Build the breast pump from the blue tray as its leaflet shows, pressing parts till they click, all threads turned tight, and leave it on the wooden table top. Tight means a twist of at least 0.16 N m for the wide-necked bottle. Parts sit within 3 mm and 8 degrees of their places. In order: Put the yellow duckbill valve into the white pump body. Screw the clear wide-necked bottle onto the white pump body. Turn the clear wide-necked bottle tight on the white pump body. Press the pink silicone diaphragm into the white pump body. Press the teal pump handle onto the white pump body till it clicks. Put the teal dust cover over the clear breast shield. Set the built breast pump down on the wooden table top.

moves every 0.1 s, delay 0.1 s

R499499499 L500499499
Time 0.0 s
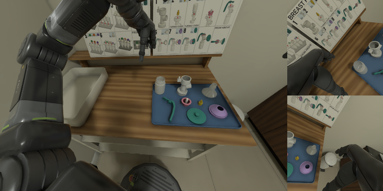C549 R591536300500600500543500590096t515488623i521606624m504606625r487607622l472604602e624522221 L502543348500600500457500410096t515512623i521394624m504394625r487393622l472396602e420530323 E526541

R499496498 L499496498
R499489498e500498502 L499490498e504500502
R499481497501500500500e499493504 L499481497501500500500e507498502
R499476497e497486502 L499475498e507491500
R499472498e495483503 L499472498e509489499
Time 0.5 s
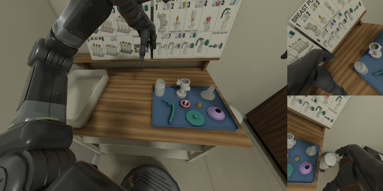C547 R592536303500600501543500590096t515488623i521606624m504606625r487607622l472604602e625525225 L503543350500600501457501410096t515512623i521394624m504394625r487393622l472396602e424534327 E526541

R499478499500500499500e496485503 L499478499500500500500e507490499
R500480500e497484501 L500480500e505487498
R500478500e497481499 L500478500e503484497
R499476499e496479499 L500476499e505483497
R499479499e497482499 L500480499e504485497
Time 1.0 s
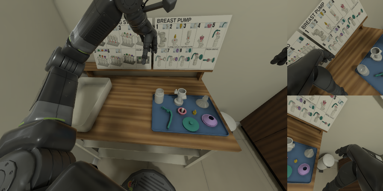C545 R595536308501600501543499590096t515488623i521606624m504606625r487607622l472604602e625528231 L506543356501600501457501410096t515512623i521394624m504394625r487393622l472396602e430539332 E526541

R500480500e497482499 L500480499e504486498
R500482500e498484499 L500482500e504487498
R500481500e498483500 L500481500e504487498
R500479500500500500500e498481500 L500479500e505486498
R500481500e498482500 L499481500500500500500e506487499
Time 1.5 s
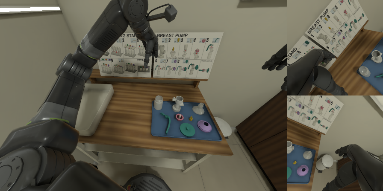C543 R598539313500600500543499590096t515488623i521606624m504606625r487607622l472604602e626531235 L509546361501600501457501410096t515512623i521394624m504394625r487393622l472396602e435544335 E526541

R500487500500500501500e499487500 L499487499e505493499
L500494500e505500500
R500498500500500500500 Le505504501
hold
hold
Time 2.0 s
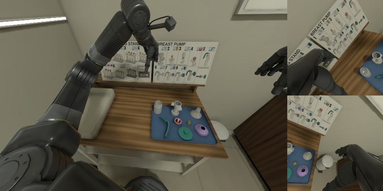C542 R599542315500600500543500590096t515488623i521606624m504606625r487607622l472604602e626533237 L510549363500600500457500410096t515512623i521394624m504394625r487393622l472396602e437549337 E526541

L499496498500500500500
hold
R499498498 B501496504
B504486512
L501499499 B508474521
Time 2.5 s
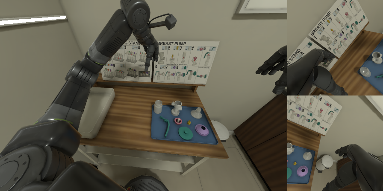C542 R599541315500600500543500590096t515488623i521606624m504606625r487607622l472604602e628533237 L510548363501600500457500410096t515512623i521394624m504394625r487393622l472396602e439549337 E526541

B511464530
B514455538
B516448544
B518443547
B518442549
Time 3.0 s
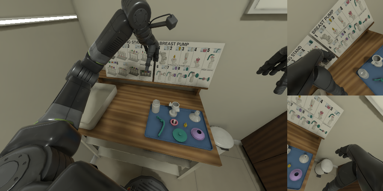C542 R599541315500600500543500590096t515488623i521606624m504606625r487607622l472604602e627533237 L510548363500600500456500410096t515512623i521394624m504394625r487393622l472396602e438549337 E526541

B519441550
B518444548
B516449543
B514455538
B511464530
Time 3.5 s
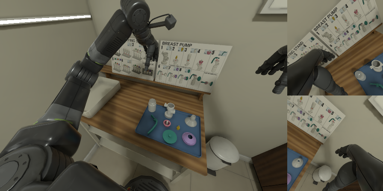C542 R599541315499600500543500590096t515488623i521606624m504606625r487607622l472604602e625533237 L509548363500600500457500410096t515512623i521394624m504394625r487393622l472396602e436549337 E526541

B508474522
B504486512
hold
hold
hold
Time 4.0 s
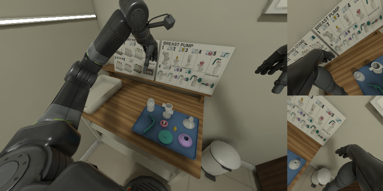C542 R598541315500600500543500590096t515488623i521606624m504606625r487607622l472604602e626533237 L509548363500600500457500410096t515512623i521394624m504394625r487393622l472396602e436549337 E526541

hold
hold
hold
hold
hold
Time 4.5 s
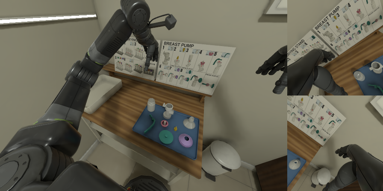C542 R599541315500600500543500590096t515488623i521606624m504606625r487607622l472604602e626533237 L509548363500600500457500410096t515512623i521394624m504394625r487393622l472396602e437549337 E526541

hold
R499499499 L499499499 E493502
E471509
E440519
E416527
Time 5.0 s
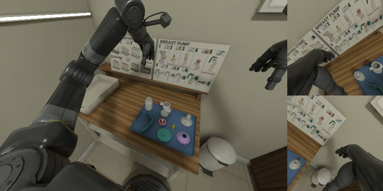C544 R590540325500600500534500594096t515488623i521606624m504606625r487607622l472604602e625532250 L496548364500600500466500406096t515512623i521394624m504394625r487393622l472396602e427548330 E520542

E410529
E428523
hold
hold
hold
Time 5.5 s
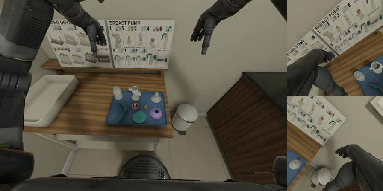C550 R553538351500600500501500600096t515488623i521606624m504606625r487607622l472604602e611530291 L452545356500600500499500400096t515512623i521394624m504394625r487393622l472396602e398546301 E500549

hold
hold
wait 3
R497500499500500502500
R493503498499499504500
R487506498498497507500
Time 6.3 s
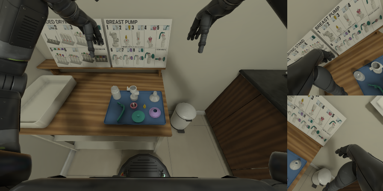C550 R550539351497600499500501600096t515488623i521606624m504606625r487607622l472604602e611531292 L451545355500600500500500400096t515512623i521394624m504394625r487393622l472396602e397546301 E500549

R482509497496496511500
R476511495495496515500e501510502
R471512493494496518500e503513501
R467512490492496521500e502515502
R464510488489497525500e503520502
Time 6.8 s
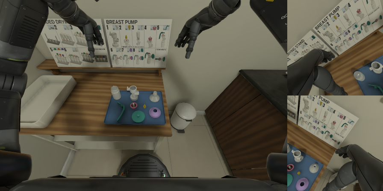C550 R536545348470595488491509599096t515488623i521606624m504606625r487607622l472604602e612537294 L451545356500600500500500400096t515512623i521394624m504394625r487393622l472396602e397546301 E500549

R462507485487498529500e502522502
R460502483484498533500e504525500
R461496481480499535500e504525499
R465489481477501537500e504528498
R470481482473503539500e503530497
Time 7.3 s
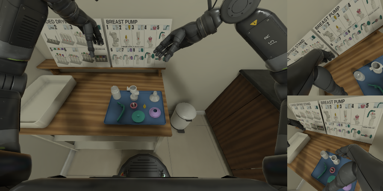C550 R514543338424554463477531592096t515488623i521606624m504606625r487607622l472604602e613549294 L451545355500600500500500400096t515512623i521394624m504394625r487393622l472396602e397546301 E500549

R477475486468504541500e504532495
R486469493464506543500e504531493
R496466502460507543500e505530491
R506462510458507542500e502526492
R513460517454507542500e501523493
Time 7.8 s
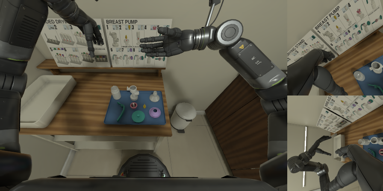C550 R508524337414461468450558565096t515488623i521606624m504606625r487607622l472604602e615565290 L451545355500600500500500400096t515512623i521394624m504394625r487393622l472396602e397546301 E500549

R517461523451505541500e501515495
R520463527449503541500e500507498
R522470530448500540500
R522481531448498539500
R522493533447497540500
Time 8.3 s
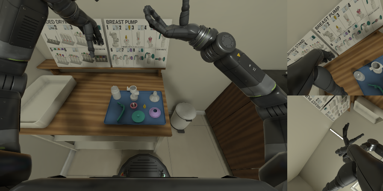C550 R520506355464414537411543514096t515488623i521606624m504606625r487607622l472604602e615569290 L451545356500600500500500400096t515512623i521394624m504394625r487393622l472396602e397546301 E500549

R521506532447497539500
R518518529448497538500e497501503
R515529524449498538500e497500503
R511538518450499537500e497500503
R507544510452501534500e497500503
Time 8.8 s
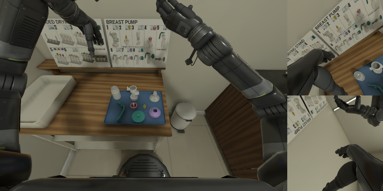C550 R531520372505475597403476499096t515488623i521606624m504606625r487607622l472604602e613569291 L451545356500600500500500400096t515512623i521394624m504394625r487393622l472396602e397546301 E500549

R505548503453503532500e497499503
R503551496455505530500e498499502
R502551490457507527500e498499502
R501551483459509524500e498500502
R502549479461511520500e498501502
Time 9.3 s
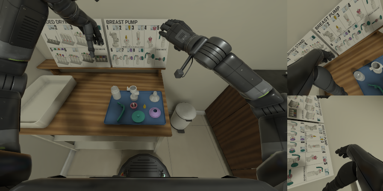C550 R532550369506557582428445543096t515488623i521606624m504606625r487607622l472604602e612569292 L451545356500600500500500400096t515512623i521394624m504394625r487393622l472396602e397546301 E500549

R503547476464512517500e498502501
R504544473466513514500e498503501
R505541472469513511500e499503500
R506536472472513508500
R507531474476512505500
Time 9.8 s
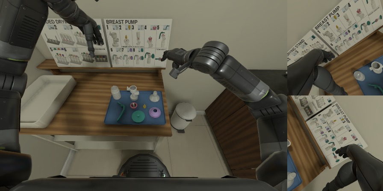C550 R534575354501594535455470584096t515488623i521606624m504606625r487607622l472604602e612571292 L451545355500600500500500400096t515512623i521394624m504394625r487393622l472396602e397546301 E500549

R507526475479511504500
R506521478482510502500
R506516481485509501500
R504512484489506501500
R503507489492504500500
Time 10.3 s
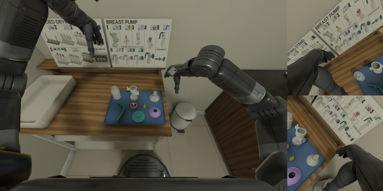C550 R538587342500600504472496596096t515488623i521606624m504606625r487607622l472604602e612573291 L451545356500600500500500400096t515512623i521394624m504394625r487393622l472396602e397546301 E500549

R502504493495503500500
hold
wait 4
R500498498
hold
hold
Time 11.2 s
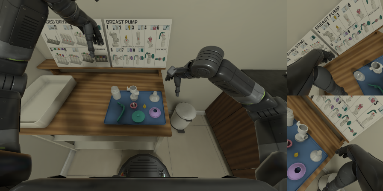C550 R538588340500600500474500597096t515488623i521606624m504606625r487607622l472604602e612573291 L451545356500600500500500400096t515512623i521394624m504394625r487393622l472396602e397546301 E500549

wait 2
Li501500500r500505501
Lm501500500r500528499l501515506
Li502500500m502500500r501560478l505546502
Lr502559452l507563477
Lr504534448l506547454
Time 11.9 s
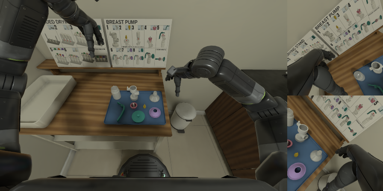C550 R538588340500600500474500597096t515488623i521606624m504606625r487607622l472604602e612573291 L451545356500600500500500400096t515512623i523395624m506394625r488452600l475443603e397546301 E500549

Ll503519458
Ll500500480
Lr500499497l501500496
Ll501500498
Ri499500500m500487500r500495501 Lr500500499
Ri497500500m500461491r500472499l501485506 Ll500499497
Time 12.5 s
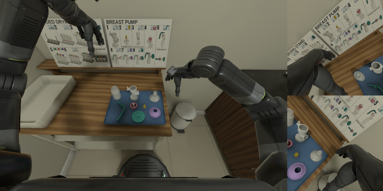C550 R538588340500600500474500597096t515488623i521606624m504606625r487607622l472604602e612573291 L451545356500600500500500400096t515512623i523394624m506394625r490459566l479462562e397546301 E500549

Ri495500500m501444468r501440477l505454502 Ll500499499
Ri495500500m502454454r502442452l507437477
Rm502477460r505467448l506453454
Rl504482458
Rr500500489l500500480
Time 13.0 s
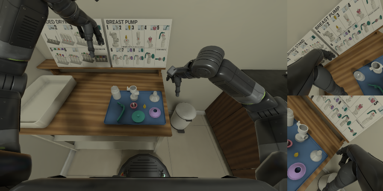C550 R538588340500600500474500597072t515488623i515605624m506544578r490540572l478537573e612573291 L451545356500600500500500400096t515512623i523394624m506394625r490460566l479461560e397546301 E500549

Rl501500496
Rr500500499l501500497
Rl501500498
Rr500500499
Rl500500499
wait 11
R497501499500497500500t500502501i500498501 L502503499500501500500t500499500i501502501m500501500
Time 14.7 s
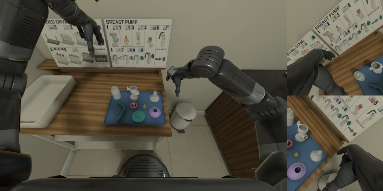C550 R538588340500600500474500597072t515488623i515605624m506543575r490540566l479539560e612573291 L451545356500600500500500400096t515512623i523394624m506394625r490460566l479461560e397546301 E500549

R494504499500493500500i500493502 L506509500500502500500t500494502i500506502m500503501l500500499e497501498
R489509500500489500500t500505501 L510518502500503500500t500478504i500514503m500511501r500500498l500500498e495498496
R485513500500485500500t500508501i500493501 L514524503500504500500t500496501i500505500m500504500r500499500l501500500e496501497
R482516501500482500500t500506501i500495500 L516528504500506500500t500498499i500501499m500507499r500500501
R481517501500481500500t500507501i500494500 L518530504500506500500t500501498i500500498m500505499r500500501l500500501
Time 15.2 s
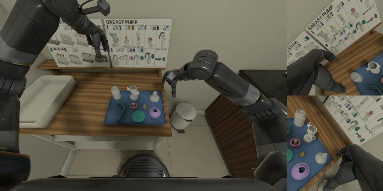C550 R532593341500600499454501589060t515495624i515596626m506543575r490540566l479539560e610576291 L456556357500600500493500400085t515502625i524404626m506401626r490459566l479461560e396548300 E500549

R481516501501480500500t500508500i500491500 L518530504500506499500t500492499i500508499m500510499
R481516500501480500500i500494500 L518531503500506499500t500491501i500506501m500504500r500500499l500500499
R482516500500481500500t500506499i500491500 L517530503501506500500t500499500i500502500r499500500l501500500
R481516500500481501500t500509500i500490500 L517530504501506500500t500497500i500504500m500504500r500500501
R481516501500480501500t500511500i500489500 L517530504500505500500t501485499i500508500m500509499r500500499l500500499
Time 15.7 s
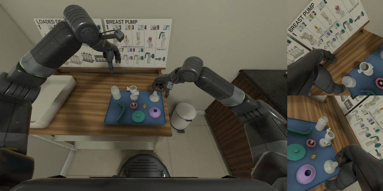C550 R522603341501600500425501566042t515506625i515583626m506543575r490540566l479539560e606581293 L466572360500600500482500402071t515496625i523410625m506409625r490460566l479461560e398557301 E500549

R481516501500480500500t500510500i500489500 L518530504500505500500t500501500i500501500m500502500r501500500l499500500
R481517500500481500500t500509500 L518530504500506500500t500496500i500503500m500503500l499500500
R481517500500481500500t500509500i500494500 L518530504500506500500t499506500i500499500m501499501r500500501l500500501
R481516500501481500500t500509500i500494500 L518530503500506500500l501500500e507513502
R481516501501480501500t500509500i500494500 L517530504501506500500
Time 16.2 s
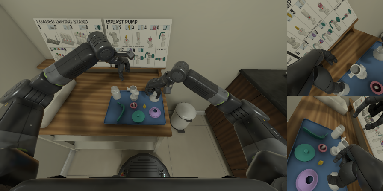C550 R512612342501600500407501535021t515521625i515570626m506543575r490540566l479539560e598585297 L475589362500600499472499404063t515492625i523414626m507414625r490460566l478461560e403565303 E500549

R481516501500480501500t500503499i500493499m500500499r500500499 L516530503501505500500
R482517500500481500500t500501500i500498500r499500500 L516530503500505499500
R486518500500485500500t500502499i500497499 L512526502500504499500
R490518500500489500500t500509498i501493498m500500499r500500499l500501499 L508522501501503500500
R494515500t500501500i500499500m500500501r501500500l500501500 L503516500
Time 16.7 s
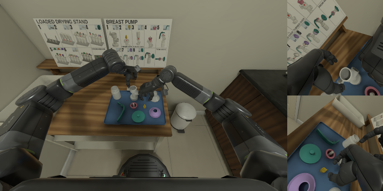C550 R503622343500600499400500506010t515528624i516563625m506543573r490540566l479539559e589588300 L482604364500600500464500407064t515493625i523414626m507414626r490460566l479461559e406573303 E500549

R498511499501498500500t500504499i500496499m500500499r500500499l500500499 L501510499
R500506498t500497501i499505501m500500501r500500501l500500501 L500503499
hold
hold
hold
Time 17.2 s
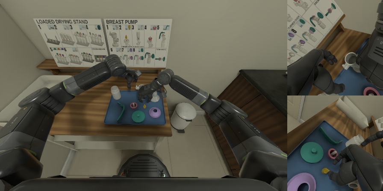C550 R503625343500600500400500504012t515528624i515566625m507543574r490540566l478539560e588590299 L483607364500600500464500407064t515493625i523414626m507414626r490460566l479461559e406574303 E500549

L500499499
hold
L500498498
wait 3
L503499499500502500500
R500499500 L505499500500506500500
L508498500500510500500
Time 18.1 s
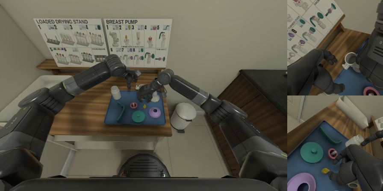C550 R503625343501600500400500504012t515528624i515566625m507543574r490540566l478539560e588590300 L483607364500600500462500408064t515493625i523414626m507414626r490460566l479461559e407574303 E500549

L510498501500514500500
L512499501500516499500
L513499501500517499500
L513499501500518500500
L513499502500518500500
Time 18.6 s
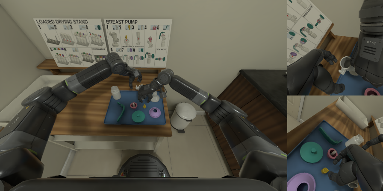C550 R503625343501600500400500504012t515528624i515566625m507543574r490540566l478539560e588590300 L489607365500600500438500421064t515493625i523414626m507414626r490460566l479461559e410574304 E500549

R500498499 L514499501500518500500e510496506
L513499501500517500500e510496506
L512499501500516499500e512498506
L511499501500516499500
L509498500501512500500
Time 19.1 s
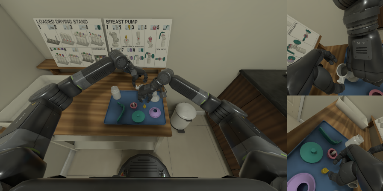C550 R503625343500600500400500504012t515528624i515566625m507543574r490540566l478539560e588589300 L496607366500600499417500445064t515493625i523414626m507414626r490460566l479461559e415573307 E500549

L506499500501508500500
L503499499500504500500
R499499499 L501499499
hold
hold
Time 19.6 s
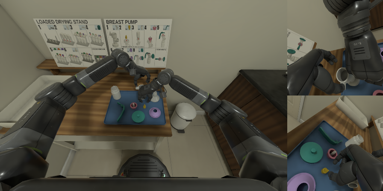C550 R502625343500600500400500504012t515528624i515566625m507543574r490540566l478539560e588589300 L498607367500600500411500454064t515493625i523414626m507414626r490460566l479461559e417573308 E500549

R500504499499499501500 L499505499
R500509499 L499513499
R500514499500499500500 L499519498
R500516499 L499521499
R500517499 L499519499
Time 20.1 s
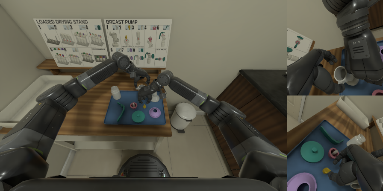C550 R502630343500600499400500503012t515528624i515566625m507543574r490540566l478539560e587592298 L498613367500600500411500454064t515493625i523414626m507414626r490460566l479461559e417576307 E500549

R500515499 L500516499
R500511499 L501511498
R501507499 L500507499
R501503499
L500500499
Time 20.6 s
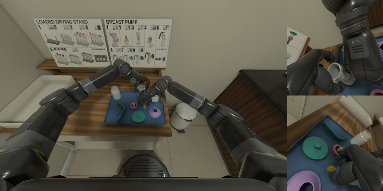C550 R502636343500600500400500503012t515528624i515566625m507543574r490540566l478539560e586594297 L498620367500600500411500454064t515493625i523414626m507414626r490460566l479461559e417579306 E500549

hold
hold
R500494499 L500494499
R500488499 L500487499
R500480500 L500478499
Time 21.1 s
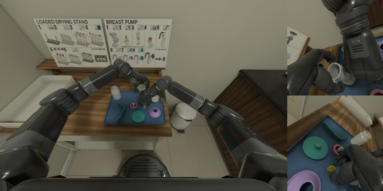C550 R502634343500600500400500503012t515528624i515566625m507543574r490540566l478539560e587594297 L498618367500600500411500454064t515493625i523414626m507414626r490460566l479461559e417578306 E500549

R500476499e503488506 L500473499500501500500
R499478499 L500474499500504500500
R500483499500499500500 L500480499500507501500
R499490499 L501488499500507501500
R500495499 L501494499500506500500
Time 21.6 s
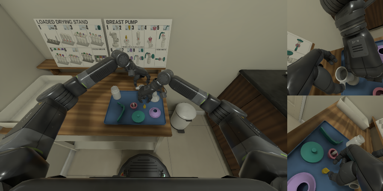C550 R502625343500600500400500502012t515528624i515566625m507543574r490540566l478539560e587589300 L498607367500600500408500461064t515493625i523414626m507414626r490460566l479461559e418573308 E500549

R500498499
hold
hold
hold
R499504499501501500500 L500505499
R499509499 L500511499
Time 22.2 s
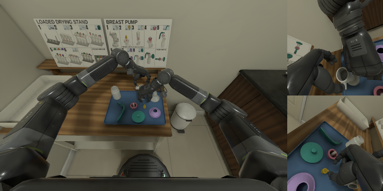C550 R502626343500600500400500503012t515528624i515566625m507543574r490540566l478539560e587589300 L498608367500600500407500463064t515493625i523414626m507414626r490460566l479461559e419574308 E500549

R500514498 L499518499e499506498
R500516499 L499520499
R500517499 L499519499
R499515499 L500516499
R500511499 L500511499
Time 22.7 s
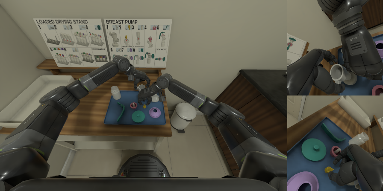C550 R502634343500600500400500503012t515528624i515566625m507543574r490540566l478539560e587593298 L498617367500600500407500463064t515493625i523414626m507414626r490460566l479461559e419577307 E500549

R500507499 L500507499
R500503499 L500502499
hold
L500499499
hold
Rt500503500i500498500 Lt500499500i500502500m500503500
Rt500505500i500496500 Lt500496500i500504500m500505500
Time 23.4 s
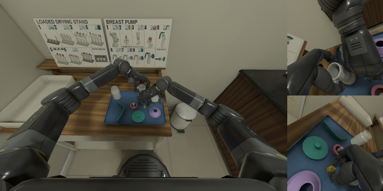C550 R502636343500600500400500503012t515528624i515566625m507543574r490540566l478539560e587594297 L498620367500600500407500463064t515493625i523414626m507414626r490460566l479461559e419579307 E500549

Rt500505500i500496500 Lm500505500
Rt499504500i500495500 Li500504500m500505500
Rt500504500i501495500 Lt500497500i500504500m500505500
Rt500504500i501495500 Lt500497500i500504500m500506500
Rt500504500i501495500 Lt500496500i500505500m500506500
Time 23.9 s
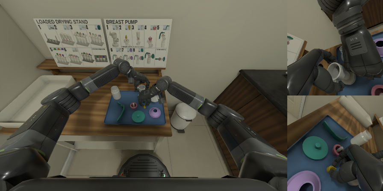C550 R502636343500600500400500503001t515535624i516558625m507543574r490540566l478539560e587594297 L498620367500600500407500463051t515488625i523421626m507423626r490460566l479461559e419579307 E500549

Rt500504500i500495500 Lt500496500i500505500m500506500
Rt500499500i500495500 Lt500496500i500506500m500506500
Rt500504498i500496498r500500499l501500499 Lt500500499i500506500m500501500
Rt501511496i502490496m500500497r500500497l501500498 Li500506499
Rt502519493i503486493l501500497 Lt500499500i500501500m500502499
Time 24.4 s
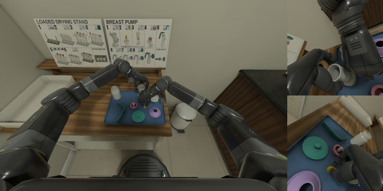C550 R502636343500600500400500503000t515536624i516555625m507543574r490540565l479539559e587594297 L498620367500600500407500463045t515487624i524428626m507427626r490460566l479461559e419579307 E500549

Ri503485494m500500497r500500497 Lt501479497i499508498m499511497r500500498l500500499
Rm500500497r500500497l501500497 Lt504460489i498517495m499519493r500500497l500500497
Rm500500497r500500497 Lt505449480i497525491m499525489
Ri502484493m500500497r500500497l500500498 Lr500500497l501500497
Rm500500497r500500497l500500498 Lt505451480i497526491m499527488r500500497
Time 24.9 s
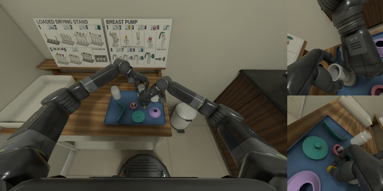C550 R502636343500600500400500503000t515538624i518555625m507543569r490540561l479540555e587594297 L498620367500600500407500463040t515483624i523429625m507428625r490460563l479461557e419579307 E500549

Lr500500497l501499498
Rm500500497r500501497l500501498 Li498526491r500500497l500499498
R501499498 L500498499
R503495497 L498494501t506450479i497524492r500499497l500500498
R505491495t503515494m500501498r499501499l500501499 L497489504
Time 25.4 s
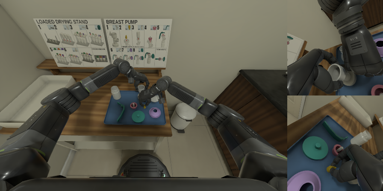C550 R503636342500600500400500503000t514538624i519555625m507543565r490541557l479540552e587594297 L497619367500600500407500463039t513484624i526431625m511429625r491460559l479460553e419578307 E500549

R509483493 L494482507t509449479l500499498
R513479491499501500500t504515494r500501499l500501499 L492477508499499499500r499499498
R515477492497503501500 L491478507496497497500
R514478494495506503500 L491482503494494495500
R513481498492509505500t504515495m500501499r499502499 L492488499491492493500t508449478m494527488r500498499l500499499
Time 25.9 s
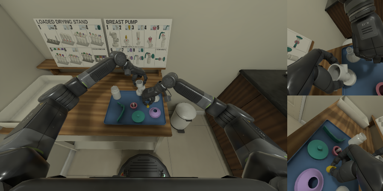C550 R509626339498600497400498508000t515538623i519555625m507544563r490542556l478542551e594591295 L493610370504600495409502459039t515484625i526431625m511429625r490459556l478459551e418574308 E500549

R512484501489512505500 L493492496489491491500
R512485503488514506500 L494494494488490491500
R511485504488514506500 L494494494488489491500
R512485503488514507500 L494494493488489491500t508450478
R512486503488513507500 L493495493488490490500
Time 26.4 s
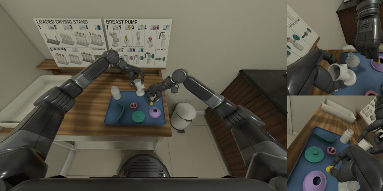C550 R515618340484596478406491532000t515538624i519555625m507545562r489543556l478542551e600590292 L491606367523595477419505442039t516484624i526430625m511429625r490457556l478458551e414577305 E500549

R512486503488514507500t505516494 L493495493487490490500
R512486503488514506500 L493495494487489490500e489505493
R512486502488514506500e512496493 L494494494488489491500
R512486502488514506500 L493495493488490491500
R511485502488514507500 L494495492488490490500
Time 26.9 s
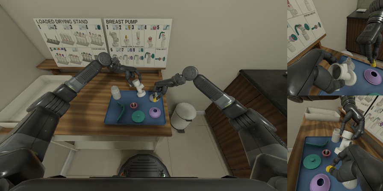C550 R520610341465587464419491557000t517538624i519555625m507545562r489543556l478542551e606588288 L488603364545582463432504426039t519484624i525430625m510430625r490457556l478458551e408580301 E500549

R512486502488513507500 L493495493488489490500
R512486503488513506500 L493495493488489490500
R512487503488514506500 L493495492488490490500
R510488501488514507500 L494495492488490491500
R507488501488514507500 L494495492488490491500
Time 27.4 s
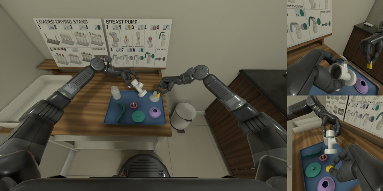C550 R526603343445572458437497577000t517538624i519555625m507545562r489543556l478542551e612588283 L486601360565563458448496415039t519484624i525430625m510430625r490457556l478458551e401585294 E500549

R503489501488514507500 L494496492488490490500
R499491502489513506500 L494496492488490490500t503450479
R497491502488514506500 L493496492487489490500
R495491501488514506500 L494495492488489490500
R495492500488514507500 L494496492488490490500
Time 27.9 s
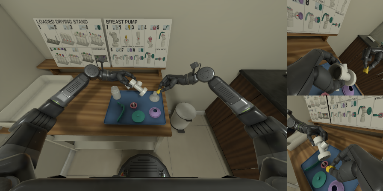C550 R525598344427556460458509590000t517538624i519555625m507545562r489543556l478542551e615588279 L483598357583540461464484408039t519484624i525430625m510430625r490457556l478458551e395589286 E500549

R495492500488514507500 L495496491488490490500
R495492501488514507500 L495495491488490491500
R495492501489514506500 L494495491488490491500e486499484
R494493501489514506500 L494496491488490490500
R494492500488514507500t505516494 L495496491488489490500
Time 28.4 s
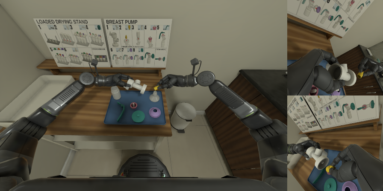C550 R522593346412538471480526595000t517538624i519555625m507545562r489543556l478542551e617587276 L481595353594517471478469408039t519484624i525430625m510429625r490457556l478458551e388590278 E500549

R494492500488514507500e505495497 L495495491488489490500
R495492500488514507500 L495495490488490490500
R495491500488514507500 L495496490488490490500
R494492500488514507500 L496496491488490491500
R493492500488513506500 L496496491489491492500
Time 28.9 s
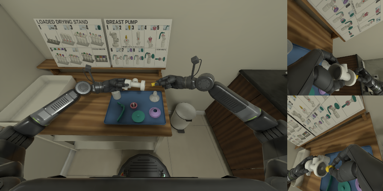C550 R518589347403522488499545589000t518537624i519555625m507545562r489543556l478542551e619586275 L479593349599495489488451413039t519484624i525430625m510429625r490457556l478458551e382589270 E500549

R492493500489512506500 L497496492491492492500
R488495500492509505500 L498497494494494494500
R486497500495506503500 L499497497496497497500
R487499499497503501500 Lt502450479
R491500499
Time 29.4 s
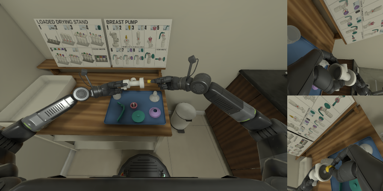C550 R512587348401514500508557582000t519537624i519555625m507545562r489543556l478542551e616588278 L477591348599486499491443418039t518484624i525430625m510429625r490457556l478458551e379587267 E500549

R495500499
hold
hold
hold
hold
R498499497500501498500 Lt506450479i496523492
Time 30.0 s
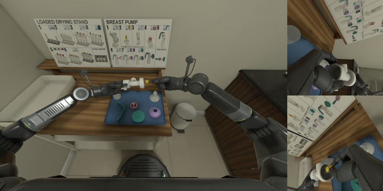C550 R511587348401514500508557582000t519537624i519555625m507545562r489543556l478542551e615589279 L478591348599486499491443418039t516484624i525430625m510429625r490457556l478458551e379587267 E500549

R496500495500502496500
R493500495500502496500
R491500496500502497500
R490500498
R491500499
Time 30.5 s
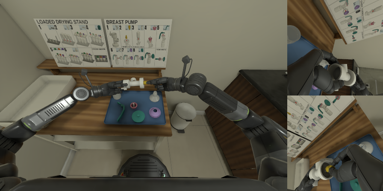C550 R507588346402520503514556581000t519537624i519555625m507545562r489543556l478542551e612590281 L478591348599486499491443418039t517484624i526430625m510429625r490457556l478458551e379587267 E500549

R493500500t502516494
R494500499
R495500499
hold
hold
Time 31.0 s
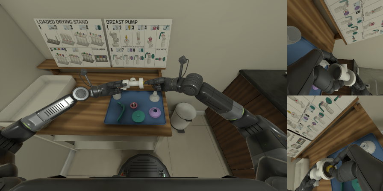C550 R505588347402520503514556581000t518538624i519555625m507545562r489543556l478542551e610591283 L477591348599486499492443418039t517484624i526430625m510429625r490457556l478458551e379587266 E500549

hold
R495499498 Lt507450479
R492500498
R489500498
R488500498
R490500498
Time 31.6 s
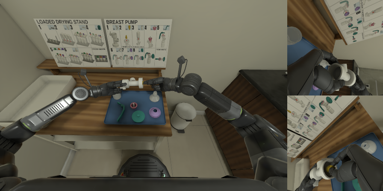C550 R503588347402520504515556581000t518538624i519555625m507545562r489543556l478542551e608592284 L476592348599486500492443418039t519484624i526430625m510430625r490457556l478458551e378587266 E500549

hold
hold
R502499497e504496499
R507498497t502511497i500487495
R506498498t501504499i500496499 L505498498t503450479
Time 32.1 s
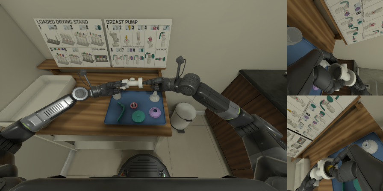C550 R504588346402520503514556581000t518538624i519555625m507545562r489543556l478542551e610590283 L477592348599486499491443418039t520484624i526430625m510430625r490457556l478458551e379587266 E500549

R503499499t500499500i500501500
Ri501501500
Rt500498500i500502500
Rt500498500i500502500
Rt500494500i500506500m500499502r500499501l500499501
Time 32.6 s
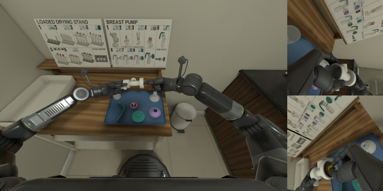C550 R504588346402520503514556581002t517535624i518558626m507545562r489543556l478542551e610590283 L478591348599486499491443418039t519484624i526430625m510430625r490457556l478458551e379587266 E500549

Rt499494500i498506500m500499506l500500503
Rt498496500r500498506l501498505
Ri497502500m500500506r500499504l501499503
Rm500500506r500499507l501498505
Lt502450478
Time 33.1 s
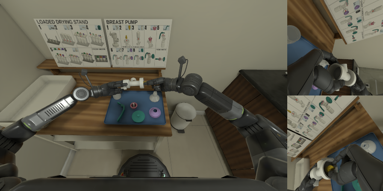C550 R504588346402520503514556581009t516530624i516564626m507544571r490541561l478540556e610590283 L478591348599486499491443418039t519484624i526430625m510430625r490457556l478458551e379587267 E500549

Rm500499503r500499505
Rm500500502r500500502l500500501
Rr500500501
R501499499
R506498499
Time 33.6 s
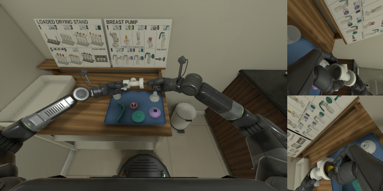C550 R505588346402520503514556581009t516530624i515564626m507544574r490540566l478539559e610590283 L478591348599486499491443418039t516484624i526430625m510429625r490457556l478458551e379587266 E500549

R511498499
R518498499501500500500 L501497499500499501500
R521498499501500499500 L500495499500499502500
R515500500502501498500 L499487500500500506500t506450479m495527488
R503503501504502497500 L498478501500501510500
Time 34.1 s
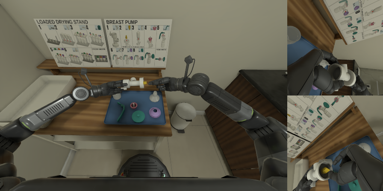C550 R512588346402521504515555582009t516530624i515564626m507544574r490540566l478539559e616587279 L477589348600490500494443418039t516484624i526430625m510429625r490457556l478458551e377583268 E500549

R490508503505504496500 L496469502501500514500
R480511504506504495500 L495463502500500517500
R476511504507504495500 L495460503500499519500
R476511504507505495500 L496460503500499519500
R476512504507505495500 L497460502500500519500
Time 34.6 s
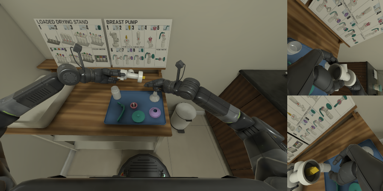C550 R503594349405528514525544586009t516530624i515564626m507544574r490540566l478539559e606595283 L475572349598521500512444418039t517484624i526430625m510429625r490457556l478458551e376568275 E500549

R476512504507505495500e473516510 L496460502500500519500e509470523
R475512504507505495500e473515510 L497460502500500519500
R476511504507505495500 L498460502500500519500
R476511503507505494500 L499461502500500519500
R476512503507505494500 L500465502500500520500
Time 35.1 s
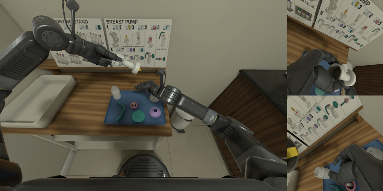C550 R490601352410535526537529588009t516530624i515564626m507544574r490540566l478539559e592603287 L472553351585553501531451418039t517484624i526430625m510429625r490457556l478458551e383552288 E500549

R476512503507504495500 L505477501500500520500
R476512504507504495500 L511488501500500519500
R476512504507505495500e470509503 L517500502500499519500
R476511503507505495500 L521508503501499519500
R476511503507505495500 L522512502501500519500
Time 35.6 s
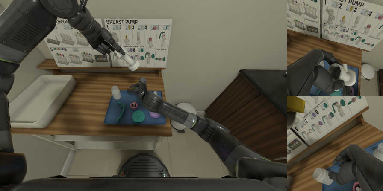C550 R477608355416540537546514588009t516530624i515564626m507544574r490540566l478539559e576610288 L477550353561579501547465419039t517484624i526430625m510429625r490457556l478458551e397539299 E500549

R476512503506505495500 L523513501500500519500
R477512504506504495500 L523513502500500519500
R479513503506504495500e475504501 L523513502500499519500e537482515
R484513502505503497500 L523513502500499519500e537475510
R489513502503502498500 L523512502500500519500e539469506
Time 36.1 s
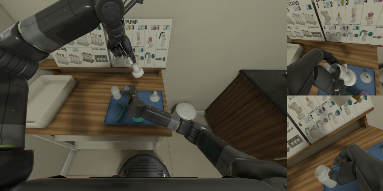C550 R466615358423542547553501585009t516530624i515564626m507544574r490540566l478539559e562613288 L487558354530595501556483419039t517484624i526430625m510429625r490457556l478458551e416529307 E500549

R493514502 L522512501500500519500e540472504
R496513502 L519511501501500517500e540478503
R498510501 L515509501501500513500e531485501
R499506500 L510505501500500508500e522490500
L505502499500500504500e512495500
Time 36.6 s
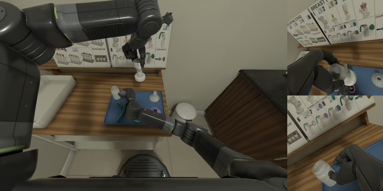C550 R463621359423542548553499585009t515530624i515564626m507544574r490540566l478539559e558614287 L495564356504600501559499419039t517484624i526430625m510429625r490457556l478458551e433519309 E500549

Le504498500
hold
hold
Ri500501500
Rt499495501i500507501m499500504r500499501
Rt499483502i500520502m498505522r500498512l501498506 L500499499
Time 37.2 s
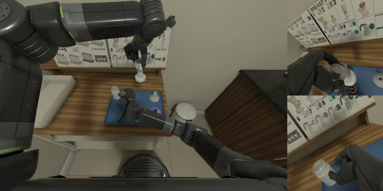C550 R463622359423542548553500585010t515530624i515564626m507544574r490540566l478539559e559614287 L495564356503600501559499419039t517484624i526430625m510429625r490457556l478458551e434518309 E500549

Rt499469501i502531500m497528543r499508538l501501526
Rt500465498i505533497m499551543r496544554l497524546
Rt501474497i504522497m501551527r498568540l492560538
Ri503511498m499531508l493563515
Rm499518501r501524500l496537498
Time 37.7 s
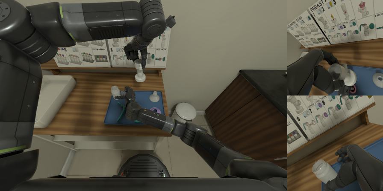C550 R463622359423542548553500585094t515490624i520604624m505594625r487591624l473578610e559614287 L495565356503600501559499419039t517484624i526430625m510429625r490457556l478458551e434518309 E500549

Rm499509500r500508499l500512495
R500499499t500502501i500497501m500502500r500500499l500503499
R497501501t500506502i500498501
R493502503t500511503i500497501m500496500r500495500l500498501
R490504504t500502501i500495501m500497500r500497500l500499501
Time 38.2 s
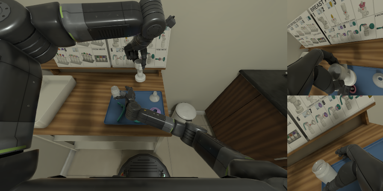C550 R462622359423542548553500585096t515492624i521604625m504603626r488603621l472602604e557614287 L495564356503600501559499419039t517484624i526430625m510429625r490457556l478458551e434518309 E500549

R489504505t500503500m500496500r500494500l500497501
R489505506i500499500m500496500r500495500l501500500
R489505506m500496500
R489505506m500496500l500498501
R488505506499500500500l500499500e489492508
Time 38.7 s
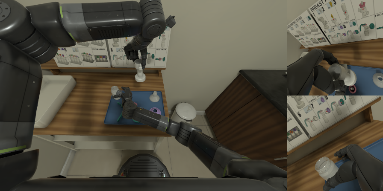C550 R456626363423542548553500585084t516497626i520595627m504597626r488596622l473600604e550613287 L495565356503600501559499419039t517484624i526430625m510429625r490457556l478458551e434518309 E500549

R489505506t499500499i501509498l500499500e490489511
R490504506500500500500i501506498l500499501e491490510
R492503505t500507501i500502500m500498500e492492507
R495502503t500501500i500500499m500500499e494493506
R497500501e497496504
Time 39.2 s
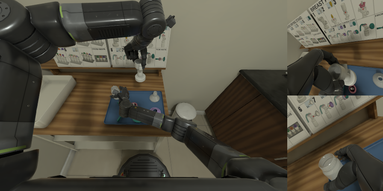C550 R451628366423542548553500585081t515500625i521598627m504594626r488596622l472598606e546608292 L495564356503600501559499419039t517484624i526430625m510429625r490457556l478458551e434518309 E500549

Ri500499499m500501500e499499502
Ri500500499
R501499499t500507501i500497501m500498501
Rt500500499i500498500m499500500
Rt500502500i500497500m500499500
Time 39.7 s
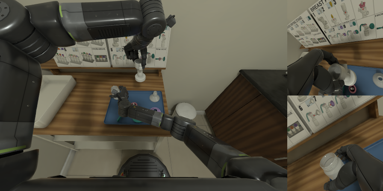C550 R450628366423542548553500585079t515501625i521597626m504594626r488596622l472597606e546608292 L495564355503600501559499419039t517484624i526430625m510429625r490457556l478458551e434518309 E500549

R501499499t500496499i500499499m500501499
R502499499m500501500 Lt506449479i496522493
Ri500501500m500501500
hold
R500499499
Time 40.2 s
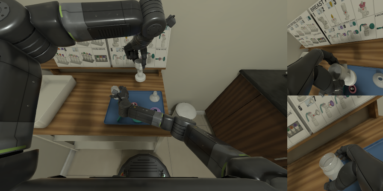C550 R451629366423542548553500585082t515499624i521595625m504595625r488596622l472597606e546608292 L495564355503600501559499419039t519484624i526430625m510430625r490457556l478458551e434518309 E500549

hold
Rt500506500i500495500m500495500r500495500l500496502
hold
Rt500506500i500495500m500495500r500495500l500496502
Rt500506500i500495500m500495500r500495500l500496501
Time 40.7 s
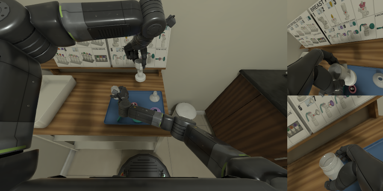C550 R451629366423542548553500585072t515504624i521591625m504591625r488591622l472593608e546608292 L495564355503600501559499419039t519484624i526430625m510430625r490457556l478458551e434518309 E500549

Rt500505500i500495500m500495500r500495500l500496501
Rt500505500i500495500m500495500r500495500l500495501 Lt503449479
Rt500505500i500495500m500495500r500495500l500498500
Rt500505500i500495500m500495500r500495500l499500499
Rt500504500i500495500m500495500r500495500l499503498
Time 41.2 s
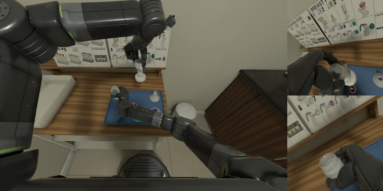C550 R450629366423542548553500585057t515511624i521583625m504583625r488583622l473582611e546608292 L495564355503600501559499419039t518484624i526430625m510430625r490457556l478458551e434518309 E500549

Rt500499500i500495500m501500500r500495500l499503498
Rt500500501i501500500m500499500r500495500l499503498
Rt500512499i500496499m500497499l499497498
Rt501524497i500491499m500494499l499497498
Rt502531494i499485498m500492499r500496499
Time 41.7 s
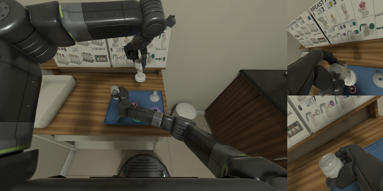C550 R450629366423542548553500585053t516513625i521580625m504582625r488579622l473579610e546608292 L495564355503600501559499419039t518484624i526430625m510429625r490457556l478458551e434518309 E500549

Rt501528494r500495499l500500499
Rt501529494i500483498m500489499l500498500
Rm500489498
hold
Rm500490498
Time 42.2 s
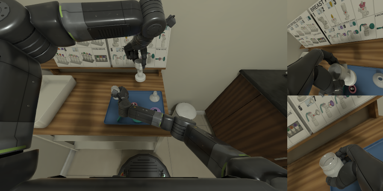C550 R451629366423542548553500585052t516514625i521580625m504581625r487579621l472577609e546608292 L495564355503600501559499419039t518484624i526430625m510429625r490457556l478458551e434518309 E500549

R501496499 L502499498
R501491499e502494506 L503499496
R502483498500501500500e505489511 L505500492
R505477496500502500500e506491509 L508500488
R513476492500504500500t500529494e509500501 L510500485e507494498
R525479486500508500500e514507495 L511500484e508488496
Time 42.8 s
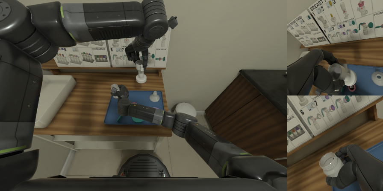C550 R452622365424543550555500584052t516514625i521580625m504581625r487579621l472577609e549606295 L497565352503600501559499419039t518484624i526430625m510429625r490457556l478458551e436517308 E500549

R535485480500512500500e518511491 L511500483t503450479e509488495
R541489477501515500500e519512489 L511500484e508493497
R544491476501516500500e518513487 L511501484
R546492476500517501500e518513486 L510501485
R546492476500517501500e516512487 L508501487499500500500
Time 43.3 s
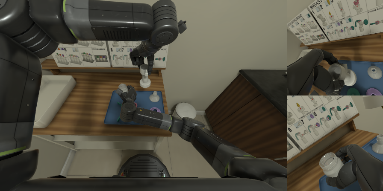C550 R472615356438543566573500568052t516514625i521580625m504581625r487579621l472577609e559612289 L503566344503600502559500419039t517484624i526430625m510429625r490457556l478458551e439514307 E500549

R545492475500517500500t499529494e515510487 L507503489e506496498
R544492475500516500500e513511485 L504505492e505493497
R545492476501516500500e509517475 L502506496e503494497
R540493478501515500500e503522467 L500507498e502498499
R533494482500513500500e497521466 L500507499e501501500
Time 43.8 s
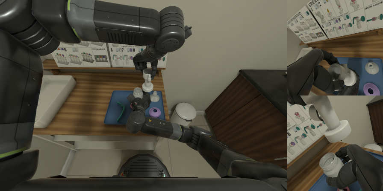C550 R497611344460542581590500545052t515514625i521580625m504581625r487579621l472577609e565620278 L505569341503600501559499419039t517484624i526430625m510429625r490457556l478458551e442511306 E500549

R523495487500509499500e495517472 L499507499
R512497493501505499500e495510482 L499507499
R505498497501503500500e496505490 L500506500
L500504500
hold
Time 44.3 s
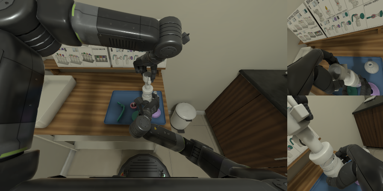C550 R506610339469542585594500534052t515514625i521580625m504581625r487579621l472577609e563625270 L505573341503600501559499419039t517484624i526430625m510429625r490457556l478458551e442513307 E500549

hold
hold
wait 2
R498499499
hold
hold
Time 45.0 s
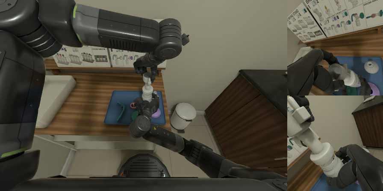C550 R506610339469542585594500534052t515514625i521580625m504581625r487579621l472577609e562625270 L505573341503600501559499419039t517484624i526430625m510429625r490457556l478458551e442513307 E500549

hold
L500502498501500502500
L501505497501500503500
L501508497500500503500
L501508498
L500508499
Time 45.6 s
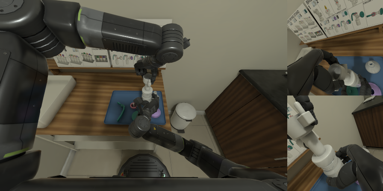C550 R506610339469542585594500534052t515514625i521580625m504581625r487579621l472577609e562625270 L505576340499600501559501419039t517484624i526430625m510429625r490457556l478458551e444514308 E500549

L499507499
L499507499
L500505499
L500503499
hold
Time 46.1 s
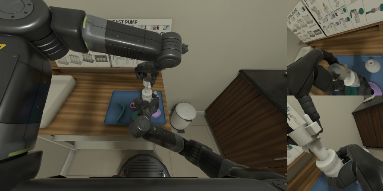C550 R506610339470542585594500534052t515514625i521580625m504581625r487579621l472577609e563625269 L505579340499600501559501419039t517484624i526430625m510429625r490457556l478458551e444516309 E500549

hold
hold
R500498499500497500500 L500501499500507501500
R500498499501493500500 L500501499500517501500
R501498500501488500500 L499501499500529500500e474499498
R501498500501485499500 L499501499499540500500
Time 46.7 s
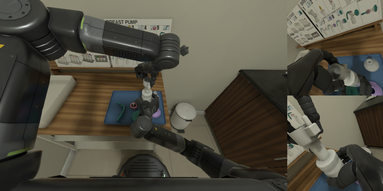C550 R505610340464542583592500540052t514514625i521580625m503581626r487579621l472577609e568625269 L505580340499600501545501411039t517484624i526430625m510429625r490457556l478458551e438516308 E500549

R501498500501483499500 L499500499499545500500
R501498501501482500500e536491501 L499501498500546500500e457512496
R501498501501482500500 L500500499500546500500
R501498501501482499500 L500500499500547501500
R501499501501482499500 L499500499500546500500e467520495
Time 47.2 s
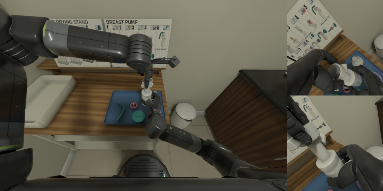C550 R505610340440541568575499566052t514514625i521579625m504581626r487579621l472577609e586620269 L505580340499600501467500406039t517484624i526430625m510429625r490457556l478458551e418522306 E500549

R501499502501482499500 L499500499499546500500
R502499502501483499500e533479505 L499500499499545500500
R502499502501483499500 L500500499500544500500
R502499503500483499500 L500500500500544500500
R502499503500483499500 L500499500499544500500
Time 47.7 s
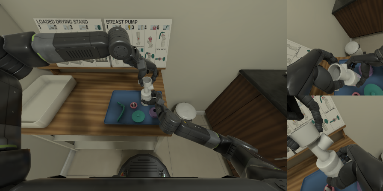C550 R504610340422541547550497586052t514514625i521579625m504581626r487579621l472577609e602609270 L505580340498600502409499459039t517484624i526430625m510429625r490457556l478458551e410534306 E500549

R502499503500483499500 L500499500499545500500
R502499502500483499500 L500499499499545500500e522520512
R502499502500482499500 L500499499500546500500t505450479
R501499502500482499500 L500499499500546501500
R501500502500482499500 L500500498500546501500
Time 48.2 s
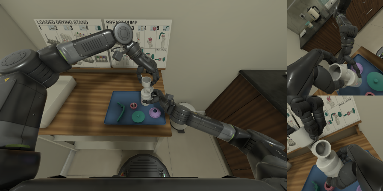C550 R505611341412543520520497598052t514514625i521579625m504581625r487579621l472577609e613596274 L505580340499600501408499539039t518484624i526430625m510429625r490457556l478458551e423545313 E500549

R501499502500482499500 L500499499500545501500e544500509
R501499502499483499500 L499499499500546501500
R500498502499483499500 L499499499500546501500
R500498501500486499500 L499498499500536501500e540491502
R501498501500490500500 L499498499500526501500e528487499
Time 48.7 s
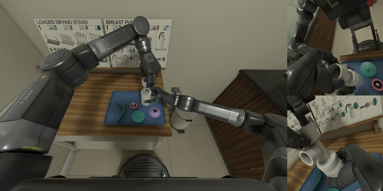C550 R505610341410543491489498599052t514513625i521579625m504581625r487579621l472577609e617576283 L505580340500600501466499594039t518484624i526430625m510430625r490457556l478458551e445544316 E500549

R500498500500495500500t502529493i499484497m501490497r501495500 L498499499500514501500
R499498499
hold
hold
L499499499
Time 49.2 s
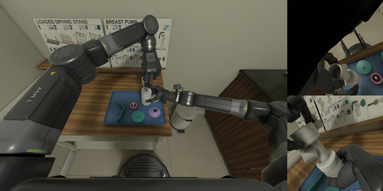C550 R505610341411543485483498598052t515513624i521579625m504581625r488579622l472577609e617572285 L505580340499600500482499598039t518484624i526430625m510429625r490457556l478458551e448541316 E500549

hold
hold
L497499499501501500500
hold
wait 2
Rt500525495i499486498m500492498
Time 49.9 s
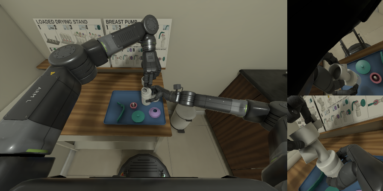C550 R505610341411543486483498598053t515512624i520580625m504581625r487579622l472577609e617572285 L505580340499600501483499599039t518484624i526430625m510429625r490457556l478458551e448541316 E500549

Rt500511499i500494499m500497499r500498500
Rt500499500i500501500m500501500r500501500
Rt500499500l500501500
Rt500499500i500502500m500502500r500502500l500503500
Rt500498500i500502500m500502500r500503500l500504500
Rt500496500i500504500m500504500r500505500l500506500
Rt500493500i500507500m500507500r500508500l501509500 L499499498
Rt500495500
Ri500503500m500502500
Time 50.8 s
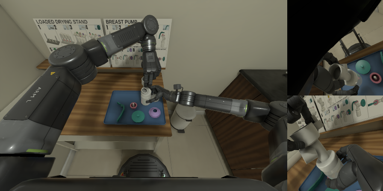C550 R505610341411543485483498598067t515506624i521587625m504588625r487587622l473587609e617571285 L505580340499600501483499599039t518484624i526430625m510429625r490457556l478458551e448541316 E500549

Rl500502499 L499499499500499500500
R498499499500502500500t500501500 L499499499500493500500t503450479
R498499498500505500500t500501500 L499498499500486500500e488498500
R498500496500510499500 L499498499500474499500
R498499496501514500500l500501500 L498498499501463499500
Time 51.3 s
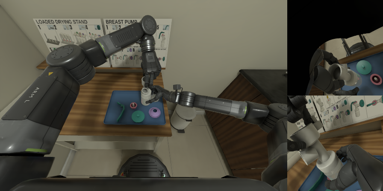C550 R505610341411543490488498599069t515505624i521589625m504589625r487589622l473590608e617579282 L505580340498600501469499595039t517484624i526430625m510429625r490457556l478458551e442541315 E500549

R498499496501517500500 L498499498501456499500e453499495
R498499496501518500500 L498499498501454499500
R498499496501518501500 L499498499501455499500
R498499496501518501500e484532487 L500498499501455499500e460491487
R498499496500518501500 L500498499501454498500
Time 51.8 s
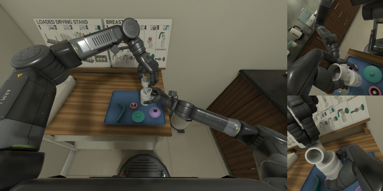C550 R505610341412543518519497598069t515505624i521589625m504589625r487589622l473591608e611599271 L505580340498600501410497544039t517484624i526430625m510429625r490457556l478458551e420539312 E500549

R498499496500517501500 L499498499501454498500e469479484
R497500496500517501500 L499498499501455498500
R497499496501517501500 L500498499501456499500e488463484
R498499496500516501500 L500498499500458499500e499455484
R499499496500515501500 L500498499500460499500
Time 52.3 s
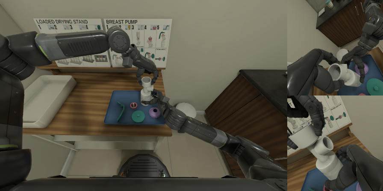C550 R505610340421542545548497587069t515505624i521589625m504589625r487589622l473591608e599613267 L505580340498600501407499464039t517484624i526430625m510429625r490457556l478458551e411523303 E500549

R499499496500516501500 L500498498501460499500
R498500497500516500500 L501498498501459499500
R498500497500516500500 L500498499500458500500
R498500497499516501500e468514499 L500499500500456500500e535476498
R498499497499517501500 L501499500501455500500
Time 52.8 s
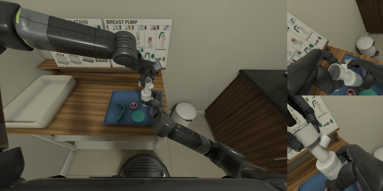C550 R505610340437541566572498570069t515505624i521589625m504589625r487589622l473591608e583622265 L505580340499600501455500410039t517484624i526430625m510429625r490457556l478458551e422507300 E500549

R499499498499517500500 L501499500501455500500e544482499
R499499498499518500500 L500499499500454499500
R499499498499518500500 L500498499500454499500
R498499498499516500500 L500499499500457500500e543496500
R498499499500512500500 L500499499500467501500
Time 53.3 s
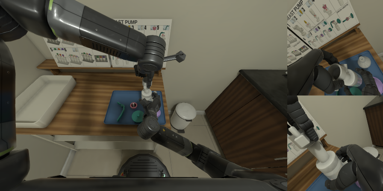C550 R506610339460542582590500544069t515505624i521589625m504589625r487589622l473591608e565627265 L505580340500600501535501406039t517484624i526430625m510429625r490457556l478458551e445501300 E500549

R499499499500508500500 L501499499500479501500
L501500498500490500500
hold
L499499499
Rt500504500i500496500m500496500r500497500l500494501
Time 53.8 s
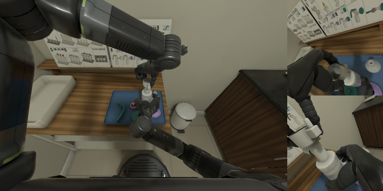C550 R506610339469543585594500535069t515505624i521589625m504589625r487589622l473591608e561627265 L505580340499600501559502419039t517484624i526430625m510429625r490457556l478458551e450502300 E500549

Rt500506500i500495500m500495500r500495500l500493501
Ri500495500m500495500l500494500
Rt500505500i500495500m500495500r500495500l500496500
Rt500504500i500495500m500495500r500495500l500496500
Rt500504500i500495500m500495500r500495500l500495500
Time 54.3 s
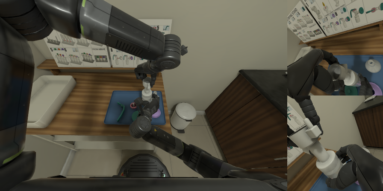C550 R506610339469543585594500535056t515511624i521582625m504582625r487583622l473582609e561627265 L505580340499600501559502419039t517484624i526430625m510429625r490457556l478458551e450502300 E500549

Rt500503500i500499500m500500501r500495500l500497500
Rt500514499i500494500m500498500 Lt506450479
Rt501525496i500489499m500495499
Rt502530494i500486498m500492498r500496499
Ri500485498r500495499
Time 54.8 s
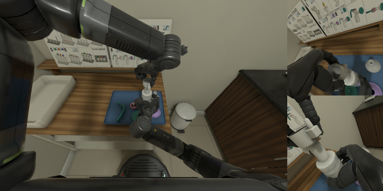C550 R506610339468543585594500535053t515513624i521581626m504582626r487579622l473579609e561627265 L505580340499600501559502419039t518484624i526430625m510429625r490457556l478458551e450502300 E500549

Rt502529494i500483498m500490498l500498500
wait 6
R500500500
hold
hold
R500499500500497500500e507499503 L500498499500506500500
R500499500500494500500 L500498499500514500500
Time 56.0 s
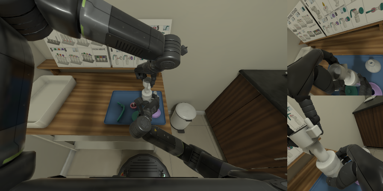C550 R506610339468543585594500535052t515513624i521580626m504581625r487578622l473577609e562627265 L505580340499600501558502419039t518484624i526430625m510429625r490457556l478458551e449502300 E500549

R501499500501489500500 L500498499499524500500
R501499500501485500500 L499499499499532500500e469499499
R501499501501482500500 L499499499500537500500t502450479
R500499501501482500500 L499498499500538500500
R501499501501482500500e537489503 L500499499499538500500e461510500
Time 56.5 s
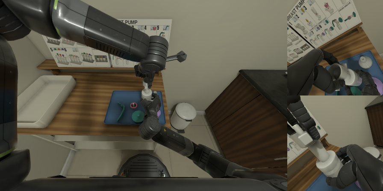C550 R505610340448541575582499557052t516513624i521580626m504581625r487578622l473577609e577625264 L505580340499600502510502400039t519484624i526430625m510430625r490457556l478458551e434503300 E500549

R501499502500482500500 L500499499499538500500
R501499502500482499500 L500499499499538500500
R501499502501482499500 L499498499499538500500e467517500
R501499503501482500500 L499498499499538500500
R501499503500483500500 L499498499499537500500
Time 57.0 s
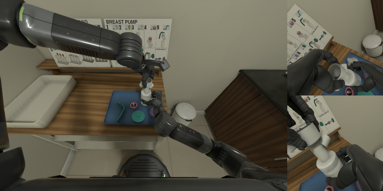C550 R505610340427541555559498580052t516513624i521580626m504580625r487578622l473577609e595616266 L505580340498600501444500417039t519484624i526430625m510430625r490457556l478458551e417511300 E500549

R501499503500483499500e530475508 L500499500499537500500
R501499503500482499500 L499499500499538500500
R501499503500482499500 L499499500499538500500
R501499503500482499500 L500499499500538500500
R501499503500482499500 L500499499500539500500e507530513
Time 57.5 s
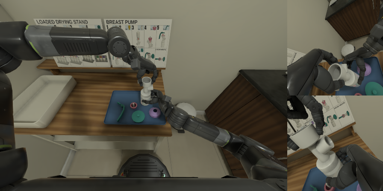C550 R505610340414542530531497595052t516513625i521580626m504580625r487578622l473577609e609603270 L505580340499600501404499471039t519484624i526430626m510430625r490457556l478458551e411528305 E500549

R500499503500482499500 L500499499500539500500
R500499503500482499500 L500498499500538500500
R501499502500483499500t500530493i499484497m501491498r501496500 L500498498500536500500
R501499501500487500500 L500498498500529500500e522509510
R500499501500491500500 L500498498500520500500t502450479
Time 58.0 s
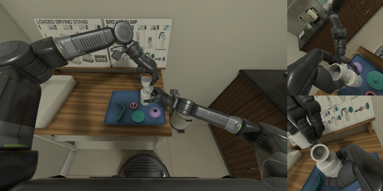C550 R505609341410543502500496600052t516513624i521580626m504580625r488577622l473577609e616587277 L505580340499600501407499537039t519484624i526430625m510430625r490457556l478458551e420538311 E500549

L499498498500510500500
hold
L499499499
R499499499 L500499499500500500500
L500499499500501500500
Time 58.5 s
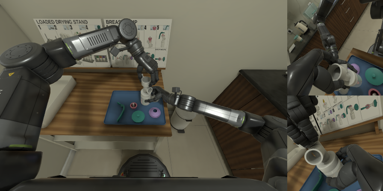C550 R505610341410543497495496600052t516513624i520580625m504580625r488578622l473577609e617584279 L505580340499600501413499548039t517484624i526430625m510429625r490457556l478458551e422539312 E500549

R499499499500499500500 L499498499500507500500
L499498499500513500500
L499499499500516500500
L500499499500517500500
L499498498499517500500e518500504
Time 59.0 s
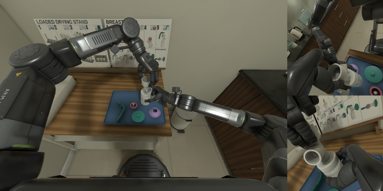C550 R505610341410543496494496600052t516513624i520580625m504580625r488577622l473577609e617584279 L505580340499600501423499564039t518484624i526430625m510429625r490457556l478458551e428541314 E500549

L499498498499517500500
L499498499500517500500
L499498499500516500500
R499499499 L499499498500513500500
Rt498530493 L499499498500509500500
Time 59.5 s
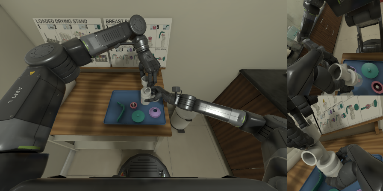C550 R505609341410543497495496600052t517513624i520580625m504580625r488577622l473577609e617584279 L505579340499600501445499583039t520484624i525430626m509430625r490457556l478458551e436540315 E500549

R499499499500500500500 L499499499500498500500
Lt498450479m496525488
hold
hold
L499498499500501500500t500450479m498524489
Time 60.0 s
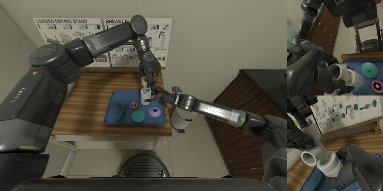C550 R505609341410543497495497600052t516513624i520580625m504580625r488577622l473577609e617584279 L505580340499600501444499583039t518484624i525430626m506430625r490457556l478458551e436541315 E500549

L499498499500502500500
L499498499500508499500
L499499499500514499500
Rt497530493r500496499 L499499499500516500500m503524490
L499498498500517500500
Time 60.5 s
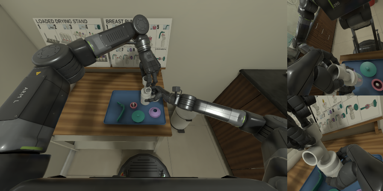C550 R505609341410543497495497600052t516513624i520580625m504580625r488577622l473577609e617584279 L505580340500600501456499590037t518482624i526431625m502430626r490457556l478458551e440541316 E500549

L499498498500517500500t498452480i496522492
R499499499500500500500 L499499499500495500500
L499499499500488500500
L497499499t498453480m502526488
hold
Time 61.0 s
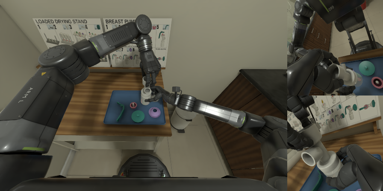C550 R505609341410543498496497600052t516513624i520580625m504580625r487577622l473577609e617585278 L505579340499600501459499591038t516482624i526431625m503428626r490457556l478458551e441542316 E500549

hold
L500499499500508500500
L499499499500514500500
L499498498500517500500e518496500
R499499499500500500500 L498499499500496500500
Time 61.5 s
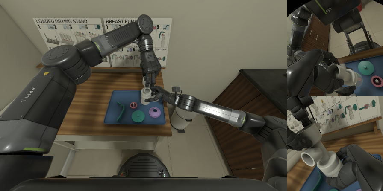C550 R505609341410543498496497600052t516513624i520580625m504580625r487577622l473577609e617585278 L505580340500600501470499595038t519482624i526430625m504429626r490457556l478458551e445541316 E500549

Lt495453480i496523492
L497499499
hold
Rt496530493i501484498
Rt497517497i501491499m500495499r501498500
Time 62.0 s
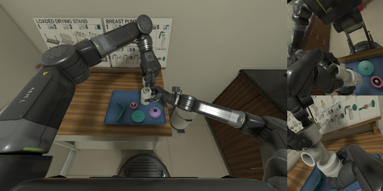C550 R505609341410543499497497600052t516513624i520580625m504580625r487577622l473577609e617585278 L505580340500600501464499593038t516482624i527431625m504428626r490457556l478458551e443542316 E500549

Rt500502500i500499500m500499500r500499500
Rt500499500i499501500m500501500r500501500l500501500
Rt500499500i499502500m500502500r500502500l500502500
Rt499499500i500502500m500503500r500503500l500503500 Lt503454481m500529486
Rt500498500i500502500m500503500r500504500l500504500
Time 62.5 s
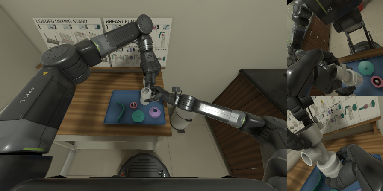C550 R505609341410543498497497600057t516511625i520583625m504582625r487578622l473578609e617585278 L505580340500600500464499593037t507481623i527433625m505426627r490457556l478458551e443542316 E500549

Rt499492500i501507500m500507500r500509500l500511500 Lt510455482m501532485
Rt499491500i501510500m500510500r500512500l500511499
Ri501507500m500507500 Lt510455482m505532485
Rt500497500i500502500m500502500l500504499
Ri500499500 L499498499500499500500t517454482i494516494
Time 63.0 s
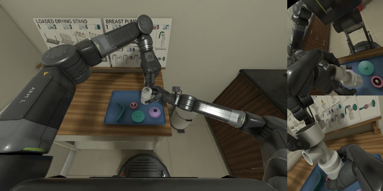C550 R505609341410543498496497600075t515502625i521592625m504592625r487591622l473588609e617585278 L505580340500600501464499593034t503480622i527436624m510426626r490457556l478458551e443542316 E500549

Rt500501500
Lt519454481i494516494
hold
Lt515458485i496515495m494528488
Lt510465489i497511496m494523490
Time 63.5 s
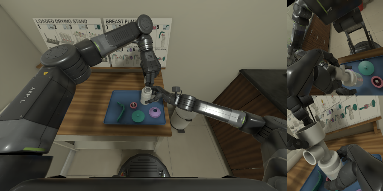C550 R505609341410543498496497600074t515502625i521591625m504591625r487592622l472592608e617585278 L505579340499600500463499593034t515481624i524437624m511429626r490457556l478458551e443541316 E500549

Lt506465489i498509497
R498498498 Lt500465489m496521491
hold
Lt496467490m500520492
hold
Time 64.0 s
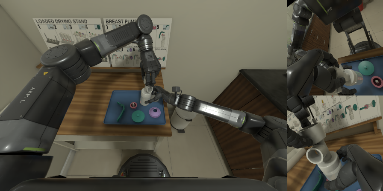C550 R505609341410543498496497600074t515502625i521591625m504591625r487592622l472592608e617585278 L505579340499600500463499593032t523480624i523436624m505430625r490457556l478458551e443542316 E500549

Lt495467489
hold
L499499498500495500500t496467489m499521491
R499499498499501499500 L499499498501488500500
R497498498497503499500 L498499499501478499500
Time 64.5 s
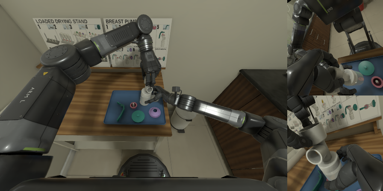C550 R505609341410543498496497600074t515502625i521591625m504591625r487592622l472592608e616585278 L505580340499600500459499591033t518480624i523437624m505429626r490457556l478458551e440542316 E500549

R495495498496504500500 L498499499500470499500
R493493499496505503500 L498498499500466499500t498463487i499510497m501525489
R492491500495506505500 L499498499500466499500t499459484i498512496m501527487e466495493
R492491500495507506500 L499498499500466499500t500455480i498514495m500529485
R491491500496507506500 L499498498500465499500
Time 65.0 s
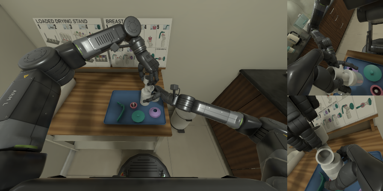C550 R502606341408539503505506600074t515502625i521591625m504591625r487592622l472592608e614590278 L505579340499600501417499556005t515462620i523443622m508441621r490457556l478458551e423541313 E500549

R490491501498507506500 L499499498500465499500t505479489i498516494m499512497
R490491502498507506500 L499499499500467499500t500520510i501491504m503486510r500503508l501503507
R494494501499504505500 L499499499500478500500t499518511i500495504m503488510r500503511l501503509
Lt499517511i498496504m502492508r500502509
Lt499504504m501501502
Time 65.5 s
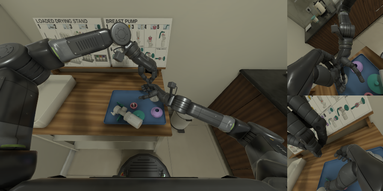C550 R499602342405530511514510598074t515502625i521591625m504591625r487592622l472592608e610597277 L505579340499600500400499508005t515461623i524441625m506442624r490460564l479461558e414538309 E500549

L500499499500500500500t500496501i500506500m500505500
Lt500495500i500506500m500505500
Lt500495499i500505499
Lt502478491i497511495m499510495r500500498l500500499
Lt505463479i495519491m498518489r500500497l500500497
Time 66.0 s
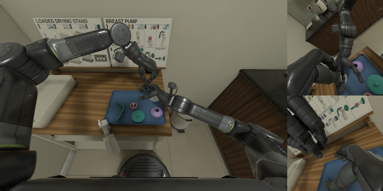C550 R499602342405530511514510598074t515502625i521591625m504591625r487592622l472592608e609597277 L505579340499600500400499507000t515458624i524449625m506448626r490460566l479461560e413538309 E500549

Lt506463479i495518491m498517489r500500497l501500497
Lt504473486i496514494m499513493r500500497l501499497
Lt503483491i498510495m499508495r500500497l501499497
Lt502492495i501507497m499504498r500500497
Lt502500499i505504499m499500500r500500497l500500498
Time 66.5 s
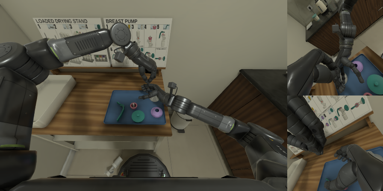C550 R499602342405530511514510598074t515502625i521591625m504591625r487592622l472592608e609597277 L505579340499600500400499507000t514453623i521447626m506449625r490460561l479460555e413538309 E500549

Lt500503500i502501500m499499501r500499497l500500498
Lt500502500l500499498
Lm500499500r500498499l500499500
Lr500499501l500500501
hold
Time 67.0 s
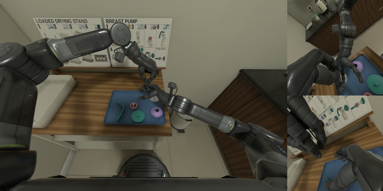C550 R499602342405530511514510598074t515502625i521591625m504591625r487592622l472592608e609597277 L505579340499600500400499507000t515456622i525448626m505448625r490458558l479459553e413538309 E500549

Lt500499500r500500502l500501501 E509503
Li499501500l500500501 E533509
Lt501499500m500501500 E566518
E599527
Lm501501500 E622534
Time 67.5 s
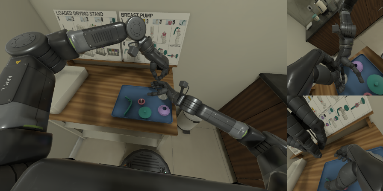C554 R524601341410530532536510593074t515502625i521591625m504591625r487592622l472592608e617596252 L529578337499600500405499530000t515456622i524448626m505448625r490458560l478460554e433537327 E513552

E632537
E627535
E605529
Li499502499 E571520
hold
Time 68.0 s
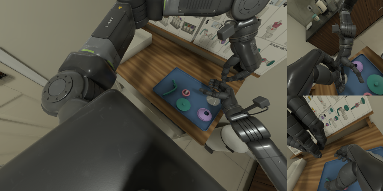C563 R583598310445530578583510555074t515502625i521591625m504591625r487592622l472592608e607593184 L585576304500600501439499579000t515456623i524448626m506448625r490458560l478460554e501534352 E548562

Lt501498500
hold
hold
Lm500501499
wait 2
L495499503
L490498508501500501500m500502500
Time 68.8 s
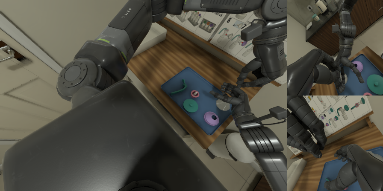C564 R587598306449530581586510550074t515502625i521591625m504591625r487592622l472592608e604593179 L589575300500600501444499583000t515455623i524448626m506448625r490458560l478460554e507534352 E552563

L480497518501499503500
L470496527501499504500t500499499
L463496533502498505500e467497513
L460496536502498506500m500501499e464496512
L459495537502498506500e462499511
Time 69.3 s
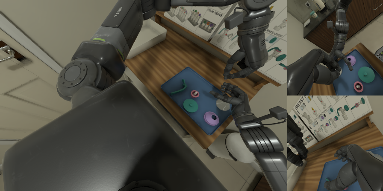C564 R587598306449530581586510550074t515502625i521591625m504591625r487592622l472592608e604593179 L575574312494600503442494581000t515456623i524448626m506449626r490458560l478460554e492533358 E552563

L458496537502499506500e462499509
L459496537502499506500
L459495537502498506500
L459496537502498506500
L459495537503499506500
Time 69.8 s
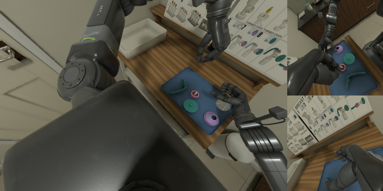C564 R587598306449530581586510550074t515502625i521591625m504591625r487592622l472592608e605593179 L553573333484598506440485579000t515456623i524448626m506449625r490458560l478460554e473535362 E552563

L460495536503499506500e471500500
L460496536502498506500e472500499
L460496537502498507500e474501498
L459496537502498507500e474502497
L460496537502498506500e478502497
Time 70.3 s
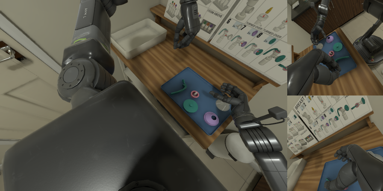C564 R587598306449530581586510550074t515502625i521591625m504591625r487592622l472592608e605593179 L532571353473596509440476577000t515456623i524448626m506449625r490458560l478460554e457535361 E552563

L460495536503499506500e478501496
L460495537503499506500
L460495536503498506500
L461495536503498506500t500498500
L463496534502499506500
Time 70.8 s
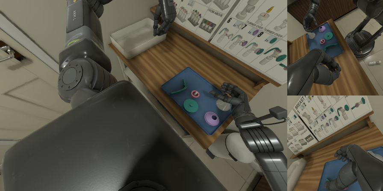C564 R587598306449530581586510550074t515502625i521591625m504591625r487592622l472592608e605593179 L510569373464592512440467573000t515456623i524448626m506449625r490458560l478460554e447537359 E552563

L470497527502499505500
L479497519502499504500
L489497510
L497498503
L500499500
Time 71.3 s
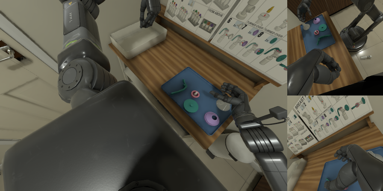C564 R587598306449530581586510550074t515502625i521591625m504591625r487592622l472592608e605593178 L497568384458590513441462572000t515456623i524448626m506448625r490458560l478460554e445537358 E552563

hold
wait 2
L501499498
L502498497
hold
hold
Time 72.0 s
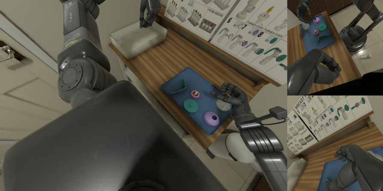C564 R587598306449530581586510550074t515502625i521591625m504591625r487592622l472592608e605593179 L498568384458590513442462572000t515456623i524448626m506448625r490458560l478460554e445537358 E552563

hold
R504495494t500498500i500502500m500502500r500502500l500503499 L504499497500498500500t500499500r500501501l501500501
R509491488t500497500i500503500m500503500r500503500l500504498 L508500494500497499500t500502500i500499500m500499500r499500502l501501502
R515486481498500499500t500496500i500505500m500505500r500505500l500505498 L514501490501494497500t500511501i501491501m500492501r499500503l500502503
R518485476496500497500i500502500m500503500r500503500 L518502487501492495500t500507500i500496500m500496500r500499503l500502503e496497498
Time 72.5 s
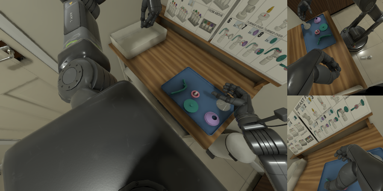C564 R589596303449530581586510550079t515500625i521594625m504593625r487594622l473593608e607588174 L500568382458590512439462570000t515457623i524447626m506448625r490459562l479460556e446537358 E552563

R518486475492499494500t500498500i500502500m500503500r500503500l499504498 L520502485501490494500t500510501i500493500m500493500r500500502e495497498
R517490478489498492500r500501500l500502499 L521502484501490493500t500503501i500498500m500498500r500500502l500500502e496501499
R516493480487498490500t500499500 L522503484500490493500t500507501i500493500m500493500
R515496482485498490500 L522503485500490494500t500502500i500498499m500497500r500501501
R514496482485498489500 L522503485501489494500t500507500i499493499m500493500r500501501
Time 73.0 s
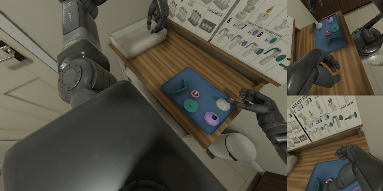C564 R599591292453551572586508550085t515497625i521596625m504597625r487597622l473595607e612570166 L512570375466594506424469557015t515468625i524438626m506439625r490459565l478462559e444537358 E552563

R513496482485498489500 L522503484501490493500t500501500i500499500m500499500
R513496482485499490500 L522503484501490493500t500506500i500494500m500494500
R514495482485499490500 L522503484501490494500t500502500i500498500m500498500
R514496482485498489500 L522503484500490494500t500507500i500493500m500492500
R514496483485498489500e504481501 L522503484500490493500t500502500i500498500m500498500
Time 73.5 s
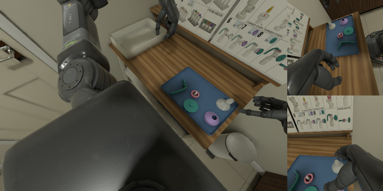C564 R606590282464576554586505551085t515497625i521596625m504597625r487597622l473596607e614560165 L524572367476597502412477541026t515474624i524433625m506433625r490460566l478461559e444539358 E552563

R513497483485498490500e503485503 L522503485501490493500t500506500i500494500m500494500
R513496483485498489500e503487503 L521503485501489493500t500510500i500490500m500491500
R513496483485498489500 L522503484501489493500t500515500i500485500m500485500
R513497483485498489500 L521503484501490494500t500513500i500488500
R513497484486498489500 L522502484501490494500
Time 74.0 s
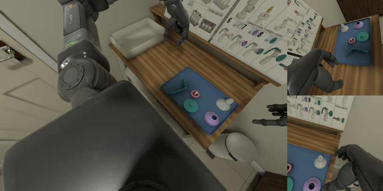C564 R614590272479593529585502553085t515497625i521596625m504597625r487597622l473596607e616553167 L536574359487599500403488523055t515488625i524418625m506418626r490460566l478461559e445539359 E552563

R513498483485499490500 L522503484500490494500e506496501
R513498484486499490500 L521503485500491494500m500499500
R512498485487498490500 L519503486501491494500
R508499489490499493500 L514503489501493495500
R505498492493499495500 L509501492501495497500
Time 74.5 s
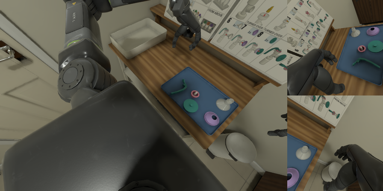C564 R621589263497600504584500555085t515497625i521596625m504597625r487597622l473596607e617550169 L547577351497600500400498506064t515493624i524414625m506414625r490460566l478461559e448538360 E552563

R502499496 L504500496500498498500
R501499498499500499500
hold
hold
hold
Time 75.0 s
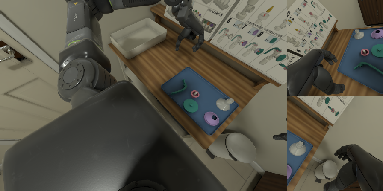C564 R622589261500600500583500555085t515497625i521596625m504597625r487597622l473596607e617550170 L549577350500600500400500503064t515493624i524414625m506414625r490460566l478461559e448538360 E552563

hold
L499499500
R500500499
L499499500
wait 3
B499501503
B498502510
B496504517
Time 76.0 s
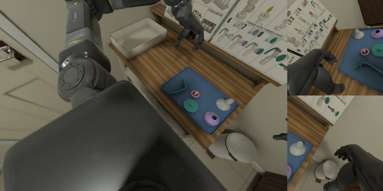C564 R623590261500600500583500555085t515497625i521596625m504597625r487597622l473596607e617550170 L549577350500600500400500503064t515493624i524414625m506414625r490460566l478461559e447538359 E552563

B494506524
B492508530
B491509536
B489510543
B487511549
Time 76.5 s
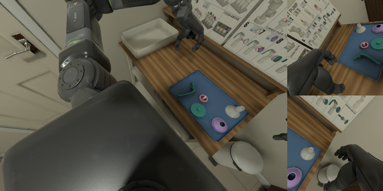C564 R622589261500600500583500555085t515497625i521596625m504597625r487597622l473596607e617550172 L549577350500600500400500503064t515493624i524414625m506414625r490460566l478461559e444538359 E552563

B486512554
B485514560
B484515564
B482516569
B481517573
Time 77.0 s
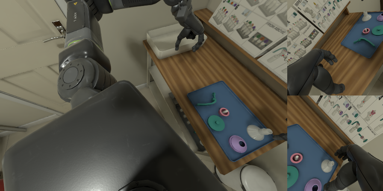C564 R623590261500600500583500555085t515497625i521596625m504597625r487597622l473596607e617550173 L549577350500600500400500503064t515493624i524414625m506414625r490460566l478461559e443538358 E552563

B480518577
B479518579
B479518582
B479518583
B478519583
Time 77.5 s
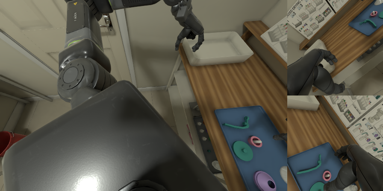C564 R623589261500600500583500555085t515497625i521596625m504597625r487597622l473596607e617550173 L549577350500600500400500503064t515493624i524414625m506414625r490460566l478461559e443538358 E552563

B477520585
B478519584
B478519584
B478519583
B479518581
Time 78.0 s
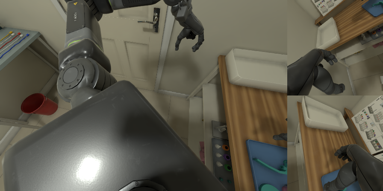C564 R623589261500600500583500555085t515497625i521596625m504597625r487597622l473596607e617550173 L549577350500600500400500503064t515493624i524414625m506414625r490460566l478461559e442538358 E552563

B480517579
B480517577
B481517573
B482516570
L499499499 B484515564
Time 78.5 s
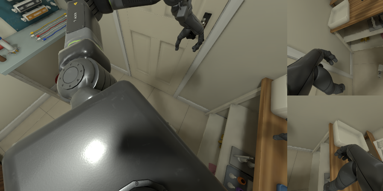C564 R623589261500600500583500555085t515497625i521596625m504597625r487597622l473596607e617550173 L549577350500600500400500503064t515493624i524414625m506414625r490460566l478461559e444538358 E552563

B484514561
B486513555
B488512550
B489510544
B490509537
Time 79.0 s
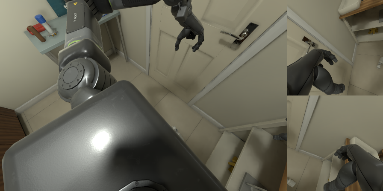C564 R623589261500600500583500555085t515497625i521596625m504597625r487597622l473596607e617550171 L549577350500600500400500503064t515493624i524414625m506414625r490460566l478461559e445538359 E552563

B492507530
B494506524
B496504518
B498503511
hold
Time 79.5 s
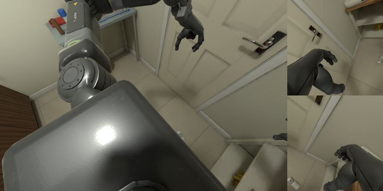C564 R623589261500600500583500555085t515497625i521596625m504597625r487597622l473596607e617550170 L549577350500600500400500503064t515493624i524414625m506414625r490460566l478461559e448538359 E552563

hold
hold
hold
hold
hold
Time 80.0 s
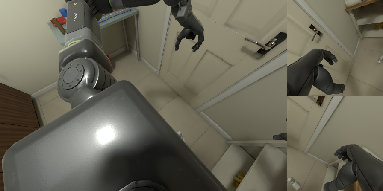C564 R623589261500600500583500555085t515497625i521596625m504597625r487597622l473596607e617550170 L549577350500600500400500503064t515493624i524414625m506414625r490460566l478461559e448538360 E552563

E491497
E467491
E434481
E401472
E377466
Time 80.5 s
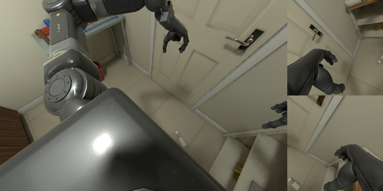C561 R614590287500600500569500572085t515497625i521596625m504597625r487597622l473596607e629551196 L522578357500600500402500481064t515493624i524414625m506414625r490460566l478461559e421539343 E539559

E368464
E374465
E395471
E429480
hold
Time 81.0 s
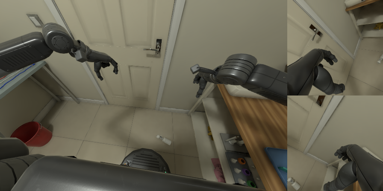C551 R562593340500600500514500599085t515497625i521596625m504597625r487597622l473596607e627553275 L446581343500600500432500427064t515493624i524414625m506414625r490460566l478461559e372542274 E503550

hold
hold
hold
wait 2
R500500499i500499500m500499500l499501500
R500507498t500503500i500498500r500499500
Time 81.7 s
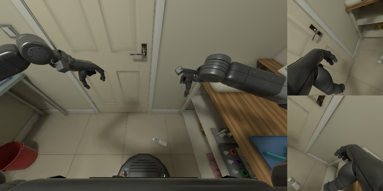C550 R556593343500600500509500600085t515497625i521596625m504597625r487597622l473596607e624554281 L440581340500600500436500424064t515493624i524414625m506414625r490460566l478461559e370542267 E500549

R500517495499501501500t500508501i500495501m500498500r500498500l499500500
R501531492498502501500t500501500i500499500m500499500
R501543490498502501500t500508501i500495501m500497500
R500551489498502501500t500498499i500502499m500499500
R500553488498503502500i500502500l501500500
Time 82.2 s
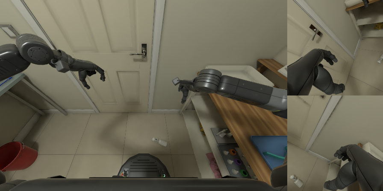C550 R556612339498600497512503599074t515504625i521591626m504594625r487595622l472596607e625561279 L440581340500600500436500424064t515493624i524414625m506414625r490460566l478461559e370542267 E500549

R500554487497503502500e499518496
R501553487497503502500
R500554488497503502500t500499500
R500555488497503502500
R500554488498503501500
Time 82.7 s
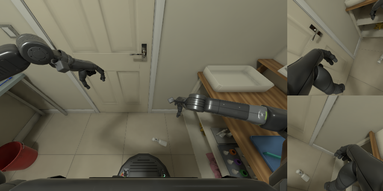C550 R556641332494599491517510598080t515499624i521595626m504594625r487595622l473596607e624572277 L440581340500600500436500424064t515493624i524414625m506414625r490460566l478461559e370542267 E500549

R501554487498503501500e494521498
R500553488498503502500e492520499
R501554488497503502500e491522498
R500554487497502502500e489525498
R501554488498503501500e488526498
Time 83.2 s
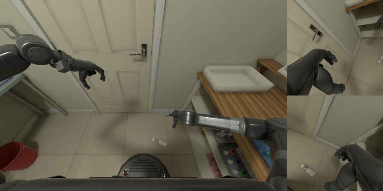C550 R556670326491599486521515597080t515499624i521595626m504594625r487595622l473596607e619585276 L440581340500600500436500424064t515493624i524414625m506414625r490460566l478461559e370542267 E500549

R501554488498503501500e486526498
R500554488498503502500e484526497
R500553488498503502500e483526496
R500555487497503502500e480528496
R500554488497503501500e478528495
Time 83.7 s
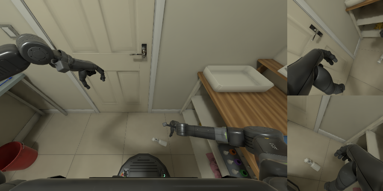C550 R556700319487598482526521594080t515499624i521595626m504594625r487595622l473596607e610599275 L440581340500600500436500424064t515493624i524414625m506414625r490460566l478461559e370542267 E500549

R501553488498503501500e476528495
R501551489498503501500e475526494
R501548489498502501500e474525494
R500536492499502501500e478519495
R500522494
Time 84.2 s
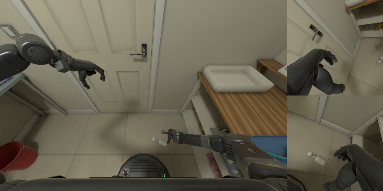C550 R556725314484596478529526592080t515499624i521595626m504594625r487595622l473596607e597612272 L440581340500600500436500424064t515493624i524414625m506414625r490460566l478461559e370542267 E500549

R500510497500501500500
hold
R501500500500500500500
hold
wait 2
R500502500e500504496 L501502500
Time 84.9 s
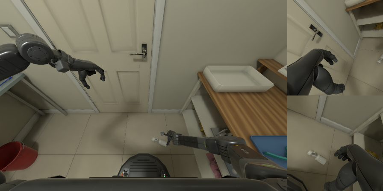C550 R556728313484596478530526592080t515499624i521595626m504594625r487595622l473596607e595613272 L440581340500600500436500424064t515493624i524414625m506414625r490460566l478461559e370542267 E500549

R501506500e501511491 L501506500e500512502
R501510499e502517488 L501510500e499521503
R501514499e503521488 L500514500e499525503
R500518499e502525489 L500518500e499527503
R500522499e501528490 L501522500e499530503
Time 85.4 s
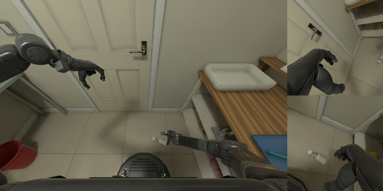C551 R556728311484596478530526592080t515499624i521595626m504594625r487595622l473596607e595618265 L440581339500600500436500423064t515493624i524414625m506414625r490460566l478461559e370547267 E500549

R500525500e498530490 L501525500e499531504
R500525500499500500500e497529491 L501525500499500500500e499530504
R501524499e499527493 L500524500e499528504
R500522499e501526495 L501521500e499527503
R500521499e502525495 L501520500e499527504
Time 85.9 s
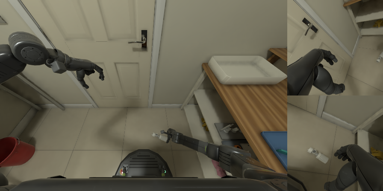C553 R556729305484596477530527592080t515499624i521595626m504594625r487595622l473596607e595620256 L440582334500600499436499423064t515493624i524414625m506414625r490460566l478461559e370550263 E500549

R500521499e502525495 L501521500e499527504
R500520499e503525495 L500521500e499527504
R500521499e503526495 L500521500e498527504
R501522500e502526496 L501521500e499527504
R500521500e502525496 L501521500e499527505
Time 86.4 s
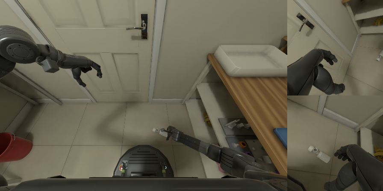C557 R556727298484596477530527592080t515499624i521595626m504594625r487595622l473596607e596620247 L440580327500600499436499423064t515493624i524414625m506414625r490460566l478461559e369552259 E500549

R500520499e503524496 L501520500e499526505
R500522499e502525496 L500521500e498526505
R501521499e502526496 L500520500499500500500e498526505
R500521499e502526496 L500521500e498527505
R500521500e502526496 L501520500e498527505
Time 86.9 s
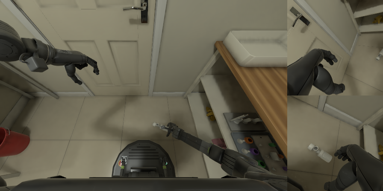C560 R556724290484596477530527592080t515499624i521595626m504594625r487595622l473596607e597619237 L440578319500600498436499423064t515493624i524414625m506414625r490460566l478461559e368551253 E500549

R499522500e501526496 L501522499e498528505
R500520499e502525496 L501520499e498527505
R500520499e502525496 L501520499e498527505
R501519500500500500500e503525496 L501518499e498526506
R500520500e502526496 L500520500e498527506
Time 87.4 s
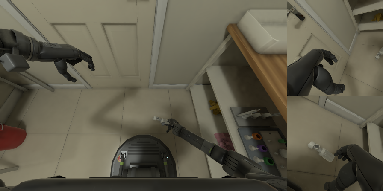C565 R556720280484596477530527592080t515499624i521595626m504594625r487595622l473596607e598618225 L441574310500600498436499423064t515493624i524414625m506414625r490460566l478461559e367550246 E500549

R500520500e502526495 L500520500e498528506
R500521500e501526495 L500520499e498528506
R501521500e501527495 L501520498e498528506
R500520500e501527494 L501520498e499529507
R501520501e500527493 L501519499e499530508
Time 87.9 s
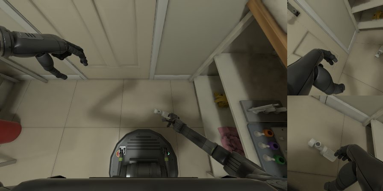C571 R556714270484596477530527592080t515499624i521595626m504594625r487595622l473596607e599614212 L441567299500600498436499423064t515493624i524414625m506414625r490460566l478461559e366547239 E500549

R500519501e500527493 L501518499e499530508
R500516501e500526492 L500515499501500500500e499530509
R500512502501500500500e501525492 L500512498e500529511
R500509502e500520492 L500508498e500525511
R500505502501500500500e496513492 L501504498e501516509
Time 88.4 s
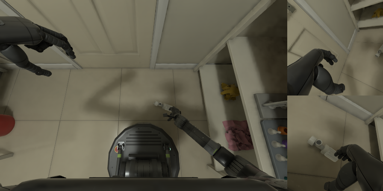C577 R556704259484596477530527592080t515499624i521595626m504594625r487595622l473596607e599608197 L441557288500600499436500424064t515493624i524414625m506414625r490460566l478461559e365543232 E500549

R500500503e494506493 L501499498501500500500e501507504
hold
hold
hold
hold
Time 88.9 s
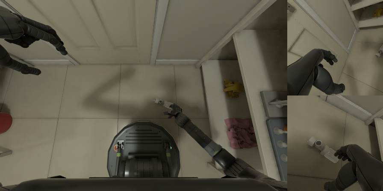C578 R556701259484596478530526592080t515499624i521595626m504594625r487595622l473596607e598606193 L441554286500600500436500423064t515493624i524414625m506414625r490460566l478461559e366542231 E500549

B501500500
B509500500
B524500500
L501501502 B539500500
B547500500
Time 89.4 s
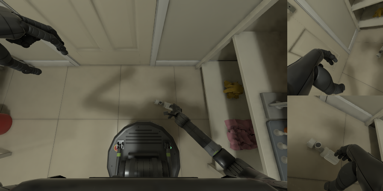C578 R556701260484596478530526592080t515499624i521595626m504594625r487595622l473596607e598607197 L441554286500600501436501423064t515493624i524414625m506414625r490460566l478461559e366542236 E500549

B546500500
B537500500
B520500500
hold
hold
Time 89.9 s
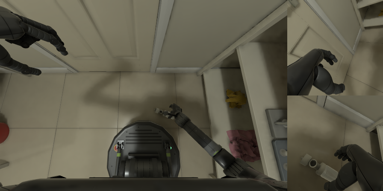C578 R556701257484596477530526592080t515499624i521595626m504594625r487595622l473596607e598606192 L441554285500600500436500424064t515493624i524414625m506414625r490460566l478461559e366541230 E500549

hold
hold
hold
hold
hold
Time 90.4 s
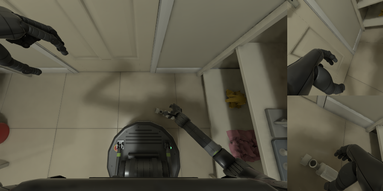C578 R556701259484596478530526592080t515499624i521595626m504594625r487595622l473596607e598606193 L441554286500600500436500423064t515493624i524414625m506414625r490460566l478461559e366542231 E500549

hold
hold
R502505499501500498500t500499500m500501500
R504512498502499496500i500501500r500501500l500501500
R507522497503499493500
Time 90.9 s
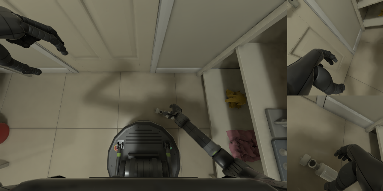C578 R557704258487597479530524592081t515499624i521595626m504595625r487595622l473596607e596607193 L441554286500600500436500423064t515493624i524414625m506414625r490460566l478461559e366542231 E500549

R509530496503499490500
R509534496503499489500
R508534495503499491500
R506529495502499494500e480509507
R503524496e484507509
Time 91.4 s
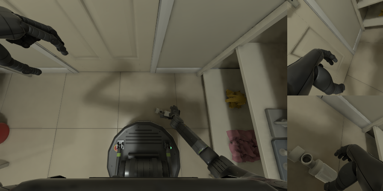C578 R562721256503599483531515594082t515498624i521596626m504595625r487596622l473595607e583613194 L441554286500600500436500423064t515493624i524414625m506414625r490460566l478461559e366542231 E500549

R501516498501500499500e489505507
R500510497
hold
hold
hold
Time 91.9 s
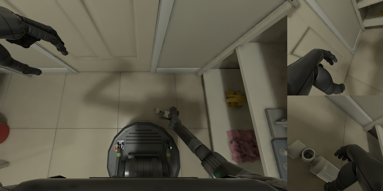C578 R562726256504599484531514594082t515498624i521596626m504595625r487596622l473595607e580615196 L441554286500600500436500423064t515493624i524414625m506414625r490460566l478461559e366542231 E500549

hold
R501506499
R501513498
R501519497
R502522497501500499500
R501520497
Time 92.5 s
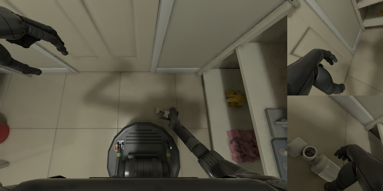C578 R562732255504599484531514594082t515498624i521596626m504595625r487596622l473595607e574617200 L441554286500600500436500423064t515493624i524414625m506414625r490460566l478461559e366542231 E500549

R500517497500500500500
R501512497
R501507498
R500503499
hold
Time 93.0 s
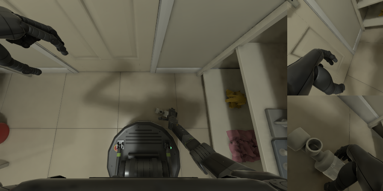C578 R563739253504599484531514594082t515498624i521596626m504595625r487596622l473595607e569619206 L441554286500600500436500424064t515493624i524414625m506414625r490460566l478461559e366542231 E500549

hold
hold
Rt500506500i500496500m500495500r500495500l500495502
hold
Rt500506500m500495500r500495500l500495502
Rt500506500i500496500m500495500r500495500l500495501
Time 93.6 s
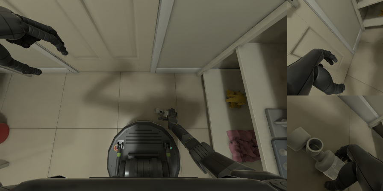C578 R563740253504599484531514594072t515504624i521592626m504590625r487591622l473590609e569619206 L441554286500600500436500423064t515493624i524414625m506414625r490460566l478461559e366542231 E500549

Rt500505500m500495500r500495500
Rt500505500i500496500m500495500r500495500l500497500
Rt500505500i500496500m500495500r500495500l500497500
Rt500505500i500496500m500495500r500495500l500496500
Rt500504500i500496500m500495500r500495500
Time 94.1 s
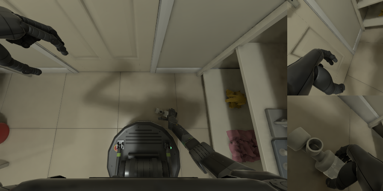C578 R563740253504599484531514594058t515511624i521586626m504583625r487583622l473583610e569619206 L441554286500600500436500423064t515493624i524414625m506414625r490460566l478461559e366542231 E500549

Rt500504500i500496500m500499500r500495500l500497500
Rt500499500i500496500r500495500l500497500
Ri500496500m500501500r501500500
Ri500496500r500501500l500497500
Ri500495500l500497500
Rt500502500i501500500m500499500l500499500
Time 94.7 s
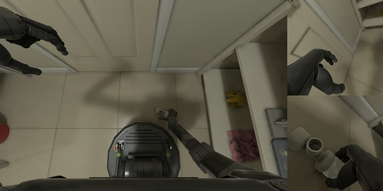C578 R563740253504599484531514594056t515510624i521580626m504582625r488581622l473578610e569619206 L441554286500600500436500423064t515493624i524414625m506414625r490460566l478461559e366542231 E500549

Rt501513499i500495499m500496499r500498500
Rt501525497i500490499m500494499r500497500
Rt502530494i499485497m500492498r500496499
Rr500495499
Rt501529494i500482497m500490499l500498500
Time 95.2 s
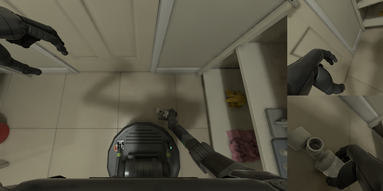C578 R563740253504599484531514594051t516514624i521580625m504581625r487581622l473578610e569619206 L441554286500600500436500423064t515493624i524414625m506414625r490460566l478461559e366542231 E500549

Ri500482497
hold
Rm501491498r501496500
hold
hold
R500499501
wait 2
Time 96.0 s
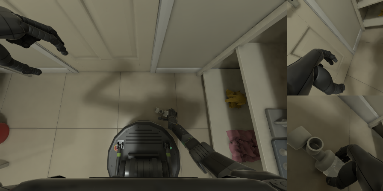C578 R563740254504599484531514594051t516514624i521579625m504580625r488580622l473576610e569619206 L441554286500600500436500423064t515493624i524414625m506414625r490460566l478461559e366542231 E500549

hold
R501495500
R501490500
R501484500t499529493
R499477502
R499468505
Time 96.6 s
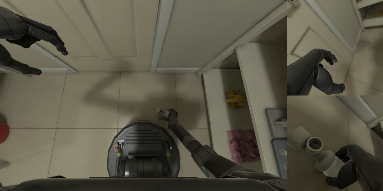C578 R563735254505599484531514594051t516514624i521579625m504580625r488580622l473576610e574617199 L441554286500600500436500424064t515493624i524414625m506414625r490460566l478461559e366542231 E500549

R497461508e526489481
R496457508e527489485
R496455509e525489488
R496455509e522489490
R497456510e519490493
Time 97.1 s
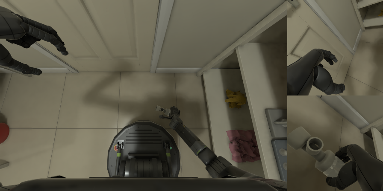C578 R561713258505599484531514594051t516514624i521579625m504580625r488580622l473576610e587611191 L441554286500600500436500423064t515493624i524414625m506414625r490460566l478461559e366542231 E500549

R498464508
R499473506
R499486503
hold
hold
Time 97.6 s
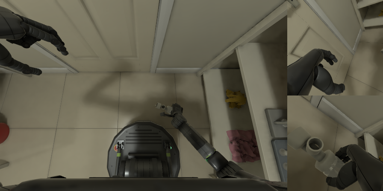C578 R560699261504599484531514594051t516514624i521579625m504580625r488580622l473576610e591609189 L441554286500600500436500423064t515493624i524414625m506414625r490460566l478461559e366542231 E500549

hold
R500498501 L501497499
R500494502e495497497 L501493498e501497500
R500489503501500500500e490492494 L500488498501500500500e501492498
R500484502e488486493 L500483498e502486496
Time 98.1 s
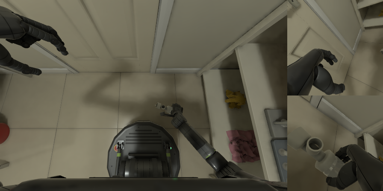C577 R560700263504599485531513594051t516514624i521579625m504580625r488580622l473576610e589610189 L441554287500600500436501423064t515493624i524414625m506414625r490460566l478461559e366543233 E500549

R500482500501500500500e488482494 L501480498501500500500e502482496
R501478501e488478494 L501477499e503478496
R500475500e488477494 L501475499e503477496
R500471501e490476493 L501471499e504476498
R500473500e491476494 L500473499e504477498
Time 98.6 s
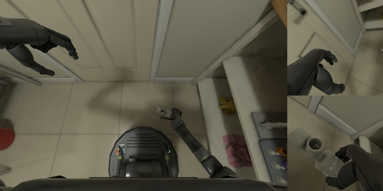C571 R560706275504599486531512594051t516514624i521579625m504580625r488580622l473576610e583617197 L441560297501600501436501424064t515493624i524414625m506414625r490460566l478461559e367550242 E500549

R501475500e492476496 L500475499e503477496
R500477500e492477497 L501477499e503477495
R500477500e493477497 L501477499501500500500e503477495
R500480499e493478498 L501479500e503478494
R500479500e494477498 L500478500e503478495
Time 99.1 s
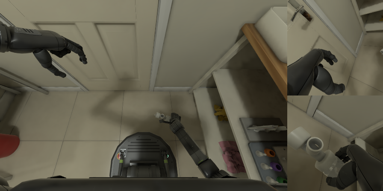C566 R560711286505599486531512594051t516514624i521579625m504580625r488580622l473576610e579623206 L441565308501600502436502424064t515493624i524414625m506414625r490460566l478461559e369555250 E500549

R500479499e494477498 L501479499e503478495
R500477499e494477497 L501478499e503478496
R500478499e494478498 L501478499e503478496
R501480500l501500500e494478499 L501479499e503479496
R501479500e495478498 L501478500e503479496
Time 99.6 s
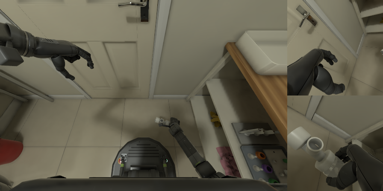C561 R560716295505599486531512594051t516514624i521579625m504580625r488580622l473576610e576626215 L441570317501600502436502424064t515493624i524414625m506414625r490460566l478461559e371560257 E500549

R500478499e495478498 L500479500e503479497
R500480499e495479498 L501480500e503480497
R500480499e495479499 L501480500e503480497
R500479499e495479498 L501479500e503480497
R500480499e495479499 L501480500e503480497
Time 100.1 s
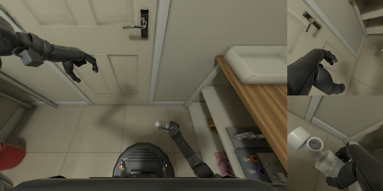C557 R560719303505599486531512594051t515514624i521579625m504580625r488580622l474577610e573629222 L441573325501600502436502424064t515493624i524414625m506414625r490460566l478461559e372563263 E500549

R501479499e495478499 L501479500499500500500e503480498
R501479499l500501500e495478499 L501479500e503479498
R500479500e495478499 L501480500e503479497
R500479499e495478499 L501479500e503480497
R500478499e495478499 L501478500e503480498
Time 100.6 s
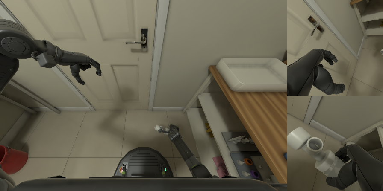C554 R560722309505599486531512594051t515514624i521579625m504580625r488580622l473577610e571631228 L441576332501600501435501424064t515493624i524414625m506414625r490460566l478461559e374565269 E500549

R501480499e495478499 L500479500e503480498
R501479499499500501500e495478499 L500479500e503479499
R500479499e494479499 L501479501e503480499
R500480499e494479499 L501480501e503481500
R500482499500500500500e493479500 L501482500e503482499
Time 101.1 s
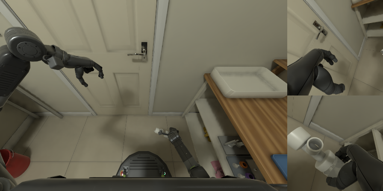C551 R560724314504599485531513594051t515514624i521579625m504580625r488580622l473578610e568632233 L441578338501600501435501424064t515493624i524414625m506414625r490460566l478461559e375568273 E500549

R501486499e493479502 L501486500499500500500e502483497
R501490499e493486502 L501491500e502488499
Re494494500 L501495501
hold
L501498500
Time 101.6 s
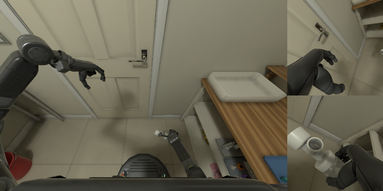C550 R560727316504599485531513594051t515514624i521579625m504580625r488580622l473578610e564633235 L441581340501600500436500424064t515493624i524414625m506414625r490460566l478461559e376570274 E500549

R500498500
hold
hold
hold
R499492503501501502500e507499498
R497482506503501504500e517498495
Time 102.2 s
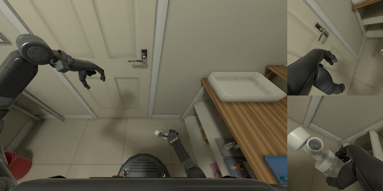C550 R560726316504599485531513594051t515514624i521579625m504580625r488580622l473578610e565633235 L441581340501600500435500424064t515493624i524414625m506414625r490460566l478461559e376570274 E500549

R495469510505502507500e526496492
R492459512506503510500e525496489
R490453514507504512500e518496488
R489451515508504513500e513497488
R489448517509504513500e510497490
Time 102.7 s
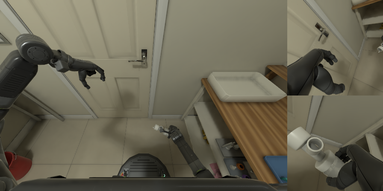C550 R555707322488599496535508593051t515514624i521579625m504580625r488580622l473578610e575631229 L440581340501600500435500424064t515493624i524414625m506414625r490460566l478461559e376570274 E500549

R490449516509504513500e508497492
R489449516509504513500e506498495
R490451515508504512500e503499497
R489450516508504512500e501500499
R489450516509504513500e499500501
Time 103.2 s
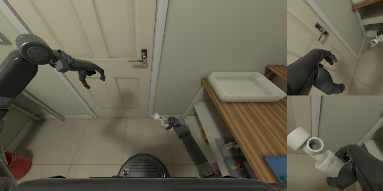C550 R548680331467593513540502592051t515514624i521579625m504580625r488580622l473578610e578630227 L441581340501600500435500424064t515493624i524414625m506414625r490460566l478461559e376570274 E500549

R488450515509505513500e496501501
R486451512509505513500
R482451509509504514500
R479452506510504514500e492502499
R477453504510505514500e496501500
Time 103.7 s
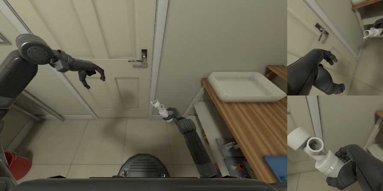C550 R539654338447579530548498588051t515514624i521579625m504580625r488580622l473578610e574631226 L441581340501600500435500424064t515493624i524414625m506414625r490460566l478461559e376570274 E500549

R476453503510505515500e498500501
R476452503510505515500e497500503
R476454503510505515500e499501507
R475454504511505515500e500501510
R475454503511504514500e499501513
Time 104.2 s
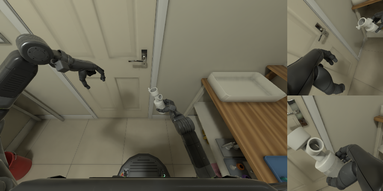C550 R526628340433556549557496582051t515514624i521579625m504580625r488581622l473578610e573631229 L441581340501600500435500424064t515493624i524414625m506414625r490460566l478461559e376570274 E500549

R475453503510504514500e496501516
R475454503510505515500e493502519
R476455503510505515500t502529494l499501500e492501521
R478460503509504513500e492501522
R484468503507503510500e495500520
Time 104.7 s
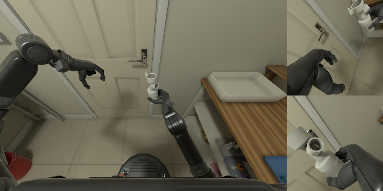C550 R512604342427528563565497576051t515514624i521579625m504580625r488581622l473578610e570632239 L441581340501600500435500424064t515493624i524414625m506414625r490460566l478461559e376570274 E500549

R490479502504502507500e498499516
R496489500502501504500e500499508
R499496500e500500502
hold
hold
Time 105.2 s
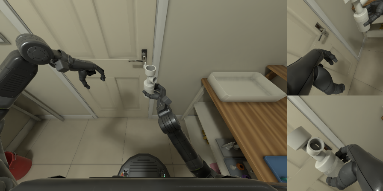C550 R508596343427517566567499574051t515514624i521579625m504580625r488580622l473578610e569632243 L441581340501600500435500424064t515493624i524414625m506414625r490460566l478461559e376570274 E500549

L501499500
B501499497
B502497490
B502494483
B503492476
B505490469
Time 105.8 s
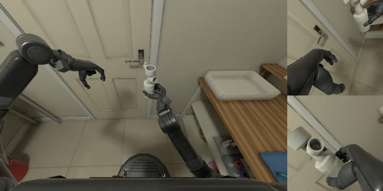C550 R508596343427518566567498574051t515514624i521579625m504580625r488580622l473578610e569632243 L441581340501600500435500424064t515493624i524414625m506414625r490460566l478461559e377570275 E500549

B506487463
B506485457
B507484451
B508482445
B509480440
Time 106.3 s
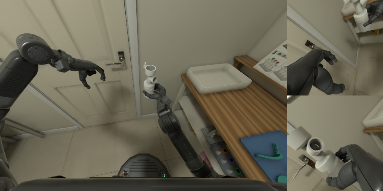C550 R508596343427518566567498574051t515514624i521579625m504580625r488580622l473578610e569632243 L441581340501600500435500424064t515493624i524414625m506414625r490460566l478461559e377570275 E500549

B509478435
B510476431
B510475427
B511474424
R501499499 B511473421
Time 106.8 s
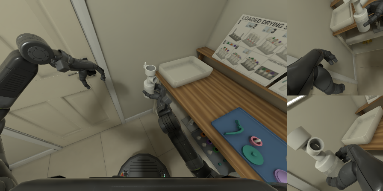C550 R508596343427518566567499574051t515514624i521579625m504580625r488580622l473578610e569632243 L441581340501600500435500424064t515493624i524414625m506414625r490460566l478461559e377570274 E500549

B511473419
Rt503530494i499484498 B511472417
B511471416
B511471416
B512471416
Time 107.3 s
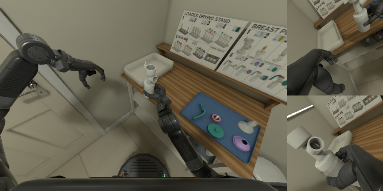C550 R508596343427518566567499574051t517514624i520580626m504580625r488580622l473578610e569632243 L441581340501600500435500424064t515493624i524414625m506414625r490460566l478461559e376570274 E500549

B512472416
B511473418
Rt500529493i500482497 B511472419
B511473421
B510475425
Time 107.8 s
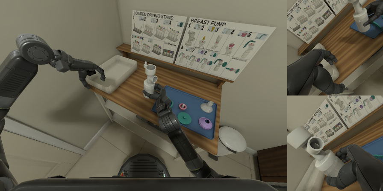C550 R508596343427518566567499574051t516514624i521579626m504580625r488580622l473578610e569632243 L441581340501600500435500424064t515493624i524414625m506414625r490460566l478461559e376570274 E500549

B510475427
B510477431
B509479437
B508480442
B508482447
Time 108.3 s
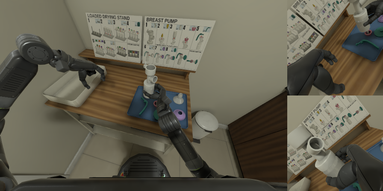C550 R508596343427518566567499574051t516514624i521579626m504580625r488580622l473578610e569632243 L441581340501600500435500424064t515493624i524414625m506414625r490460566l478461559e376569274 E500549

B507484452
B506486459
B505488466
B504491471
Rt499529494i499483497 B503493478
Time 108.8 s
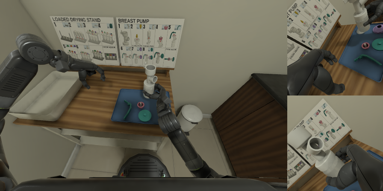C550 R508596343427518566567499574051t516514624i521579626m504580625r488580622l473578610e568632243 L441581340501600500435500424064t515493624i524414625m506414625r490460566l478461559e376570274 E500549

B503495485
B502497492
hold
hold
hold
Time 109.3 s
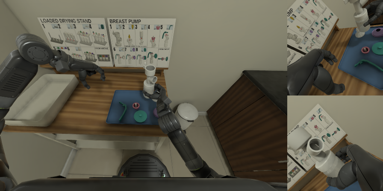C550 R508596343427518566567499574051t515514624i520579625m504580625r488580622l473578610e569632243 L441581340501600500435500424064t515493624i524414625m506414625r490460566l478461559e376570274 E500549

Re509498507
Re525493519
Re536487528
Re538483532
Re535480534
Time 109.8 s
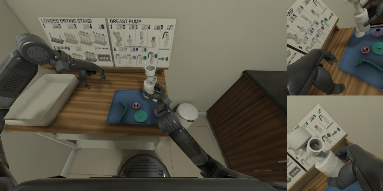C550 R508596343427517566567498574051t515514624i520579625m504580625r488580622l473578610e581627253 L441581340501600500435500424064t515493624i524414625m506414625r490460566l478461559e376570274 E500549

Re532477534
Re530474534
Re526472533
Re523471533
Re519469532
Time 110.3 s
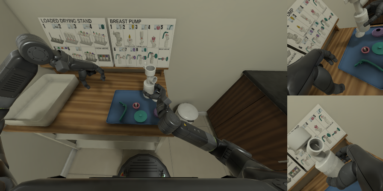C550 R508596343427517566567499574051t515514624i520579625m504580625r488580622l473578610e596614270 L441581340501600500435500424064t515493624i524414625m506414625r490460566l478461559e376570274 E500549

Re516468531
Re513467530
Re509470526
hold
Rt502530494
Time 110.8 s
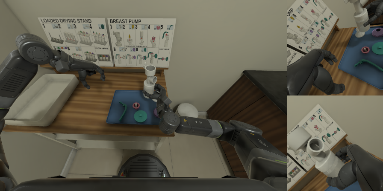C550 R508596343427517566567499574051t515514624i520579625m504580625r488580622l473578610e602600283 L441581340501600500436500424064t515493624i524414625m506414625r490460566l478461559e376570274 E500549

hold
hold
R501500499500499500500 L508496499500501500500
R500503499500497500500e504502495 L516493500500502500500
R500506500500495500500e506503491 L528489501500504500500
R501509500500494500500e508503489 L538486501500506501500
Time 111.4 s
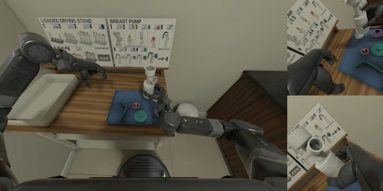C550 R508597343425518564565499576051t515514624i520579625m504580625r488580622l473578610e603600281 L445579340501600500434500425064t515493624i524414625m506414625r490460566l478461559e380570279 E500549

R501510500500493499500e509501489 L545483501500507501500
R501511499499493499500e509501489 L547482501500507500500
R500510500499493500500e508500490 L548482501501507500500
R499510499499492500500e508501490 L548482500501507500500
R500508499500494500500e506501491 L547482500500506500500
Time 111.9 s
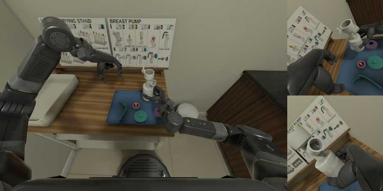C550 R507603343418519554555499584051t515514624i520579625m504580625r488580622l473578610e607601276 L468571341500600500425500434064t515493624i524414625m506414625r490460566l478461559e395567298 E500549

R500506499500496500500e504502492 L546482500500507500500
R500503499500497500500e501503494 L547482501500507500500
Re500505495 L546483501501507500500
L545483500501507500500
L543484500501506499500
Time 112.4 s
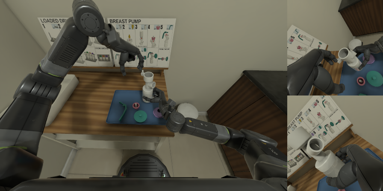C550 R507605343415519549549499587051t515514624i520579625m504580625r488580622l473578610e608602273 L493562342499600500417499444064t515493624i524414625m506414625r490460566l478461559e416559310 E500549

L534493500500505499500
L524500499500504499500
L512505499
L504507499
L499505499
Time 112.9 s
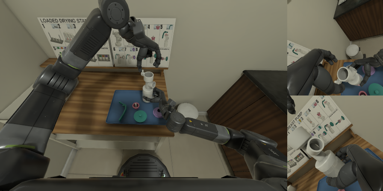C550 R506605343415519549549499587051t515514624i520579625m504580625r488580622l473578610e607602273 L507561342500600500413500450064t515493624i524414625m506414625r490460566l478461559e424558313 E500549

hold
hold
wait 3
R499498498
hold
hold
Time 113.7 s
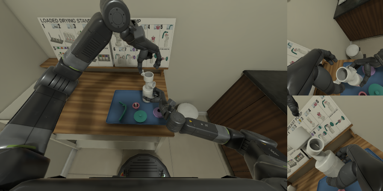C550 R506605342415519549549499587051t515514624i520579625m504580625r488580622l473578610e608602273 L506562342500600500414500450064t515493624i524414625m506414625r490460566l478461559e424558313 E500549

hold
L500505499500500501500
L500511499
L500517498
L500520499
L500519499
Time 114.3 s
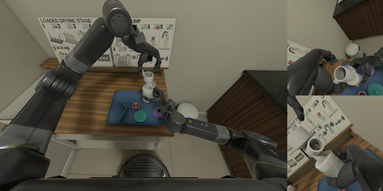C550 R506605342415519549549499587051t515514624i520579625m504580625r488580622l473578610e608602273 L507567342499600500414499450064t515493624i524414625m506414625r490460566l478461559e423562312 E500549

L499516499
L499511498
L499507498
hold
L500500499
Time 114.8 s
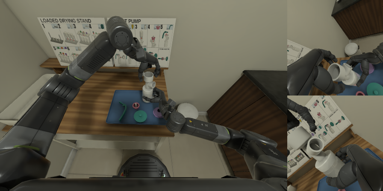C550 R506605342415519549549499587051t515514624i520579625m504580625r488580622l473578610e608602273 L507574342499600500414499450064t515493624i524414625m506414625r490460566l478461559e422566311 E500549

hold
hold
L499499499t500497500i500503500m500503500
Lt500495500i500505500m500505500
Li500505500m500505500
Lt500495500i500505500m500505500
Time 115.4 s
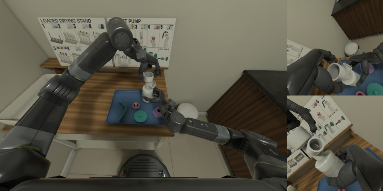C550 R506605342415519549549499587051t515514624i520579625m504580625r488580622l473578610e608602273 L507574343499600500414499450058t515490624i524417625m506417626r490460566l478461559e422566311 E500549

Lt500496500i500505500m500505500
Lt500496500i500505500m500505500
Lt500496500i500505500m500505500
Lt500496500i500505500m500505500
Lt500496500i500505500m500505500
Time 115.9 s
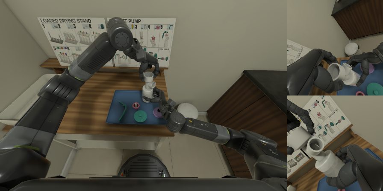C550 R506605342415519549549499587051t515514624i520579625m504580625r488580622l473578610e608602273 L507575343499600500414499450045t515485624i524425625m506425626r490460566l478461559e422566311 E500549

Lt501492499m500504499
Rt502530493i501484498r499496499 Lt502472493i498512497m500512495r500500498l501499498
Lt504456484i497521494m500520492r500500497
Lt505452480i497524492m499523490l501499497
Lt505451479i497526492m499526490r500500497
Li498527492r500500497l501500498
Ll500500498
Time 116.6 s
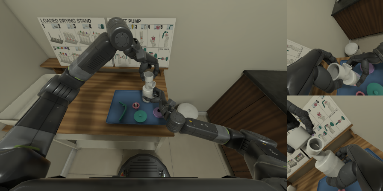C550 R506605342415519549550499587051t516514624i522579626m504580625r487580621l473578610e608602273 L507574343499600500414499450040t515481624i523427625m505427625r490459562l479460556e422566311 E500549

Lr500500497l500500498
L499499499500501500500
L499499498500505500500r500499497l500499498
L500499498500508500500
L500499499500509500500
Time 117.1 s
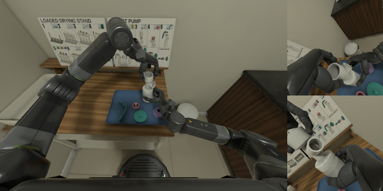C550 R506605342415519549550499587051t515514624i522579626m504580625r487580621l473578610e607603273 L507574343499600500412499453039t517482624i525427626m505427625r490459558l478460553e422566312 E500549

L499499499500509500500r500499498l500499498
L499499499500508500500
L500499498500505500500
L500499498500504500500
L499499498500504500500t500452479i495526491m501524490r499499500
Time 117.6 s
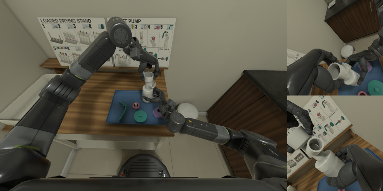C550 R506605342415519549550499587051t516514624i522579626m504580625r487580621l473578610e607603272 L507574343499600499407499464039t519481624i526428626m504428625r490458556l478459551e423567312 E500549

L499499499500504500500
L499499499500504500500
L500499498500504500500
L499499499500500500500
Ri499484497r501496500 L499499499
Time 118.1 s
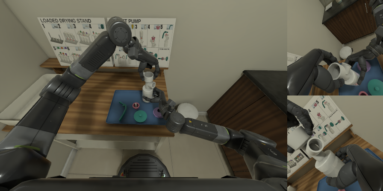C550 R506605342415519549550499586051t516514624i522579626m504580625r487580621l473578610e607603273 L507574343499600499405499469039t519481624i525427626m505428625r489457556l478459551e423567312 E500549

Lt498452478
hold
hold
L499499499500503500500
L500499498500505500500t497452479
L500499498500507500500
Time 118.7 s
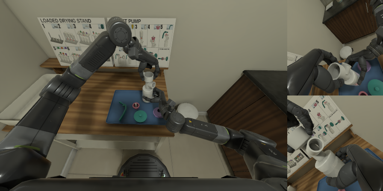C550 R506605342415519549550499587051t516514624i521579625m504580625r487580621l473578610e607603273 L507574343499600499405499469039t519481624i525427626m505428625r489457556l478459551e423567312 E500549

L499499499500507500500
L499499499500498500500
hold
hold
hold
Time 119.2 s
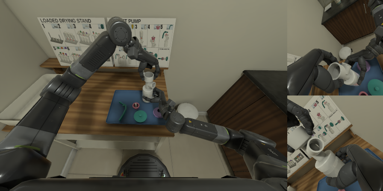C550 R506605342415519550550499586051t516513624i521579625m504580625r487580621l473578610e607603273 L507574343499600499405499470039t517481624i525427626m505428625r489457556l478459551e423567312 E500549

hold
R500499499500500500500t500520497i499490499m500494499r500497500
Rt500505500i500498500m500499500r500499500 Lt497452479
Rt500499500i500501500m500501500r500501500l500501500
Rt500499500i500502500m500502500r500502500l500502500
Rt500499500i500503500m500503500r500503500l500503500
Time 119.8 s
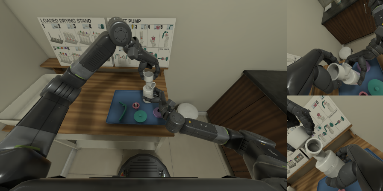C550 R506605342415519550551499586055t516511625i521580625m504581625r487581621l472579610e607603273 L507575343499600499405499470038t506480623i526428625m506426626r489457556l478459551e423567312 E500549

Rt500499500i500503500m500503500r500504500l500503500 Lt510454481m500527489
Rt500494499i500506500m500507500r500507500l500507500 Lt515455482
Rt499489499i500511500m500511500r500511500l501508499 Lt518455482
Rt499491499i500508500m500508500r500507500l501506499 Lt519454482
R499499499t499496500m500503500l500504499 Lt519454481m496527489
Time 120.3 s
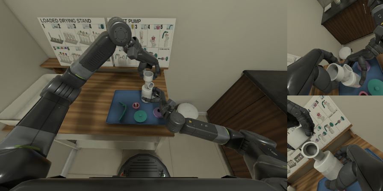C550 R507605342415519550550499586075t515501624i521591626m504592625r487592622l473589609e607603273 L507575343499600499404499471037t504480623i526429625m510426626r489457556l478459551e423567312 E500549

Rt500501501
Rl500502499 Lt517452479i494525491
Rl500502499
Rt500501500
Lm498523490
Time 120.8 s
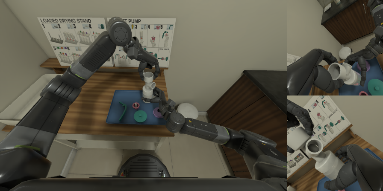C550 R506605342415519549550499586075t515502625i521592625m504591625r487592622l473592608e607603273 L507575343499600499404499471039t519482625i523427625m507429625r489457556l478459551e423567312 E500549

Rl500501500
Lt502450478m499521491
L500498499500495500500
R500499499e500503496 L500498499500487500500
R501499499501499500500e500504494 L499499498501474500500
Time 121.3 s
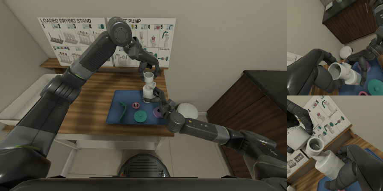C550 R507605342415519549550499586074t515502625i521592625m504591625r487592622l473593608e607603272 L507575343499600499407499463039t519482625i522427625m506430625r489457556l478459551e423566312 E500549

R501499499501498500500e502503493 L499499498501462500500t501451478
R501498501501497499500e502502494 L499498498501456500500
R501499501e502502494 L500498499500454500500
R502500501501498500500e501503494 L501499499500454500500e519484507
R501500501501498501500e501503494 L501498499500454501500t501451478e518468508
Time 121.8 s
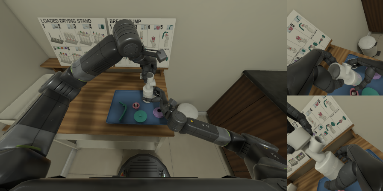C550 R507605343413519546547498588074t515502625i521592625m504591625r487592622l473593608e608605269 L507575343500600499459499409039t517482624i522427625m506429625r489457556l478459551e427562313 E500549

R500498502501498501500e500503496 L500498498501454501500e519453507
R498495502501498501500e498503498 L499498499501454501500e522447504
R495493503500498502500e496504500 L499499499500454500500e528450501
R493490504500498503500e494504502 L499498499500454500500e533452497
R492489505500498503500e493505503 L499498499501461500500m500524490e529462495
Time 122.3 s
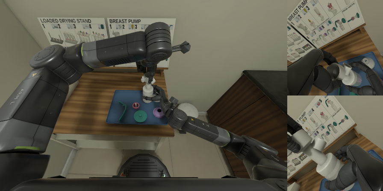C550 R506603345411516543543499590074t515502625i521592625m504591625r487592622l473593608e606607268 L507575342499600499540499409039t512481624i523427625m506428625r489457556l478459551e439537315 E500549

R492489504500499503500e492505504 L499498499501472500500e522475495
R492489503499500503500e491506504 L499498499500485500500
R491488502499500503500e490506503 Lt508452480i498526492
R491488503500500502500e491504504 Lt507459485i498522493m499520492r500499499
R492488503500500502500 L499498499500500500500t507464489i498519495m499517494
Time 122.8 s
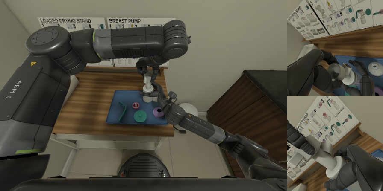C550 R502597347410511542542502591074t515502625i521592625m504591625r487592622l473593608e602609270 L507575343499600499563500423039t512482624i524428625m507428625r489457556l478459551e445530314 E500549

R493489503500500503500 L499499499
R493489502499500503500 Lt506464488
R493490502
R494492501500500501500
R496495500500500501500
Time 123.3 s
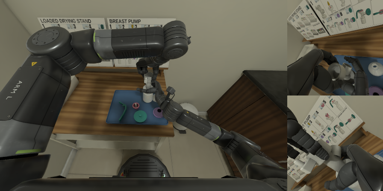C550 R499593349410508542542504591074t515502625i521592625m504591625r487592622l473593608e598610274 L507575343499600499563500423040t514482624i524427625m506428625r490457556l478458551e445531314 E500549

hold
hold
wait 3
L498498499
R498499499
Lt506464488
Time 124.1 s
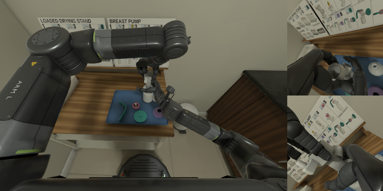C550 R498592349410508542542505591074t515502625i521592625m504591625r487592622l473593608e598610274 L507575343499600499563500423040t514482624i524427625m506428625r490457556l478458551e445531314 E500549

hold
hold
R500499499500504500500
R500499499499507500500
R499499499499508500500
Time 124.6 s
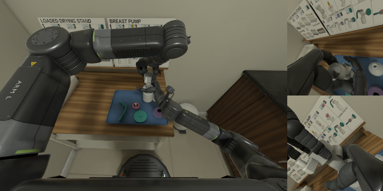C550 R499592349411508545545505589074t515502625i521592625m504591625r487592622l473593608e596611273 L507575343499600499563500423040t516482624i524427625m506428625r490457556l478458551e445531314 E500549

R499499499499507500500
hold
hold
hold
Rt500504500i500495500m500495500r500495500l500491502
hold
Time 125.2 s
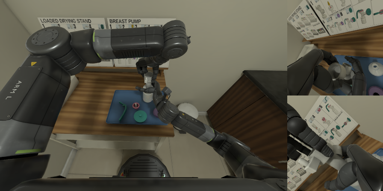C550 R499592350415508552552506585074t515502625i521591625m504591625r487592622l473593608e593614273 L507575343499600499563500423040t516482624i524427625m506428625r490457556l478458551e445531314 E500549

Rt500504500i500495500m500495500r500495500
Rt500504500i500495500m500495500r500495500l500496500
Rt500504500i500495500m500495500r500495500l500497500
Rt500504500i500495500m500495500r500495500l500497500
Rt500504500i500495500m500495500r500495500l500497500 Lt503463488
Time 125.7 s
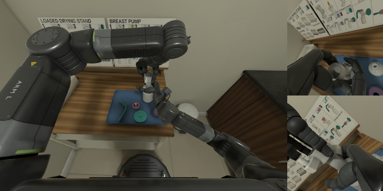C550 R499592350415508551552506585059t515509625i521583625m504583625r487583622l473582610e593614273 L507575343499600499563500423040t516482624i524427625m506428625r490457556l478458551e445531314 E500549

Rt500504500i500495500m500495500r500495500l500497500
Rt500504500i500495500m500495500r500495500l500497500
Rt500504500i500495500m500495500r500495500l500497500
Rt500504500i500495500m500495500r500495500l500497500
Rt500505500i500495500m500495500r500495500l500497500
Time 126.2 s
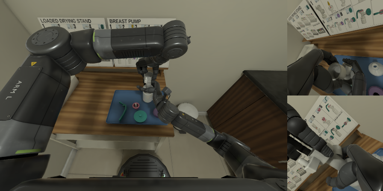C550 R499592350415508551552506585046t515514625i521575625m504575625r487575622l473577610e593614273 L507575343499600499563500423040t516482624i524427625m506428625r490457556l478458551e445531314 E500549

Rt500505500i500495500m500495500r500495500l500496500
Rt500505500i500495500m500495500r500495500
Rt500505500i500495500m500495500r500495500l500496500
Rt500505500i500495500m500495500r500495500l500496500
Rt500505500i500495500m500495500r500495500l500496500
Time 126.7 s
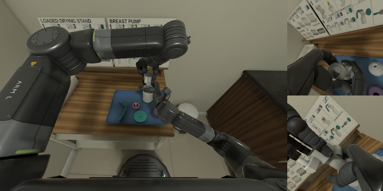C550 R499592350415508551552506585031t516522625i521567626m504567625r487568622l473572610e593614273 L507575343499600499563500423040t516482624i524427625m506428625r490457556l478458551e445531314 E500549

Rt499505500i500494500m500495500r500495500l500495500
Rt499506500i500494500m500495500r500495500l500495500
Rt499506500i500494500m500495500r500495500l500499500
Rt500506500i500494500m500495500r500495500
Rt499506500i500494500m500495500r500495500
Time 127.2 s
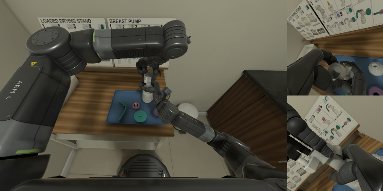C550 R499592350415508551552506585015t516529625i521559626m504559625r487560622l472567610e593614273 L507575343499600499563500423040t515482624i524427625m506428625r490457556l478458551e445531314 E500549

Rt499506500i500494500m500495500r500495500
Rt499507499i500494499m500495500r500494500
Rt499501499m500495500r500495500
Rt501519493i499490496m500497498r500494500l500498500
Rt504535483i499482491m501493495l500497499
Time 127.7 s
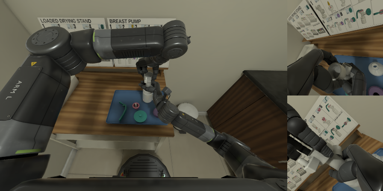C550 R499592350415508551552506585003t516534625i521551625m504552625r487552622l472569610e593614273 L507575343499600499563500423040t515482624i524427625m506428625r490457556l478458551e445531314 E500549

Rt504537480i499482490m501493495
Rt504533482m500495497r502494497
Rt505535479i499479488m500496497r502493497l501498500 Lt503459485i497523493m499519493
Rt506538476i499476487m500495497r502493497 Lt503455482i497525492m499521492
R500499499500500500500r501495497 Lt504451479i497527491m499523491
hold
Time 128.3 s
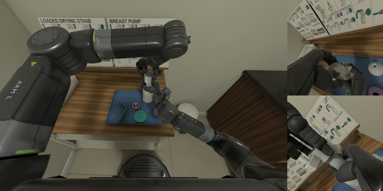C550 R499592350415509552552505585000t516543621i521550625m505546621r488548621l473567609e592614273 L507575343499600499563500423039t516482624i525427625m506428625r490457556l478458551e445531314 E500549

Ri498475486m500496498
Rr500497499 Lt501473493i497514497m500512496
Rt505537476 Lt500501500i499500500m500501500
Ri498474486m501496498 Li499499500m500499500
Lt500501500i500498500m500498500
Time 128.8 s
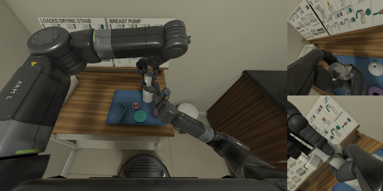C550 R499592349415509552552505585000t516544621i521551625m505545620r487547620l472567609e592614273 L507575343499600499563500423043t517484625i526426626m506427626r490457556l478458551e445531314 E500549

Lt499501500i500498500m500498500
Lt500501500i500498500m500497500
Rt504532481i498477488m499498499 Lt499506500i499493500m500492500r500502504l500501503
Rt503526487i498481491m499500501r501498500 Lt499507500i499491500m500490500r500501503
Lt499505500i499493500r500502507l501502506
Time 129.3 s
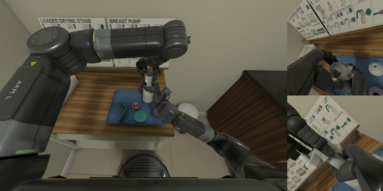C550 R499592350415508552552506585000t517544621i521551625m505544621r487547620l472567609e593614273 L507574343499600499563500423056t516489625i525418626m506419626r490458558l478459553e445531314 E500549

Ri498480491 Lr500501504
Rt502527486m500499499 Li499500500r500500504l500500503
Lr500500502l500500502
Rt502528486 Lt500499500r500500502
hold
Lr500500502l501500501
Lr500501501l501500501
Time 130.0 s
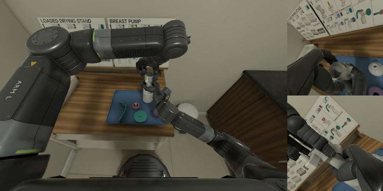C550 R499592350415508552552506585000t517543622i520551626m505544621r488548621l473567609e593614273 L507575343499600499563500423060t515491625i524416626m506416626r490459565l479461559e445531314 E500549

Lr500501501
L499495498e499493498
L499488498e500483495
L499480499e500475492
L499474499e500472490
L499473498e501472489
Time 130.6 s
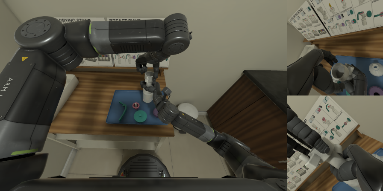C550 R499592349415508552552506585000t517543622i520551626m505544621r488548621l473567609e593614273 L507569343499600499563500423060t515491625i524416626m506416626r490460566l479461559e445521311 E500549

L499477499e502473488
L499484499e501481491
L499492499e500492496
L499497499e500498499
hold
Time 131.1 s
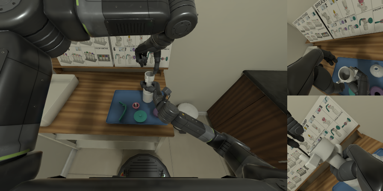C550 R499592350415508552552506585000t517543622i520551626m505544621r488548621l473567609e593614273 L507561343499600499563500423060t515491625i524416626m506416626r490460566l479461559e446513307 E500549

hold
Lt500501500i500499500m500501499
Lt500505501i498493501m500512496
Lt500513500i495486500m499530481
Lt500518499i494482498m500536463
Lt500516498i494486497m501527459
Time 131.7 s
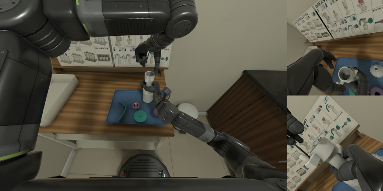C550 R499592350415508552552506585000t517543622i520551626m505544621r488548621l473567609e593614273 L507561343499600499563500423064t515503625i519402626m505446606r490460566l479461559e446513307 E500549

hold
hold
Rt502527485 Lm500501494
Rt502526485i499481491 Lm500499495
Rt502527485
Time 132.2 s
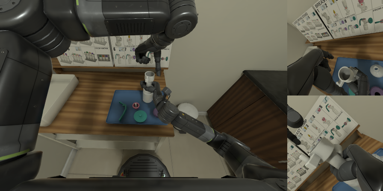C550 R499592350415508552552506585000t517544622i520551626m505544621r488548621l473567609e593614273 L507561343499600499563500423072t515512623i516394624m506457575r490460566l479461559e446513307 E500549

hold
Ri499480490
hold
Rt503527486i499479490
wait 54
R500499499 L498498499500503500500t500498501i500502501
R501500499500501499500 L496498499500506500500t500494502i500506502e493493496
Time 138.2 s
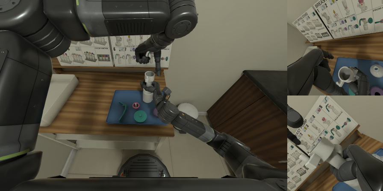C550 R499592350415508552552506585000t517544622i520551626m505544621r488548621l473567609e593614273 L506561343499600499562500422072t515512623i516394624m506456574r490460566l479461559e445513307 E500549

R504500499500502499500e503499500 L494498498500510500500t500491503i500511503e487487493
R505500498501503500500e503499498 L492497498500514500500t500498501i499505501e482486491
R507500498501503500500e503500495 L491496498500516500500t500497500i500504500e477492494
R507502498500503499500 L490497498500518499500t500496499i500505499e475499497
R508501498500504499500 L490501499500518499500t500490500i500509500e475504499
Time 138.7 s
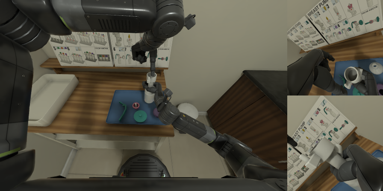C550 R502593350417509556556505583000t517544622i520551626m505544621r488548621l473567609e594614271 L503560342499600499540500409058t515504625i515405626m506456574r490460566l479461559e436509304 E500549

R507501498501504499500 L490506499500518500500t500490500i500505500e474506499
R507501499501503500500 L491515499500518500500t500489500i500504500
R508501499501503500500 L491524499500518499500t500490500i500506500
R508501499500503499500 L491531499500518499500t500490500i500511500
R508501499500504499500 L491534499500518500500t500491500i500511500
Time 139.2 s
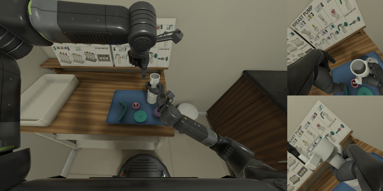C550 R507594349421509561561503579000t517544622i520551626m505544621r488548621l473567609e595615268 L498570343499600500508500400037t515488625i515417626m506456574r490460566l479461559e422516305 E500549

R507502499 L491535499500517500500t500491500i500511500
R507502498501503500500 L491536499500517499500t500491500i500511500e477522500
R508501498501504499500 L491536499500518499500t500492500i500506500
R508501498501504499500 L491535498501518500500t500497500i500506500
R508501499500503500500 L491536499501518500500t500499499i500502499
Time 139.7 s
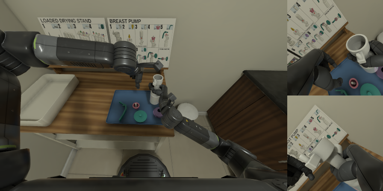C550 R512596349425509566566502575000t517544622i520551626m505544621r488548621l473567609e596616265 L494589342499600500475500403018t515476625i516430626m506456574r490460566l479461559e410529305 E500549

R508501499500503500500 L491535499500518499500t500492498i500510498m500500499r500500499l500500499
R508501498501503499500e503499498 L491536499500518499500t500498500i500501500m500501500r500500501l500500501e481522495
R508501498501503499500e503499497 L491535499500518499500t500495499i500505499r500500499l501500500
R508501499500504500500e502500497 L492535499500517500500t500502501i500497501m500500501r500500501l500500501
R508501499500504500500 L492534500500516500500
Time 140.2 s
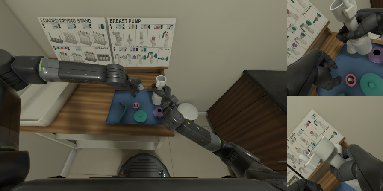C550 R516597349429509570571501571000t517544622i520551626m505544621r488548621l473567609e598616263 L490609342500600500445500416010t515472624i516436625m506457574r490460566l479461559e402540303 E500549

R507502499501503499500 L493533499500513500500
R507501499501503499500 L495529499500509499500
R506500498 L498520499500505499500
R504500498500501500500 L499512499500502500500
R502500499500501500500 L499506499
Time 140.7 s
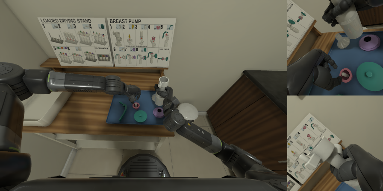C550 R520598349432509573573500568000t517544622i520551626m505544621r488548621l473567609e598616261 L487622342500600500433500426014t515474625i516433626m506456574r490460566l478461560e400548302 E500549

L500502499
hold
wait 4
R501498499 L501499499
hold
hold
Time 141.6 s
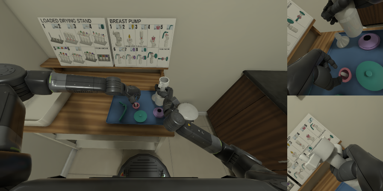C550 R520598349433509574574500567000t517544622i520551626m505544621r488548621l473567609e598616261 L488623342500600500433500426014t515474625i516433626m506456574r490460566l478461560e400549303 E500549

hold
L500506500
L500513500
L500518499
L500518499
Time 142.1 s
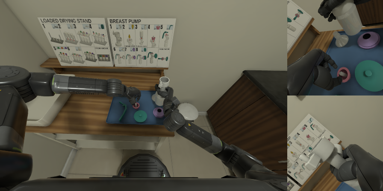C550 R520598349433509574574500567000t517544622i520551626m505544621r488548621l473567609e598616261 L488628343500600500433500426014t515474625i516433626m506456574r490460566l478461560e400552303 E500549

L500514499e502508501
L500508499e502504501
L501503499e502503501
Le499501500
L500499500
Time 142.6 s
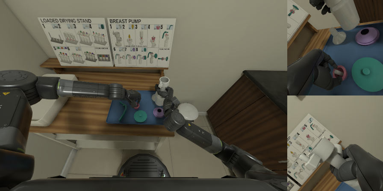C550 R520598349433509574574500567000t517544622i520551626m505544621r488548621l473567609e598616261 L488632342500600500433500426014t515474625i516433626m506456574r490460566l478461560e401554303 E500549

hold
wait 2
Lt500494500i500506500
hold
Lt500494500i500506500
Lt500495500i501506500
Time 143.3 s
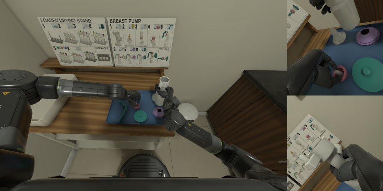C550 R520597349433509574574500567000t517544622i520551626m505544621r488548621l473567609e598616261 L488632343500600500433500426006t515468625i516439626m506456574r490460566l478461560e401554303 E500549

Lt500495500i501506500
Lt500495500i501506500
Lt500497499i500504499
Lt500493497i501508497m500500498r500500498l501500498
Lt501489496i502512495m500500497r500500497l501500497
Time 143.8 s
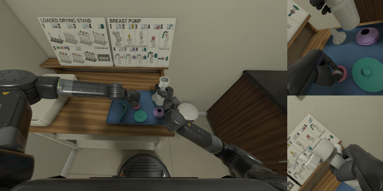C550 R520597349433509574574500567000t517544622i520551626m505544621r488548621l473567609e598616261 L488632343500600500433500426002t515466625i516443626m506456574r490460566l479461560e401554303 E500549

Lt501487496m500500497
Li502512496m500500497r500500497l501500497
Lm500500497r500500497
Lm500500497l501500498
Lt502488496m500500497r500500497l500500498
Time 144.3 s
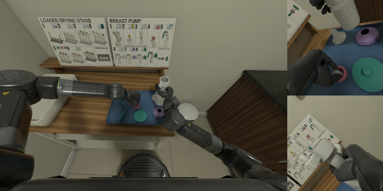C550 R520597349433509574574500567000t517544622i520551626m505544621r488548621l473567609e598616261 L488632343500600500433500426000t515465624i517443626m506456569r490460561l479461555e401554303 E500549

hold
R498499500 L500496499m500500497r500499497l500500498
R496499500 L500491499
R491499501500499500500 L499482499t503488496m500500497r500499498l500499498
R487499501 L499472499500499500500
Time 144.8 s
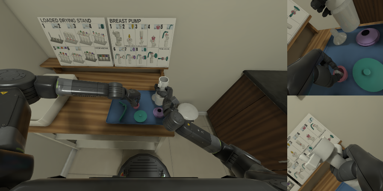C550 R518598349433509573574500568000t517544622i520551626m505544621r488548621l473567609e597617262 L488628342500600500433500425000t515465624i517443626m507456565r490459558l479460553e400552303 E500549

R483499502500498500500 L497463500500497500500e495476496
R482499503 L494456501500494500500m500499498r500499499l500499499e494472494
R482499503500498500500 L493451501500492500500e492471492
R482499503e487504511 L492449500500491500500e492472490
R481499503500498500500e486504512 L490447500500490500500r499499499l500499500e493472489
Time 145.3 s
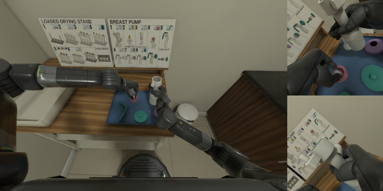C550 R509598351430509571571500570000t517544622i520551626m505544621r488548621l473567609e589619266 L485606343500600500442500418001t515465624i517443626m507455562r490458557l478459551e397539300 E500549

R481499503e485504510 L490446501500489500500e494472489
R482498503500498500500 L491446502500489500500e497471489
R482499503 L491447501500489500500
R482498503500498500500 L490447501500490501500
R482499503500498500500 L490447501499490501500
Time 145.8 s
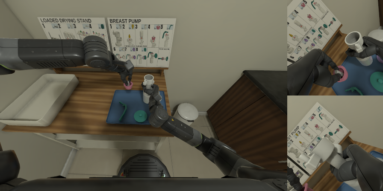C550 R499598353428509569569500572000t517544622i520551626m505544621r488548621l473567609e581620270 L479578344500600501459501409001t515465624i517443626m507455562r490458556l478458551e395525293 E500549

R482499503500498500500 L493450501499489500500
R482499503e486500508 L499457501500488500500e509476495
R483499502500498501500 L506469502500486500500
R485499503 L514482503500484501500
R488499502499499500500 L521493503500483501500
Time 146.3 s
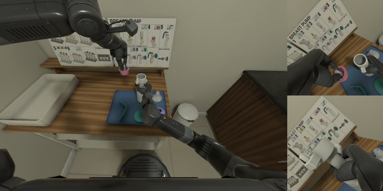C550 R489598355426508567567500574000t517544622i520551626m505544621r488548621l473567609e574621274 L480559345501600500482500402001t515465624i517443626m507455562r490458556l478458551e401514292 E500549

R492499501 L525498503500482500500
R497499500500499500500 L525500502500483500500
L524501502501484500500t504488496r500499500
L520504501501486500500e531491508
L514509501500490500500e523495506
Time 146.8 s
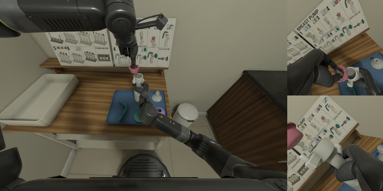C550 R487598356425508566566501575000t517544622i520551626m505544621r488548621l473567609e572621274 L492559347501600500512500401001t517465624i517443626m507455562r490457556l478458551e418507298 E500549

L507510500500495500500
L503509499500498500500
L500506499t501489496
hold
hold
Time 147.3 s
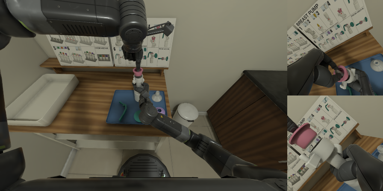C550 R487598356425508566566501575000t517544622i520551626m505544621r488548621l473567609e572621274 L493564347500600500518500402001t517465624i517443626m507455562r490457556l478458551e422508300 E500549

L501499498
hold
L501500498501500501500
L501502498503500502500
L501504498505500502500
L501506498505500502500
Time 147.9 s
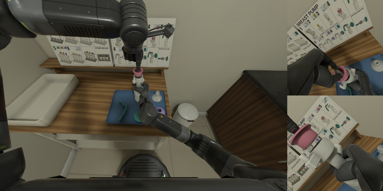C550 R487598356425508566566501575000t517544622i520551626m505544621r488548621l473567609e572621274 L494565347499600503517503402001t517465624i517443626m507455562r490457556l478458551e423508300 E500549

L501507498504500502500
L501509498
L500510499
L500510499
L500508499
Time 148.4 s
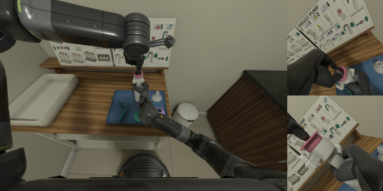C550 R487598356425508566566501575000t517544622i520551626m505544621r488548621l473567609e572621274 L494570347497600507517508402001t517465624i517443626m507455562r490457556l478458551e423509301 E500549

L500506499
L500504499
hold
hold
hold
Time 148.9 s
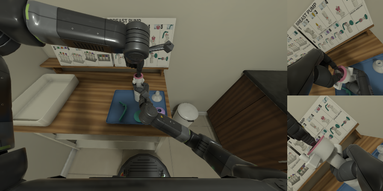C550 R487598356425508566566500575000t517544622i520551626m505544621r488548621l473567609e572621274 L494572347497600507517508402002t516465624i516443626m507455562r490457556l478458551e424510302 E500549

Lt500494499i500507498
Lt499500500i500501500
Lt500501500i500499500
Rt503531482i498477488m500498499r501496498 Lt501501500i501498500
Rt504535479i498475487m500497499r501495498 Lt501502500i500498500
Rt503529484i498478489m500499499r501497498 Lt500503500i500497500
Rt503527486i498480490m500499500 Lt499505500i499495500m500501504r500502503l501502502
Lt499506500i499496499r500501503l500501503
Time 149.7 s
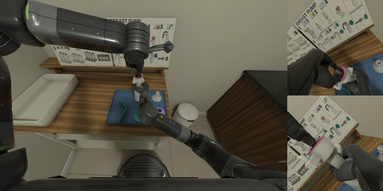C550 R487598356425508566566500575000t517544621i521551626m505544621r488548620l473567609e572621274 L494572347497600507517508402007t517469624i517439626m507455563r490457557l478459552e424510302 E500549

Rr500499499 Lt498506500m500501508r500502507l501502505
Rt503531483i498477489m500498499r500498499 Lt498506500m500500504l500500504
Rt504535479i498475487m500497498 L500497498i499500500r500500504l500500502
Rt505538475i497472485m501496497 L500495498t498505501i499500500m500500502r500500502l500500502
Rt504535478i497473486m501497498 L500493499t499501501r500500502
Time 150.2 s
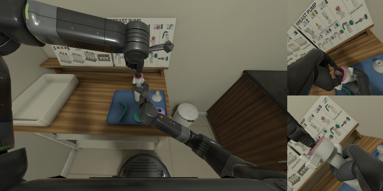C550 R487598356425508566566500575000t517545621i521551626m505544621r488548620l473568609e572621274 L494572347497600507517508402014t515475624i515436625m507456570r490459564l478460557e424510302 E500549

Rt503529484i497477488m500499499 L500491499t500496500
Rt502527486i497479489m499500500r500499500 L500492499t501495500m500500502l501500501
Lt501496500m500500502r500501501
Ri497479490 Lm500500502
Lm499500502l500501501
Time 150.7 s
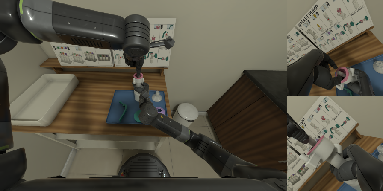C550 R487598356425508566566501575000t517544621i521552626m505544621r487548620l473568609e572621274 L494569347497600507517508402009t515471625i515436625m507457573r490460566l479460559e423509301 E500549

Rt502527486r501497499
L500496499
L500491499
L500486498e501491495
R503498499 L499482497500498500500
R509498499 L497488496500495500500
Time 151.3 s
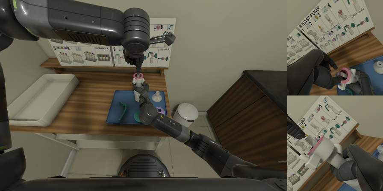C550 R487598356425508566566500575000t517544621i521551626m505544621r488548620l473568609e572621274 L493565347497600507518508402009t515471625i515436625m506457574r490460566l478461559e423506300 E500549

R516498499500501500500e515498500 L494502495499491500500
R523497500 L490517493500487500500
R530496501 L488528492500484499500
R532495501500501500500 L487533491499482499500
R533495501e528492494 L487534491499482499500e508510509
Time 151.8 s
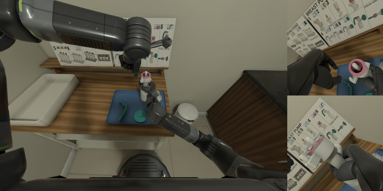C550 R500597356426508567567501574000t517544621i521551626m505544621r488548620l473568609e583619272 L488574344497600505542506409009t515471625i515436625m506457574r490460566l478461559e425509302 E500549

R533495501500501500500e529489494 L486534490499482499500e508510509
R533495501e529489493 L486534490499482499500
R532496500500501499500e525493488 L486535490499482500500
R532496501e520497483 L486535491500482500500
R532495501500501500500 L486534491500482499500
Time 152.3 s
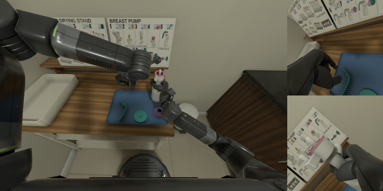C550 R517595357427509568568500573000t517544621i521551626m505544621r488548620l473568609e597615266 L481593339496600503569505428009t515471625i515436625m506457574r490460566l478461559e428516307 E500549

R532496500 L486534491499482499500
R532495500500501500500e519494484 L485535491499482499500
R532496501500502500500e516495483 L486535491499482499500
R525498502 L486534490499482499500
R515500502500502499500 L486534491500483499500
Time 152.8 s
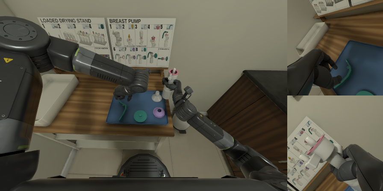C550 R534594359429508570570501571000t517544621i521551626m505544621r488548620l473568609e606611259 L474612335498600501589502455009t515471625i515436625m506457574r490460566l478461559e429528312 E500549

R502505503500503499500 L487533492500485499500
R490508505500504500500 L489531494499488499500e502520505
R484508505500503500500 L492524496499492500500
R486505503500502500500 L497516498500497500500
R492504501 L499509498
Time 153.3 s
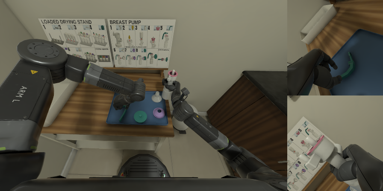C550 R531598361432509573573500568000t517544621i521551626m505544621r488548620l473568609e600616259 L470627332499600500596501472009t515471625i515436625m506457574r490460566l478461559e430539314 E500549

R497501500500501500500
R499499499 L500500498
Ri497477489m500500501
L499499499
hold
hold
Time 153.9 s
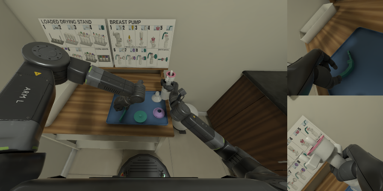C550 R530599362433509574574501567000t517544622i522551626m505544621r488548620l473568609e599617259 L469628332499600500596501472009t515471625i515436625m506457574r490460566l478461559e430540314 E500549

L499499499
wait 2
L499505500
L499512500500499499500
L500519499
L500521499e500519502
L499518499501500500500e500520502
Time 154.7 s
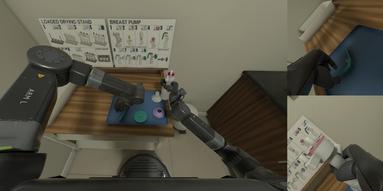C550 R530599362433509574574501567000t517544622i522551626m505544621r488548620l473568609e599617260 L469634333499600500596500472009t515471625i515436625m506457574r490460566l478461559e431545315 E500549

L499511499e498516501
L500504499e498508500
hold
hold
hold
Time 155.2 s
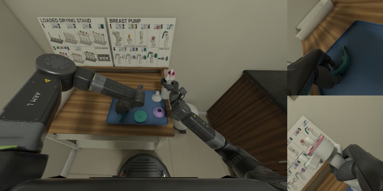C550 R530598361433509574574501567000t517544622i522551626m505544621r488548620l473568609e599617260 L469638332499600500596501472009t515471625i515436625m506457574r490460566l478461559e430549315 E500549

hold
L499499500
Rm500499499l501498500 Lt500494500i501505500
hold
Lt500494500i501505500
Lt500495500i500505500
Lt500495500i500505500
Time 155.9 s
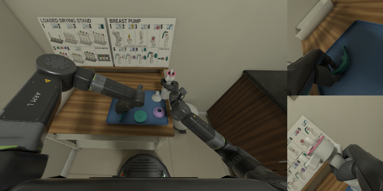C550 R530598361433509574574501567000t517544622i522551626m505543621r488548620l473568609e599617260 L469638332499600500596501472001t515465625i516441626m506457574r490460566l478461559e430549315 E500549

Lt500499500i500503500
Lt500491497i501508497m500500499r500499499l501500499
Lt502483493i503516493m501500497r500500497l501500497
Lt503478490i504520490
Li504520491m500500497r500500497l501500497
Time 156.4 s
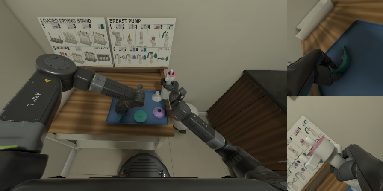C550 R530598361433509574574501567000t517544622i522551626m505543621r488548620l473568609e599617260 L469638332499600500596501472000t515462624i516443625m506457572r490460564l479461558e430549315 E500549

Rl500499500 Lt502479491i504521491m500500497r500500497l501499497
Lt502479492m500500497r500500497
Lm500500497r500500497l500500498
Lm500500497r500499497l500500498
hold
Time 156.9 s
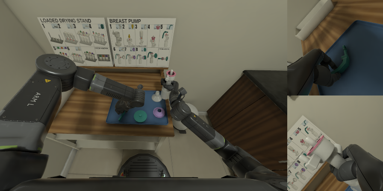C550 R530598361433509574574501567000t517544622i522551626m505543621r488548620l473569609e599617260 L469638332499600500596501472000t515462624i516444625m507456568r490460560l479460554e430549315 E500549

R501498499 L500496499m500500497r500499498l500499498
R503497499500499499500 L499491499
R507495499500498499500 L499484499500501499500m500500497r500499498l500499499
R512493499500497500500 L500476499500502498500
R515492498500497500500 L501473499501503496500
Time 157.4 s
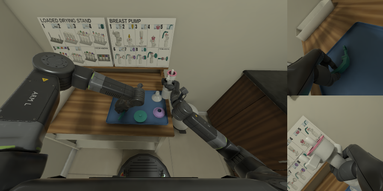C550 R532597361431509572573500569000t517544622i522551626m505543621r488548620l473569609e603614259 L469633332500600500596500471000t515462624i516444625m507456564r490459557l479459551e428545314 E500549

R516491498500496500500e517489492 L501474499503505492500m500499499r499499499l500499499
R515492498500496500500e514491492 L501478499503508489500
R511492498500496500500 L501480499504510486500
R503495498500497500500 L501482499504510485500
R494497499500498500500 L502481500504510485500
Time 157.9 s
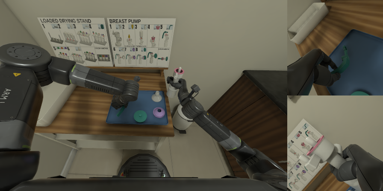C550 R539593361427509567568500574000t517544622i522551626m505543621r488548620l473569609e610609256 L471622333519598504590485459000t515462624i516444625m507455563r490458556l478458551e413538309 E500549

R486499499500498499500 L502482499504511485500e466492482
R482500499 L502483499504511484500
R480500499500499500500 L502483500504510484500
R479500499e485505506 L503482500504510485500
R480502499500499500500 L503483500504511485500
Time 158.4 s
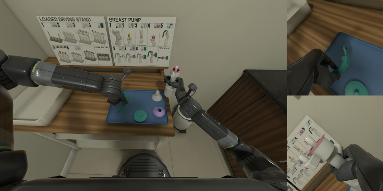C550 R531593360425509565566500576000t517544622i522551626m505543621r488548620l473569609e605612260 L474611333546589505573465441000t515462624i516444625m507455563r490458556l478458551e396535298 E500549

R481501499t503527486m500501500l499498500 L503483500504511485500
R480502499499499500500 L503484500504511485500
R480500499500498500500 L503483500504510484500
R480501499 L503483500504510484500
R481502499 L503483500504510485500
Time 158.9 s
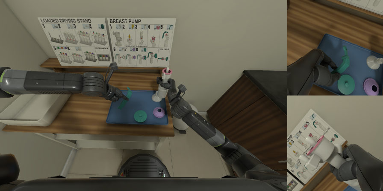C550 R521595360423509564564500577000t517544622i522551626m505544621r488548620l473568609e597617263 L477603333569572500549453426000t515462624i516444625m507455563r490458556l478458551e383540287 E500549

R481501499500499500500e487504508 L504483501505511485500
R481501499 L504484501505511485500
R481501500500499500500 L504484501504511485500
R480502499499498500500 L504483501504510485500e490503487
R481501499 L505483501504510484500
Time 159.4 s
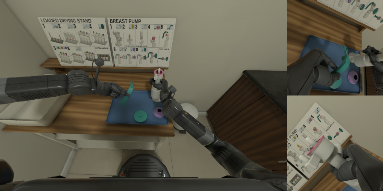C550 R510596360422509562563500578000t517544622i522551626m505544621r488548620l473568609e589620266 L479594333585551489519450416000t515462624i516444625m507455563r490458556l478458551e376544278 E500549

R482501499500499500500 L505484501504510485500
R481501499500499500500 L505484501504511485500
R481501500500499500500e486502507 L505483502504511485500
R481501500500499500500 L506484502504510485500
R482501499 L507484501505510485500
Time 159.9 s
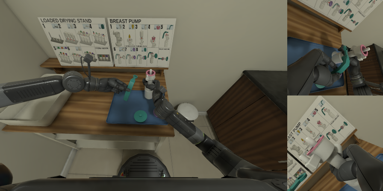C550 R500597360421509561561500579000t517544622i522551626m505544621r488548620l473568609e581622269 L482585334593528475490455411000t515462624i516444625m507455563r490458556l478458551e374551275 E500549

R485500499500499500500i497476488r501496498l500497500 L507484501505511484500
R490500499 L507484501504511484500
R494500499500499500500 L508485501504510486500
Rm500500501r500498499 L510489502504508488500
L513496503503506492500e512526509
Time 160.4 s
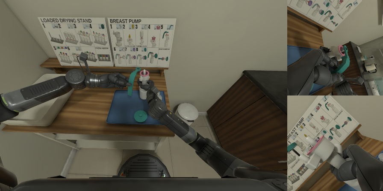C550 R494598360420509559560500580000t517544622i521551626m505544621r488547620l473568609e576623270 L485576334591506459463468413000t515462624i516444625m507455563r490458556l478458551e378566278 E500549

L515503504501503496500e513524509
L514506504500501498500e511517508
Rl501498500 L512505503
L508503501
hold
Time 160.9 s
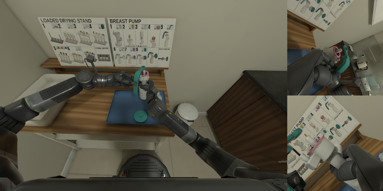C550 R493598360420509559560500580000t517544622i521551626m505544621r488547620l473568609e576623269 L491578337589500455457472414000t515462624i516444625m507455563r490458556l478458551e383574282 E500549

hold
hold
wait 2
R502499499 L502499499
Lt504479492r500499500
Rt502527486m500499499r501499500l500498500 L502499499
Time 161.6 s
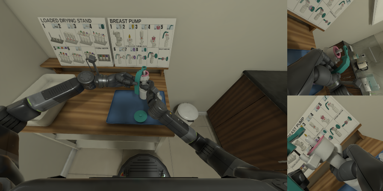C550 R494598360420509559560500580000t517544622i521551626m505544621r488547620l473568609e576623269 L492578337590501455457472414000t515462624i516444625m507455563r490458556l478458551e383574282 E500549

hold
hold
L502502499501499500500
Rr500498499 L502505499501497501500
L502507498
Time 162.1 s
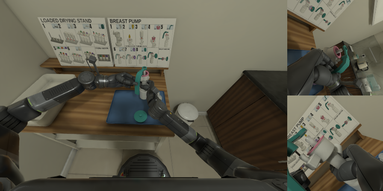C550 R494598360420509559560500580000t517544622i521551626m505544621r488548620l473568609e576623269 L492579337590501457459472413000t515462624i516444625m507455563r490457556l478458550e383574281 E500549

L501507498
L501507499
L501507500
L501507499
L501507499
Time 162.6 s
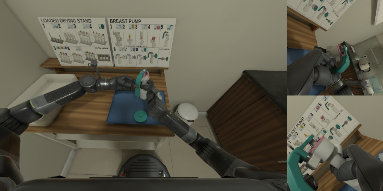C550 R494598360420509559560500580000t517544622i521551626m505544621r488548620l473568609e576623269 L492584337591502458460472413000t515462624i516444625m507455563r490457556l478458550e383577281 E500549

hold
Rt503529484i498475487 L501501499
Rt504533481i497473485m500499499
Rt505536477i497471484m500497499r501497499l500497500
Rt506538475i497470482m500497498 Lt502484494i503516494
Ri497470483 Lt501494498i501505498
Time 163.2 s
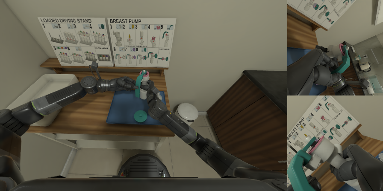C550 R494598360420509559560500580000t517545621i521551626m505543621r489549620l473569609e576623269 L492585337591502458460472413000t516462624i517444625m507455563r490457556l478458550e383577281 E500549

Rm500498499 Lt500501500i499500500
Li499499500
Rt506537476 Lt499502500i499498500
Li500498500
Lt499506500i499494500m500500502r500501501l500501501
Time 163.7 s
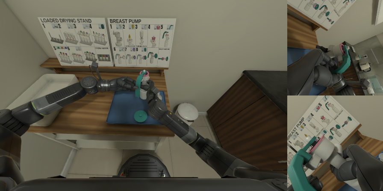C550 R494598360420509559560500580000t517545621i521551626m505543621r489549620l473568609e576623269 L492585337591502458460472413002t516465625i516441626m507455563r490457556l478458550e383577281 E500549

Ri497469482l500496500 Lt500507500i499493500r500500503l501503503
Lt500505500i499495500m500501507r500501504l500501504
Lm500501504r500502507l500501503
Lm500502505l501500505
Lm500501504r500501505l501501504
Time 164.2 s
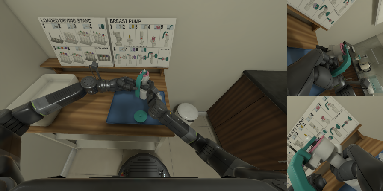C550 R494598360420509559560500580000t517545621i521551626m505543621r489548620l473568609e576623269 L492585337591502458460472413011t515471625i515435626m507457569r490460563l478461555e383577281 E500549

Lr500500502l501500504
Lr500500502l500500502
Lm499500502
Lm499499502
Rl501496499
L500499500m500499501
L495499502
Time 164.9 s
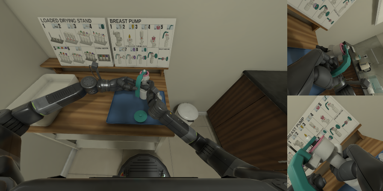C550 R494598360420509559560500580000t517545621i521551626m505543621r489548620l473567609e576623269 L492585337591502458460472413011t515472625i515435626m506457574r490460566l478461559e383577281 E500549

Rl500498500 L490499504t500502500i500498500
L485498507498500501500
L484497509495500502500
L490496507491500505500t500506500i500494500
L497496505486500507500t500502500i500498500
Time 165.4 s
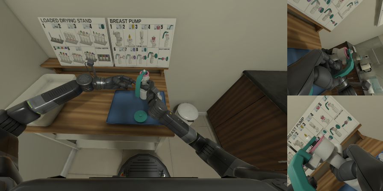C550 R494598360420509559560500580000t517545621i521551626m505543621r489548620l473567609e577623269 L485584341591502458461464415015t515474625i515432626m506456574r490460566l478461559e382575280 E500549

L502495504483500508500t500506500i500494500
L504495504483500509500t500501500i500499500
L503495504483501509500t500507500i499494500
L503495504483501509500i499495500e506480513
L503495504482500509500e508478515
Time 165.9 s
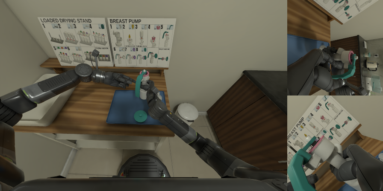C550 R494598360420509559560500580000t517545621i521551626m505543621r489548620l473567609e576623269 L486583343590502457468434431026t515482625i515425626m506456574r490460566l478461559e384564286 E500549

L503494503482500508500
L503494503483500508500
Rl499498500 L504494503483501509500
L504495504483501509500
L503495504482501509500
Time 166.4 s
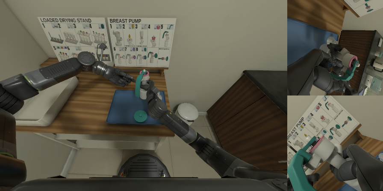C550 R494598360420509559560500580000t517545621i521551626m505543621r489548620l473568609e576623269 L487580345590501456480412457029t515483625i515423626m506456574r490460566l478461559e389556294 E500549

Rt505532482i497473485m500500501r500498499l500498500 L503495503483501509500
Rt504526487i497476488m500502502r500499500 L503495503483500509500
Rm500502501 L503495503483500508500
Rm500501500 L504495503483500508500
L507496501486501507500e517489511
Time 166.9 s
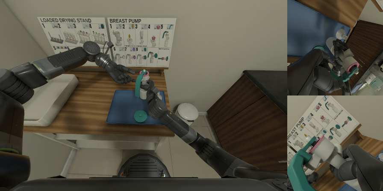C550 R494598360420509559560500580000t517544622i522551626m505544621r488549621l473568609e576623269 L488578348589501455495401488029t515483625i515423626m506456574r490460566l478461559e398551301 E500549

Ri497476488r500497499l500498500 L510496498490501505500
L514497493
L516499491
L514499491500500500500
L510499494
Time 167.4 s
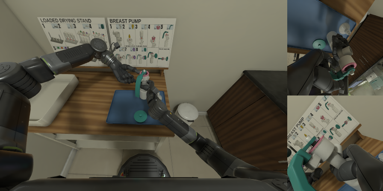C550 R494598360420509559560500580000t517544622i521551626m505544621r488549621l473568609e576623269 L494577345589501454499400497029t515483625i515423626m506456574r490460566l478461559e402548304 E500549

L506499496
hold
hold
hold
R501498499 L501498499t500493500i500506500
R501497499
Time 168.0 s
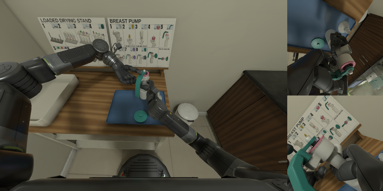C550 R494598360420509559560500580000t517544622i521551626m505544621r488549621l473568609e576623269 L496577344589500454499400497027t515482625i515424626m506456574r490460566l478461559e402549304 E500549

L501497499t500493500i500506500
R500497499 L500497499t500495500i500507500
R500496499t504531483i497474486m500498499r501496498 L500497499t500500499i500504500
Rt503527486i498476488m500499500r501497499l499499500 L500497499t501488497i502513497m500500499r500500499
R501497499 L501497499t503471491i505528490m500500497r500500497l500500498
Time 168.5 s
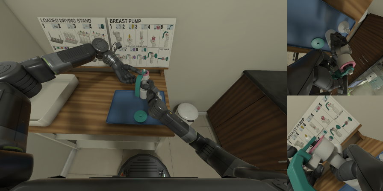C550 R494597360420509559560500580000t517544622i521551626m505544621r488548620l473568609e576622270 L496576345589501454499400497019t515478624i515430626m506457574r490460566l478461559e402548304 E500549

R501497499t504527486m500501500r500498499 L501497499t505456480i507541479m500500497l501500497
R501497499l500498500 L501497499t505453477i507544475m500500497r500500497
R500497499 L501497499t505453476i507545474m500500497r500500497l501499498
R500497499i498476488 L501497499t505454477m500500497r500500497l501499498
R501496499t505531483i498474486m500499500 L500497499t504465486i506537484r500500498l500500498
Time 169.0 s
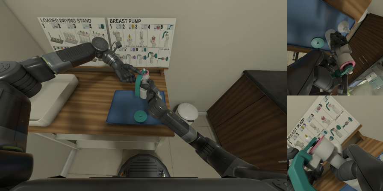C550 R494596360420509559560500580000t517544622i521551626m505544621r488548620l473568609e576622270 L496575344589500454499400497015t515473623i515430625m506456569r490460561l479460555e402548304 E500549

R501496499t505535479i497471484m500497499r501497499 L500497499t502488497i502515497m500500501r500500501l500501500
R501496499t506538475i497469482m500496498l500497500 Lt501501500i501500500m500500502l500501502
L500498499t501502500i501499500
R501497499m500498499 L501497499t501502500i501499500
R501497499m501499500 L501497499t500501500i500498500
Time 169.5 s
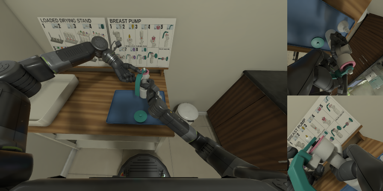C550 R494595360420509559560500580000t517545621i521551626m504543620r488548620l473568609e576622271 L496575345589500454499400497020t515477624i516428625m506456570r490460562l479461557e402547304 E500549

R501497499 L501497499t500506500i500495500m500500501r500500501
Rt505532482i497472485m501500501 Lt500507500i500495500m500500502r500500502l500500502
Rt504526487i497476488m500500501r500498499l500498500 Lt500505500i500497500m500500503r500500502
Rm499500500 Li499499500m500500503r500500502
Rm500499499r500499500 Li499500500l500500501
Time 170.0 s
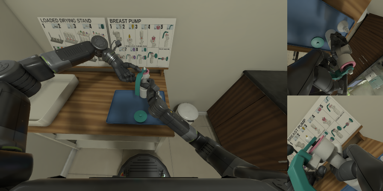C550 R494595360420509559560500580000t517544622i522551626m505544622r488548620l473568609e576622271 L496574345589501454499400497028t515483624i516424625m506457573r490460565l479461558e403547304 E500549

L500498499r500500501
L496498501t500499500
L491499504
Rr501497499 L484499507
R500499499499500500500 L479499509501501500500t500498500i500503500
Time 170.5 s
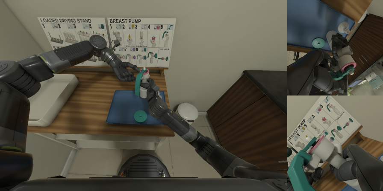C550 R494595360420509559560500580000t517544622i522551626m505544621r488549621l473568609e576622271 L492574347589501454499400497028t515483624i515423625m506457574r490460566l478461559e402548304 E500549

R502499499496500501500 L479500509503503501500t500496500i500504500
R503499498494499502500e506495506 L483502507506505501500t501485498i502515498m500500498r500499498l501500499
R506501499490499503500 L491503503510508502500t500497500i500503500m500500501r500500501l501500501
R507502499486498504500 L496505500513510502500t500498500i500502500m500500501r500500501
R508502499484498505500 L499505498515512503500t500497500i500504500m500500501r500500501l500500501e505493503
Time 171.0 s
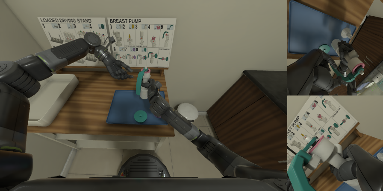C550 R495596360419514556558515580000t517544622i522551626m505544621r489549621l473568609e579620273 L484576350583509445500401484017t515475624i516431625m506457574r490460566l479461560e402547304 E500549

R508502498484498506500 L500505498515512503500t500501501i500500501
R507503498484498505500 L500504498515512503500t500496499i500505499l500500499
R507502499483498505500e508490511 L500505497515512503500t499502500i499497500l500499500
R507502499483498505500e508489511 L499504497515512503500l500499500
R508502499484498505500 L499504497515512502500l500500501
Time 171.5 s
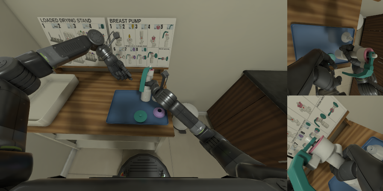C550 R499598359415521548552544573000t517544622i522551626m505544621r489549621l473568609e582616278 L483580348569530434498410457015t515474624i515433625m506457574r490460566l479460559e404545304 E500549

R508503499484498505500 L500505497515512502500t500501501
R507503499484498505500 L500505497515512503500l500501500
R507503499484498505500 L499504496515512503500
R508503499484498505500 L499504496515512503500
R508503499484498505500e505491509 L499505496515512502500
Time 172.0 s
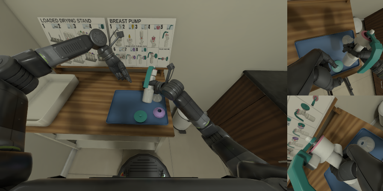C550 R502601359411525538544568558000t517544622i522551626m505544621r489549621l473568609e584613281 L481584347551552431490424435016t515475625i515431625m506457574r490460566l478461560e403544304 E500549

R507503499483498505500 L499505496515512502500
R507503499483498505500 L499505496515512503500
R507503499484497505500 L499504496515512503500e494494495
R507504499484497506500 L500505496515512503500
R508503499484498505500 L500505495515512502500
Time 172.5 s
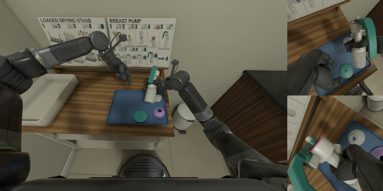C550 R506603358407526526534587536000t517544622i522551626m505544621r489549621l473568609e585609285 L480588346533572439477443421016t515475625i515431625m506457574r490460566l478461560e400542302 E500549

R507503499484498505500 L499505495515512502500
R507503499484498505500 L498505495515512503500
R507504499484498505500 L499505495515512503500
R507504499484498505500 L499506495515512502500
R507504499484498505500 L499506495515512502500
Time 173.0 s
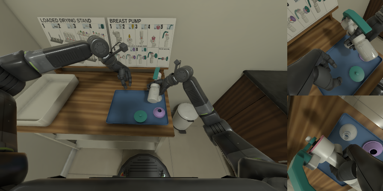C550 R509606358404523516524597509000t517544622i522551626m505544621r489549621l473568609e584607288 L479592345518588455460465415016t515475625i515431625m506457574r490460566l478461560e396542299 E500549

R507504499484498505500 L499506494515512503500
R507503499484498505500 L498506494515512503500
R507503499484498505500 L498506494515512503500
R506505499485498505500t504529484i497474486m500499499l500498500 L498506494515512502500e492501493
R506507499486498505500t505533480i496471484m500497498 L499506494515512502500e491500492
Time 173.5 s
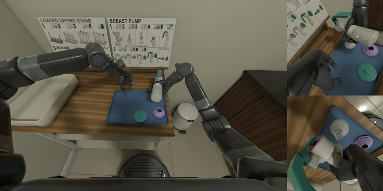C550 R513608357402516506515597481000t517544622i522551626m505544621r489549621l473568609e582605291 L477596343505598479443486419016t515475625i515431625m506457574r490460566l478461560e391543295 E500549

R505510499489499503500t506537477i496469482m500496498r500496498 L499505495514512502500
R503512499493499502500t506538475m500496498 L499505495513511502500
R501513498t506535478i497470483m500498499 L499505496510508502500
R501509499t504529484i497474486m499500500r500498499 L499502497507505501500
Rt504526487i497475487m500501501
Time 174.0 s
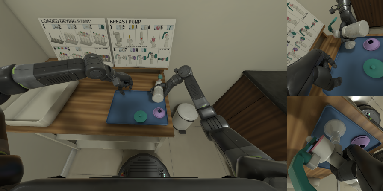C550 R514615357401513503511595470000t517545621i521551626m505543621r488548620l473568609e581605291 L477600342500600499430499429016t515475625i515431625m506457574r490460566l478461560e388545293 E500549

R500500499 L500500498501501500500
Rt504527486r501499500
hold
Rm500499499
hold
hold
R500498499
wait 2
R500503499501500500500
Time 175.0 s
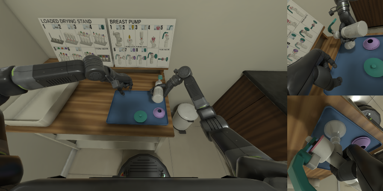C550 R514615357401513503512595470000t517544622i521551626m505544621r488549620l473568609e580605291 L477600342500600500429500429016t515475625i515431625m506457574r490460566l478461560e388546292 E500549

R500507499502501500500
R501509499
R501509499501500500500
R501509500
R500508499
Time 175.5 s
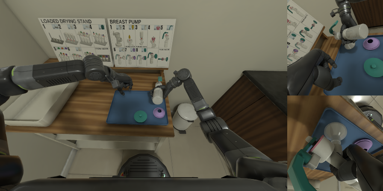C550 R514619357401513504511595472000t517544622i521551626m505544621r488549620l473568609e580607289 L477600342500600500429500429016t515475625i515431625m506457574r490460566l478461560e388546292 E500549

R500508499
R500509499
R500509499
R501512499t505531482i497473485m500498499
R501512499t506535478i497471483m500497498r500497499
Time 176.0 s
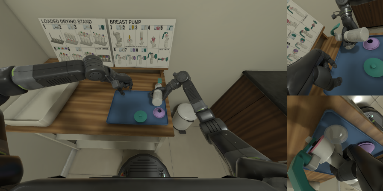C550 R514623358401513504512596473000t517544622i521551626m505543621r488549620l473568609e580608290 L477600343500600500429500429016t515475625i515431625m506457574r490460566l478461560e388546293 E500549

Rt505539475i497472485m500496498l500498500
hold
Rm501498499r500498499l500498500
R502510499
R502506499l500498500
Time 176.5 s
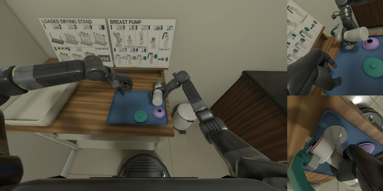C550 R514623359401514504513595472000t516544621i521550626m505542620r488547619l473566609e580608290 L477600343500600500429500429016t515475625i515431625m506457574r490460566l478461560e388546293 E500549

R501500499t506539475
R501491499500500501500
R501480498m500497498
R500472494t505536478i497473486
R500472488t503530484i498477489m499499500r500499500
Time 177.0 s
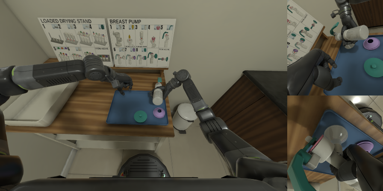C550 R514618357401514504513595472000t517544621i521551626m506543620r488547619l473567609e581607289 L477600342500600500429500429016t515475625i515431625m506457574r490460566l478461560e388546292 E500549

R500478477t502527486i498479490m499500500
R501484467m499500500
R502488458
R502490454500501501500t504531482i498475487m500499499r501498499
R502493453t504535479i498473486m500498499r501497499
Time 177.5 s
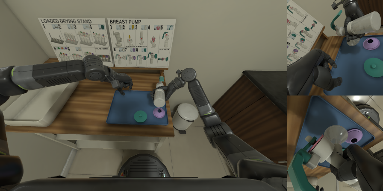C550 R514609342401514505512595472000t517545622i521551626m505543620r488547620l473567609e587612280 L476600342500600500429500429016t515475625i515431625m506457574r490460566l478461560e388546292 E500549

R502496458t505538475i497471484m500496498
R501502470
R500508482t505537476m500497498l500497500
R500510491t504535478i497472485m500498498
R501508496t503528485i497476488m499500500r500498499l500498500
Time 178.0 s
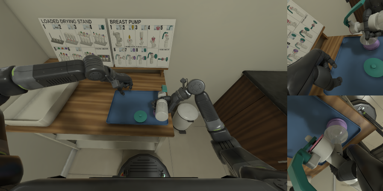C550 R515610326401513506511595472000t517545621i522551626m505542620r488547620l473567609e591617270 L476600342500600500429500429016t515475625i515431625m506457574r490460566l478461560e388546293 E500549

R501504499t502526487i497478490m499501501
hold
Ri497477489
hold
R500499499
R500503499
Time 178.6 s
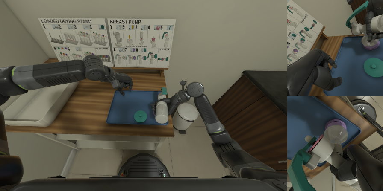C550 R515612326401513505511595472000t517544622i522551626m505543621r488547620l473567609e591617269 L477600342500600500429500429016t515475625i515431625m506457574r490460566l478461560e388546293 E500549

R500507499
R499510499
R499510499
R500509499
R501508499
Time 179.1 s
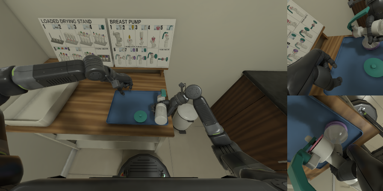C550 R514617326401513505511595472000t517544622i522551626m505543621r488547620l473567609e591618267 L477600342500600500429500429016t515475625i515431625m506457574r490460566l478461560e388546293 E500549

R501508499
R500508499
R500508499
R500508499
R501511499500500499500t502529484m500499499
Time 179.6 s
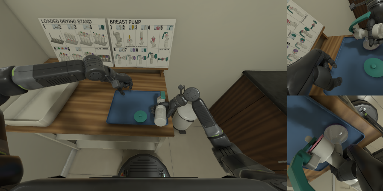C550 R514620326401513505511596473000t516544622i522551626m505542620r488546620l473567609e591619266 L477600342500600500429500429016t515475625i515431625m506457574r490460566l478461560e388546293 E500549

R501513500t503533481i497475487m500498499r501498499
Rt505537477i496474486m500498499
R501512500t506539475i496473485m500498499l500498500
hold
Rl500498500
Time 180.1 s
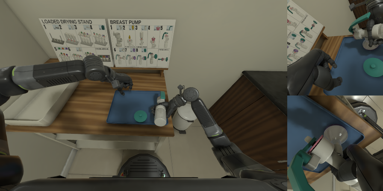C550 R514621327401516506514595473000t516545621i522550626m504541620r489546619l473566609e591619267 L477600343500600500429500429016t515475625i515431625m506457574r490460566l478461560e388546294 E500549

R501511500
R501506500 L501501501
R501500500 L503502500
R500489500500499502500 L504504498
R500478499501500502500 L506505496
R500471499504500502500t505535478l500497500 L506505494500499500500
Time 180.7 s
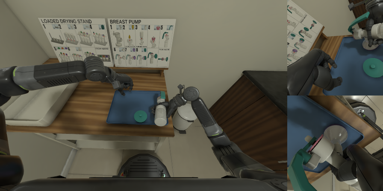C550 R514618326401516505514595472000t516546621i522551626m504542620r488546619l473566609e591618267 L477601341500600500429500429016t515475625i515431625m506457574r490460566l478461560e388546293 E500549

R501475498506499502500t504528484i497477488m501500500r500499500 L506506493
R501481499510497503500t503526487i497478490m501501501 L507507492
R502489500514496504500 L507507493
R503494501517495505500m500499500 L507506494
R503495501518495505500 L507506494500499500500
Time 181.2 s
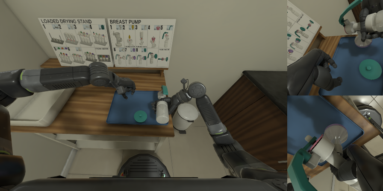C550 R515609326401510503509599490000t516544622i521551626m505543621r488547620l473566609e593617266 L481605338500600500430500429016t515475625i515431625m506457574r490460566l478461560e390548295 E500549

R502495500518495505500 L507507493
R502496500518496505500 L506507493
R503496501518496505500 L506506493
R503496501518495505500 L506506493500499500500
R502496501518495505500 L506507494
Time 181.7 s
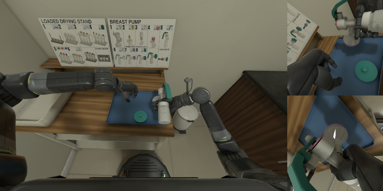C550 R516606327400500496499597523000t516544622i521551626m505542621r488547620l473566609e595619259 L484609335500600500431500428016t515475625i515431625m506457574r490460566l478461560e392551297 E500549

R502496501518495506500 L506507494e504501504
R502495501518495506500 L507507493
R502495501518495505500 L507506493
R502495501518496505500 L506506494500499500500
R502495501518496505500 L506507494
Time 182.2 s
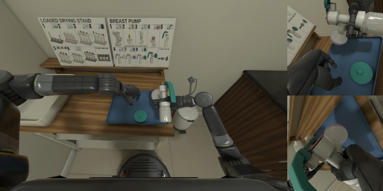C550 R517604327401493485486584553000t516544622i521551626m505542621r488547620l473566609e594622254 L488612332500600500431500427016t515475625i515431625m506457574r490460566l478461560e394552299 E500549

R502496501518495505500 L506507493
R502496501517495505500 L506506493
R502495502518495505500 L506507494
R502495501518496505500 L507507494500499500500
R502495501518496505500 L507507494
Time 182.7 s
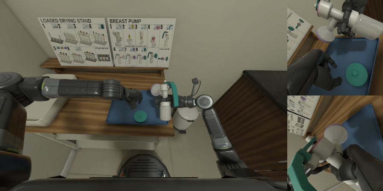C550 R519602328404491473473561575000t516544622i521551626m505542621r488547620l473566609e591624251 L491616329500600499432500427016t515475625i515431625m506457574r490460566l478461560e397555301 E500549

R502495501518495506500 L506507493
R502494501518495505500e487505503 L506507493
R502495501518495505500 L506506493501499500500
R502495501518495505500t502528485i498479490m500499499l500498500 L505506494
R501495501518495505500 L504507495
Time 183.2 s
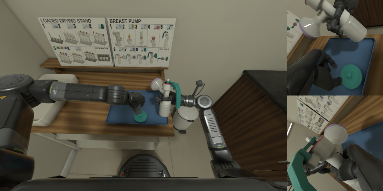C550 R520599328408491462461531587000t516544622i521551626m505542621r488547620l473566609e585626252 L495620326500600500433500426016t515475625i515431625m506457574r490460566l478461560e400559302 E500549

R502494501519495505500r500498499 L503507497
R502494501519495505500 L502507498
R502494502518495505500t502527486 L501506499
R501494501517495505500r501498499 L500506499
R501494501517495505500 L499506499
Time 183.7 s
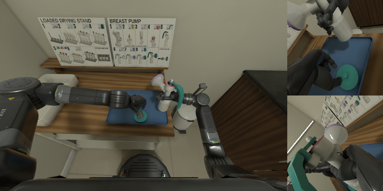C550 R521597329412497452452497588000t516545622i521551626m505542620r488546619l472567609e579626258 L496624325500600500433500426016t515475625i515431625m506457574r490460566l478461560e401562303 E500549

R501495500516496505500 L500505499
R501496500512497504500r500499500 L500503500
R501497500508498502500 L500502499
R501497500504499501500
R500498499r500498499
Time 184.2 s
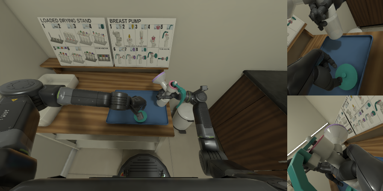C550 R522596329415502447448475582000t516545622i521551626m505542620r488547620l472567609e576626261 L496627325500600500433500426016t515475625i515431625m506457574r490460566l478461560e401563302 E500549

Rt501527486r501497499
hold
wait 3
L499499500
hold
hold
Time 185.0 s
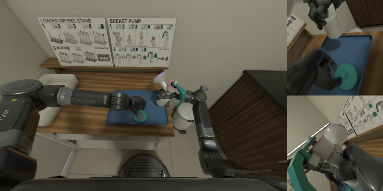C550 R522596329415502447448474582000t516545622i521551626m505542620r489547620l472567609e576626261 L496627325500600500433500426016t515475625i515431625m506457574r490460566l478461560e401563302 E500549

hold
L500506497e502501501
L500514496
L500519497
L500519498499500500500
L500515498
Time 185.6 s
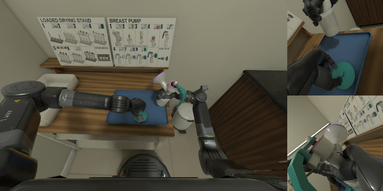C550 R522596329415502447448474582000t516545622i521551626m505542620r489547620l472567609e576626261 L496633324500600500433500426016t515475625i515431625m506457574r490460566l478461560e402567302 E500549

L500509499
L500504499
hold
hold
Lt500494500i500504500
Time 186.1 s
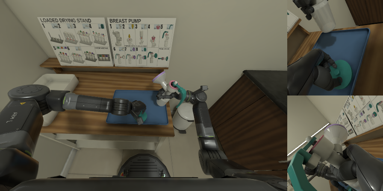C550 R522596329415502447448474582000t516545622i521551626m505542620r489547620l472567609e576626261 L496636324500600499433500426016t515475625i515431625m506457574r490460566l478461560e402568302 E500549

hold
hold
Lt500494499i500504500
Lt500494499i500504500
Lt500495500
L499500499t500497500i500499500
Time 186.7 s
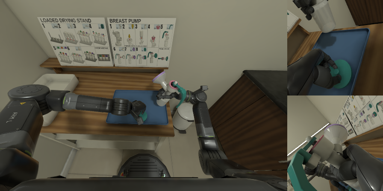C550 R522596329415502447448474582000t516545622i521551626m505542620r489547620l472567609e576626261 L496636324500600499433500426006t515467624i515437625m506457574r490460566l478461560e402568302 E500549

Lt501492497i501509497
Lt503475489i505527489m500500498r500500498l501499498
Lt506461478i509541477m500500497r500500497
Lt507458474i510542473m500500497r500500497l501499497
Lt506457474m500500497r500500497
Ri498480491r500496498 Lm500500497r500500497l500500498
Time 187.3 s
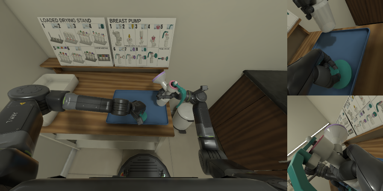C550 R522596329415502447448474582000t516545622i521551626m505542620r489547620l472567609e576626261 L496636324500600499433500426001t515464623i516439625m506457571r490460563l479460557e402569302 E500549

Lt506459475m500500497r500500497l500500498
Li510543473m500500497r500500497l500500498
R499499499 L500497499
R497499499 L500492499m500500497r500499497l500499498
R493498499 L498482501
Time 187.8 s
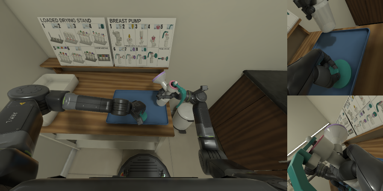C550 R522596329415502447448474582000t516545622i521551626m505542620r488545619l472567609e576626261 L495636324500600499433499426001t515463623i515438625m507456567r490460559l479460554e402568302 E500549

R489498499 L495472503499500499500
R487498499 L488466506496500496500t507461476m500499498r499499499l500499498e483474493
R486499499e497500500 L479464510493501493500e473469485
R485499499e502499500 L470462515491501491500
R485499498501500500500e503499500 L465462518489501489500m500499499r500499499
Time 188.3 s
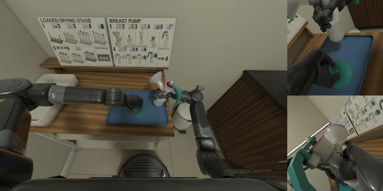C550 R516596329415502447448474582000t516545622i521551626m505542620r488545619l472567609e574626262 L489620327507599492432499426001t515463623i515438625m507455563r490458557l478458551e391555296 E500549

R486499499e499500500 L462462520488502488500
R486499499 L462462521488502488500
R485499499500501500500 L464462521488501488500
R486499499e497500500 L468464519488501488500
R486499499e502499501 L478464519487502487500
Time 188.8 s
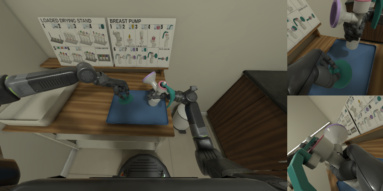C550 R508596329415502447449474582000t516545622i521551626m505542620r488545619l472567609e573627262 L471601338527592472431498428002t515462623i515437625m507455563r490457556l478458551e380550284 E500549

R488499499e503499503 L495466520487503487500
R491499499e501499502 L512469521487503487500
R494499500t500527486m500498499l501498500e499500501 L526470522486502487500
Re499500501 L533471522486501487500
R500499499 L534472521487501487500
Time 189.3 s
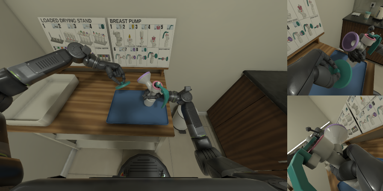C550 R502596329415502448449474582000t516545622i521551626m505542620r488545619l473567609e573626263 L474583348546574450428498431002t515462623i515437625m507455563r490457556l478458551e390552295 E500549

L533473519488501487500
L532477515489501488500e533512523
L528485509491501491500e527515516
L523495500494501494500e517512509
L516501494497500497500
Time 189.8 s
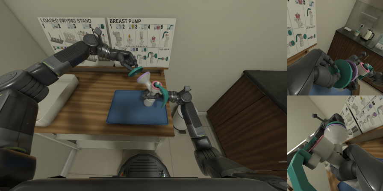C550 R502596329415502448449474582000t516545622i521551626m505542620r488545619l473567609e573626262 L490572356557552436426500433002t515462623i515437625m507455563r490457556l478458551e405557305 E500549

L510502492
L505503493t506462477i510545472
hold
hold
hold
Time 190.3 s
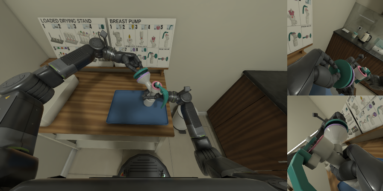C550 R502596329415502448449474582000t516545622i521551626m505542620r488545619l473567609e573626262 L494573354558550436426500433002t515462623i515437625m507455563r490457556l478458551e405559305 E500549

L502501496500499499500
L504503492500497498500
L505504490500497498500
L505504490500498498500
L506505491
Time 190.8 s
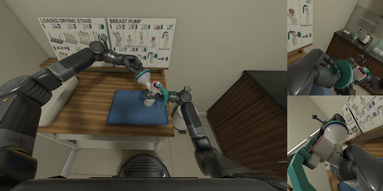C550 R502596329415502448449474582000t516545622i521551626m505542620r488545619l473567609e573626262 L496575351562548438428502430002t515462623i515437625m507455563r490457556l478458551e402561303 E500549

L506505492
L507505492
Rt500529484i497479490m500499499l500498500 L509507489
Rt502533480i497477488m500498498r501497499 L510508488
Rt503537477i496476488m500497498 L510509487
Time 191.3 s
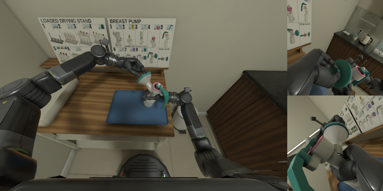C550 R503597328414501448450474582000t515544621i522549625m504541620r488545619l473568609e573627261 L498577348563548439429503429001t515461622i515436625m507455563r490457556l478458551e401563302 E500549

Rt507539475i496473485m501498499r500499500l500497499 L509508489t506461476i510545473
R497493502501499499500
hold
Rr501498499
L506507491
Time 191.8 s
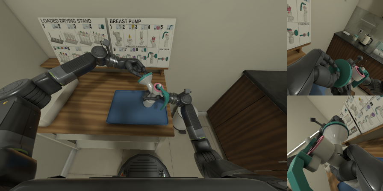C550 R503597328414500449451473583000t516544621i522549625m506542620r488546619l473566609e572627260 L499577348563548439429503429000t516459621i515434625m507455563r490457556l478458551e401563302 E500549

L503504494
Rr500499500 L500501498
L497499502
Rr500498499 L496497504t504472485i507538482
Ri496472484 L497497502t501490496i502514496
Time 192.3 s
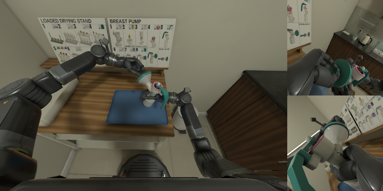C550 R502596329414501449450474583000t517545621i522551626m506542620r488546620l473566609e572627262 L497576350562548438429502430000t516459622i515434625m507455563r490457556l478458551e401563302 E500549

Rt505538475i496471484r501497499 L498498501t500500499i500499500
R501499498m499496498 L498497501t500499499i500497500
L497496502t500500499i500497500
L496495503i500498500
Rt505535478i496472485m500498498 L497496503t500503500i500497500
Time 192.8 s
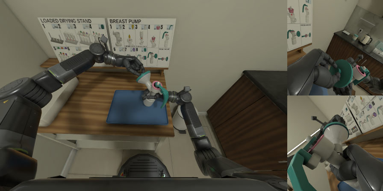C550 R502596329415502448449474582000t516545621i522551626m505542620r488546620l473566609e573626262 L495575351562548438428502430004t516462621i515431625m507455563r490457556l478458551e402562303 E500549

Rt504529485i497476488m499500500r500498499 Lt500508501i500498500m500501503r500501502l500501502
Rt503526486i497478489 Lt500510502i500501500m500502507r500501504l500501503
Rt503526487 Lt500509502m500502507r500503505l501503504
Rl500499500 Lm500501507r500501506l501501505
L500499499t500503501m499500505
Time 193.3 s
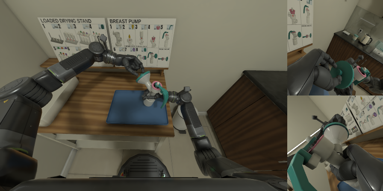C550 R502596329415502448449473582000t516545621i521551626m504542620r488547620l473566609e573626262 L495575352562548438428502430014t515473624i515431625m507457570r490460561l479461555e402562303 E500549

L497496502m500500502r500499503l500500503e500495501
L493493506m500499502r500500502
R496499499e502499501 L489490510t500501500r500500502l500500502
R489500498500501499500e504498502 L488489512e506502504
R477502496498501498500e502499502 L489490510r500500501e506503504
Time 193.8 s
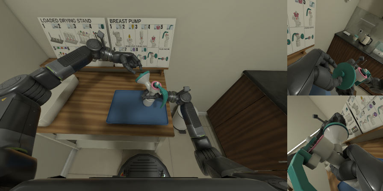C550 R500596329415502448449474582000t516545621i521551626m504542620r488547620l473567609e574626263 L491571356562548438428502430016t515475624i515431625m507456574r490459566l478461559e403560304 E500549

R465504494497501498500e495501502 L493494506
R454505492497502498500e493500504 L497496502
R447505491497503497500t504530483i497475487r501497498e495498508 L499497500
R447506492497503496500t505534479i497473485m501498499r501496498e499494515
R447507492497503496500t506537476i496470483m501497498e494494517
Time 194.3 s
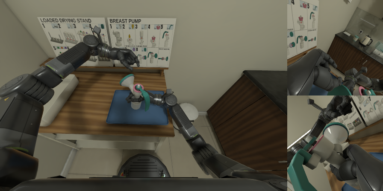C550 R476599325413503450451481585000t516546621i521551626m505542620r488546619l473567609e571625266 L489570358562548438428502430016t515475624i515431625m507456574r490460566l478461559e404560304 E500549

R447507492496503497500r501497499e483496514
R447506492496503497500e474499510
R446506491496503496500m499497498l499498500
R446507491497503496500
R446506492497503497500
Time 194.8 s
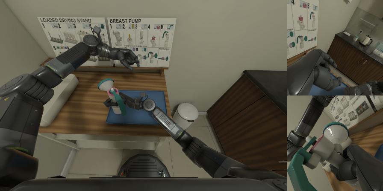C550 R447604321411505454454490588000t516546621i522551626m505542620r489546619l473567609e558624272 L489570358562548438428502430016t515475624i515431625m507456574r490460566l478461559e404560304 E500549

R446506492496503497500l500497500e470489516
R448506492496503496500e477483526
R452508493497503496500e477480528
R461511495498502497500e479482522
R472514496498502498500e484483518
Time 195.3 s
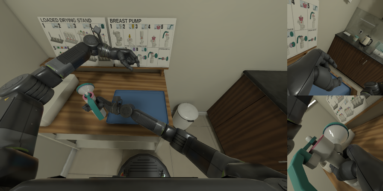C550 R421608318410506457457498590000t516546621i522551626m505542620r489546619l473566609e545616282 L489570358562548438428502430016t515475624i515431625m507456574r490460566l478461559e404560304 E500549

R485517498e492488513
R495516500e496494506
R500513501t504531482i496473486m500499500r500498499l500498500e497501498
R501509499t503525487i497477488m500501501r500499499e496503495
R501505499e498502497
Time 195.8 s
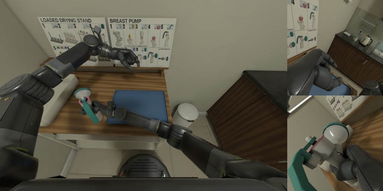C550 R417616317410506458458500591000t516545621i522551626m505542620r488546619l473567609e542614284 L489570358562548438428502430016t515475624i515431625m507456574r490460566l478461559e404560304 E500549

R501502500l500498500e499499501
Re499498502
R501500499
Rt503527485i497475487r500499500
Rt504531482i497473486m500498500
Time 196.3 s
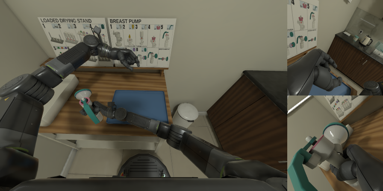C550 R417617318410507458458500591000t516545621i521551626m505543620r488547619l473567609e542614284 L489570358562548438428502430016t515475624i515431625m507456574r490460566l478461559e404560305 E500549

Rt505535479i497471484m500497499r500498499
Rt505536477i496469483m500497498r501497498 L501499499
hold
Rr500498499 L502499499
Rr499500500
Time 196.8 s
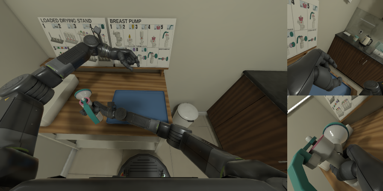C550 R417617318410507458458500591000t516546621i521550626m505542620r489546618l473567609e542614285 L489570358562548438428502430016t515475624i515431625m507456574r490460566l478461559e404560305 E500549

hold
hold
R501499499t503520490i498484493m500499499l500499500 L501499499
R502498499t501500500i500501500m500499500l501500500
R502498499t500499500m500501500r500501500l500501500
Rt499499500i501500500m500502500r500502500l500502500
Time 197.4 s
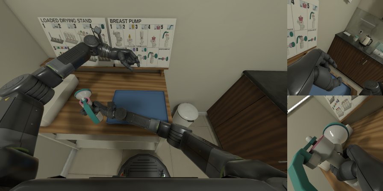C550 R417617318410507458458500591000t517544622i521553626m504542620r488547618l473568609e542614285 L489570358562548438428502430016t515475624i515431625m507456574r490460566l478461559e405560304 E500549

Rt499498500i500501500m500503500r500503500l500502500
Rt499497500i500501500m500504501r500503500l500503500
Rt498488502i500511499m499513503r499510501l500507500
Rt497481503i500517499m499518505r500514502l500509500
R501498499t497480502i500516498m499515504r500512503l500508500
Rt498484501i499504499m500510503r500507502l500502500
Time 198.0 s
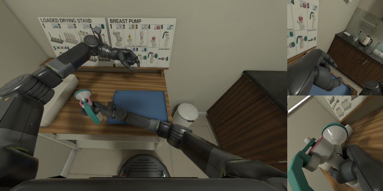C550 R417617318410507458458500591016t516530624i522566626m504557623r487560620l472578609e542613285 L489570358562548438428502430016t515475624i515431625m507456574r490460566l478461559e405560304 E500549

Rt498489500i499497500r500503501l500498500
Ri500495501l500495500
Rt498498500l500495500
Rt498501501i500498500l500495500
Rt498503501l500496500
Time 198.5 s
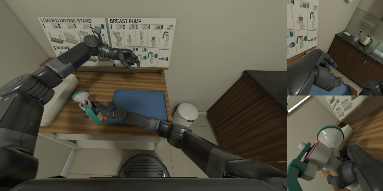C550 R417617318410507458458500591032t515518624i521565626m504564625r487564621l472574609e542613285 L489570358562548438428502430016t515475624i515431625m507456574r490460566l478461559e405560305 E500549

Rt498504501l500496500
Rt498505500l500496500
Rt498505499l500496500
hold
Rt498503499
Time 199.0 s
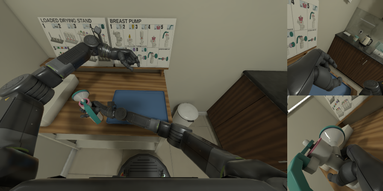C550 R417617318410507458458500591024t515525625i521564625m504564625r487564621l472568609e542613285 L489570358562548438428502430016t515475624i515431625m507456574r490460566l478461559e405560304 E500549

hold
hold
Rt497500500
Rt497498500i500502500m500503500r500502500l500502500
R500497498500500499500t497495500i500504500m500505500r500504500l500504500e503492510
R501497498498500498500t498496500i500502500m500502500r500502500l500501500e507479525
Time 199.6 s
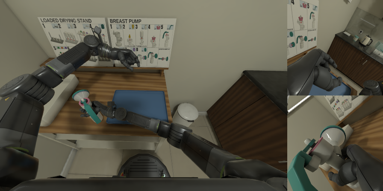C550 R417617318410507458458500591024t515526624i521565625m504565625r487565621l472568609e543612287 L489570358562548438428502430016t515475624i515431625m507456574r490460566l478461559e405560305 E500549

R502497499498500498500t498491500i500506500m500506500r500506500l500505500e508475528
R502497499498500499500t501497500i500503500m500503500r500503500l500502500e505478521
R501497498499500499500t502495500i500506500m500506500r500507500l501507500e502483515
R501497499499500499500t502499500i500504500m500504500l500503500
Rt501495500i500506500m500506500r500506500l500507500
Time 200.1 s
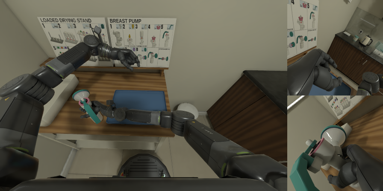C550 R417616317410509458458504591039t514518624i521572625m504572625r487573621l472575609e545601298 L489570358562548438428502430016t515475624i515431625m507456574r490460566l478461559e404560304 E500549

R502498499t501492500i500508500m500508500r500508500l500506500
Rt500494500l501506500
Rt500498500l500504500
hold
hold
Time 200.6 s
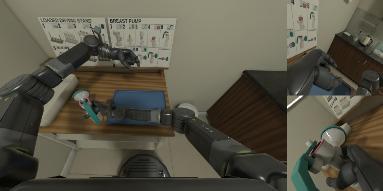C550 R417616317410509458458505591053t515513624i521581625m504581625r487582621l472584609e546601298 L489570358562548438428502430016t515475624i515431625m507456574r490460566l478461559e405560304 E500549

Rl500501500
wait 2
R505498501
R511497505
R518497508
R523496509500500500500
R527496512
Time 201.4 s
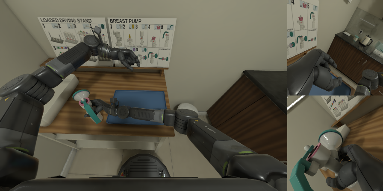C550 R424615321410509458458505591053t515513624i521581625m504581625r487582621l472584609e552602298 L489570358562548438428502430016t515475624i515431625m507456574r490460566l478461559e405560304 E500549

R529495512
R531495512
R531494512
R534489514
R536483515e529493503
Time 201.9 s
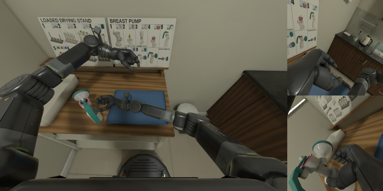C550 R439613328410509458458505591053t515513624i521581625m504581625r487582621l472584609e564606294 L489570358562548438428502430016t515475624i515431625m507456574r490460566l478461559e404560304 E500549

R533480514e528488506
R527483511e521491503
R516489506e511497500
Re503500499
hold
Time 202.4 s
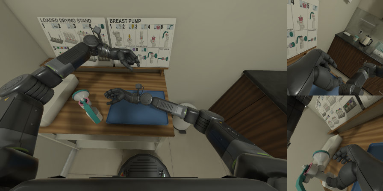C550 R450606333410509458458505591053t515513624i521581625m504581625r487582621l472584609e574602296 L489570358562548438428502430016t515475624i515431625m507456574r490460566l478461559e404560304 E500549

hold
hold
R501498499
hold
hold
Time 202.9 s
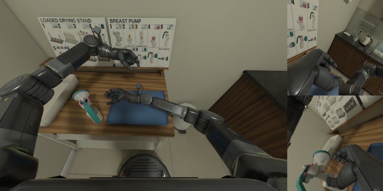C550 R450606333410509458458505591053t515513624i521581625m504581625r487582621l472584609e574602296 L489570358562548438428502430016t515475624i515431625m507456574r490460566l478461559e404560304 E500549

hold
hold
hold
hold
hold
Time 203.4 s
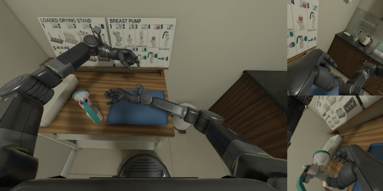C550 R450606333410509458458505591053t515513624i521581625m504581625r487582621l472584609e574602296 L489570358562548438428502430016t515475624i515431625m507456574r490460566l478461559e404560304 E500549

done
